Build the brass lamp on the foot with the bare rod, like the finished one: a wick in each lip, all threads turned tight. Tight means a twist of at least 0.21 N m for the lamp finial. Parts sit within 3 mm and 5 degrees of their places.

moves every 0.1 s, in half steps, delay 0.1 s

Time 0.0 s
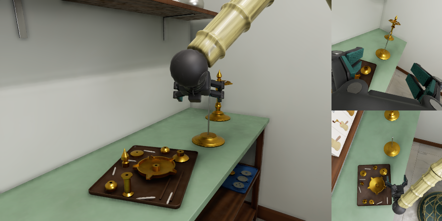C515 R527536434525544586596498473112e601439420

hold
B501500496
B504500486
R500500500 B507500472
R501500504 B510500459
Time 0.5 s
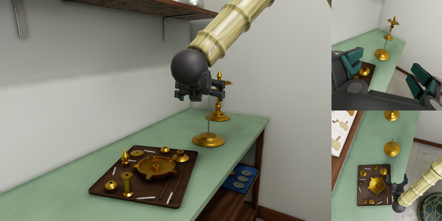C515 R530536439529543585595498469112e604439422

R503500503 B513499448
R503500501 B516499439
B517499432
B518499428
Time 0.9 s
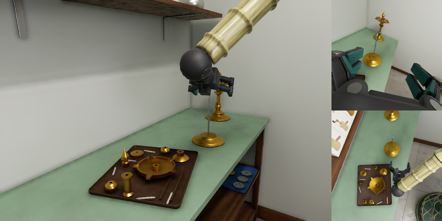C515 R548536462543544579588498453112e617439431

R502498499 B519499426
B519499427
R500500500 B517499431
B515499439
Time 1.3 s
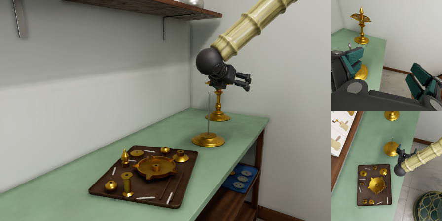C515 R574536484560544567576498435112e635439439

B513499449
B511499460
R497500497 B507500473
R497500497 B503500487
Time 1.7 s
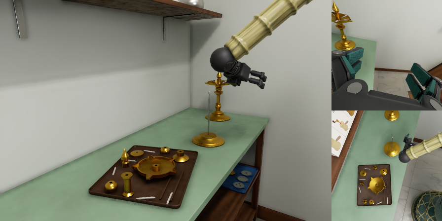C515 R591536494568544559567498425112e645438442

R495498497
hold
hold
R502500499
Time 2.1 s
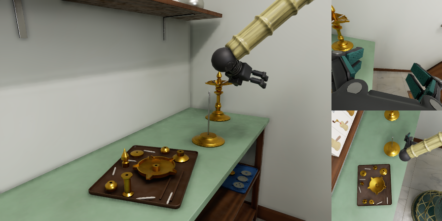C515 R591536494568544559566498425112e645439442

hold
hold
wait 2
R499500498
R497506497499500503500
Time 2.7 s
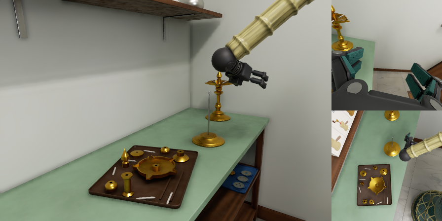C515 R591536494568544559566498425112e645439442

R494516494498502507500
R492524490496504512500
R487534486492504515500e497504505
R483542480492506520500e496504506
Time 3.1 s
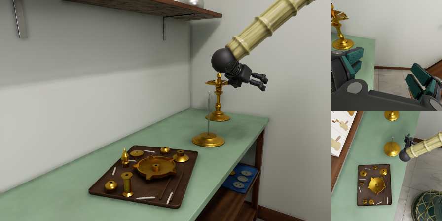C515 R589540493566549557565500424112e645439443

R478548472491508524500e497506510
R474556467488510527500e499508515
R470562462486514532500e499510517
R463566453484518535500e500510519
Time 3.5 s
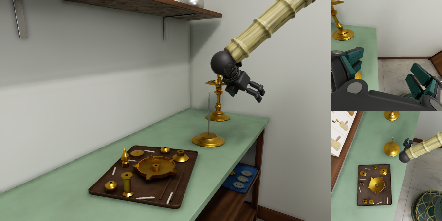C515 R584552486559565548559506420112e644441446

R458568445483522537500e499512522
R451568436480526541500e499514523
R444566428479532543500e502514525
R440562421477538544500e501516527
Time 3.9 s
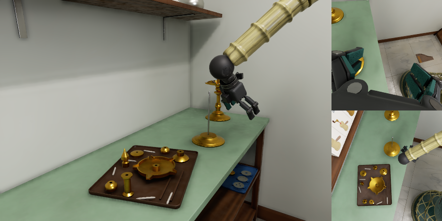C515 R573568472542587527539510408112e642444450

R431556414475542544500e501518529
R423548410473548545500e504520530
R419538409468554543500e502522531
R412526409465560541500
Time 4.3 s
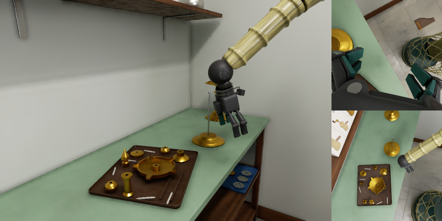C515 R557579453517599498502498400112e640447455

R408516415465566539500
R405506420463570536500
R402494428460574532500
R402484440457578529500
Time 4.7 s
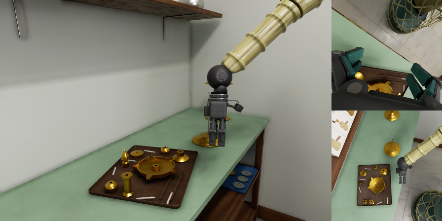C515 R539581437488596475463472411112e639452460

R402476455454580526500
R406470471453582522500
R411468486451582519500
R418468500451582517500
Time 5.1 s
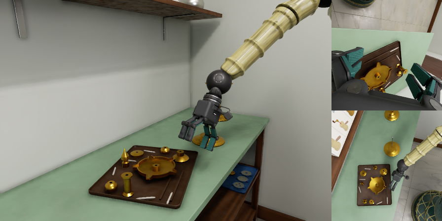C515 R518576428453580464430441461112e638457466

R427470516450582515500
R436472530449582511500
R448478541450582508500
R460486550452580508500
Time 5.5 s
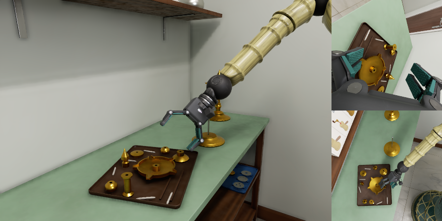C515 R502570434425562477435435538112e638463473

R472494556453576505500e501530529
R484500560455574505500e499526523
R493504559459572503500e499526523
R503512560461570503500
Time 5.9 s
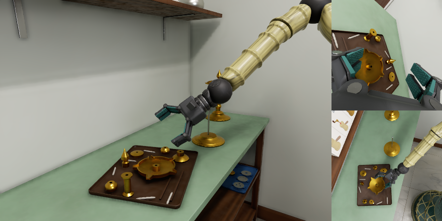C515 R498569446417556502472455585112e638469478

R514518559462568500500
R522520554466564501500
R527522548472558499500
R531524542474554498500e498518513
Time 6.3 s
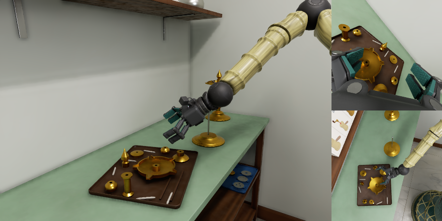C515 R501573457422559523512477597112e638474482

R533524535476550498500e498520513
R534524531480546498500e498516511
R534520526484542497500e497512510
R532518521486536496500e498512507
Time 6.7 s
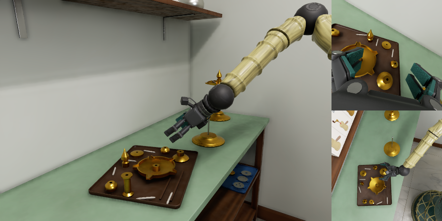C515 R509579465436566540549494587112e638478486

R529516516489530498500e497510505
R525514513491524499500e497508505
R520510510495520497500e497504503
R515508508497514497500e496504501
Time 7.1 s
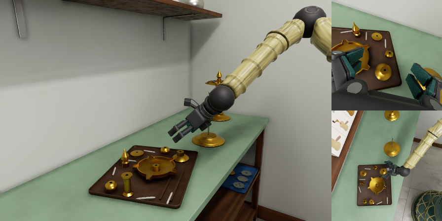C515 R514582468445569546563499577112e638480487

R508504504497508499500
R504502501497504499500
hold
hold
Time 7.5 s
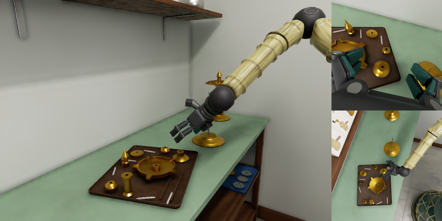C515 R516583469448571548568500573112e638480487

R497504499500500500460
R489528506503500501460
R482556510503500501460
R481568513500500500460
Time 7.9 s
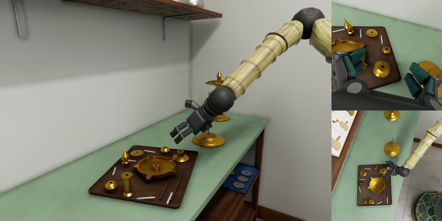C515 R515587469448570548568500573087e634484488

R485560511500500500475
R492540507
R495526504
R497514503
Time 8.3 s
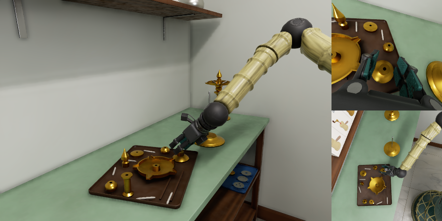C515 R512598472448570548568500573050e629491491

R498508501
hold
hold
R500500500500500500460
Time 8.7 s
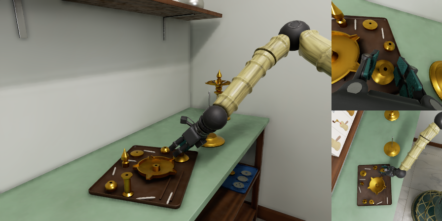C515 R511600472448570548568500573050e628491491

R500500500500500500460
R500500500500500500460
R500500500500500500468
hold
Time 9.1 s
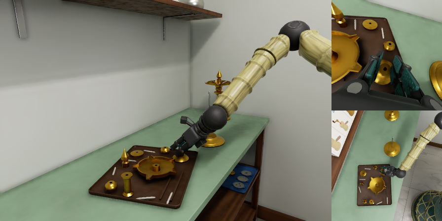C515 R511600472448570548568500573029e628492491

hold
R501466502
R501432504
R506404506
R510396511
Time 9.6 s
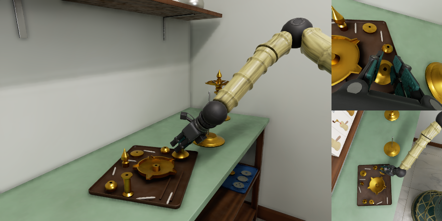C515 R512591473448571548568500573029e634484489

R516396522
R521400531500502500500
R527404535
R529408541501504502500
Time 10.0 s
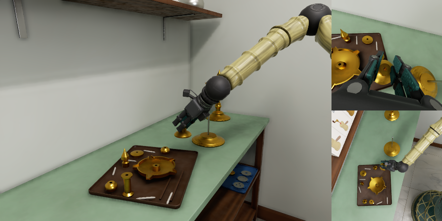C515 R516570478448571548568500573029e649474485

R534414545
R538418550502504499500
R543424553502504499500
R545428559500504500500
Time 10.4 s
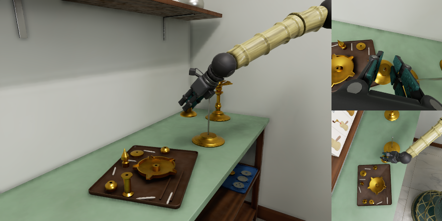C515 R524552489449570550570500572029e666471483

R551436563500504500500
R554442566502504499500
R555450568503504501500
R557460569500504500500
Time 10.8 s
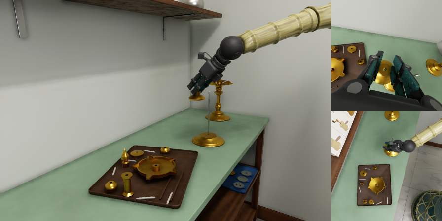C515 R535538503451570551572500570029e682473483

R560472572500504500500
R557484569
R543498551
R527506531
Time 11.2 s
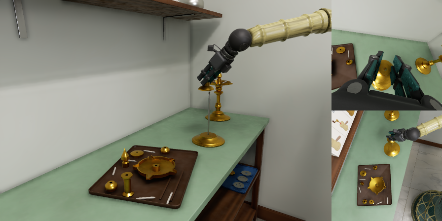C515 R548534519451570552573500568029e695479484

R511506513502502499500
hold
hold
hold
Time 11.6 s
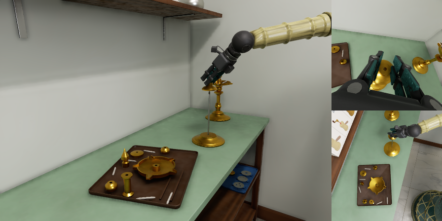C515 R550535521452570553574500568029e696480485

hold
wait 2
R501494496
hold
hold
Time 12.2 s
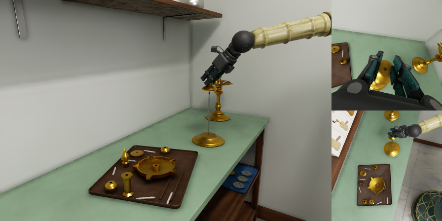C515 R550535521452570553574500568029e696480485

hold
R499502498498500501500
R499508498
R500508500
R500506500
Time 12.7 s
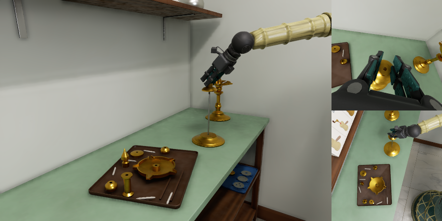C515 R550537521452570552574500568029e696480485

R501506497
R501508496
hold
hold
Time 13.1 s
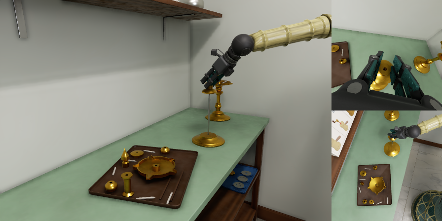C515 R550539521452570552574500568029e696481486

hold
R501502497
R501510497
R500514500
R499510498
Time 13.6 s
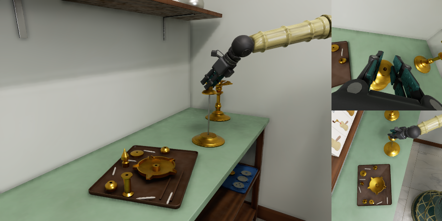C515 R550541521452570552574500568029e696481486

hold
R501498497
hold
hold
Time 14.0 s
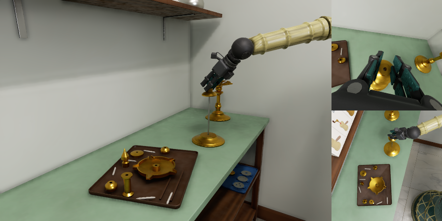C515 R550542521452570552574500568029e696482486

R499520498
R499544496
R499568498501498502500e494530521
R499582498e494536525
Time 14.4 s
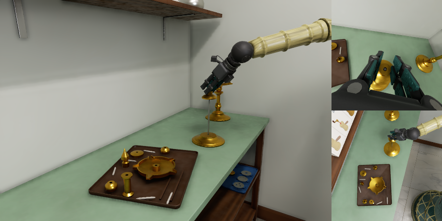C515 R550549521451570552574500568029e695485489

R501590497e487536523
R499590498
R499588496
R501588497
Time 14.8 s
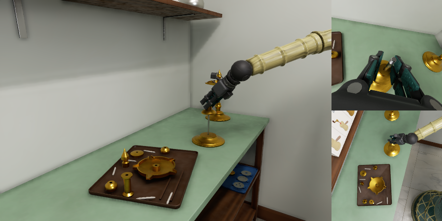C515 R549569521451570552573501568029e691493494

R501586497
R501580497
R501560496
R499538496
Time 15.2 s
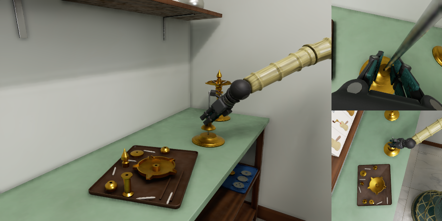C515 R549588521451570552573501568028e687500499

R501520497
R501510497
hold
R499498498
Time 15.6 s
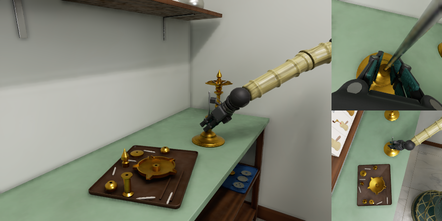C515 R549593521451570552573501568028e687502500

hold
hold
R499500498500502500522
hold
R499500498500500500500
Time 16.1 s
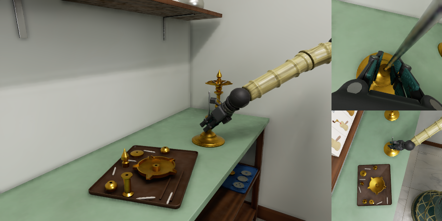C515 R549593521451570552574501568050e686502500

hold
hold
hold
R515478482
R530454463
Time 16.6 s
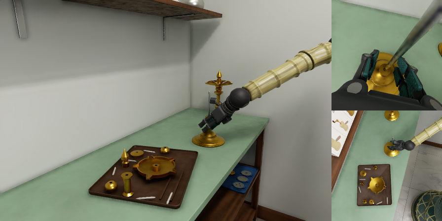C515 R550593521451570552573501568050e688502499

R530444439503506501500
R516454423503514503500
R489470413505518503500
R466484412505520503503
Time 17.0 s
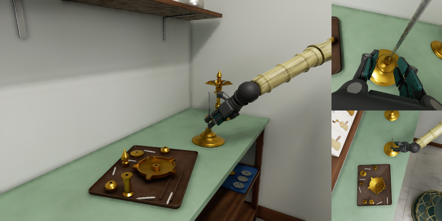C515 R555582507453568556578501563050e688495496

R441496419504522501500
R426506430503524501505
R416514444500522500500
R411516456499522498503
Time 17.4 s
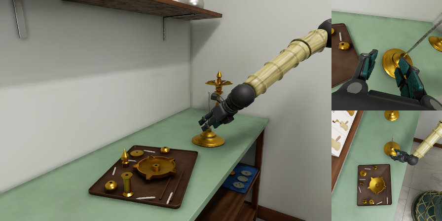C515 R539583489464566566588501548058e657488494

R408516466497522499500
R404518473496520499500
R405520481495516497500
R405522488495514497500
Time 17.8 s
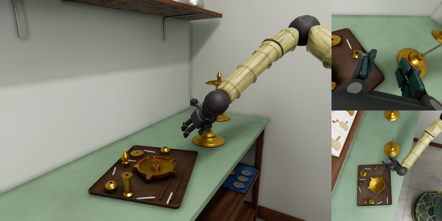C515 R521586484474568568594500535061e627488489

R403522493496510499500
R406524498
R430524505498502501500
R454520507
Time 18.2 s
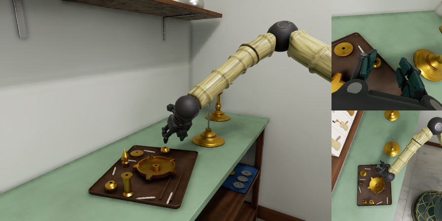C515 R501591483480571568596500528061e608494484

R477510506
hold
hold
R502500499
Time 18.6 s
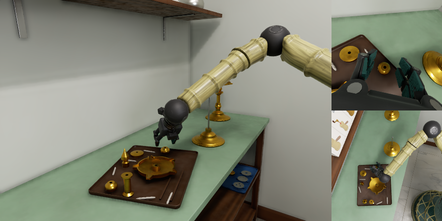C515 R496594484480571568596500528061e606496484

hold
hold
hold
R501500502
hold
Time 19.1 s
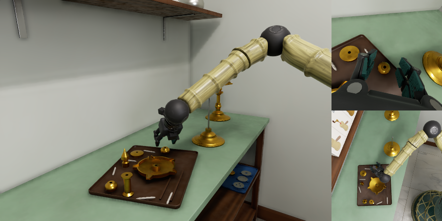C515 R497594484480571568596500528061e606496484

hold
hold
R500524506
R498546513
R496546514
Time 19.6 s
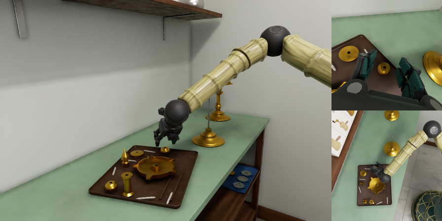C515 R497599485480571568596500528061e605499485

R498530507
R499516503
R499508503
hold
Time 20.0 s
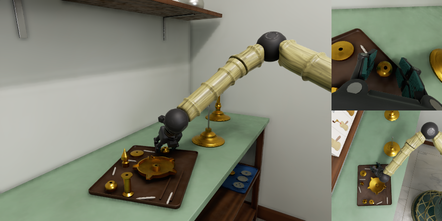C515 R496603487480571568596500528061e604502486

R500502500
R499500498500500500460
R499500498500500500460
R500500500500500500460
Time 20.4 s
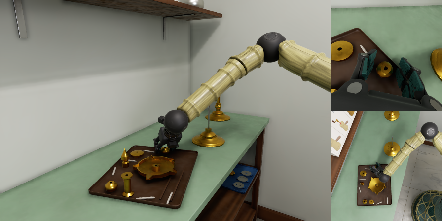C515 R496604487480571568596500528041e604502486

R500498500500500500460
R500498500500500500490
R500498500500500500490
R499498498500500500490
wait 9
R504464499
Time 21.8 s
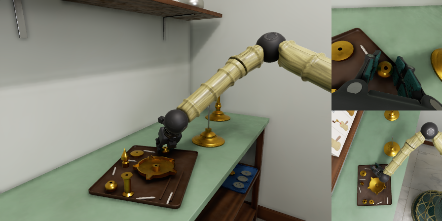C515 R496604487480571568596500528041e604502486

R506430498
R516408499500498500500
R530406500502496499500
R537406504503494501500
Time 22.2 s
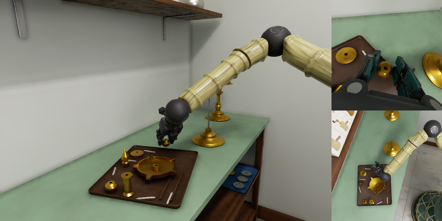C515 R500587487479570568595500530041e612492485

R546406510503494501500
R552412516502492499500
R554418522500492500500e593468513
R558422527500492500500
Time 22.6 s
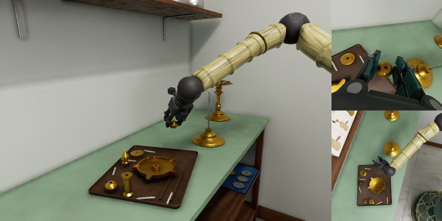C515 R509570489475569567594500535041e631483487

R562424532500490500500
R563430536500490500500
R565434543500492500500
R567440549500492500500
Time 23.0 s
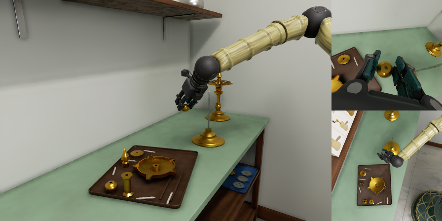C515 R524552498469569565591501542041e654479489

R566444552500490500500
R567452555500490500500
R569458559500492500500
R567466562499494498500
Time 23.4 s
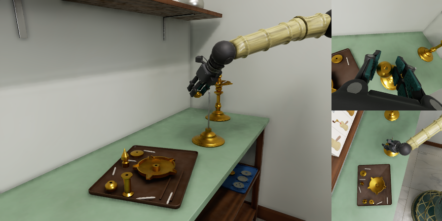C515 R539542510464569562587501549041e677482490

R563474561499496498500
R546488548e557530506
R529502530
R511504515
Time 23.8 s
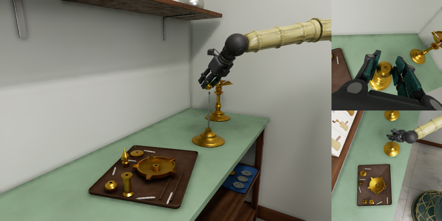C515 R549539520463570561586501551041e690488491

hold
R499498496
hold
hold
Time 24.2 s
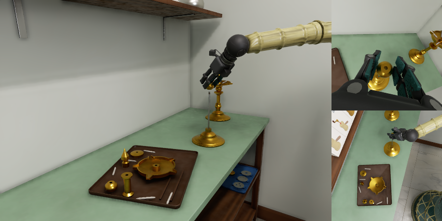C515 R550539521464570562586501550041e691488492

hold
R501502497
R501508497
R499510498
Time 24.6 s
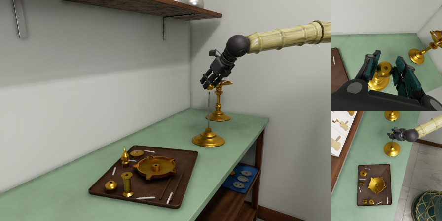C515 R550540521464570562586501550041e691488492

R499510498
R499512498
R499516498
R500518500
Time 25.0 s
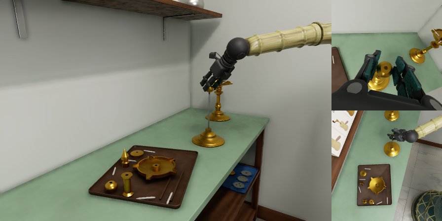C515 R550543521464570561586501550041e690489492

R500518500
R499510498
R499508498500500500500
hold
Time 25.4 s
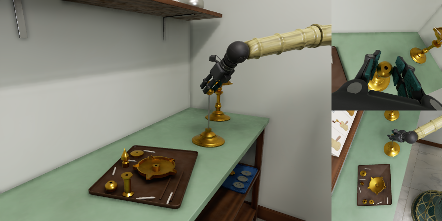C515 R550546521463570562586501550041e690490493

hold
R501518497
R499546498
R499574498502500499500
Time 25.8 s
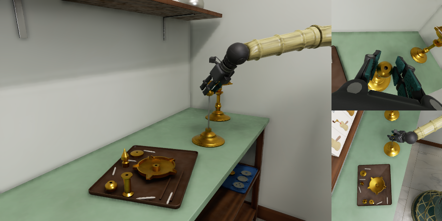C515 R550551521463570562586501550041e689492494

R499586498
R499592498
R499592498
R501592497
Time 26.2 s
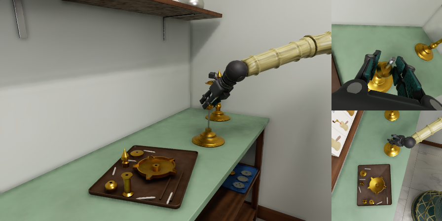C515 R550569521464569562586500550041e686498498

R501586497
R499564498e487534517
R499542498
R501524497
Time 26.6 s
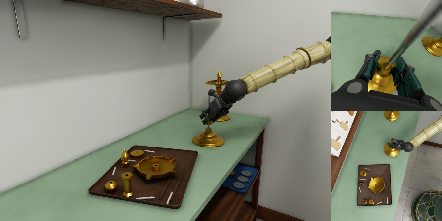C515 R550585521464569562586500550041e682505502

R501514496
R499506498
hold
hold
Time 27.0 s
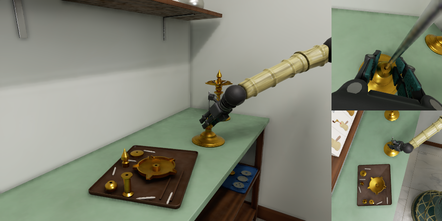C515 R550588521464569562586500550041e682506502

R500500500500500500521
hold
hold
hold
R499500498
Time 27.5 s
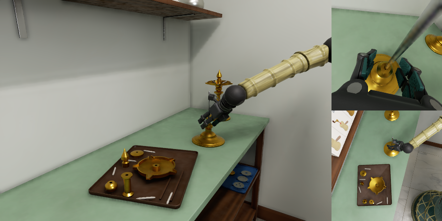C515 R550589521464569562586500550063e682506502

hold
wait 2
R511474477
R522450452500498500500
R521438430502488499500
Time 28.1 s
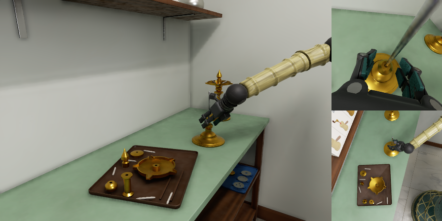C515 R553582514462569562585500552063e685504500

R510442416500478500500
R490454408500472500500
R476464403500468500500
R460478402499466498500
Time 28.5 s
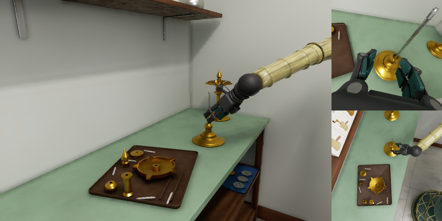C515 R550573494450569553572500569063e690498497

R451486407497464499500
R445494413497462499500
R443498418497462499497
R440502421498462501500
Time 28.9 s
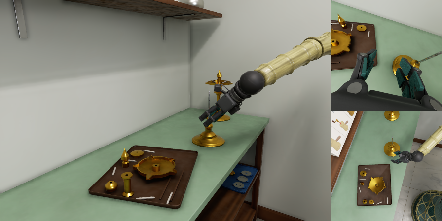C515 R541571478440570539554500584060e681494497

R439504426500462500500
R438508430499462498500e447498505
R437510433497462499500e447500505
R438512435497462499500
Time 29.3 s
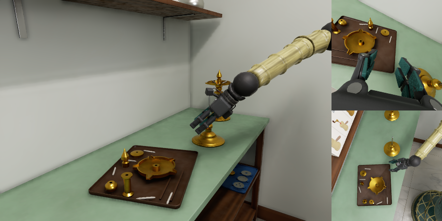C515 R526573461432571519526499597060e670492497

R438512435497462499497
R434512436500462500500
R433512438500462500497
R433516438499462498500
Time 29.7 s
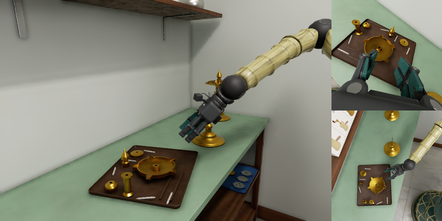C515 R512576447430572499498499600055e655489495

R430516437499462498500
R426518436499462498500e413500487
R424520437499462498500e410516490
R421522436499462498500e408538497
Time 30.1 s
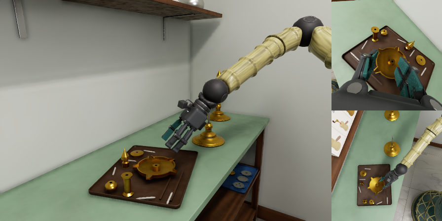C515 R499579435434573483474499597055e636489492

R417524437499464498500e407564506
R415528436500466500500e406580509
R419530441500470500500e411584505
R433528453500478500500
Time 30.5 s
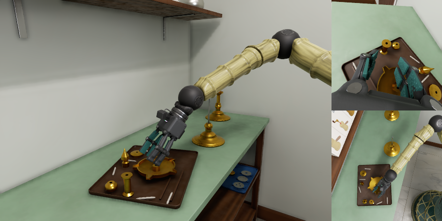C515 R479586421442575466449499586055e616504493

R454524469500486500500
R478514484
R494506494
hold
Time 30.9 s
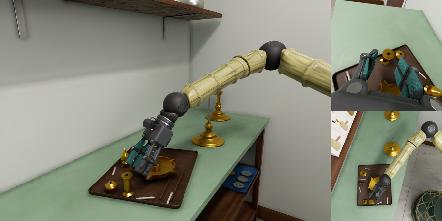C515 R475589417444575464445499584055e609510492

hold
R498500501500498500500
hold
R496514499
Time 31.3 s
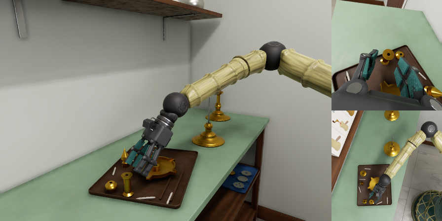C515 R475589418444575464445499583055e609511492

R490540495
R485558492
R487558492
R489542493
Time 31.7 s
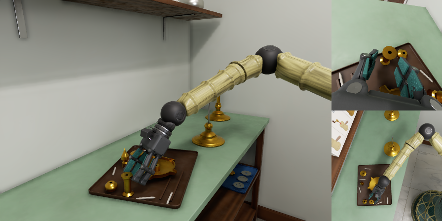C515 R472599416444575463445500583055e604516491

R492526496
R497518497
R499510496
R499504496
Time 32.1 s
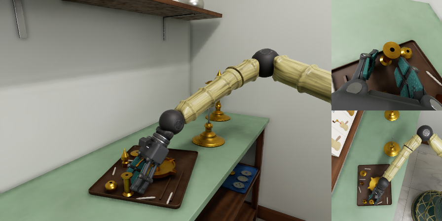C515 R471604416444575463445499583055e602518491

hold
hold
R500500500500500500460
R500500500500500500460
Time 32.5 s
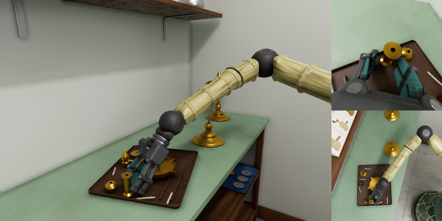C515 R471604416444575464445499583054e601518491

R500500500500500500460
R500498500500500500463
hold
hold
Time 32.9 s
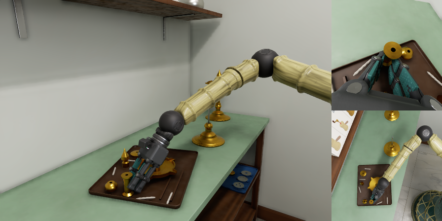C515 R471604416444575464445499583021e601518491

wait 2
R503466501
R508432506501502502500
R525414517501508502500
R541416528498512501500
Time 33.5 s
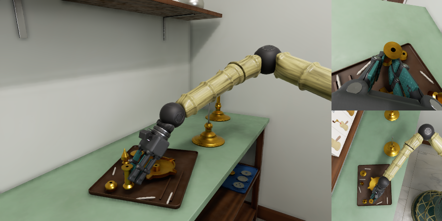C515 R475590418442574466448499585021e607511491

R552424541498514501500e575436509
R559434550500516500500e581438508
R565440554500518500500e588448510
R566446558500518500500e592456511
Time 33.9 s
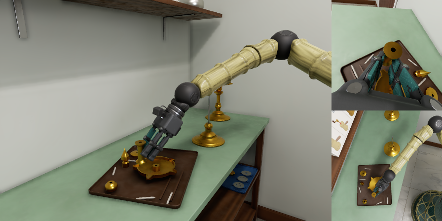C515 R488576429438574473459499591021e624498493

R568452564500518500500e594464508
R569456565499518498500e596470508
R567458566500516500500e596478508
R565460569500516500500e595484506
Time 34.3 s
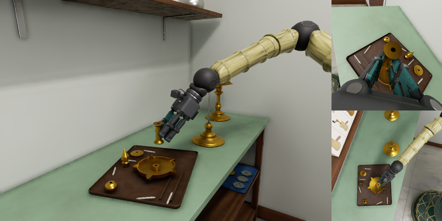C515 R502566443435574481471499596021e645491495

R565462573500518500500
R565464573499516498500
R563464574499516498500
R563466574500514500500
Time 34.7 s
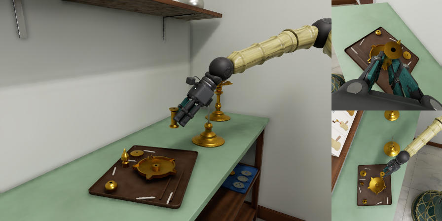C515 R515559457434574488482500598021e666490496

R561466574500512500500
R560466577499512498500
R559468581501510497500
R559468581502510499500
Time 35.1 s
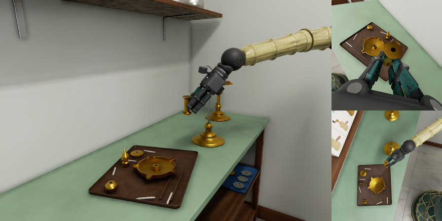C515 R528552474433574494490500600021e684494496

R557468582500508500500
R557470582499506498500
R554472583499504498500
R552472584
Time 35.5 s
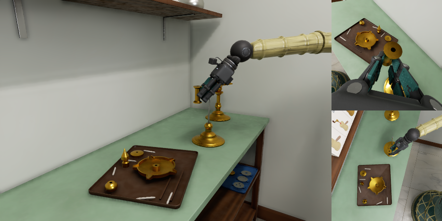C515 R542545494433574497495500600021e699501496

R550472585
R550472586
R548476585
R542480581
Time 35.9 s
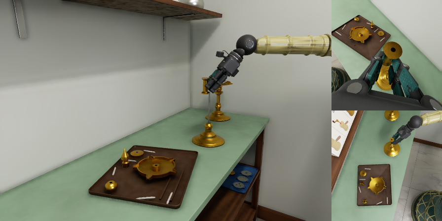C515 R553539513433574497495500600021e709508496

R530492564502502499500
R518500540
R508502518
hold
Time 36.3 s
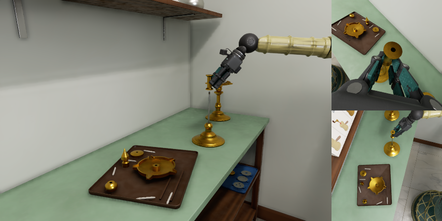C515 R557539521433575498496500600021e711510495

hold
hold
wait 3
R497498499501500502500
hold
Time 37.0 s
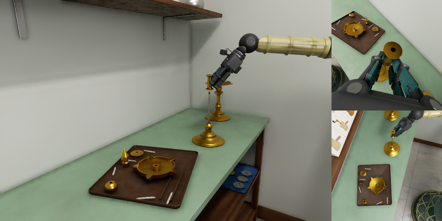C515 R556539521433575498496499600021e711510495

hold
hold
R501502497
R501506497
R499510498
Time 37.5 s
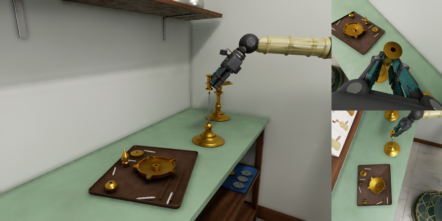C515 R556540521433574498496499600021e712511496

R499510498
R499512498
R499514498
R499518498
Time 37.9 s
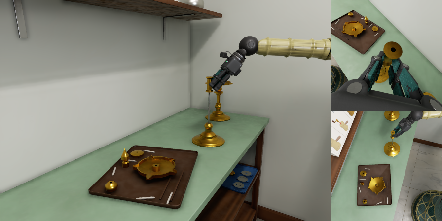C515 R556543521433574498496499600021e712512496

R499518498
R501510497
R501502497
hold
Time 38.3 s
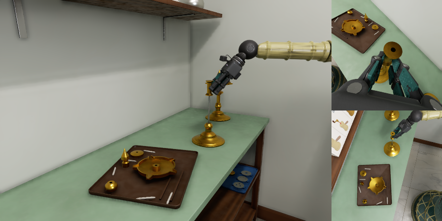C515 R556546520433574498496499600021e712513496

hold
R499516498
R500538500
R500560500
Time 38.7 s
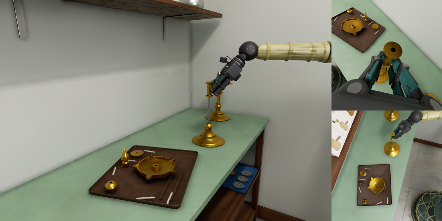C515 R556550520433574498496499600021e712514496

R500574500
R499582498
R499580498
R500576500
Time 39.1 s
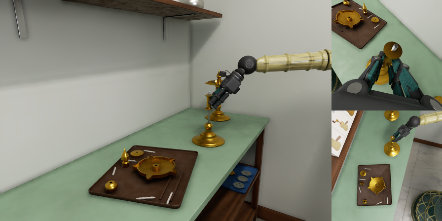C515 R556568521433574498496499600021e712519498

R499568498
R499550498
R499532498
R502516499
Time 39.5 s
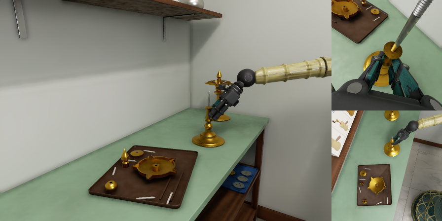C515 R556580521433574498496499600021e712522499

R499508498
R499502498
hold
hold
R500500500500500500532
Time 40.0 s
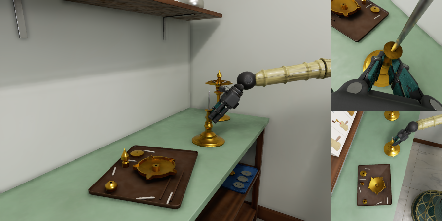C515 R556581521433574498496499600021e712523499

hold
hold
hold
hold
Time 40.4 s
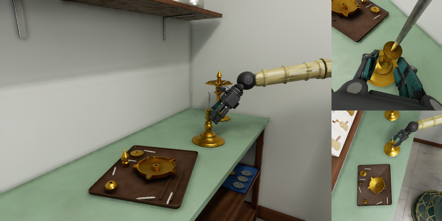C515 R556581521433574498496499600054e712523499

hold
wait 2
R521474499
R541448497
R554430484500502500500
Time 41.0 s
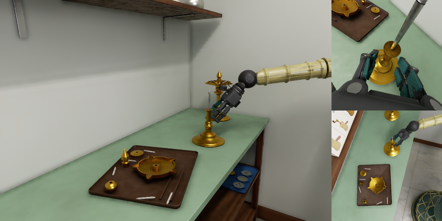C515 R562574520433574498496499600054e717523497

R549428469500504500500
R526438445500506500500
R497452423498506501500
R467472414498506501500
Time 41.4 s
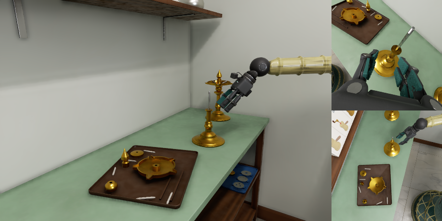C515 R566562508432573501501500600054e725522493

R445490417500508500500
R431504426500508500500
R423512435500506500504e420450519
R418518443501506502500
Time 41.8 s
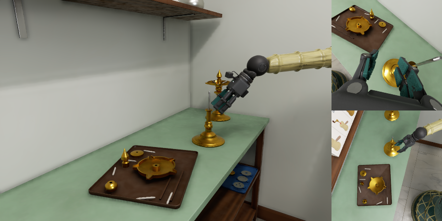C515 R550563492432573505506499600058e711511496

R414522451499508503504
R412524458499508503500
R409526463501508502503
R408528470501508502500
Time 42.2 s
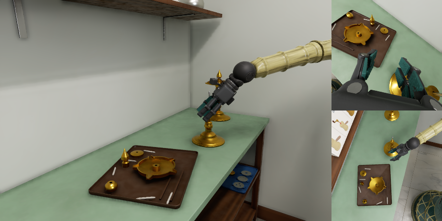C515 R534568484432573508512500599063e689500498

R405528475500508500500e385480509
R404532480500508500503
R406532483501508502505
R405532488501506502500
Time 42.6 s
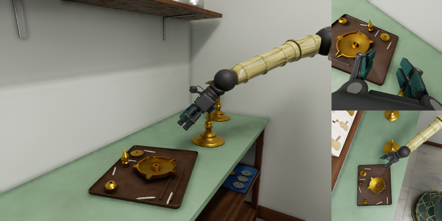C515 R513575479433573512517500598068e663497500

R404534492501506502500
R404536499500506500500
R406536502502506499500
R405536505503506501500
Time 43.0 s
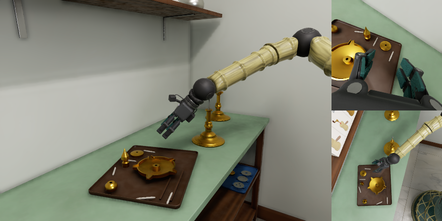C515 R490584478434573515522500598068e640499498

R408538508501506502500
R410538514500506500500
R414538514
R430534513
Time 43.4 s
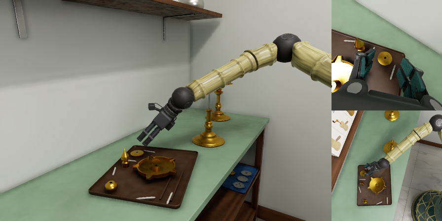C515 R470592480435574517525500597068e619505495

R453528512
R478514510
hold
hold
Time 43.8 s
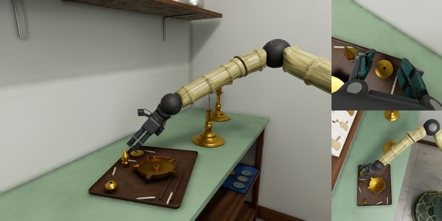C515 R466595481434573517525500597068e613508494

hold
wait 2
R501500502
R501500504
hold
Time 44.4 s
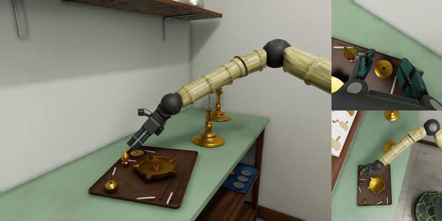C515 R466595482434573517525500597068e614509494

hold
hold
R494522500
R488542502
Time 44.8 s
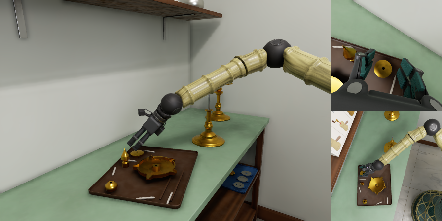C515 R466598482434573517525500597068e613510494

R488542502
R492528501
R496514499
R497508499
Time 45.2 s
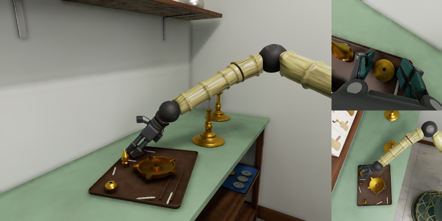C515 R464603482434573517525500597068e610514494

hold
R500502500
R500500500500502500460
R500500500500502500460
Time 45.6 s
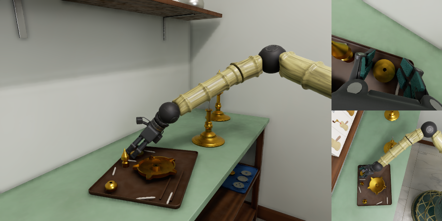C515 R464604483434573517525500597066e610514494

R499500498500500500460
R500500500500500500490
R500500500500500500490
R500500500500500500490
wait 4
R502466499e511488501
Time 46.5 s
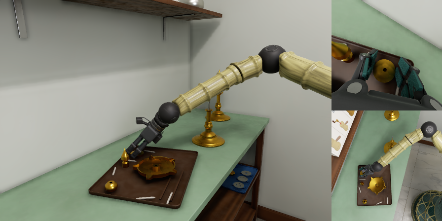C515 R464604482434573518526500597057e610514494

R507432502
R521410506500502500500
R535404509500504500500
R546406516500506500500
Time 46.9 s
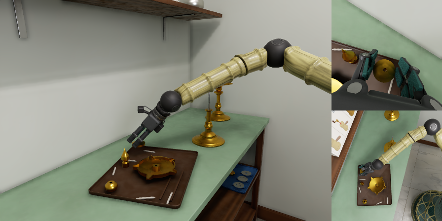C515 R468587484434573519527500596057e617505494

R553412520500508500500
R560418522500510500500
R564424527500510500500
R569428529500512500500
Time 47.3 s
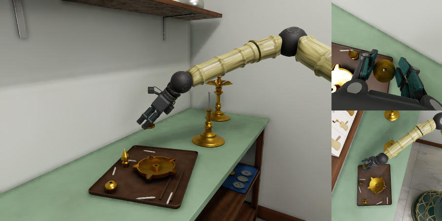C515 R483568490436573524535500594057e632495494

R574432532500512500500
R577436533499512498500
R577440535499512498500
R580446536502512499500
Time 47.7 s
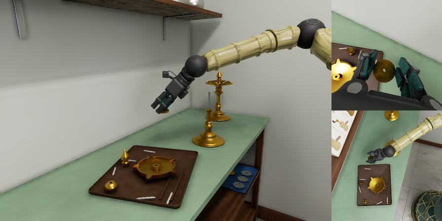C515 R497556496438573528542500591057e649489494

R582450538500512500500
R585454539500514500500
R586456541499514498500
R586460543499512498500
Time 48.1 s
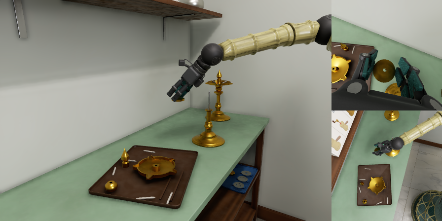C515 R517545505441573535551500586057e668486494

R588466542499510498500e587512500
R589470544502510499500
R589474546502510499500
R589482544500510500500
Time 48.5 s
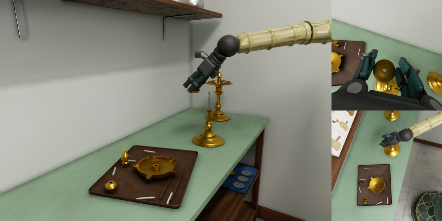C515 R537539515444573539557500582057e687489493

R584488541500508500500
R564502533
R539508523
R518506509
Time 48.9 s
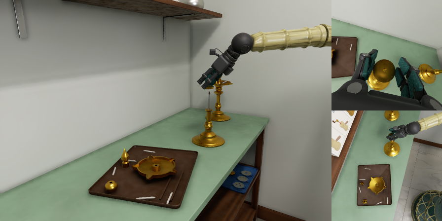C515 R548539521444573540559500581057e700495493

R504500501
hold
hold
hold
hold
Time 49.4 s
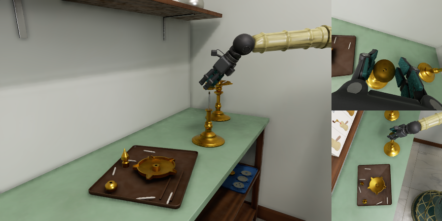C515 R549540522445573541559500581057e701495492

hold
R499498496
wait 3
R501502497
R501506497
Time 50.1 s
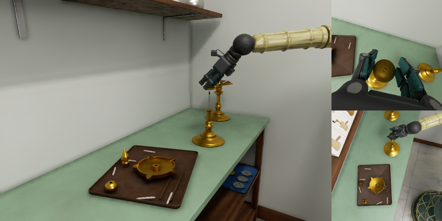C515 R549540521445573541559500581057e701495493

R501508497
R499510498
R499514498
R499516498
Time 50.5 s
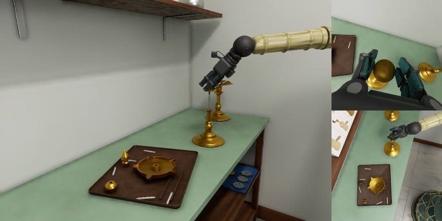C515 R549543521445573541559500581057e701496493

R500518500
R500516500
R499508498
hold
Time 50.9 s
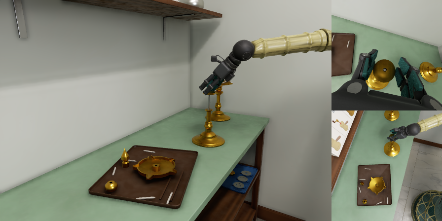C515 R549547521445573541559500581057e701497494

hold
hold
hold
R499518498
R499540498
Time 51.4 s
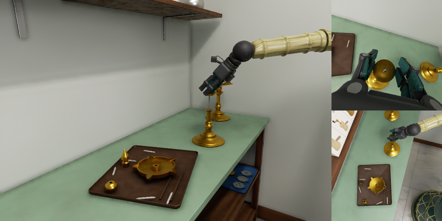C515 R549547521445573541559500581057e700497494

R500558500
R502566499
R501554497e498524511
R499534498
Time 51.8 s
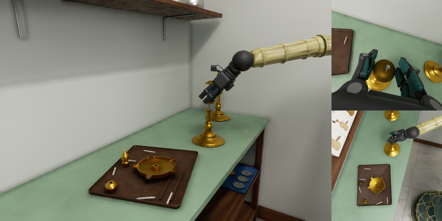C515 R549561521445573541559500581057e700502496

R499518498
R501510497
R501504497
R499500498
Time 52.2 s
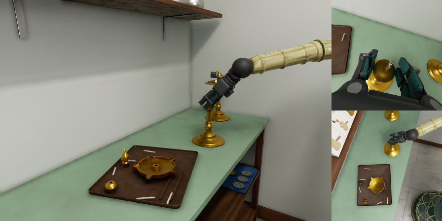C515 R549564521445573541559500581057e700503497

hold
hold
R499500498500500500521
hold
hold
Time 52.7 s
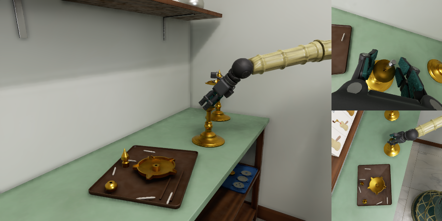C515 R549564521445573541559500581063e699503497

hold
hold
hold
R516474486
R534450469
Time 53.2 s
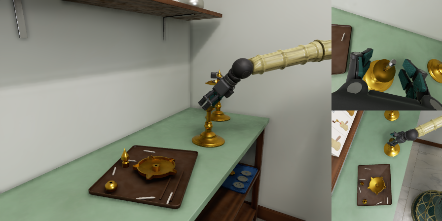C515 R550563520445573540559500581078e701503496

R539438447501504502500
R528446427501508504500
R504466412503510503500
R484486404503510503500
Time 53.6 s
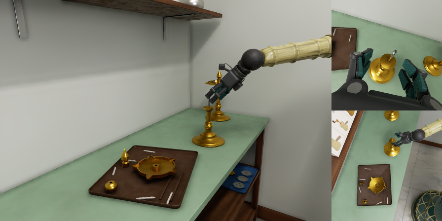C515 R556552508445571543562500578078e707498492

R465502404503510503500
R454512408504512505500e414454502
R445520413504514505500e395454502
R440524417503514503500e381452498
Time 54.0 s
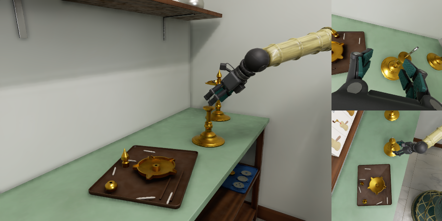C515 R547554486447568551570500572078e689488492

R437526420503514503500
R434528423503514503496
R431530428503514501500
R430530431503514501496
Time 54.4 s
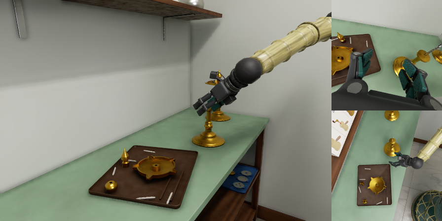C515 R533560469452566558577500563074e659479489

R428532431503514501500
R427532434500514500497
R426532436500516500500
R424532439500516500500
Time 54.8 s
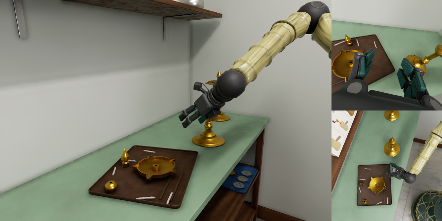C515 R519566457458565563583500555069e628476480

R423532440497514499500
R421532442497514499496
R420532445497514499500
R420532445496514499500
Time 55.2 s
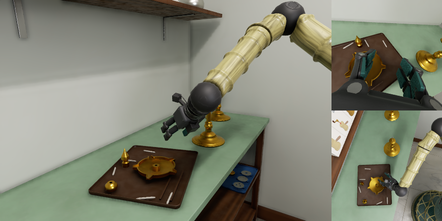C515 R500574442468567567590500544065e601479469

R419532447494514500500
R418532450495512497500
R416532450495512497500
R414532451494512500497
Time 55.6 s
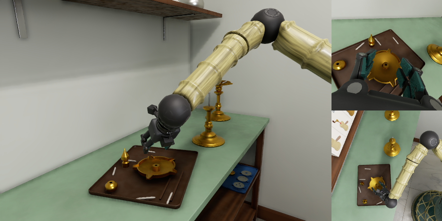C515 R484581432475570567594499535065e580488458

R414532453494510500500
R413532456494508500500
R413532460496508499500
R416532463496506499500
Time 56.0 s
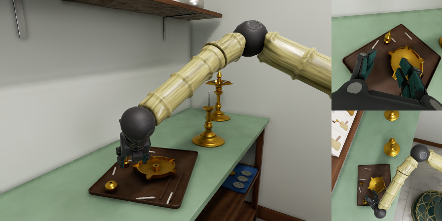C515 R463589421483573566597500526062e564499446

R432528474
R453522486
R477512495
R494504500
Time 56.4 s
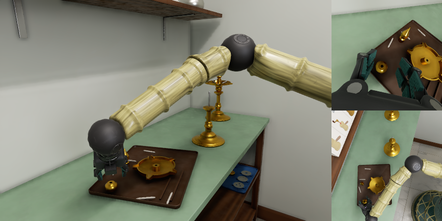C515 R452594417484574565597500525062e556507439

hold
hold
hold
hold
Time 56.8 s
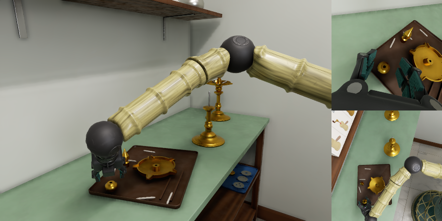C515 R452594417483574565597500525062e556506439

hold
R501500502
hold
R500500500
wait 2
R498524507
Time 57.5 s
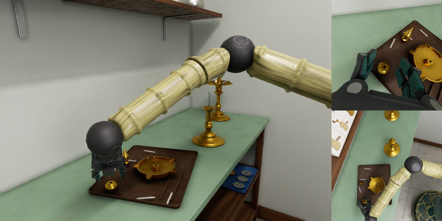C515 R452594418483574565597500525062e556506439

R498546513
R498546511
R499530509
R499516504
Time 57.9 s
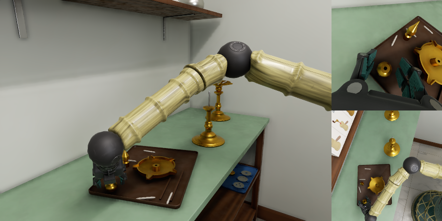C515 R451602420483574565597500525062e555511440

R499510504
hold
R500500500
R500500500500502500460
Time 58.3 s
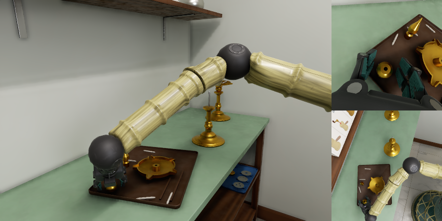C515 R451604420483574565597500525062e554512440

R500500500500502500460
R500500500500500500460
R500498500500498500460
R500498500500500500490
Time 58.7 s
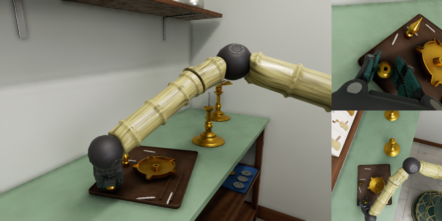C515 R451604421483574565597500525041e554512440

R500498500500500500490
R501498497500500500490
hold
R500498500
hold
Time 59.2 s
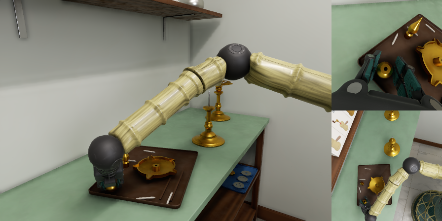C515 R451604420483574565597500525041e554512440

hold
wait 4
R501498497
hold
hold
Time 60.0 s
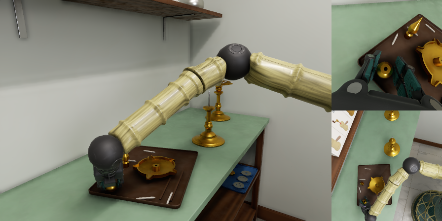C515 R451604420483574565597500525041e554512440

hold
R503464503
R508428510
R522410526
R535414541500498500500
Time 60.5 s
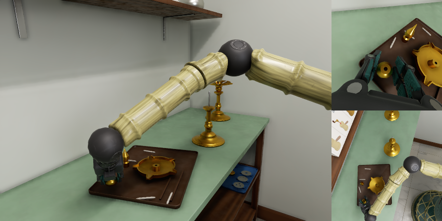C515 R453592423483574565597500525041e559505443

R545424557502498499500
R553430562503498501500
R558438565503496501500
R560442566502494499500
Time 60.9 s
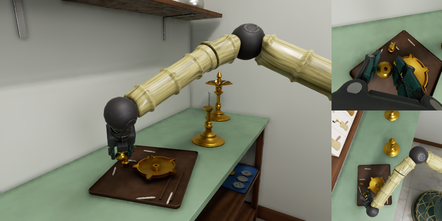C515 R462578434481573566596501527041e573493454

R561448568502496499500
R564450569502496499500e581468557
R566454571502494499500
R567456572502494499500
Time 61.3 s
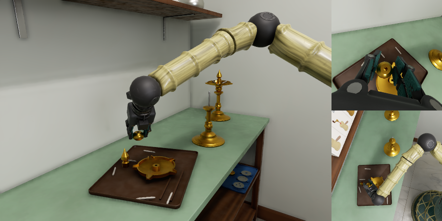C515 R476567449478572566595501531041e591485466

R568458570502494499500
R567458568502494499500
R568462570500494500500
R569464572500496500500
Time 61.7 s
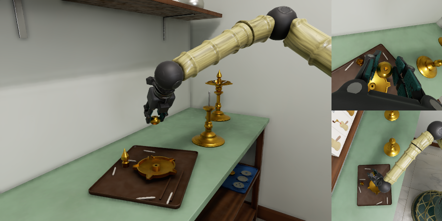C515 R491558465474571565593500536041e612480477

R571466571500494500500
R572464570500494500500
R572466570500494500500
R572468569499494498500e602508533
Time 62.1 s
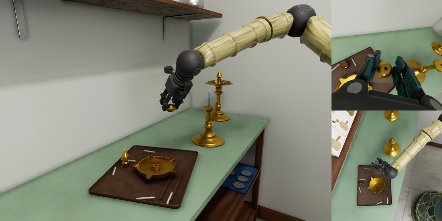C515 R509550482470571564591501541041e635479485

R572470570499496498500
R572472570500496500500
R574472570499494498500
R576474569
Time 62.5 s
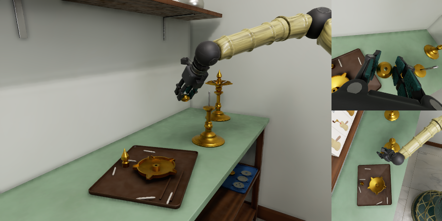C515 R522545496468571562589501545041e658482491

R574476570497496499500
R574478570497496499500
R576482567497496499500e593536513
R571484565
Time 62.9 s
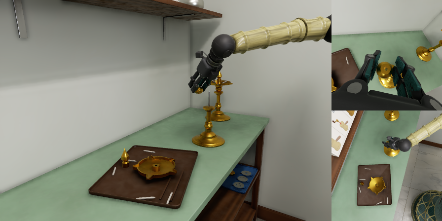C515 R539540512467573560588501548041e679488494

R555494549500498500500
R536502532
R515502514
R503500503
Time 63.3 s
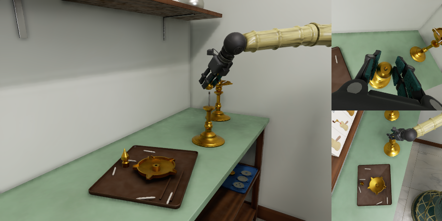C515 R550539522466573559587501549041e689492494

hold
hold
hold
hold
hold
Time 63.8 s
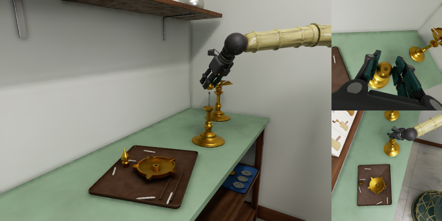C515 R550539522466573559587501549041e689492494

R499498496
hold
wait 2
R500504500
R500508500
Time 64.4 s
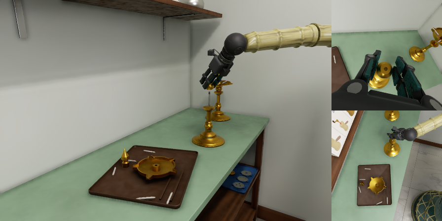C515 R550540522466573559587501549041e689492495

R500510500
R501510497
R501512497
R499514498
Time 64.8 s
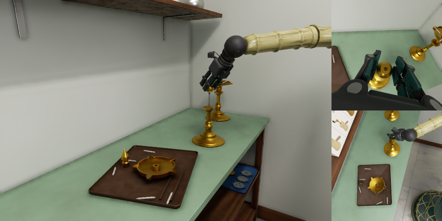C515 R550543522466573559587501549041e689493495

R497518499
R499518498
R499510498
hold
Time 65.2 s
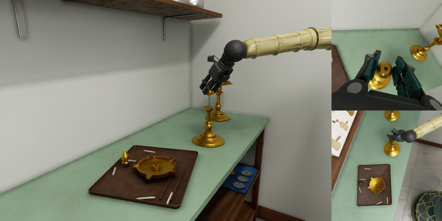C515 R550546522466573559587501549041e689494496

hold
R499514498
R499532498
R499546498
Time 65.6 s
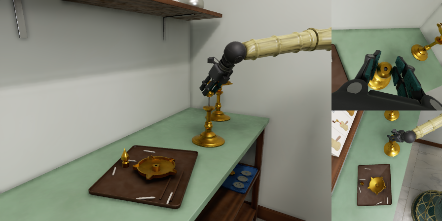C515 R550551522466573559587501549041e688496496

R499548498
R501538497
R501524497
R499514498
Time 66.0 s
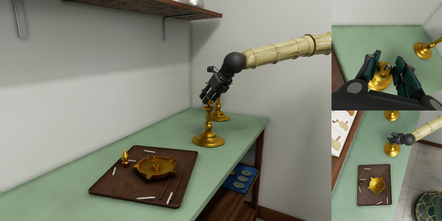C515 R550559522466573559587501549041e688498498

R499508498
R499504498
hold
hold
R500502500500500500522
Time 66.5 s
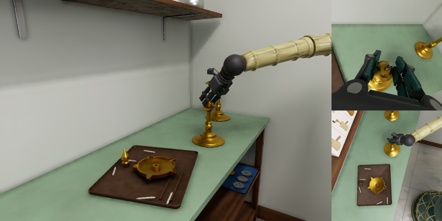C515 R550560522466573559587501549041e687499498

hold
hold
hold
hold
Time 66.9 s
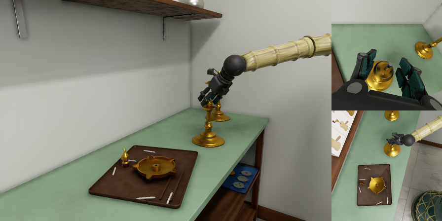C515 R550560522466573559587501549063e687499498

hold
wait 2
R510474480
R519452456499500498500
R515446432497496497500e512478485
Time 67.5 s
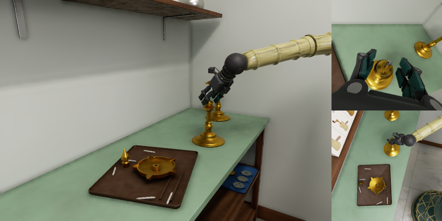C515 R552554515466573559587500549063e689497497

R501456415492494494500e498476488
R484478408487492492500
R468494405484490491500
R456508407484490491500
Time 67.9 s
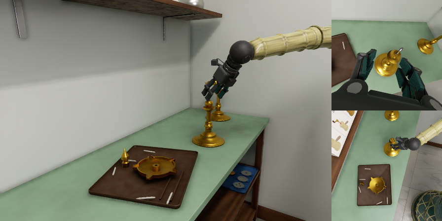C515 R548550496467580550583500555063e685491494

R449520412484490489495
R443530418483488487500
R438534422481486487495e415494504
R435538427481486487500e411504505
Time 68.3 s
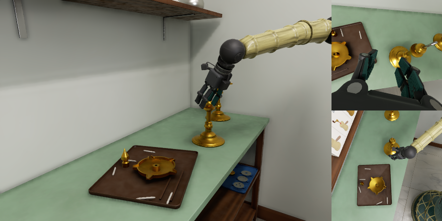C515 R536556478471589536578500562055e668486494

R435540431481486487496
R433546434482484485500
R431546439482484485496
R428550444482486485500
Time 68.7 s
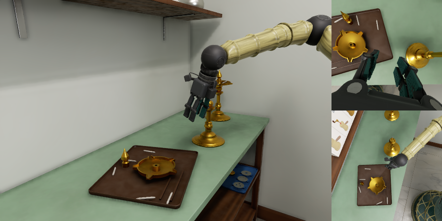C515 R523565466478595523572500570047e647488493

R430552448484486484497
R430552450485486486500e401538495
R429554452487486486500e403544493
R428558457487488486500
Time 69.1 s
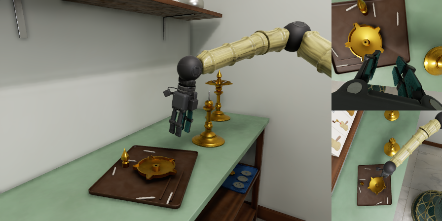C515 R508576455488599510564500577043e624495492

R427558459487488487500
R430558462490490489500
R434560467492490490500
R449552475494492494500
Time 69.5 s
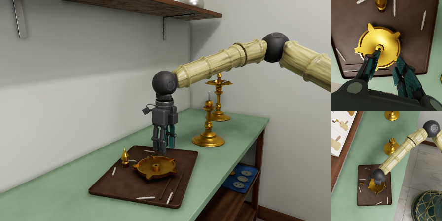C515 R491591446498600501557500582043e603505487

R468540486497496497500
R485520494
hold
hold
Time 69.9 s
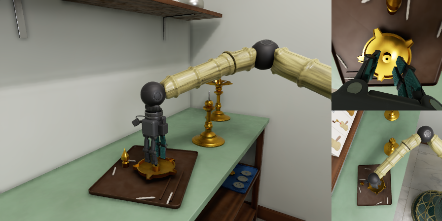C515 R488595445499600500556500583043e598509485

hold
hold
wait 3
R501520502
R501540502
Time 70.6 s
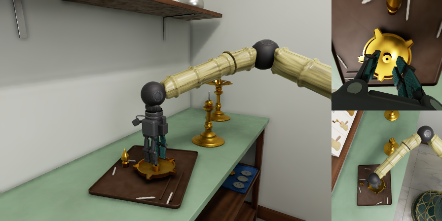C515 R488596445499600500556501583043e598510486

R500542500
R502528499
R502516499
R500510500
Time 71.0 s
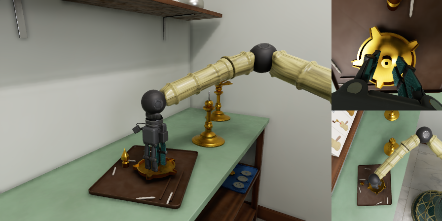C515 R488603445499600500556500583044e597513486

hold
hold
R500500500500500500460
R500500500500500500460
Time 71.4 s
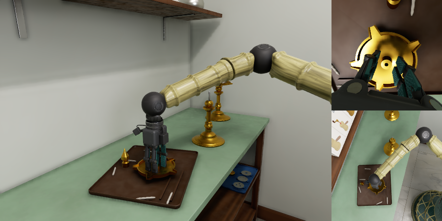C515 R488604445499600500556500583037e597513486

R499500498500500500463
hold
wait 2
R499486498
R502468499
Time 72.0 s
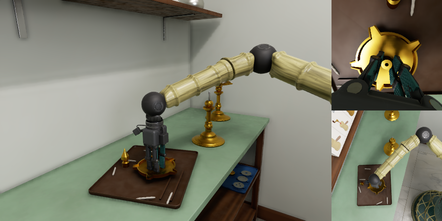C515 R488603445499600500556500583026e597513486

R506440506
R513416513
R518404523500498500500e537466509
R525404530500496500500e544468512
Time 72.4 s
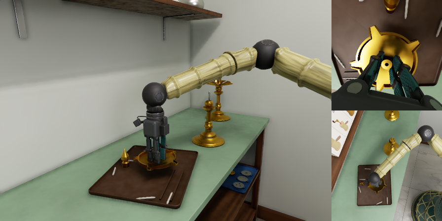C515 R490588448499600500556500583026e602506487

R532410538500494500500e550464511
R535410541501492502500
R538412544501492502500
R539418548500492500500
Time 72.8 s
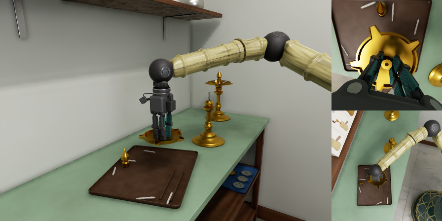C515 R497571455498600500552501586026e614499489

R543422553502492499500
R546424554502490499500
R548428555500490500500
R550434561500490500500
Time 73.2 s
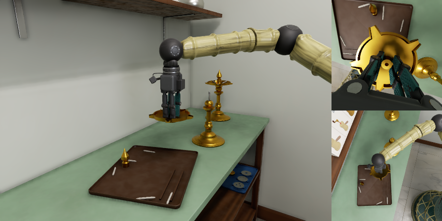C515 R508553468498600501545501589026e627494492

R552440565500490500500
R553442564500490500500
R556448566500492500500e558502516
R559452569500492500500
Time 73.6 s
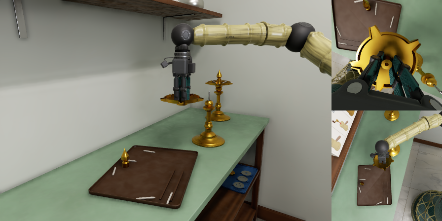C515 R518543481497600500539501592026e640493495

R560462572499490498500
R561468574501490497500
R561474574501492497500
R562482576499494498500
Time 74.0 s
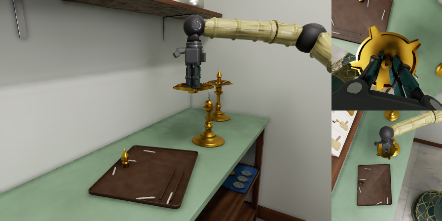C515 R531535497498600500532500595026e653494498

R564490577499494498500
R561498574e551524512
R553506562502498499500
R543512551
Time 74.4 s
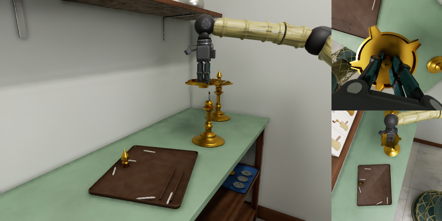C515 R546535515499600500528501596026e664499500

R529516535
R517514520
R506508506
hold
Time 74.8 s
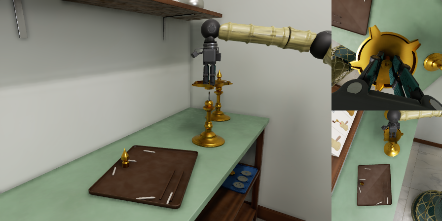C515 R550539521499600500528500596026e668501501

hold
hold
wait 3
R499494496
hold
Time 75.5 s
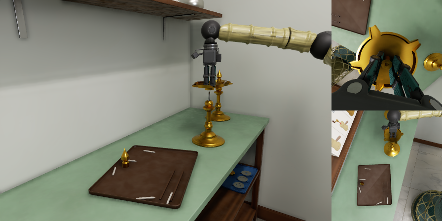C515 R550539520499600500528500596026e668501501

hold
hold
R501500497
R501504497501500502500
R501506497
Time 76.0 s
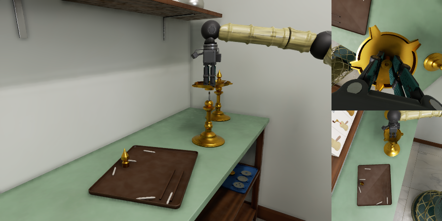C515 R550540520498600501528500596026e669502502

R502506499
R499506498
R499504498
R499500498
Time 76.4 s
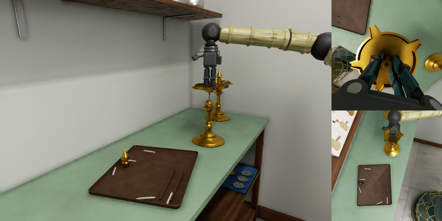C515 R551542520498600500528500596026e669503502

R499496498
hold
hold
R499502498
R499508498
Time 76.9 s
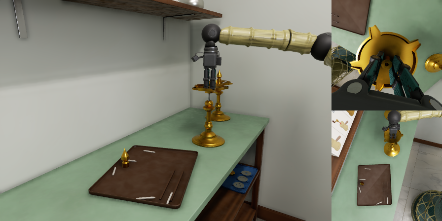C515 R550544520498600501528500596026e669503502

R499510498
R499508498
hold
hold
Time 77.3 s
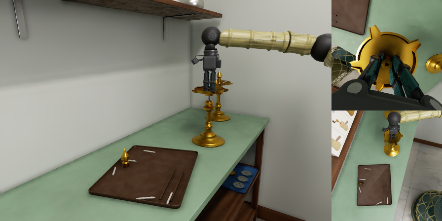C515 R550546520498600500528500596026e669504502

hold
R501508497
R501520497
R499524498
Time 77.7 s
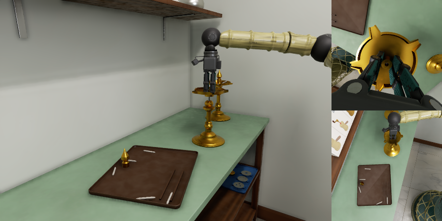C515 R551548520498600501528500596026e670505503

R499518498
R499510498
R499504498
hold
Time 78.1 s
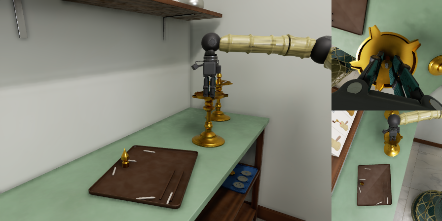C515 R550552520498600500528500596026e670506503

hold
R499500498500500500517
hold
hold
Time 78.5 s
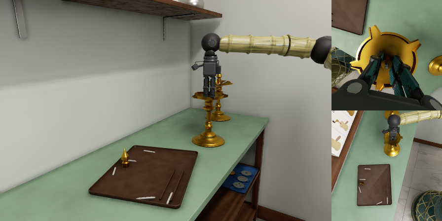C515 R550552520498600500528500596041e670506503

hold
hold
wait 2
R499466498
R497432492
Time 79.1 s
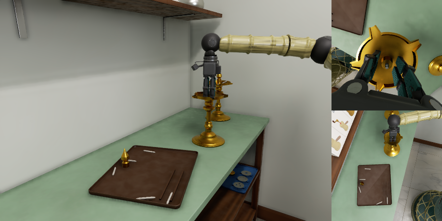C515 R550550520498600500528500596043e670505503

R483418470
R466426444e468468488
R454448427501498502500
R450470415502496506500
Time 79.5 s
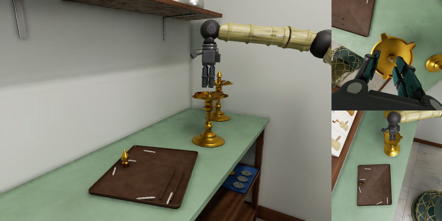C515 R544535510497600501528500596043e664498500

R449486412503496509500
R446498409502494512500
R446510409502492512500
R448520410503492514497
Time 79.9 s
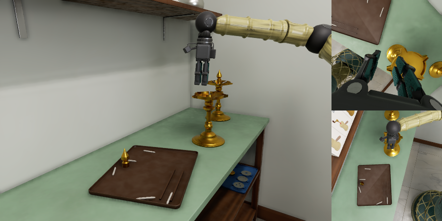C515 R534534493491600503524500597043e657494498

R449526412503492516500e473504501
R449532412501492516500e469508502
R450538414501492516500e468508500
R452542415501490516497
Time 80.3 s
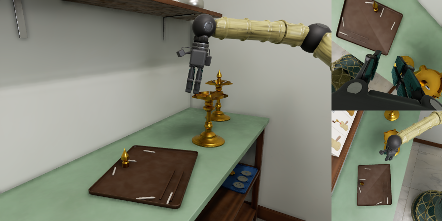C515 R522541471479598504518499598040e651494498

R452546415502490518500
R453548417502490518500
R453552419502490518500
R454554421500490519496
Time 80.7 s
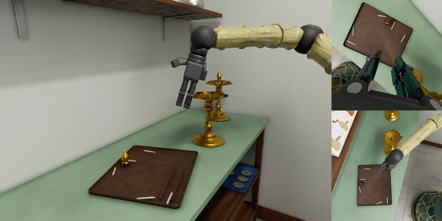C515 R513549455468595504511499599037e642496497

R457558422500490519500e456524502
R458560426500490519500e454528503
R457562424499490517500
R458564426499490517497
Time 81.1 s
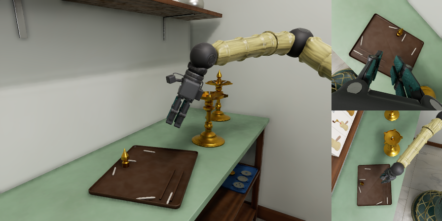C515 R503564436454589502503500600033e632500496

R460566425499490517500
R461568429499490517500
R462570431499490515500e439542495
R462574433499492515500e434550493
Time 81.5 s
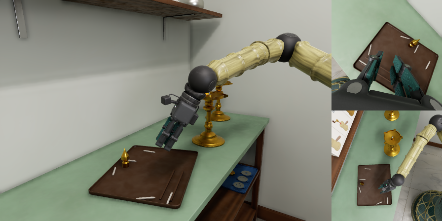C515 R494578421445583498496500600030e618506495

R463576434498492513500e434552491
R464572438500492513500e438554491
R472562455499496509500
R482548470500498506500
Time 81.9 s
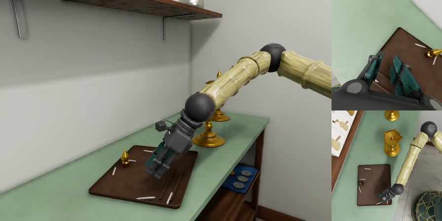C515 R487592409439579495491500600030e605517492

R491526486
hold
hold
R500500500
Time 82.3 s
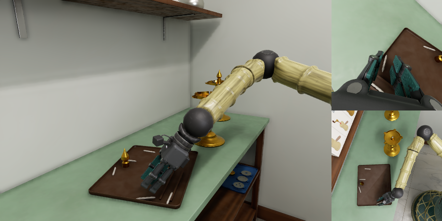C515 R486597406437577495491499600030e603519492

hold
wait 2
R499502503
hold
R500500500
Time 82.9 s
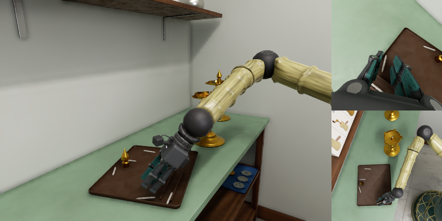C515 R485597406437577495491499600030e603519492

hold
hold
R500500500500500500482
hold
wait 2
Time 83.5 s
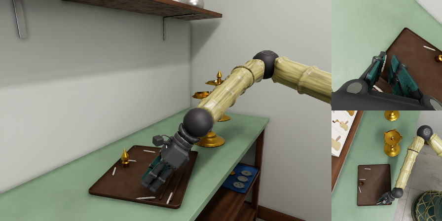C515 R485597406437577495491499600012e603519492

R497510499
R493530498498498501500
R489538499
R491530499
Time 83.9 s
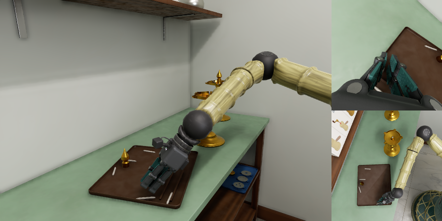C515 R484601406437577494490500600012e601523492

R495518497
R497512499
R498506501
hold
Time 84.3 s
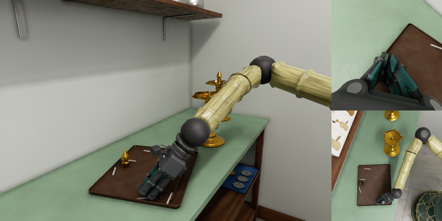C515 R483605406437577493490500599012e600525492

R499500498500500500488
hold
hold
hold
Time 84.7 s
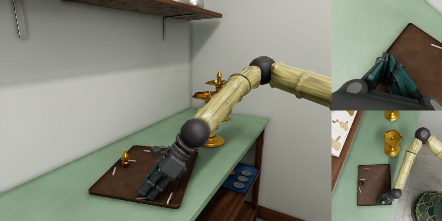C515 R483605406437577493490500599005e600525492

hold
hold
R504466505
R509430514501500502500
R520412527501498504500
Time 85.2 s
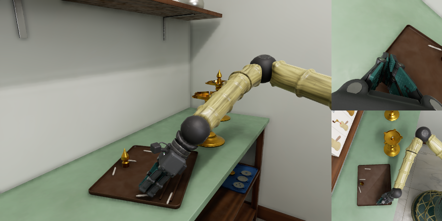C515 R485595408436577494490500599005e603520492

R529412541500496506500e573458524
R533416554498496507500
R538420561498496507500
R541424564500494506500
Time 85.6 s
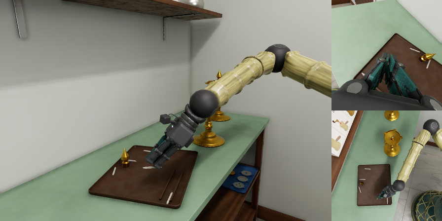C515 R492577420432573491487500599005e621512498

R540428567500494506500
R541434573498494507500e601494523
R542438574498494507500e603504522
R543444578499494504500e599508519
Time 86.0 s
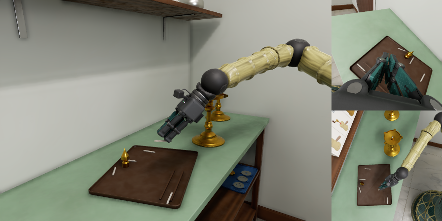C515 R502563436429569487482500598005e643509503

R542446581499494504500
R541450583499492504500
R543454585499492503500
R543460589499494503500
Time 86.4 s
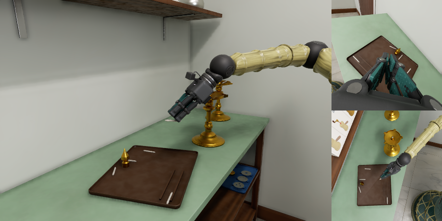C515 R510553452428567484477500597005e664512506

R543464589501494502500
R543466591501494502500
R543470591500492500500e559538505
R542474593499492498500e550538504
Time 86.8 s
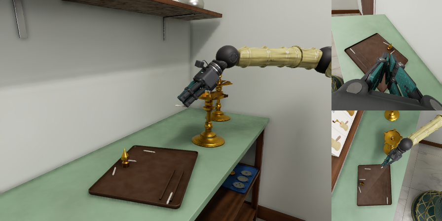C515 R521545475428566479472499596005e679520507

R541480596499494498500e545532502
R543484595502494499500
R543488595502496499500
R541494596501496497500
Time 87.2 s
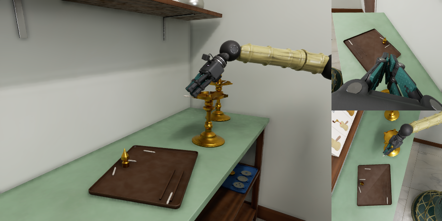C515 R530541493429567477468499595005e689526507

R538500595
R537506591
R534514581
R520524552
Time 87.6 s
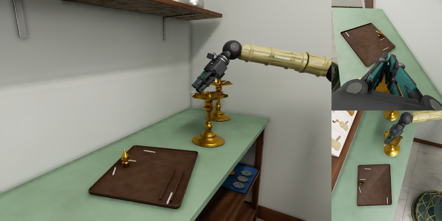C515 R539543515430567476467499594005e694530506

R507528521
R499522503
R499512498
R499506498
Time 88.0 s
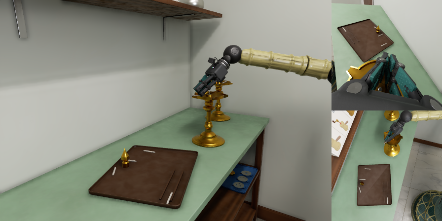C515 R539548517430567477467499594005e695532507

hold
hold
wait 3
R499498496
hold
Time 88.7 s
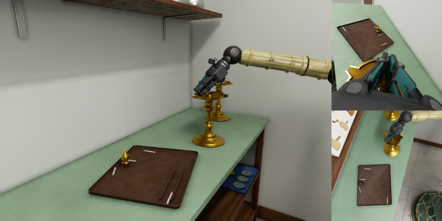C515 R539548516430567477467499595005e695532507

hold
hold
R499500498500498500510
hold
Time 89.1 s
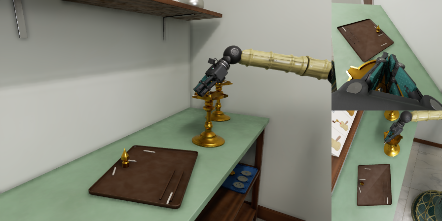C515 R539548516430567476467499594010e695532507

hold
hold
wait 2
R501466497
R498434494
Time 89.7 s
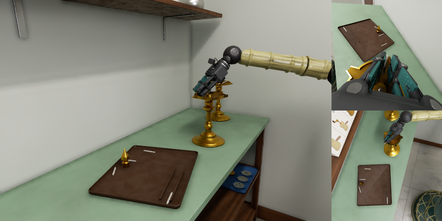C515 R539543516430567476467499594016e695531506

R475424477500502500500
R446436459501504497500
R425462447501508497500e436464505
R419488441501510497500e434470503
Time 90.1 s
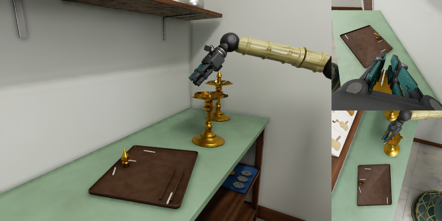C515 R527532507430568479470499595016e685523507

R417512442501514497500e433470502
R418528443501516497503
R421542447501518496500
R424550450501520496505
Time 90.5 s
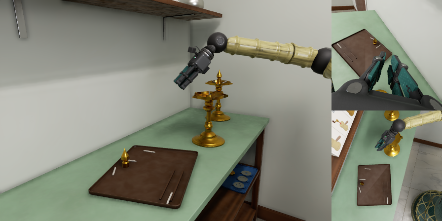C515 R509539495431571487482500598021e670517507

R427556453501520497500
R430562454501520496503
R432568455501520496500
R435570457501522496500
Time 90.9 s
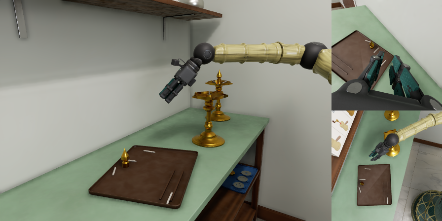C515 R496551486432573496495500600025e654511505

R438574460501522496503e419486485
R438574462501522496505e416494484
R439578464501522497500
R442580465501520497500
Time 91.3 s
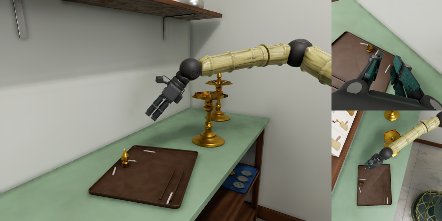C515 R482567478434575507511500599030e636509501

R444582464501520496500
R445584468499518496500
R447586469499516498500
R452582472499516498500
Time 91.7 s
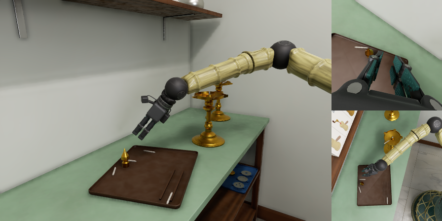C515 R469587470438577516525500597030e617512496

R463570479499512498500e440536486
R475550487500506500500
R488526496
R497508499500502500500
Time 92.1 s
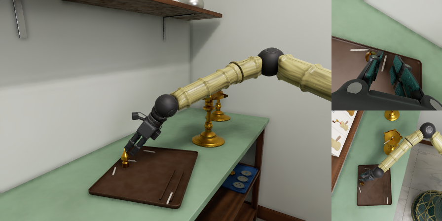C515 R464596468439577518529500596030e608517494

hold
hold
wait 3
R501500502
hold
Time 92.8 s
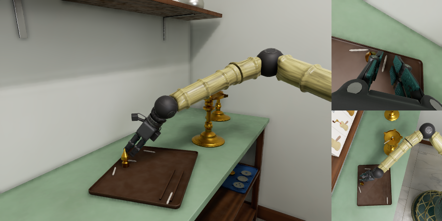C515 R464596468440577519530500595030e608517494

hold
hold
R499500498500500500485
hold
hold
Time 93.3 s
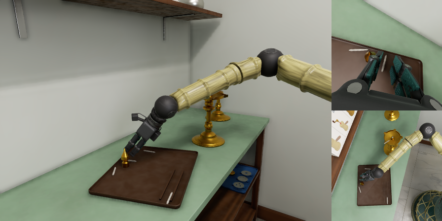C515 R464596468440577519530500595022e608518494

hold
R498510501
R492528503
R488538502
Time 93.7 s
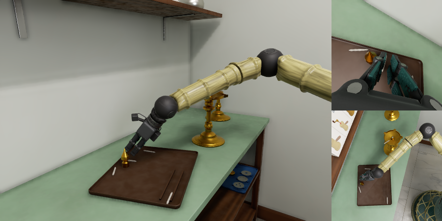C515 R463599468440577519530500595015e607519494

R490530501
R496518501503500501500
R498510501
R497506499500500500500
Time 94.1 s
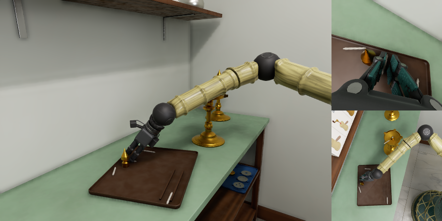C515 R462604469439577519530500595015e605522494

hold
R500500500
R500500500500500500485
hold
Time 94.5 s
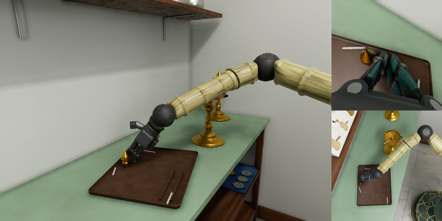C515 R462604469439577519530500595015e605522494

hold
hold
hold
hold
R501466504
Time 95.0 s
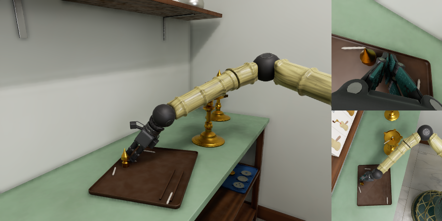C515 R462604469439577519530500595005e605522494

R505432509
R515412520500504500500
R524410534500510500500
R530412545501514502500
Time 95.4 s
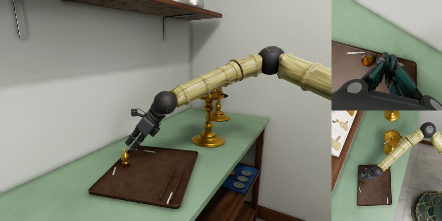C515 R465585474440577522535500594005e611513494

R535414547501516502500
R542418549501516502500e551464508
R546424550501518502500e554470509
R552430554503518503500e557468506
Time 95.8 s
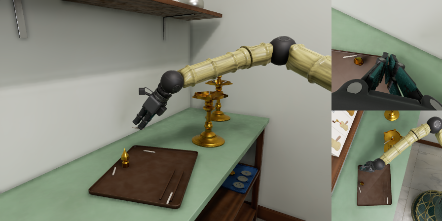C515 R474570484441576529545500590005e622505496

R555432557503520503500
R559436556503520503500
R564442557503520503500
R568446557503520503500
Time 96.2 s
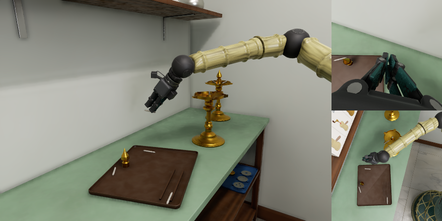C515 R489554498444573540559500581005e636498496

R572450556503520501500
R576456555503520503500
R577460554503520503500
R582468555503518503500
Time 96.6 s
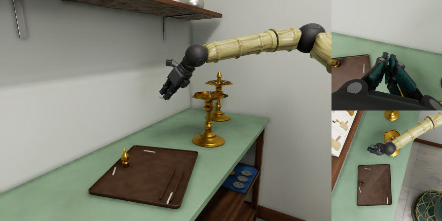C515 R506545510449570549570500572005e652494497

R584472554503516503500e574502507
R586478553503516501500e577508508
R587484551503514501500
R590492548503512501500
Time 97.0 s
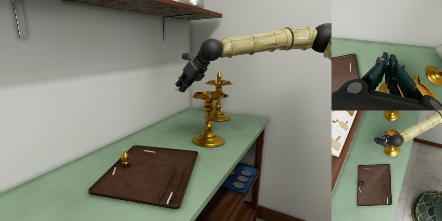C515 R522541520453569555576501565005e669495498

R591500545503508501500
R586510541
R573520534500502500500
R544526519
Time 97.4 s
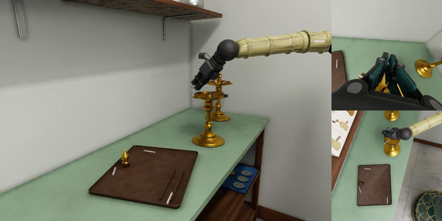C515 R541543529454568558579501562005e687500499

R516528505
R500522500
R497512499
R499504498
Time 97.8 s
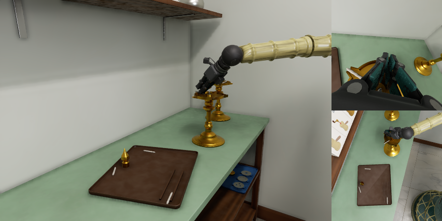C515 R543548530454568558579501561005e689502499

R499502498
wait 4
R499498498
hold
hold
hold
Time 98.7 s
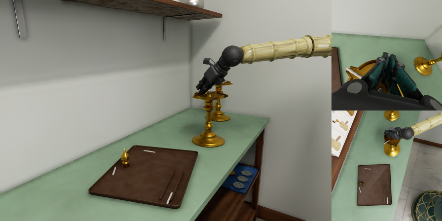C515 R543548530454568558579501561005e689502499

R499500498502500499510
hold
hold
hold
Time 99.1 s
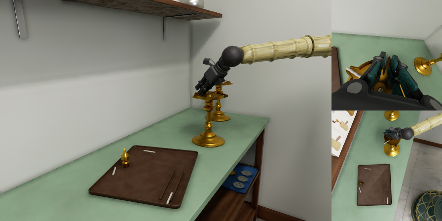C515 R543548530455567558579500561016e689502499

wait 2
R501468489
R498440475500502500500e499478490
R481434451500504500500e475466489
R462450433499508498500e449456488
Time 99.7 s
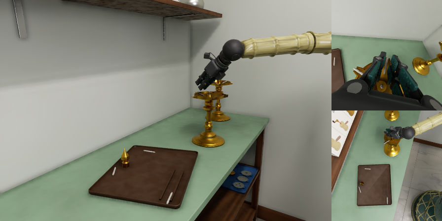C515 R542538525455567559580500560016e687498498

R445470424499510498500
R436488423500510500500
R434502423500510500500
R433514426498512501500
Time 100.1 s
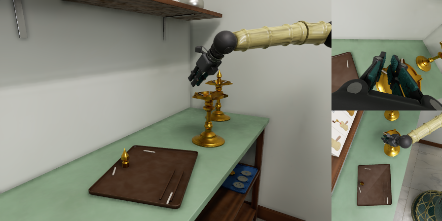C515 R527535506461568562585500553016e670488494

R429520429497512499500
R430524431499512498503
R431530433500514500500e392486480
R431534435498514501504
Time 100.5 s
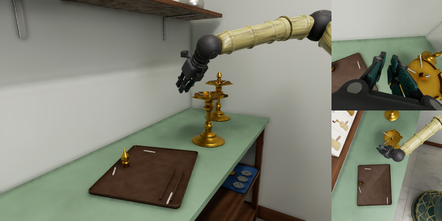C515 R514540493467569565589500545019e647482490

R430538437497512499500
R431538439497514499503
R430542437497514499500
R431546441497514499500
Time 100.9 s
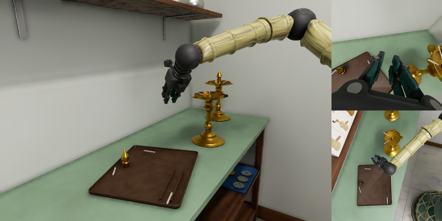C515 R499549479475570566593500536023e623482483

R432548443497514499500
R433550445497512499504
R433552445496512501500
R434552448496514501500
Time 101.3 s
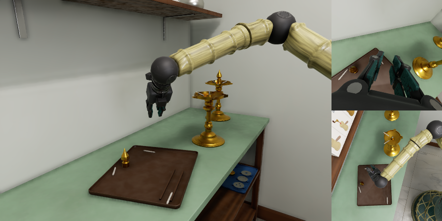C515 R484560467482572567597500526027e600486474

R432556449496514499500
R432558449496512499503e413548460
R435560452496510499500e417552461
R436560454496510499500e419552455
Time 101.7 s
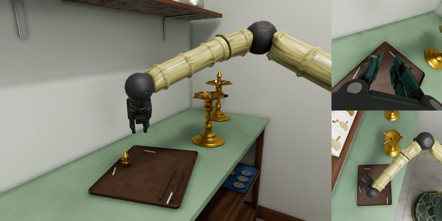C515 R467575455490575565599500515030e581496465

R436562454496510501500e423556454
R437564456496510501500
R438568460496508501500
R442566465496508501500
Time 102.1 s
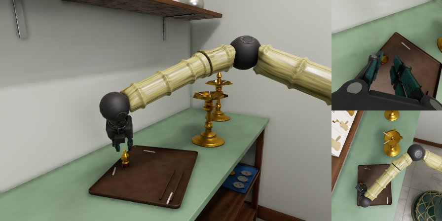C515 R453589446496577563600500507030e565509454

R456556475498506501500
R471542484
R487522494
hold
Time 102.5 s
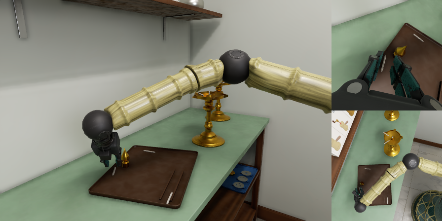C515 R448597443497578563600500505030e557518448

hold
hold
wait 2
R501500502
R501500502500502500500
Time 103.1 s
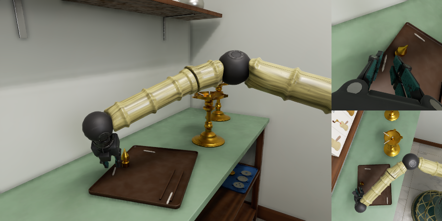C515 R448597443496577563600500505030e557518448

hold
hold
hold
R500498500500500500482
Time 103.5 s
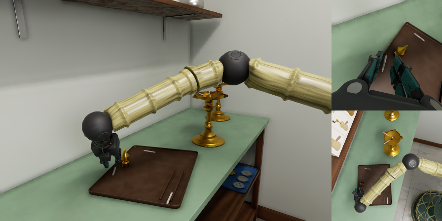C515 R448597444497578563600500504030e557518448

hold
hold
hold
R501504502
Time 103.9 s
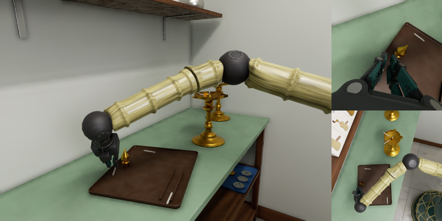C515 R448597444497578563600500504012e557518448

R500520506
R499536511
R499534511
R501524508
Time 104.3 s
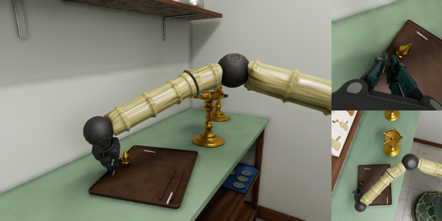C515 R448603446497577563600500504012e557521449

R501514504498498501500
R501510502
hold
hold
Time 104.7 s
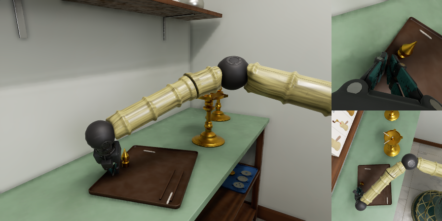C515 R448605446496578562600500505012e557522450

R499500498500500500494
R500500500500500500488
hold
hold
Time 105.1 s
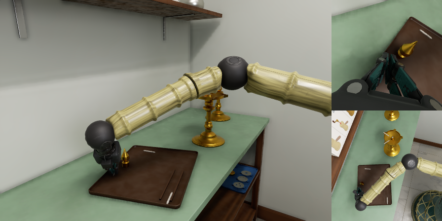C515 R448605446496578562600500505005e557522450

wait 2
R501464502500502500500
R504428505
R511406515502506499500
R520406529503508501500
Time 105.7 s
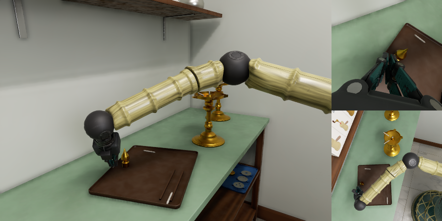C515 R449590448498577563600501502005e559515450

R529408541502510499500
R538412549502510499500
R542418555502512499500
R548424560502512499500
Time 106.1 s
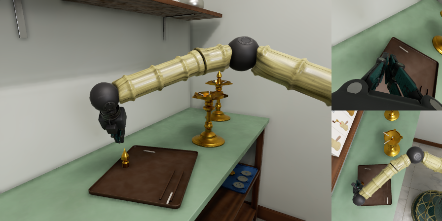C515 R457573458502577564600501496005e568504455

R551430563504512499500
R555436564504514499500
R560442564502514499500
R563444567502514499500
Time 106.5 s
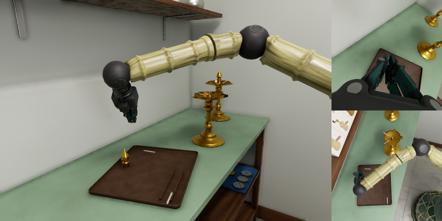C515 R469559472508576565599501486005e579495463

R567448568504514499500
R569452565504516499500
R571460565503516497500
R573462566503516497500e558464521
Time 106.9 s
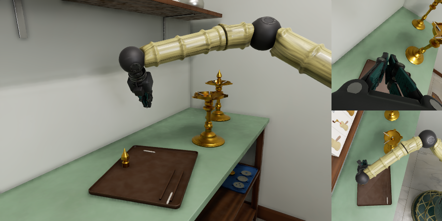C515 R486548488517574565597501474005e592489469

R577466565504514499500e561454511
R578466562504514499500e562462515
R582472561501514497500e565476524
R583478563501516497500e565478522
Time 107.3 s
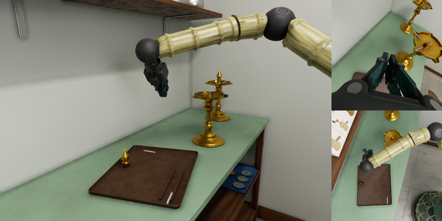C515 R501542500523573565594501465005e606481474

R586482560504514499500e563460504
R587482557504514499500e562460502
R589486552504514499500
R590494554501514497500
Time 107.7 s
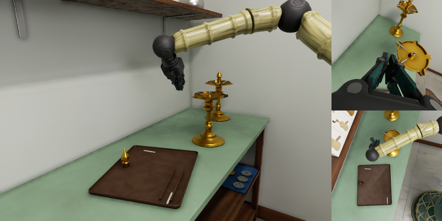C515 R523538515531571564589501455005e620474476

R593500555501512497500
R594500548501512497500
R595506544503510497500
R594514540504510499500
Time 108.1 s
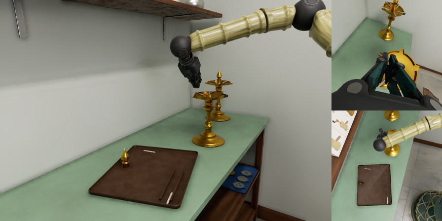C515 R541539525537569562586501448005e636473481

R590524535502510499500
R579528528501508497500e563514523
R548532516
R516532505
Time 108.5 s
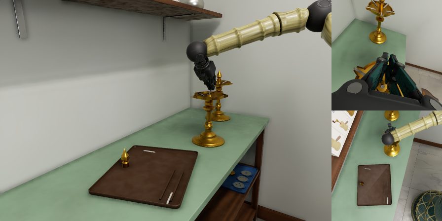C515 R558546531541568561583501444005e649475486

R502522499
R499512498
hold
hold
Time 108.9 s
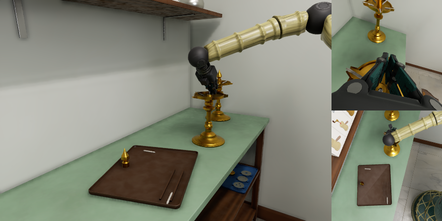C515 R558548531541568561583500444005e649476486

R499500498
hold
hold
hold
R499498498500500500510
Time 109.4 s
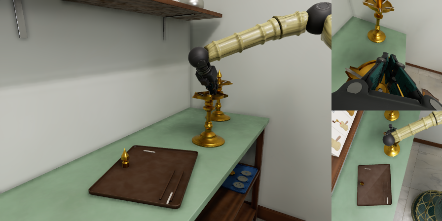C515 R558549531541568561583500444005e649476486

hold
hold
hold
hold
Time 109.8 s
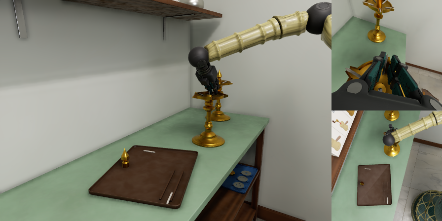C515 R558548531541568561583500444016e649476486

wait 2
R490470491500498500500
R480442479498492501500
R463434460499482503500
R446446446499472503500
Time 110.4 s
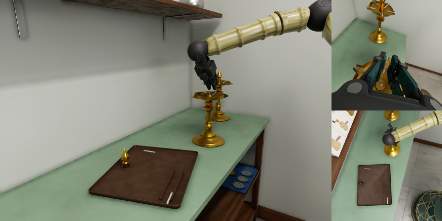C515 R553539526536569563586501450016e649472483

R435464444498466501500
R430484448498466501500
R431502452498466501500
R432512455496466501500
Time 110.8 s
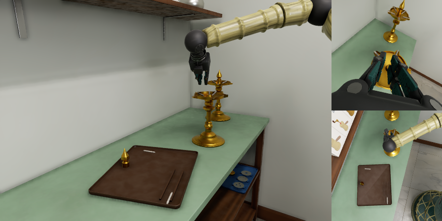C515 R537535513517570569597500476016e645469480

R436520460496464501500e483514506
R440526466498464501503e484518510
R443532469498466501500
R444534471498466501503
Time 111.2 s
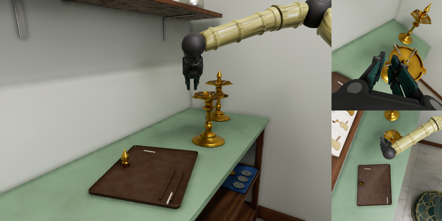C515 R524540506499571570600500502020e641471481

R444538472498464501500
R447540476499464503500
R450542477498464501500
R451544479498464501504
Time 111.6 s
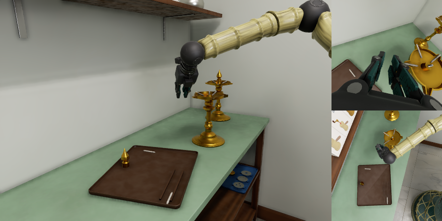C515 R514548501483572568597500525021e637476484

R449546479498464501500
R452548483500464500500
R454548482501464502500
R454550482499466503504
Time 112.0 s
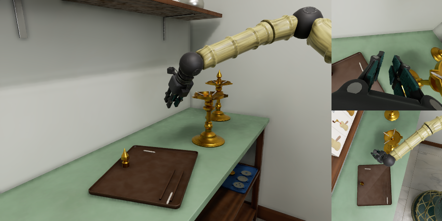C515 R501559496463572560585500552027e635482487

R455554486498466501500
R453556486500464500500
R453560486501464502500
R453562486501464502500
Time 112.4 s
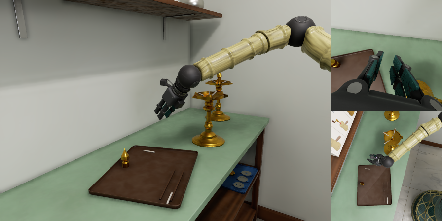C515 R491571493449571548569500573029e631490491

R454568488501464502500
R454572490501464502500
R453578493501466502500
R456580496501468502500
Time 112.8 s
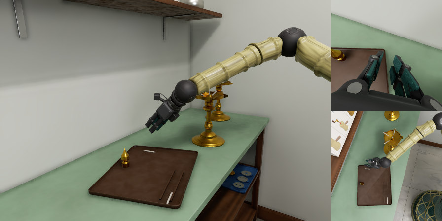C515 R482584491439571536551499586029e626501495

R467572496499476503500
R479552501499484503500
R491528503
R498508501500496500500
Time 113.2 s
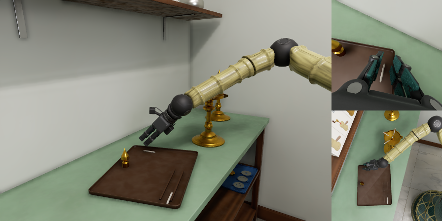C515 R476596491434570528539500592029e622508497

hold
hold
R495520504500500500486
R489538506
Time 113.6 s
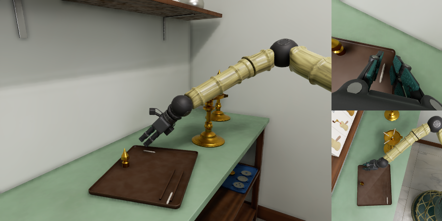C515 R476597491434570527538500592025e622509497

R489540504
R493526504
R496514501
R498508501
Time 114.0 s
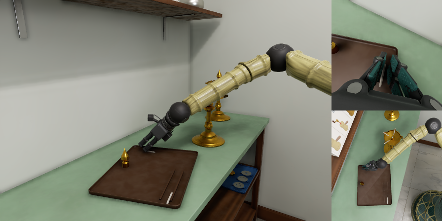C515 R474604492434570527538500592015e619514498

hold
hold
R499500498500500500485
hold
hold
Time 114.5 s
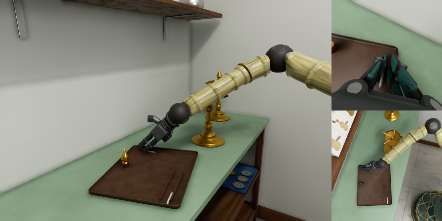C515 R474604492434570527538500592005e619514498

R500500500
hold
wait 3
R502464499500504500500
R506428500500508500500e515462493
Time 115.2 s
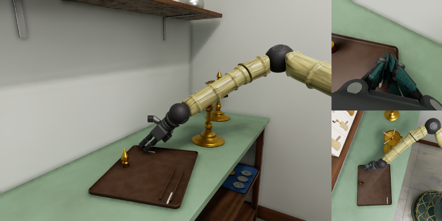C515 R474602492434570528539500592005e620512498

R515404501500516500500
R527400506500524500500
R539402508499528498500
R547402507499532498500
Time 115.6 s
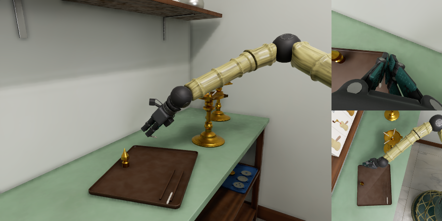C515 R482578493441570539555501583005e626500495

R554406509499536496500
R561414511499538496500
R566422515499538496500
R571428516497538497500
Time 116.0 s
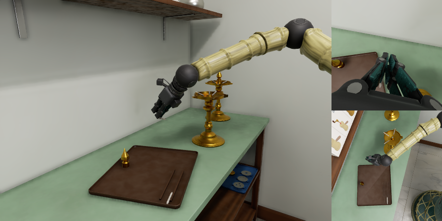C515 R493562495452572551574501568005e633487490

R576434519497538497500
R580440519496538495500
R585448520496538495500
R590452522494538496500
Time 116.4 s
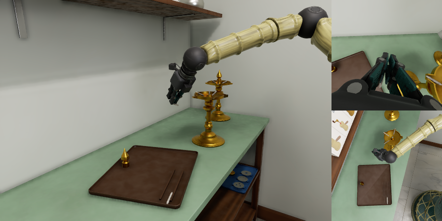C515 R511549499469574560589501545005e643478487

R597460524494536496500
R602468527494536496500
R603480529495534497500
R603490529493532498500
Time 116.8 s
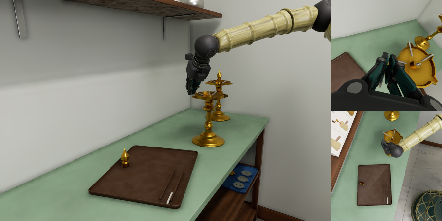C515 R535542505488578562598501518005e657474485

R598504528493528498500e566510507
R587518526495524497500e558516510
R556528517497516499500
R523530507
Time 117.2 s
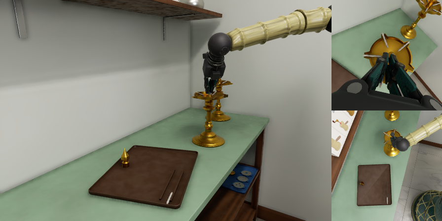C515 R551545510497580560600501504005e669476487

R504526501499502498500
R500516500
R500506500
hold
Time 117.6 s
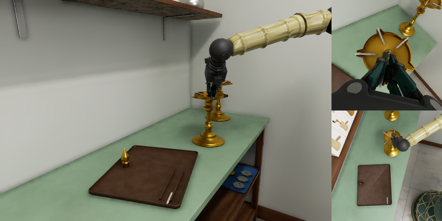C515 R551548510497580560600501504005e669477488

hold
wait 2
R500500500500500500510
hold
hold
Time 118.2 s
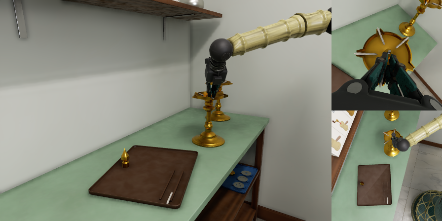C515 R551549510497580560600501504016e669477488

hold
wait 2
R499468490502496499500
R499436477502490499500
R496424457503478501500
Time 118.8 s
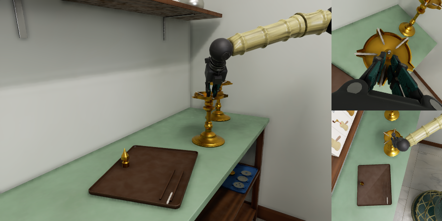C515 R551544509496579561600500506016e671475486

R493434443504468501500
R492452433504466501500
R488470428504466501500
R483484425505464503500
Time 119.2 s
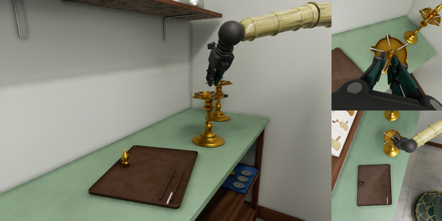C515 R549531494480577560595500531016e677471483

R483496430505464503500e516508505
R482504434503464501500
R481510437501464502500
R479514437503464501500
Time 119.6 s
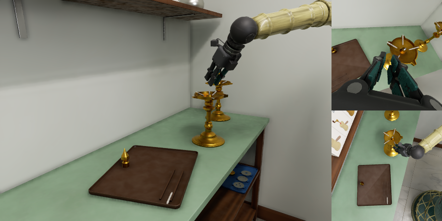C515 R546531481465575556585500553016e680473483

R479516439503464503500
R478518442501464504500
R480520446501464502503
R478522448501464502503
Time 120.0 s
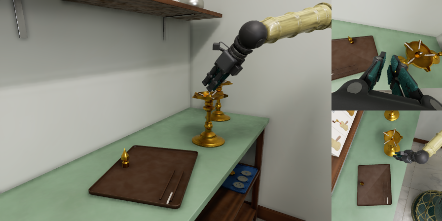C515 R541535466448573545565499576017e681475485

R478524448501464502500
R479524450499464503500
R479526450499464503500
R478526453499464504500
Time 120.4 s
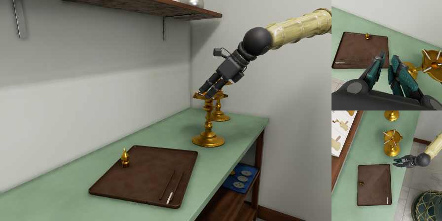C515 R536540455437572530543500590019e680480489

R476528453501464502503e491532524
R476530455501464502500
R476530455499464503500
R477528457499462503500
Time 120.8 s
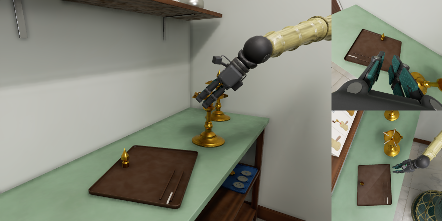C515 R532545447431571515521499598022e677486493

R475530458498462501500
R476532460498464501500
R475532458499464503504
R475532458501464502500
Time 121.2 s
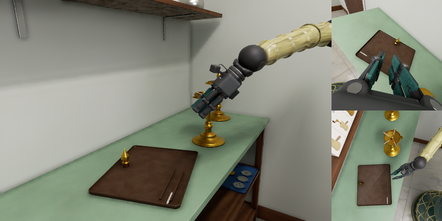C515 R527552437429570495493500600022e671491496

R476534460500464500503
R473534458498464501500
R474536460498464501500
R476538460500464500500
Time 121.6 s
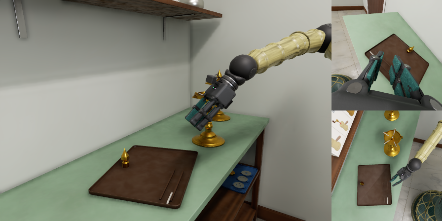C515 R521560427433570474464499593027e662498500

R474536460500464500500
R474538460500464500503
R472540461499464498500
R471542459499464498500
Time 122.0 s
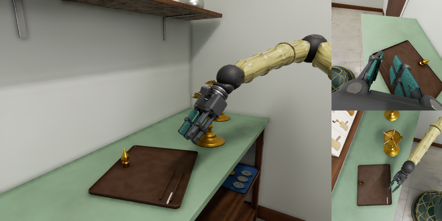C515 R515568419443571458440499580030e650510504

R471542459500464500500
R469544460502464499500
R469546460502464499500
R467550458500464500500
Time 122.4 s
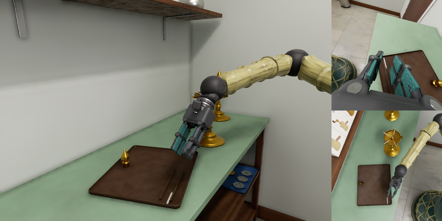C515 R508578410457572445421499561030e634524506

R465554459500464500500
R463558460502466499500
R462562458504468499500
R468556467502472499500
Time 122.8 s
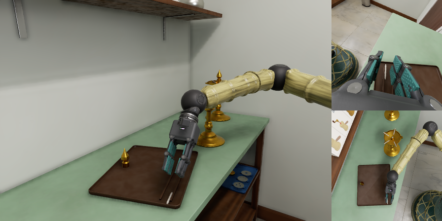C515 R500590401473573437408499538030e617539502

R478544478500480500500
R490524491
R497506497503498501500
hold
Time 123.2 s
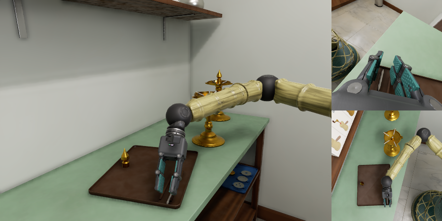C515 R497597398479573434404499529030e610545500

R500500500
hold
hold
R500520500500500500485
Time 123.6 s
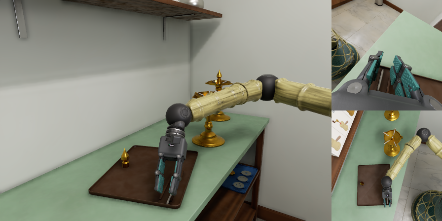C515 R497597398479573435404499529030e610545500

R500538500
R499538498
R499524498
R499514498
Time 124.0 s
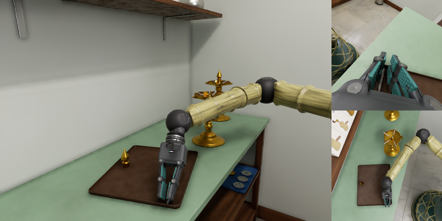C515 R497603398479573435404499529015e610549500

R500508500
R500504500
R500502500500500500485
hold
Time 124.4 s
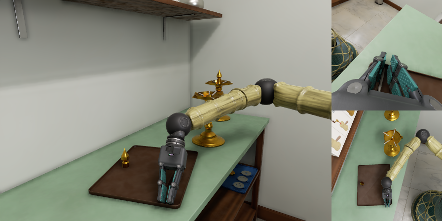C515 R497605398479573435404499529015e610549500

hold
hold
hold
hold
R503466503500504500500
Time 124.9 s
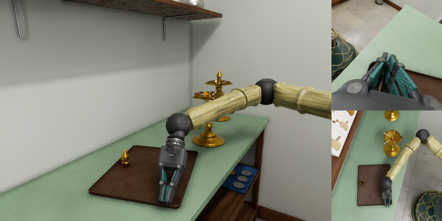C515 R497605398479573435404499529005e610549500

R505430509500508500500
R512408523502516499500
R521408537503522497500
R527412550503526497500
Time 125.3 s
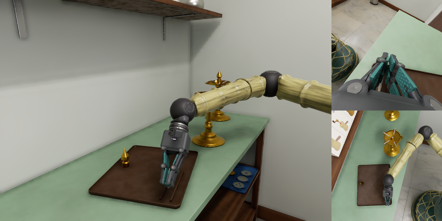C515 R501585404471574440409499542005e617536502

R531418559504528499500
R534422564504530499500
R536426568503532497500
R538432574503534497500
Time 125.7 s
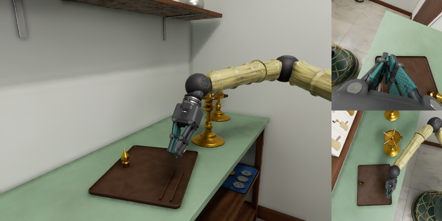C515 R508568419459576450422499562005e635521505

R538438576503536497500
R541442577503536497500
R541446579503536497500
R540450581503536495500
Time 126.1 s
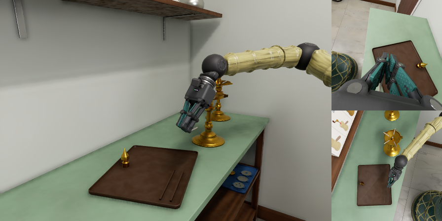C515 R516557434449577462439499579005e655510505

R541454583503536495500
R542458585503536495500
R545460588503536497500
R545464590503536497500
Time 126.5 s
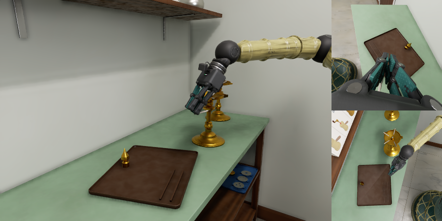C515 R527547455442579479466500594005e673504502

R545468590503536497500
R544472593501534496500
R544476593501534496500
R545482595501532497500
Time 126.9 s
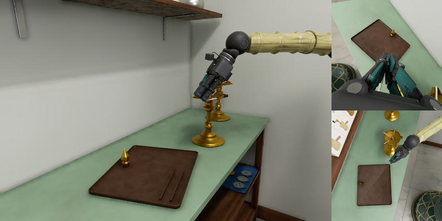C515 R536541473441580492488500599005e688502499

R547486594501530497500
R547492596501530497500
R545496597501528497500
R543504597501526497500
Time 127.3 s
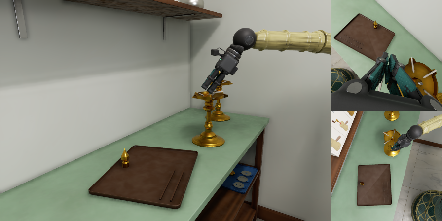C515 R548539497442581507512500599005e699504497

R543508595501524497500
R541516590502520499500e534528499
R538524580502518499500
R526528559502512499500
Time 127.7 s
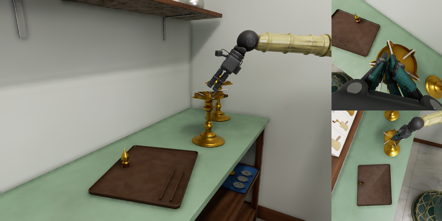C515 R556542514443581515525500597005e707510497

R513524532
R504512511502502499500
hold
hold
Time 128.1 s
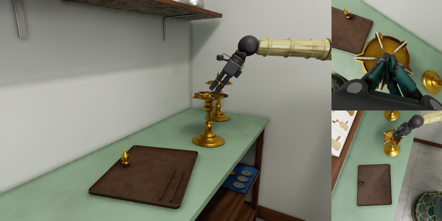C515 R557546518444581517528499596005e709512497

R497500499
hold
hold
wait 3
R499508496
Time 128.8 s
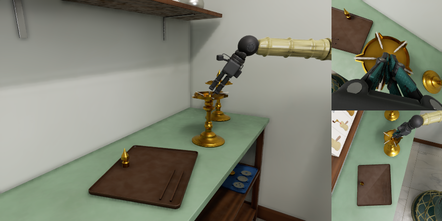C515 R557546518444581517528499596005e709512497

R499516496
R499514498
R500508500
R499504498
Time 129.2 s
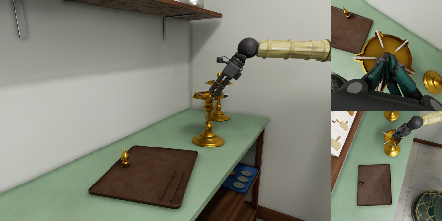C515 R557549518444581517528500596005e709512497

hold
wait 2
R500500500
R501500502
hold
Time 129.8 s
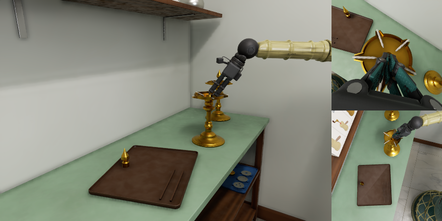C515 R557549518444581517528499596005e709513497

hold
R499498498
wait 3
R499500498500500500510
hold
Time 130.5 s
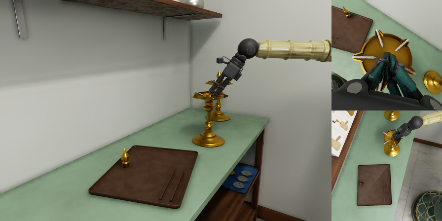C515 R557549518444581517528500596016e709513497

hold
hold
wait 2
R500468494499500498500
R497436486
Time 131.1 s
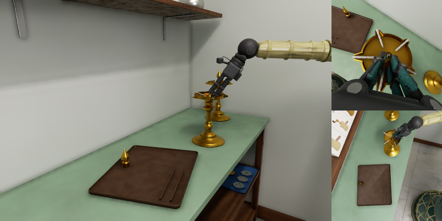C515 R557547518444581516528500596016e709512497

R475424470498500494500
R450434458497502491500
R428456450496502487500
R421472447497502486500
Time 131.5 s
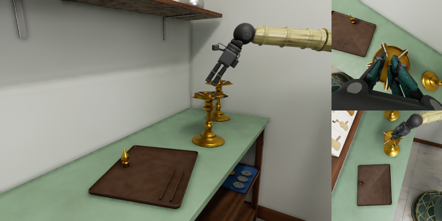C515 R548533510450585515529500596016e696500496

R418488445497502486500e396450499
R416502444495504485503
R412516447495504485500
R415524449495502485508
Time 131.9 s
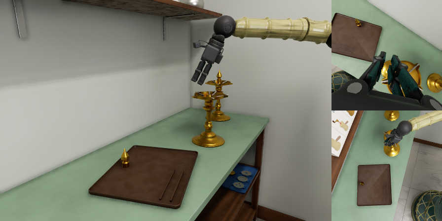C515 R530533498460591513531500595019e673489495

R418528450495502485500
R419532454494502483506
R419538454494502483500
R421542455494502483507
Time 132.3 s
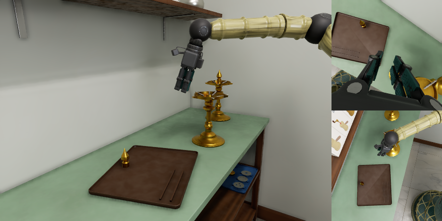C515 R510541487474596509533500594034e648485492

R423546454495502485500
R424548456495502485507
R425550458495500485500
R425552460495500485506
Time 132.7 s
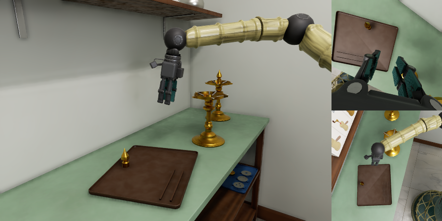C515 R493552477487599505533500594048e623487487

R425556460496502487500
R427558459496502489503
R430560460496500489500
R431560464497500491500
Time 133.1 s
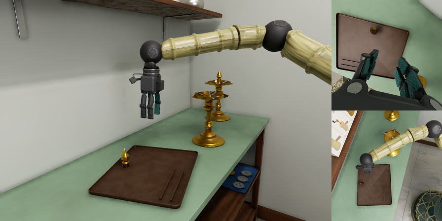C515 R477565469497600501534500594053e601494480

R429562465498500494500
R431564464499500496500
R435566465
R438566468
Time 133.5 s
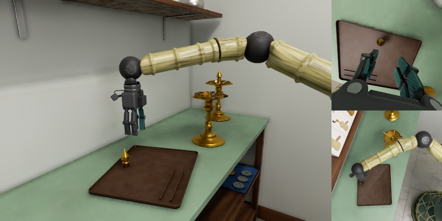C515 R462579461500600500534500594053e583504472

R452554476
R470540485
R487520494
R497504499
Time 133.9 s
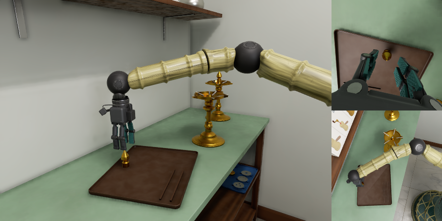C515 R457587459499600500534500594053e575511468

hold
R500500500
hold
hold
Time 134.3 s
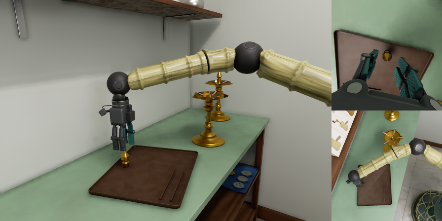C515 R456587459499600500534500594053e575511468

hold
R503498501
hold
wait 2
R500530500
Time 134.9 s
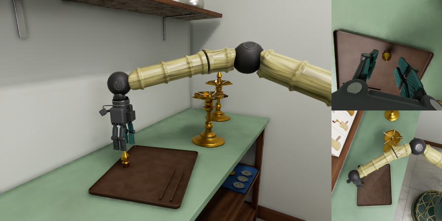C515 R457587459499600500534500594053e576511468

R500558500
R497566499
R499552498
R501534497
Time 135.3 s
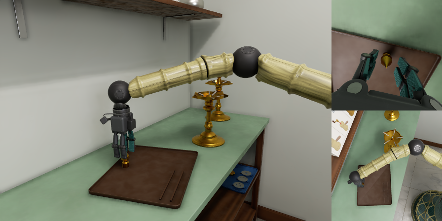C515 R456599459499600500534500594053e574517469

R502522499
R500514500
R500508500
R500504500
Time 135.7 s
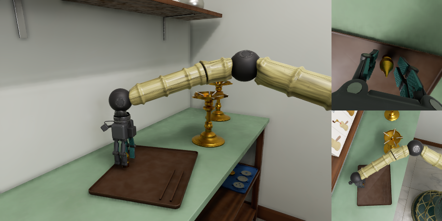C515 R457603459499600500534500594053e574519470

R500500500500500500460
R500500500500500500460
R499498498500500500460
R499500498500500500465
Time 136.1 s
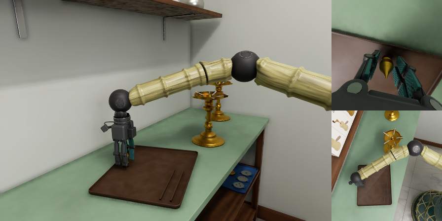C515 R457603459499600500534500594030e574519470

R500500500
hold
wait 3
R502468499
R505434503500498500500
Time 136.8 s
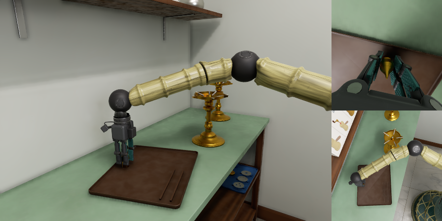C515 R457602459499600500534500594030e574518470

R513408508500490500500
R524404515500480500500
R535406522499474498500
R543412528499470498500
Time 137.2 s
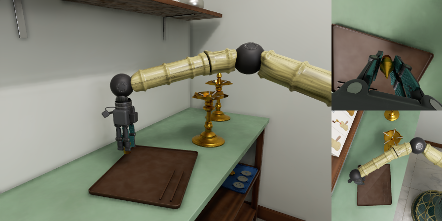C515 R460583461499600500524500597030e581508472

R551420531499468498500
R556424536499466498500
R559432537499466498500
R562438538499466498500
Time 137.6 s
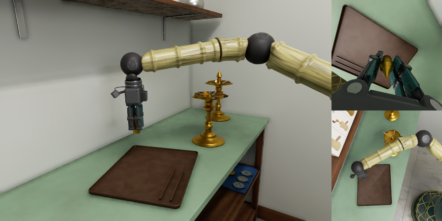C515 R473565469500600501497499600030e593500478

R562444538499466498500
R562450540500466500500
R562454540500466500500
R562456540499464498500
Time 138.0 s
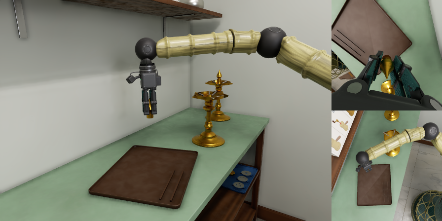C515 R485555477499600501475499597030e608496485

R562460540499464498500
R563464542500466500500
R565466541500466500500
R565466543499466498500
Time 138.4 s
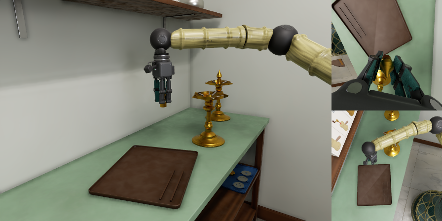C515 R499547486499600501450499587030e622495491

R565470543499466498500
R568472545500466500500
R570474546500466500500
R573474547500466500500
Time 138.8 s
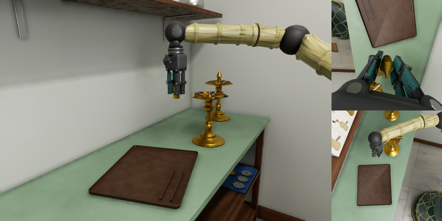C515 R516540497499600501427498568030e636496496

R574478549500466500500
R579482551500466500500
R581486553499466498500
R581490553497468499500
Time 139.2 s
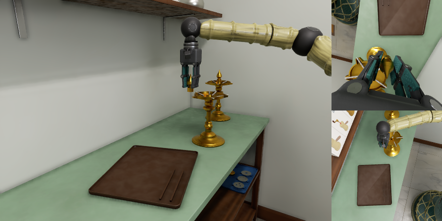C515 R533536508498600501412498547030e653499500

R579496553498472501500
R574504549500476500500
R555512536499482498500
R533514523499490498500
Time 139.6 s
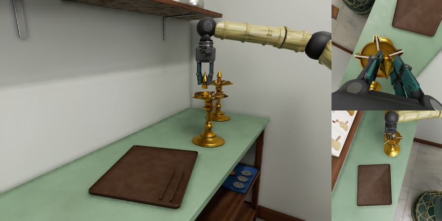C515 R548537518498600500405498531030e666503502

R513508508
R503500501
R499498498
hold
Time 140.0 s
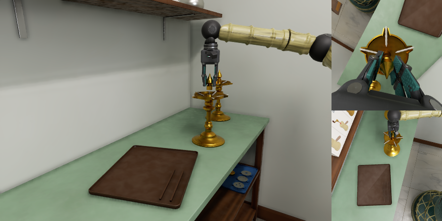C515 R550539520498600499404499528030e668504503

hold
hold
R499496496
hold
hold
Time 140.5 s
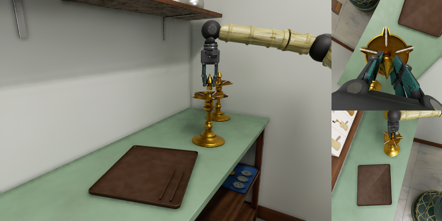C515 R551539520498600499404499529030e668504502

hold
R499502498500498500500
R499508498
R500510500
R500508500
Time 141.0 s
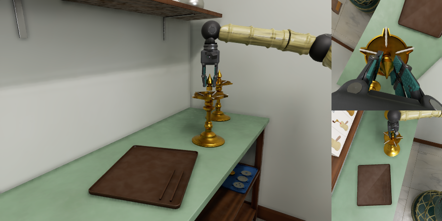C515 R551540520498600499404499528030e668505503

R499508498
R499508496
R499504498
hold
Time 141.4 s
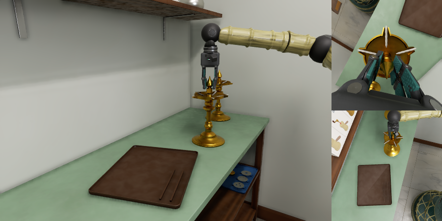C515 R550542520498600499404499528030e669505503

hold
hold
R499502498
R499506498502500499500
R499506498
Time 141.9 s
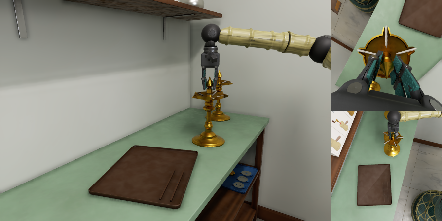C515 R550543520498600499404499528030e669506503

hold
hold
R499502498500542500500e500500500
R499502498500586500500
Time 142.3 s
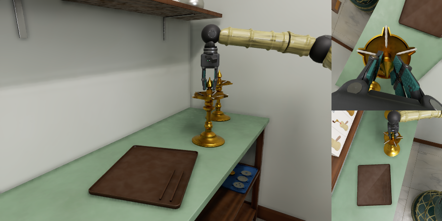C515 R550543520498600500412499548030e669505503

R499502498500604500500
R499502498499606498500
R499502498499606498500
R499502498499606498500e500484494
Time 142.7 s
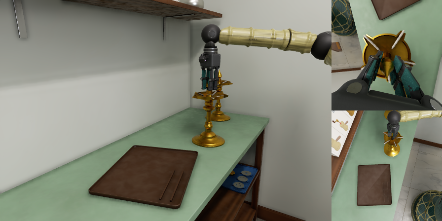C515 R550543520498600500463499593030e669501501

R499502498499606498500
R499502498499606498500
R499502498500606500500
R499502498500606500500
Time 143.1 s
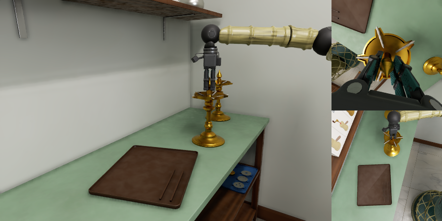C515 R550543520499600501550500587030e669496499

R499502498498606501500
R499502498498606501500
R499502498500606500500e498480488
R499502498500606500500
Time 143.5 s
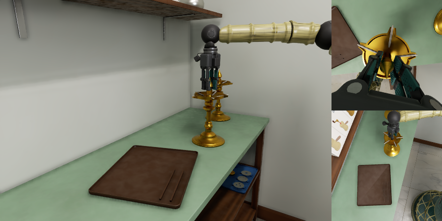C515 R550543520499600501594501534030e669490496

R499502498500606500500
R499502498500606500500
R499502498500608500500
R499502496500606500500
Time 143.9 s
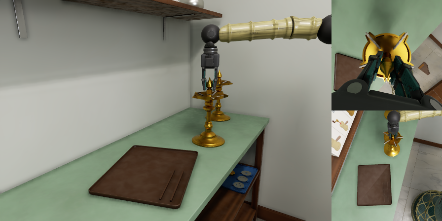C515 R551543520499600500590501456030e668484492

R499502496500606500500
R499502498500606500500e492472482
R499502498500606500500
R499502498500600500500
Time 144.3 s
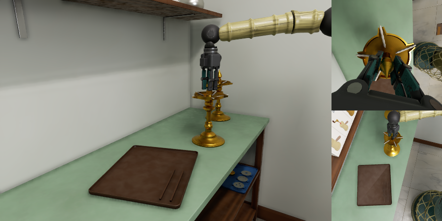C515 R551543520498600500531501405030e667477488

R499502498499566498500
hold
hold
hold
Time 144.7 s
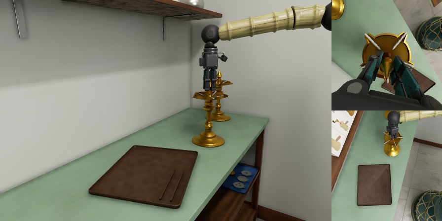C515 R551543520499600500502500400030e665474485

R497504499500500500514
hold
hold
hold
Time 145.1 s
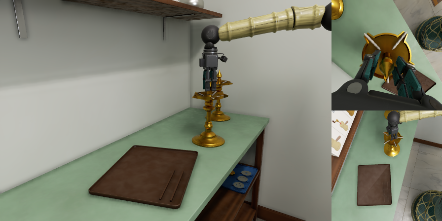C515 R550544520499600500501500400044e665474485

R501496497500478500500
R499498498500436500500
R500500500500404500500
R500502500500392500500
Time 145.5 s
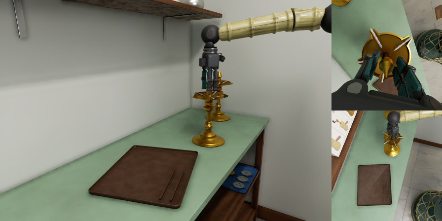C515 R550544520499600500542501409044e666478488

R500500500500390500500
R499500498500390500500e507540527
R499500498500392500500
R500500500500394500500
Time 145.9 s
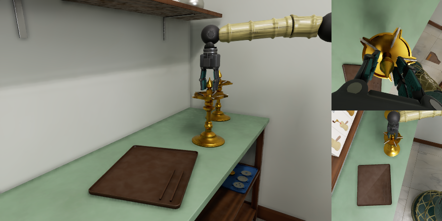C515 R550544520499600500598501479044e668486494

R500500500500396500500
R499498498500396500500
R499500498500396500500
R499500498500398500500
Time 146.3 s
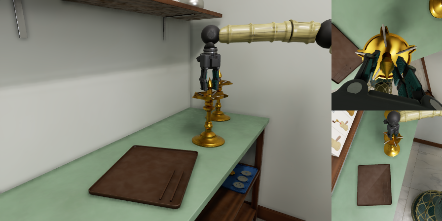C515 R550544520499600500589501546044e669491497

R499500498500398500500e501532516
R499498498500396500500
R500500500500396500500
R497500499500396500500
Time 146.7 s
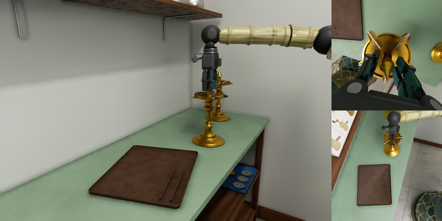C515 R551544520499600500530500595044e669497500

R499500498500398500500
R500500500500398500500
R500500500500396500500
R500500500500396500500e498526511
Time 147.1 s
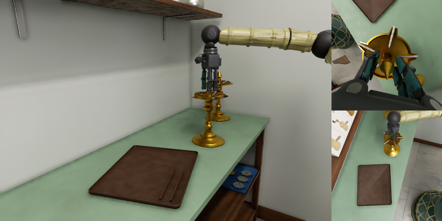C515 R550544520499600500455499589044e669502502

R499498498500396500500
R499500498500396500500
R499500498500396500500
R499500498500396500500
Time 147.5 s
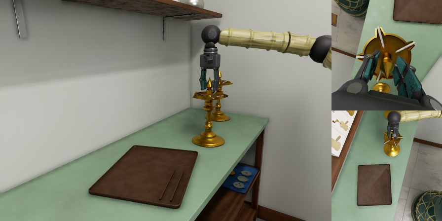C515 R551544520499600500402499521044e669506503

R499498498500396500500
R499500498500398500500e494522508
R497500499500398500500
R500500500500396500500
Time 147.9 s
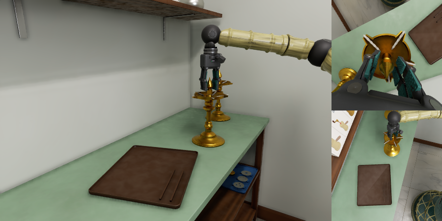C515 R550544520499600500411499455044e668511505

R500498500502396499500
R499498498502412499500
R499500498500452500500
hold
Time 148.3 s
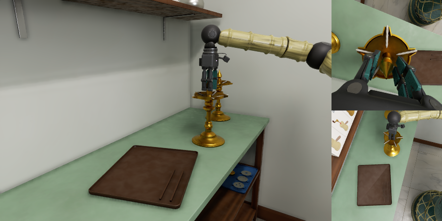C515 R550544520499600500452500412044e668513506

hold
hold
R499498498500500500460
R499500498500500500460
R499500498500500500460
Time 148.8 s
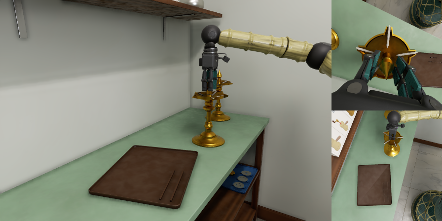C515 R550544520499600500452499412036e668513506

R499500498500500500490
R499500498500516500490
R499500498500556500490
R499500498500590500500e499494498
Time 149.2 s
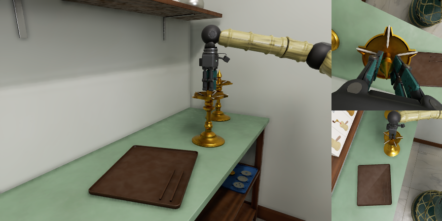C515 R551544520499600500437499423030e668512505

R499500498500602500500
R499500498500604500500
R499502498499604498500
R499502498499604498500
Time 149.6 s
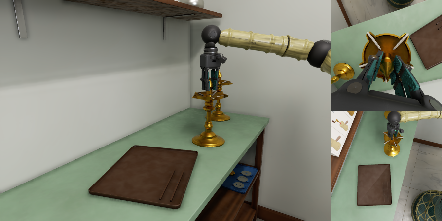C515 R550544520499600500402499480030e668509504

R499502498500604500500
R499502498500604500500
R499502498500604500500
R499502498500604500500e500486494
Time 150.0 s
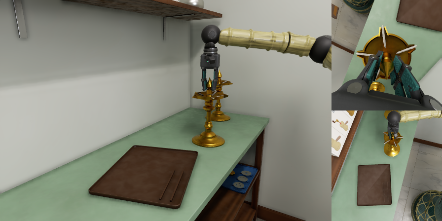C515 R550544520499600501416499555030e669504502

R499502498500604500500
R499502498500604500500
R499502498500604500500
R499502498498604501500
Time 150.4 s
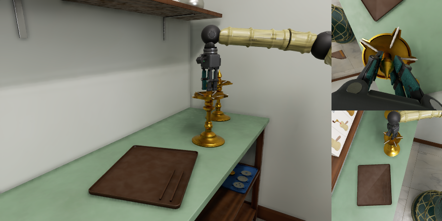C515 R550544520499600501489499599030e669500501

R499502498498604501500
R499502498500604500500e500484494
R499502498500602500500
R499502498498602501500
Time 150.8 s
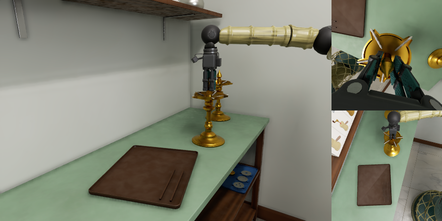C515 R550544520499600501555500584030e669495499

R499502498498604501500
R499502498500604500500
R499502498500604500500
R499502498500604500500
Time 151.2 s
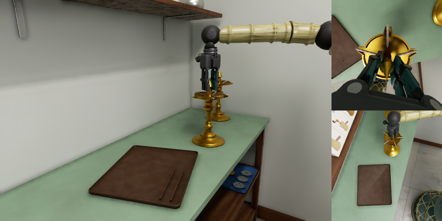C515 R550544520499600501598501521030e669489495

R499502496500604500500
R499502498500606500500e495476485
R499502498500608500500
R499502498500610500500
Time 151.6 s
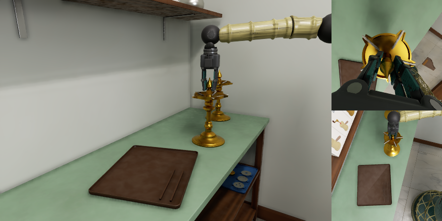C515 R551544520499600501583501445030e668483492

R499502496500610500500
R499502496500610500500
R499500498499596498500
R499500498499554498500
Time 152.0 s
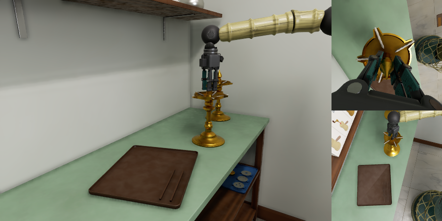C515 R551544520499600500509501400030e666475486

hold
hold
R499500498500500500515
hold
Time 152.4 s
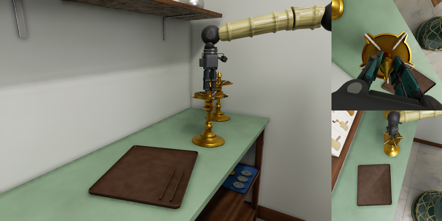C515 R551544520499600501501501400030e666474486

hold
R497500499
R497500499500498500500
R499498498500466500500
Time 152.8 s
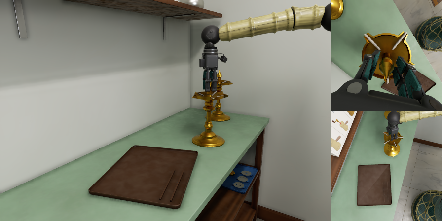C515 R550544520499600500502500400045e665474486

R500498500500422500500e510532524
R500500500500398500500
R501502502500392500500
R499500498500392500500
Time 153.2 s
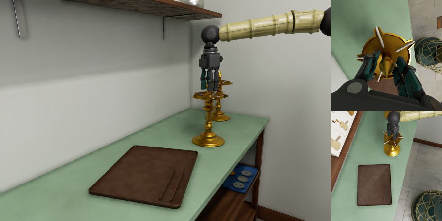C515 R550544520499600500565501424045e667481491

R499498498500392500500
R500500500500392500500
R500502500500394500500e505534520
R499500498500396500500
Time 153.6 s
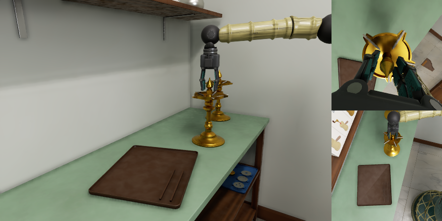C515 R550544520499600500600501495045e668488495

R499500498500396500500
R499498498500396500500
R499500498500396500500
R500500500500398500500e501532516
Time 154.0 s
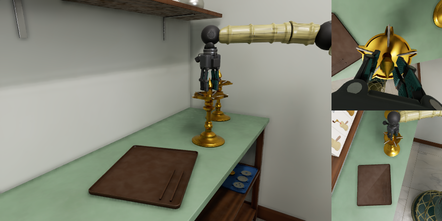C515 R550544520499600500574501567045e669494498

R500500500500398500500
R500500500500396500500
R499500496500396500500
R499498498500396500500
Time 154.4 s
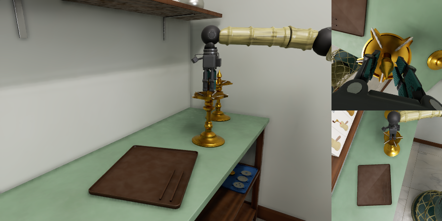C515 R550544520499600500506500600045e669499501

R500500500500396500500
R500500500500396500500
R499500498500396500500
R499500498500396500500e495524510
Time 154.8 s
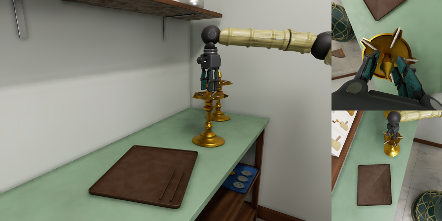C515 R551544520499600500433499575045e669503502

R497498499500396500500
R499500498500396500500
R499500498500398500500
R499500498500396500500
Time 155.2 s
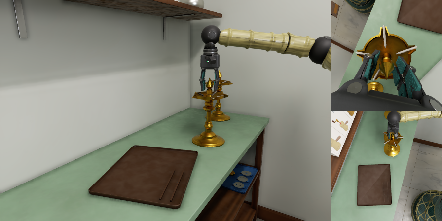C515 R550544520499600500401499515045e669508504

R498500501500396500500e496522508
R500498500500396500500
R499500498500398500500
R499498498500398500500
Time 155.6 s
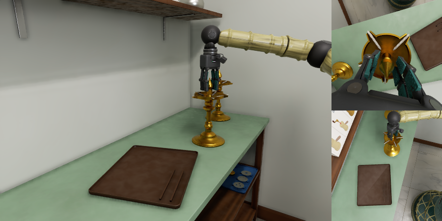C515 R550544520499600500425499434045e668512505

R499498498502424499500
R500500500502466499500
R499500498500492500500
hold
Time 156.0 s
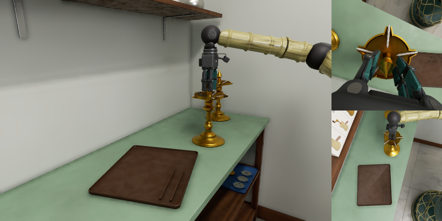C515 R550544520499600500452500412045e668513506

R499500498500500500460
R500498500500500500460
R500498500500500500460
R499498498500500500470
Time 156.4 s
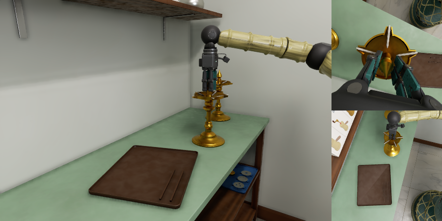C515 R550544520499600500453500412030e668513506

hold
R499498498500528500500
R499500498500570500500e502498499
R499500498500596500500
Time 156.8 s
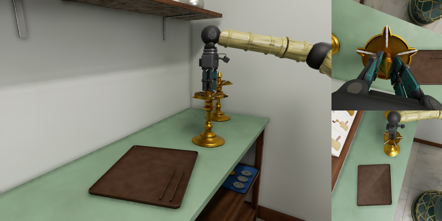C515 R550544520499600500426499433030e668512506

R499500498500604500500
R499500498500604500500
R499500498500604500500
R499500498500604500500
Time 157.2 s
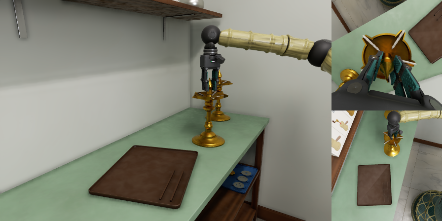C515 R550544520499600500400499495030e668509504

R499500498500604500500
R499500498500602500500e501486496
R499500498500604500500
R499500498500604500500
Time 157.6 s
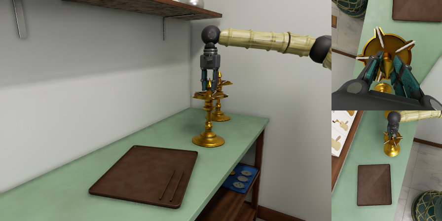C515 R550544520499600500426499567030e669505503

R499500498500604500500
R499500498500604500500
R499500498500604500500
R499500498500604500500e499484492
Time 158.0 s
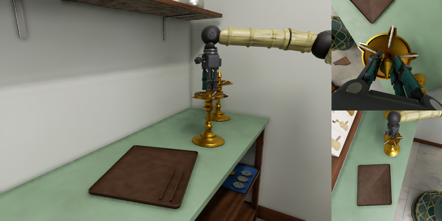C515 R550544520499600501505500600030e669500501

R499500498500604500500
R499500498500604500500
R499500498500604500500
R499500498500602500500
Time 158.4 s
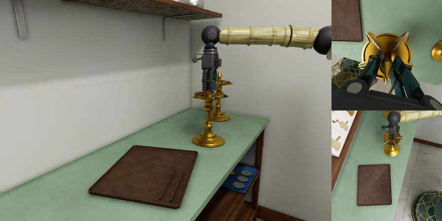C515 R550544520499600501574500567030e669495498

R499500498498602501500
R499500498498604501500e499480490
R499500498500604500500
R499500498500604500500
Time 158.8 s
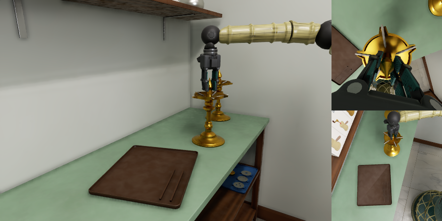C515 R550544520499600500600501505030e669490496

R499500498500606500500
R499500498500608500500
R499500498500608500500e494472483
R499500498499608498500
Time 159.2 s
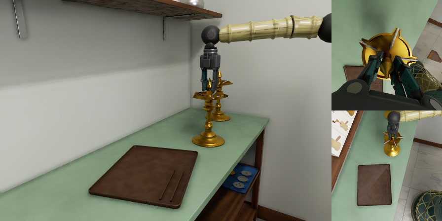C515 R550544520498600500573501432030e668483492

R499500498499610498500
R499500498499610498500
R499500498499584498500
R499500498499540498500
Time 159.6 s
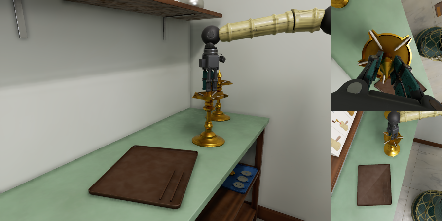C515 R550544520499600500506501400030e666476487

hold
hold
R499500498500500500515
hold
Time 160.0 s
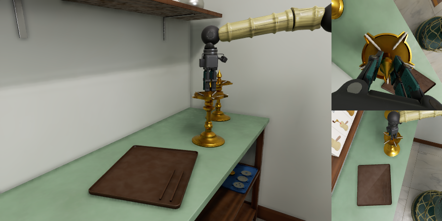C515 R550544520499600500502500400031e666475486

hold
hold
R499498498500492500500
R499498498500454500500
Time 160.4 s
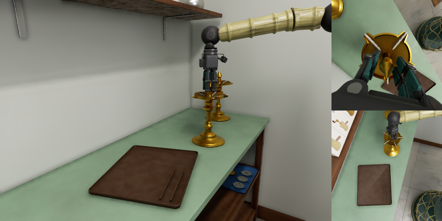C515 R550544520499600500509501400045e666475486

R500500500500414500500e508534525
R500502500500394500500
R500500500500392500500
R499498498500392500500
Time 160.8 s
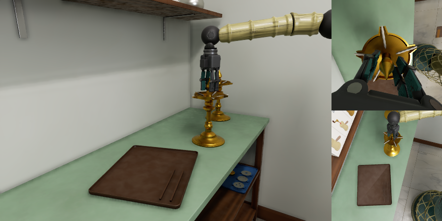C515 R551544520499600500576501435045e668482491

R499498498500390500500
R498500501500392500500e505536521
R498500501500396500500
R499500498500396500500
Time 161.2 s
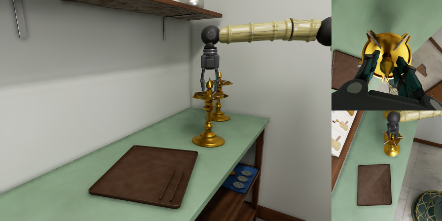C515 R550544520499600500599501510045e668490496

R499498498500396500500
R499500498500398500500
R500500500500398500500
R500500500500396500500e503530514
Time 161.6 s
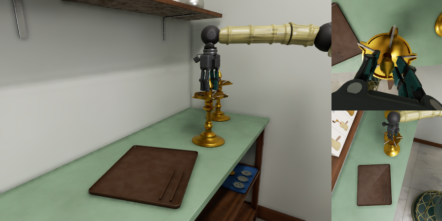C515 R550544520499600500563500577045e669495498

R499500498500396500500
R499500498500396500500
R499498498500396500500
R499500498500396500500
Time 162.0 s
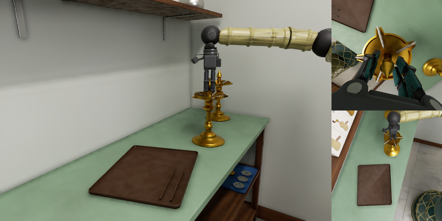C515 R550544520499600501490499599045e669500501

R499500498500396500500
R500500500500396500500e499526511
R500500500500398500500
R497500499500396500500
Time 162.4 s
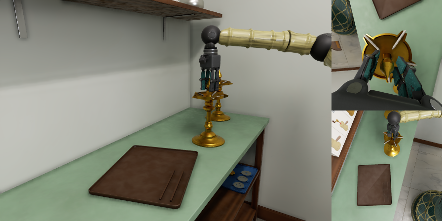C515 R551544520499600500429499571045e669505503

R499498498500396500500
R499498498500398500500
R499500498500396500500
R499502498500396500500e494522508
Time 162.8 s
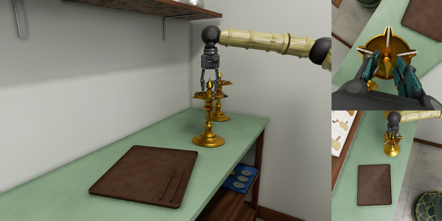C515 R550544520499600500400499500045e669508504

R499498498500396500500
R500500500500396500500
R500498500502398499500
R499500498502402499500
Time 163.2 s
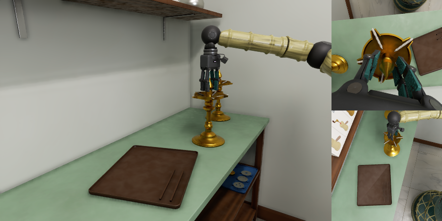C515 R550544520499600500429499430045e668512505

R499500498500434500500
hold
hold
hold
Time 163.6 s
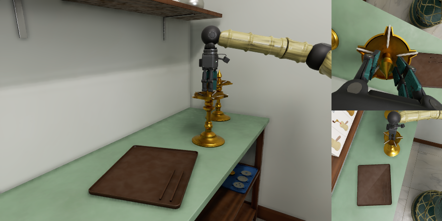C515 R550544520499600500452499412045e668513506

R499498498500500500460
R499498498500500500460
R499498498500500500460
R499500498500500500470
hold
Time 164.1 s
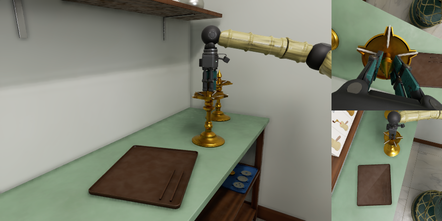C515 R551544520499600500452499412030e668513506

hold
R499500498500520500500e496502501
R499500498500560500500
R499500498500592500500
R499500498500602500500
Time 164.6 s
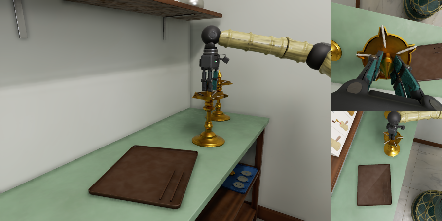C515 R551544520498600500422499438030e668512505

R499500498500604500500
R499500498499604498500e501488496
R499500498499604498500
R499500498500604500500
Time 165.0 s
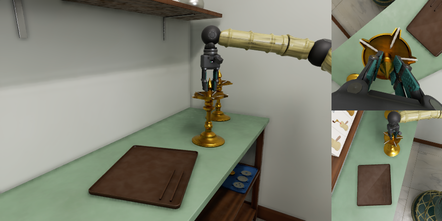C515 R550544520499600500401499511030e669508504

R499500498500604500500
R499500498500602500500
R499500498500604500500
R499500498500604500500e500484494
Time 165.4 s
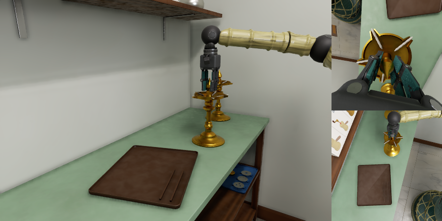C515 R550544520499600501445499584030e669504502

R499500498500604500500
R499500498500604500500
R499500498500604500500
R499500498498604501500
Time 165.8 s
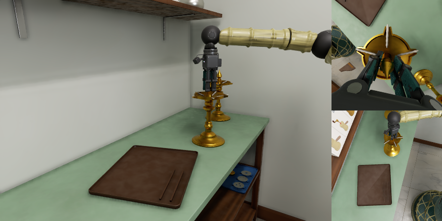C515 R550544520499600501520500598030e669499500

R499500498498604501500e497482492
R499500498498604501500
R499500498498604501500
R499500498498604501500
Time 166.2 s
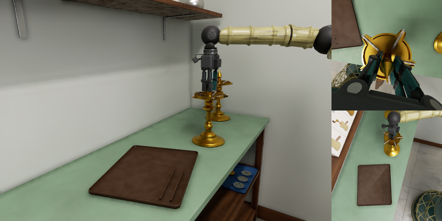C515 R550544520499600501584501555030e669494498

R499500498500604500500
R499500498500604500500e499480490
R499500498500604500500
R499500498500604500500
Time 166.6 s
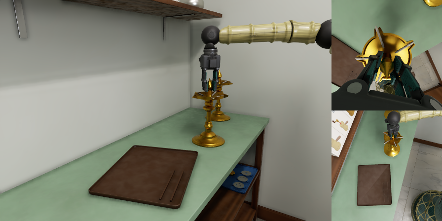C515 R550545520499600500598501480030e669489495

R499500498500604500500
R499500498500604500500
R499500498500606500500
R499500498500608500500
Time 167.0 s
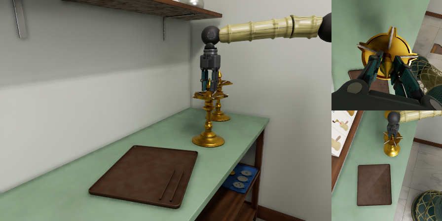C515 R551545520498600500554501416030e668482491

R499500498499610498500e491470480
R499500498499596498500
R499500498499554498500
hold
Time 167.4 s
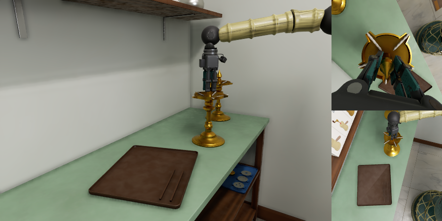C515 R551545520499600500503500400030e666476487

R499500498500502500500
hold
hold
R499500498500500500515
hold
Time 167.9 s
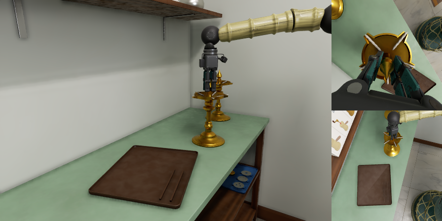C515 R551545520499600500501500400040e666476487

hold
hold
R499498498500486500500
R497500499500448500500
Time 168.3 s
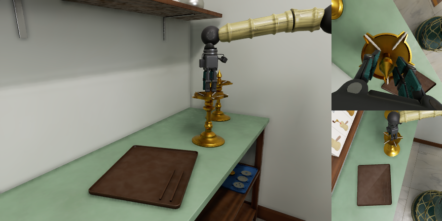C515 R550545520499600500511501401045e666477488

R500500500500414500500
R500500500500400500500
R500500500500398500500
R499500498500398500500
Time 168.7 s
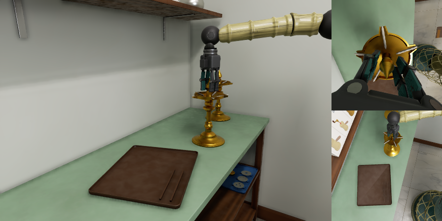C515 R550545520499600500569501427045e668483492

R499500498500396500500e505536521
R499498498500396500500
R500500500500398500500
R500500500500398500500
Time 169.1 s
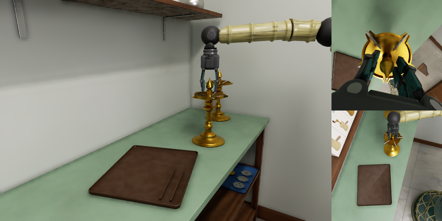C515 R551545520499600500600501497045e669490496

R499500498500396500500
R499500498500398500500
R500500500500398500500e501530515
R499498498500398500500
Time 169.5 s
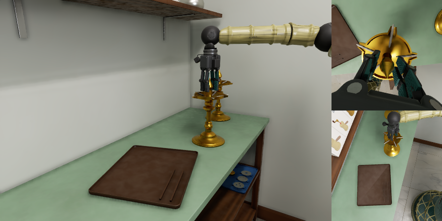C515 R550545520499600500573501568045e669495499

R500500500500398500500
R499500498500398500500
R499500498500396500500
R499500498500396500500
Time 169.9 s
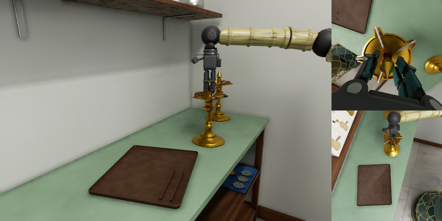C515 R550545520499600500505500600045e669500501

R500500500500398500500e498526511
R500498500500398500500
R499500498500398500500
R497498499500398500500
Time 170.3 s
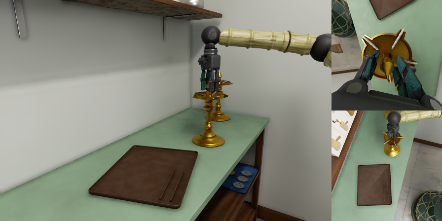C515 R551545520499600500426499568045e669505503

R497500499500410500500
R499500498500448500500
hold
hold
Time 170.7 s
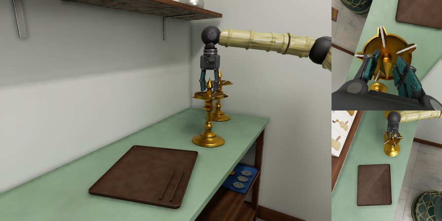C515 R551545520499600500409499540045e669507503

hold
R498500501500500500460
R500498500500500500460
R499498498500500500460
R499498498500500500466
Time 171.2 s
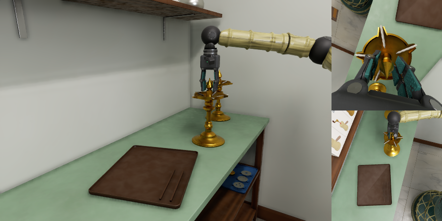C515 R550545520499600500409499541030e669507503

hold
hold
R499500498500514500500
R499500498500552500500e500498500
R499500498500586500500
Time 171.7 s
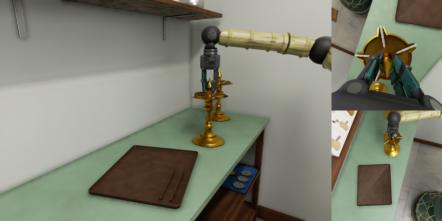C515 R550545520499600500413499549030e669506503

R499500498500598500500
R499500498499600498500
R499500498499602498500
R499500498499602498500
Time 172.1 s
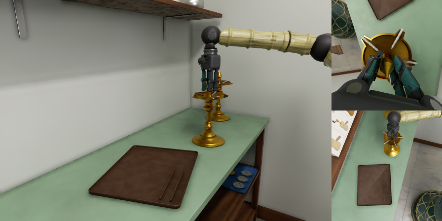C515 R550545520499600500478499597030e669502502

R499500498500604500500
R499500498500604500500e499482492
R499500498500606500500
R499500498500606500500
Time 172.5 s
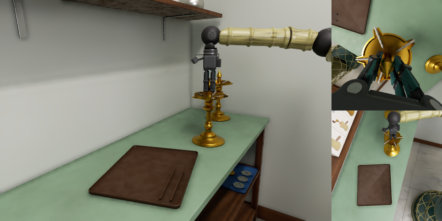C515 R550545520499600500553500585030e669497500

R499500498500608500500
R499500498500608500500
R499500498500606500500e499478490
R499500498500606500500
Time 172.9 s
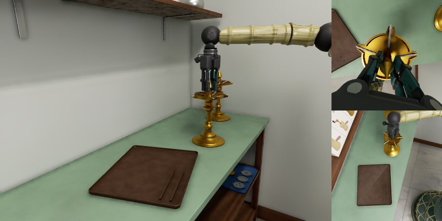C515 R550545520499600501596501529030e669492497

R499500498500606500500
R499500498500604500500
R499500498500588500500
R499500498500564500500
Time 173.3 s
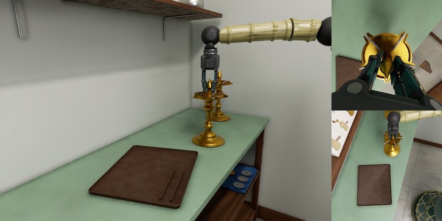C515 R550545520499600501589501454030e668485493

R499500498500544500500
R499500498500530500500
R499500498500524500500
R499500498500522500500
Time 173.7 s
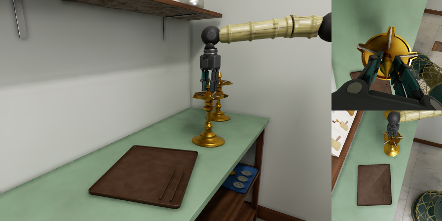C515 R551545520499600501571501429030e668483492

R499500498500522500500e497500499
R499500498500524500500
R499500498500524500500
R499500498499524498500
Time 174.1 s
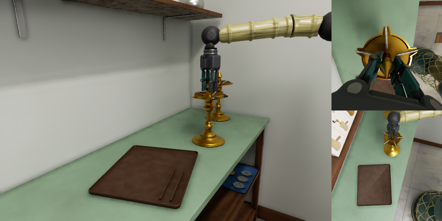C515 R550545520498600501558501419030e668482491

R499500498499524498500
R499500498500524500500
R499500498500526500500
R499500498500526500500
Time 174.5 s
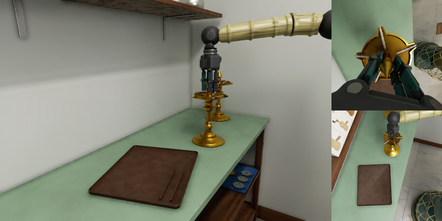C515 R550545520499600501542501409030e667481490

R499500498500524500500
R499500498500524500500
R499500498500526500500
R499500498500526500500
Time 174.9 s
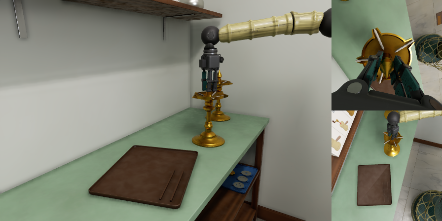C515 R550545520499600500526501404030e667479489

R499500498500526500500
R499500498500526500500
R499500498500526500500
R499500498500524500500
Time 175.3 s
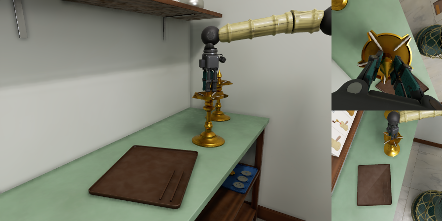C515 R550545520499600500510501400030e666477488

R499500498500518500500
hold
hold
R499500498500502500531
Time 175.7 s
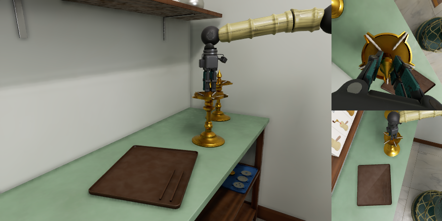C515 R550545520499600500502500400030e666476487

hold
hold
hold
hold
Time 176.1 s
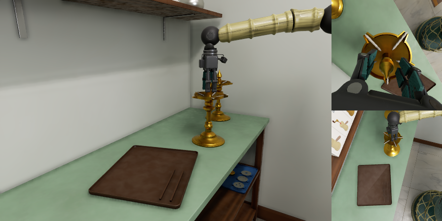C515 R550545520499600500502500400061e666476487

hold
R519472500500498500500
R538446500502494499500e540492493
R544444498509486501500
R535458499515476501500
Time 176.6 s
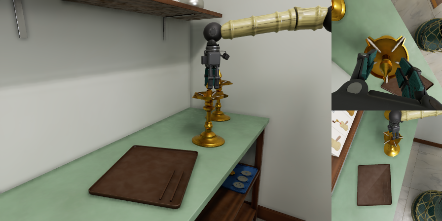C515 R556538520498600502505502400062e673475486

R530470496517472501500
R529474492517472501500
R528478490517472501500
R525484487517470501500
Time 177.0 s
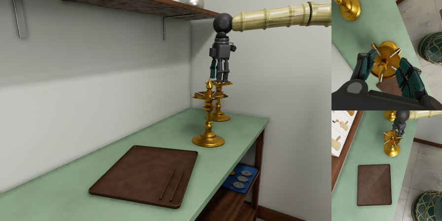C515 R563531519495599516528517405062e683473483

R522486484516470503500
R523488482516470503500
R523490482516472503500
R521492480516472503500
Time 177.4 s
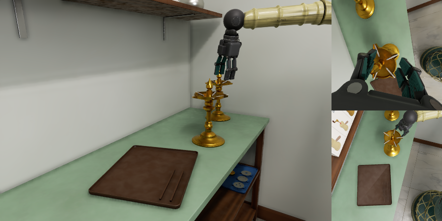C515 R568529516489596525546527415062e694475482

R521492480514470504500
R522494478514470504500
R523494475515470506500
R523496475515472506500
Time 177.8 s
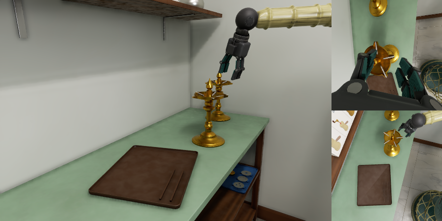C515 R574527511478592534564539434062e706479481

R527496474513474506500
R526498472510476505500e554540503
R517500482505486503500
hold
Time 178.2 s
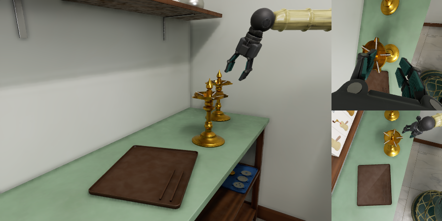C515 R579527506469588537572547448062e716486481

hold
hold
R499496509503486495500
R496496520506472492500
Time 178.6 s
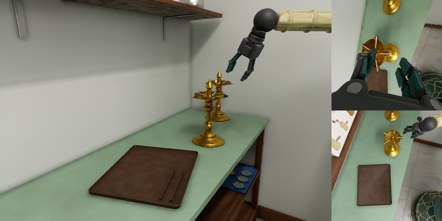C515 R579527506469588536573546450062e716486481

R495498523508466491500
R496500518509466490500
R497498516509466490500
R495498516509466490500
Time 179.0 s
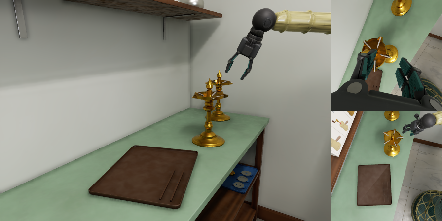C515 R578526510467588534586543473062e716489483

R495500516508466493500
R494500515509466495500
R494502515511466494500
R494502513511466494500
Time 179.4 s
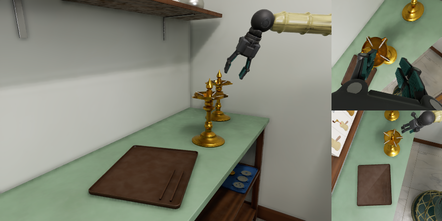C515 R577526514463588531592539499062e716492484

R494502513511466496500
R494502513511466496500
R494504513509466497500
R493504511509466497496
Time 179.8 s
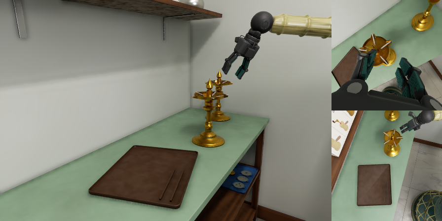C515 R575527518458587527589534529061e717496486

R493504511510466499500
R493504511510466499493
R493504511510466499500
R491504510511466501497
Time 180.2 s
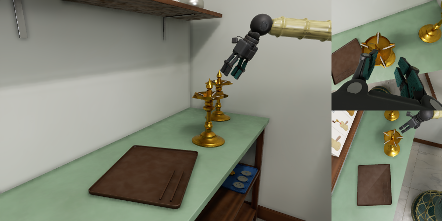C515 R574528520453585523579529554054e718499488

R492504509511466502500
R492506509511466501496
R492504509509466501500
R490504508510466503496
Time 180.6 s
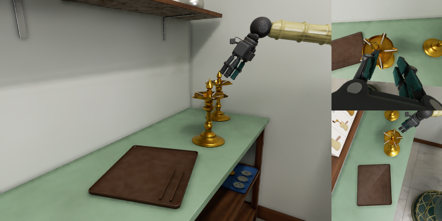C515 R573529522448584518564525572047e718504489

R492506507510466503500
R492508507508464504496
R490506508508464504500
R490506508508466504496
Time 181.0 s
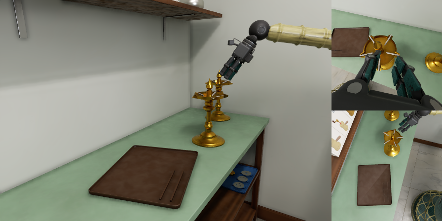C515 R571530524442581508542521588039e718508491

R492506507508466504500
R492506507508466506496
R490506508506466506500
R490506508506464504496
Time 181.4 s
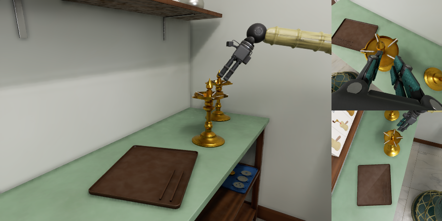C515 R569532526439579498517516597031e716511494

R489508506506464504500
R489508506506464506496
R491508505504466507500
R491508505504466505496
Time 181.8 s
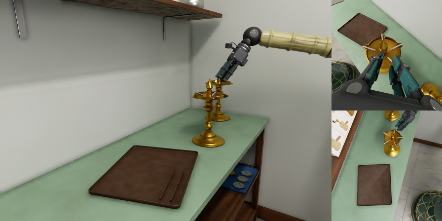C515 R567534528438577483487511599023e712514496

R489508506504464505500
R489508506504464505497
R489510504504466507500
R489510504504466507500
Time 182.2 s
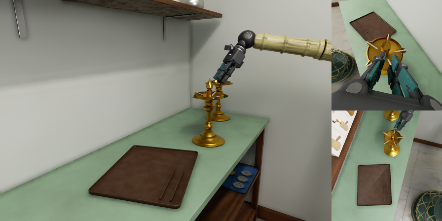C515 R565536529441575471464508593016e706516499

R489510506502464506500
R487512506502464506500
R487512504502464506500
R487512504502464506500
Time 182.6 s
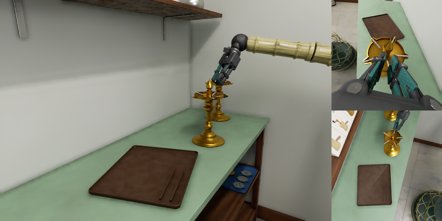C515 R562538531447574458440503580016e697518503

R486514503501466504500
R484516503501466504500
R485514501501468504500
R487516498501474504500
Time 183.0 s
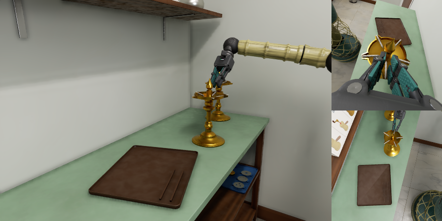C515 R559542532459572445419500559016e687519506

R492510496501486502500
hold
hold
hold
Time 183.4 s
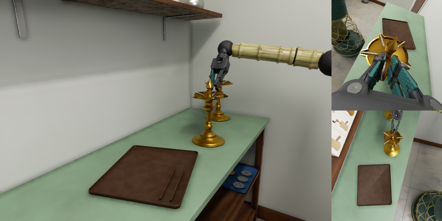C515 R558543531462572442416499554016e684520506

R497506497
R496512495
R496514493
R496512493
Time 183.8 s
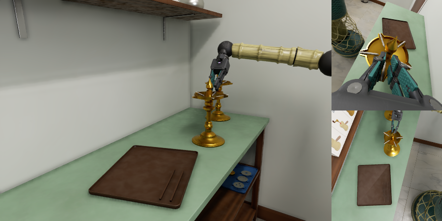C515 R558545531462572442416499554016e684521506

R495512491
R493510492
R496506493
hold
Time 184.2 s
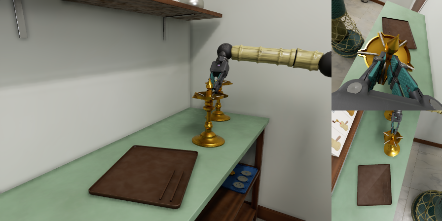C515 R557548530462572442416499554016e684521507

hold
hold
R497500497
R496504495
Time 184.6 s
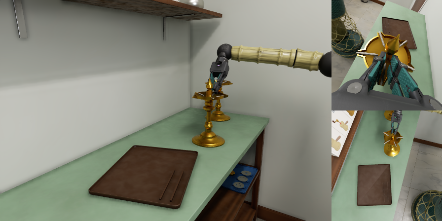C515 R557548529462572442416499554016e684521507

R496504495
hold
R499500498
R499500498500498500484
hold
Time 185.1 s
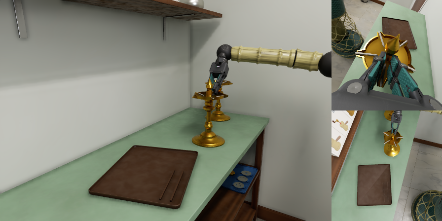C515 R556549529462572442416499554016e684522507

hold
hold
hold
hold
R501496502
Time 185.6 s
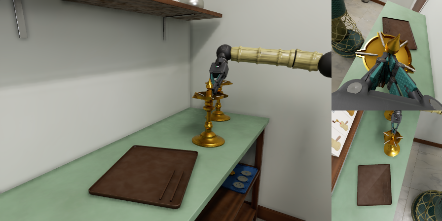C515 R556549529462572442416499554005e684522507

R501492504500502500500
R503490503497504503500
R504492505492506507500
R504498505
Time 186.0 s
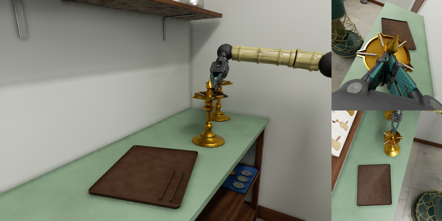C515 R557547530458569441417498556005e685523507

R501502502
R497502497
hold
hold
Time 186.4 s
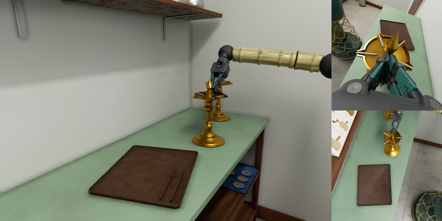C515 R557547530458569441417498556005e686523507

hold
R499500498500502500510
R499498498
R500498500500500500500
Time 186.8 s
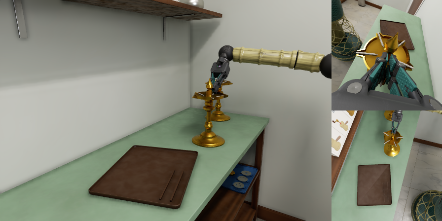C515 R557547530458569441418498557016e686523507

hold
R499500498
hold
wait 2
R508474510
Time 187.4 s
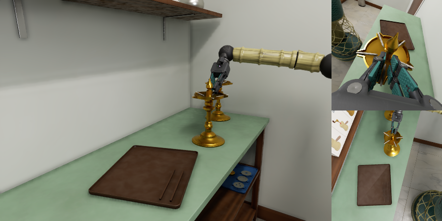C515 R557548530458569441418498557016e686523507

R518446517500500500508
R532430506
R545432489502500499532
R555440469
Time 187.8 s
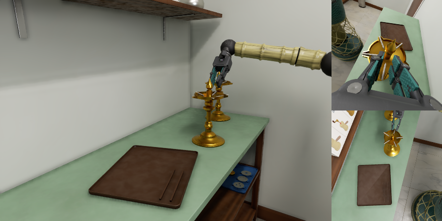C515 R564535532458569441418498557036e689519505

R559452450499500498531
R559466438
R555478433
R549488439
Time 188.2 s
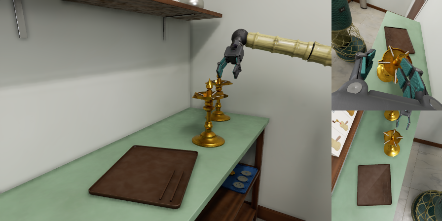C515 R577527519458569441418499557067e704519501

R537494454498498501500
R519500475
R506500492
hold
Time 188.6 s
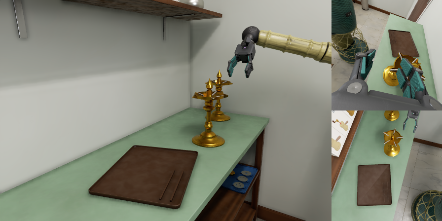C515 R582526513458569441418499557067e711521499

hold
hold
hold
hold
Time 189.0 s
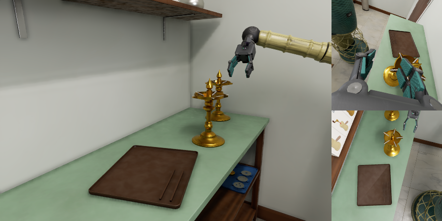C515 R582526513458569440417499556067e711521499

hold
hold
hold
hold
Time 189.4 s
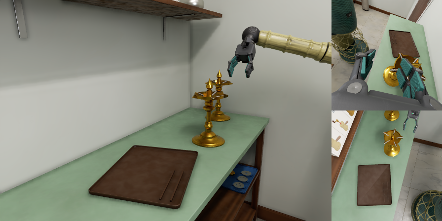C515 R582526513458568440417499556067e711521499

done
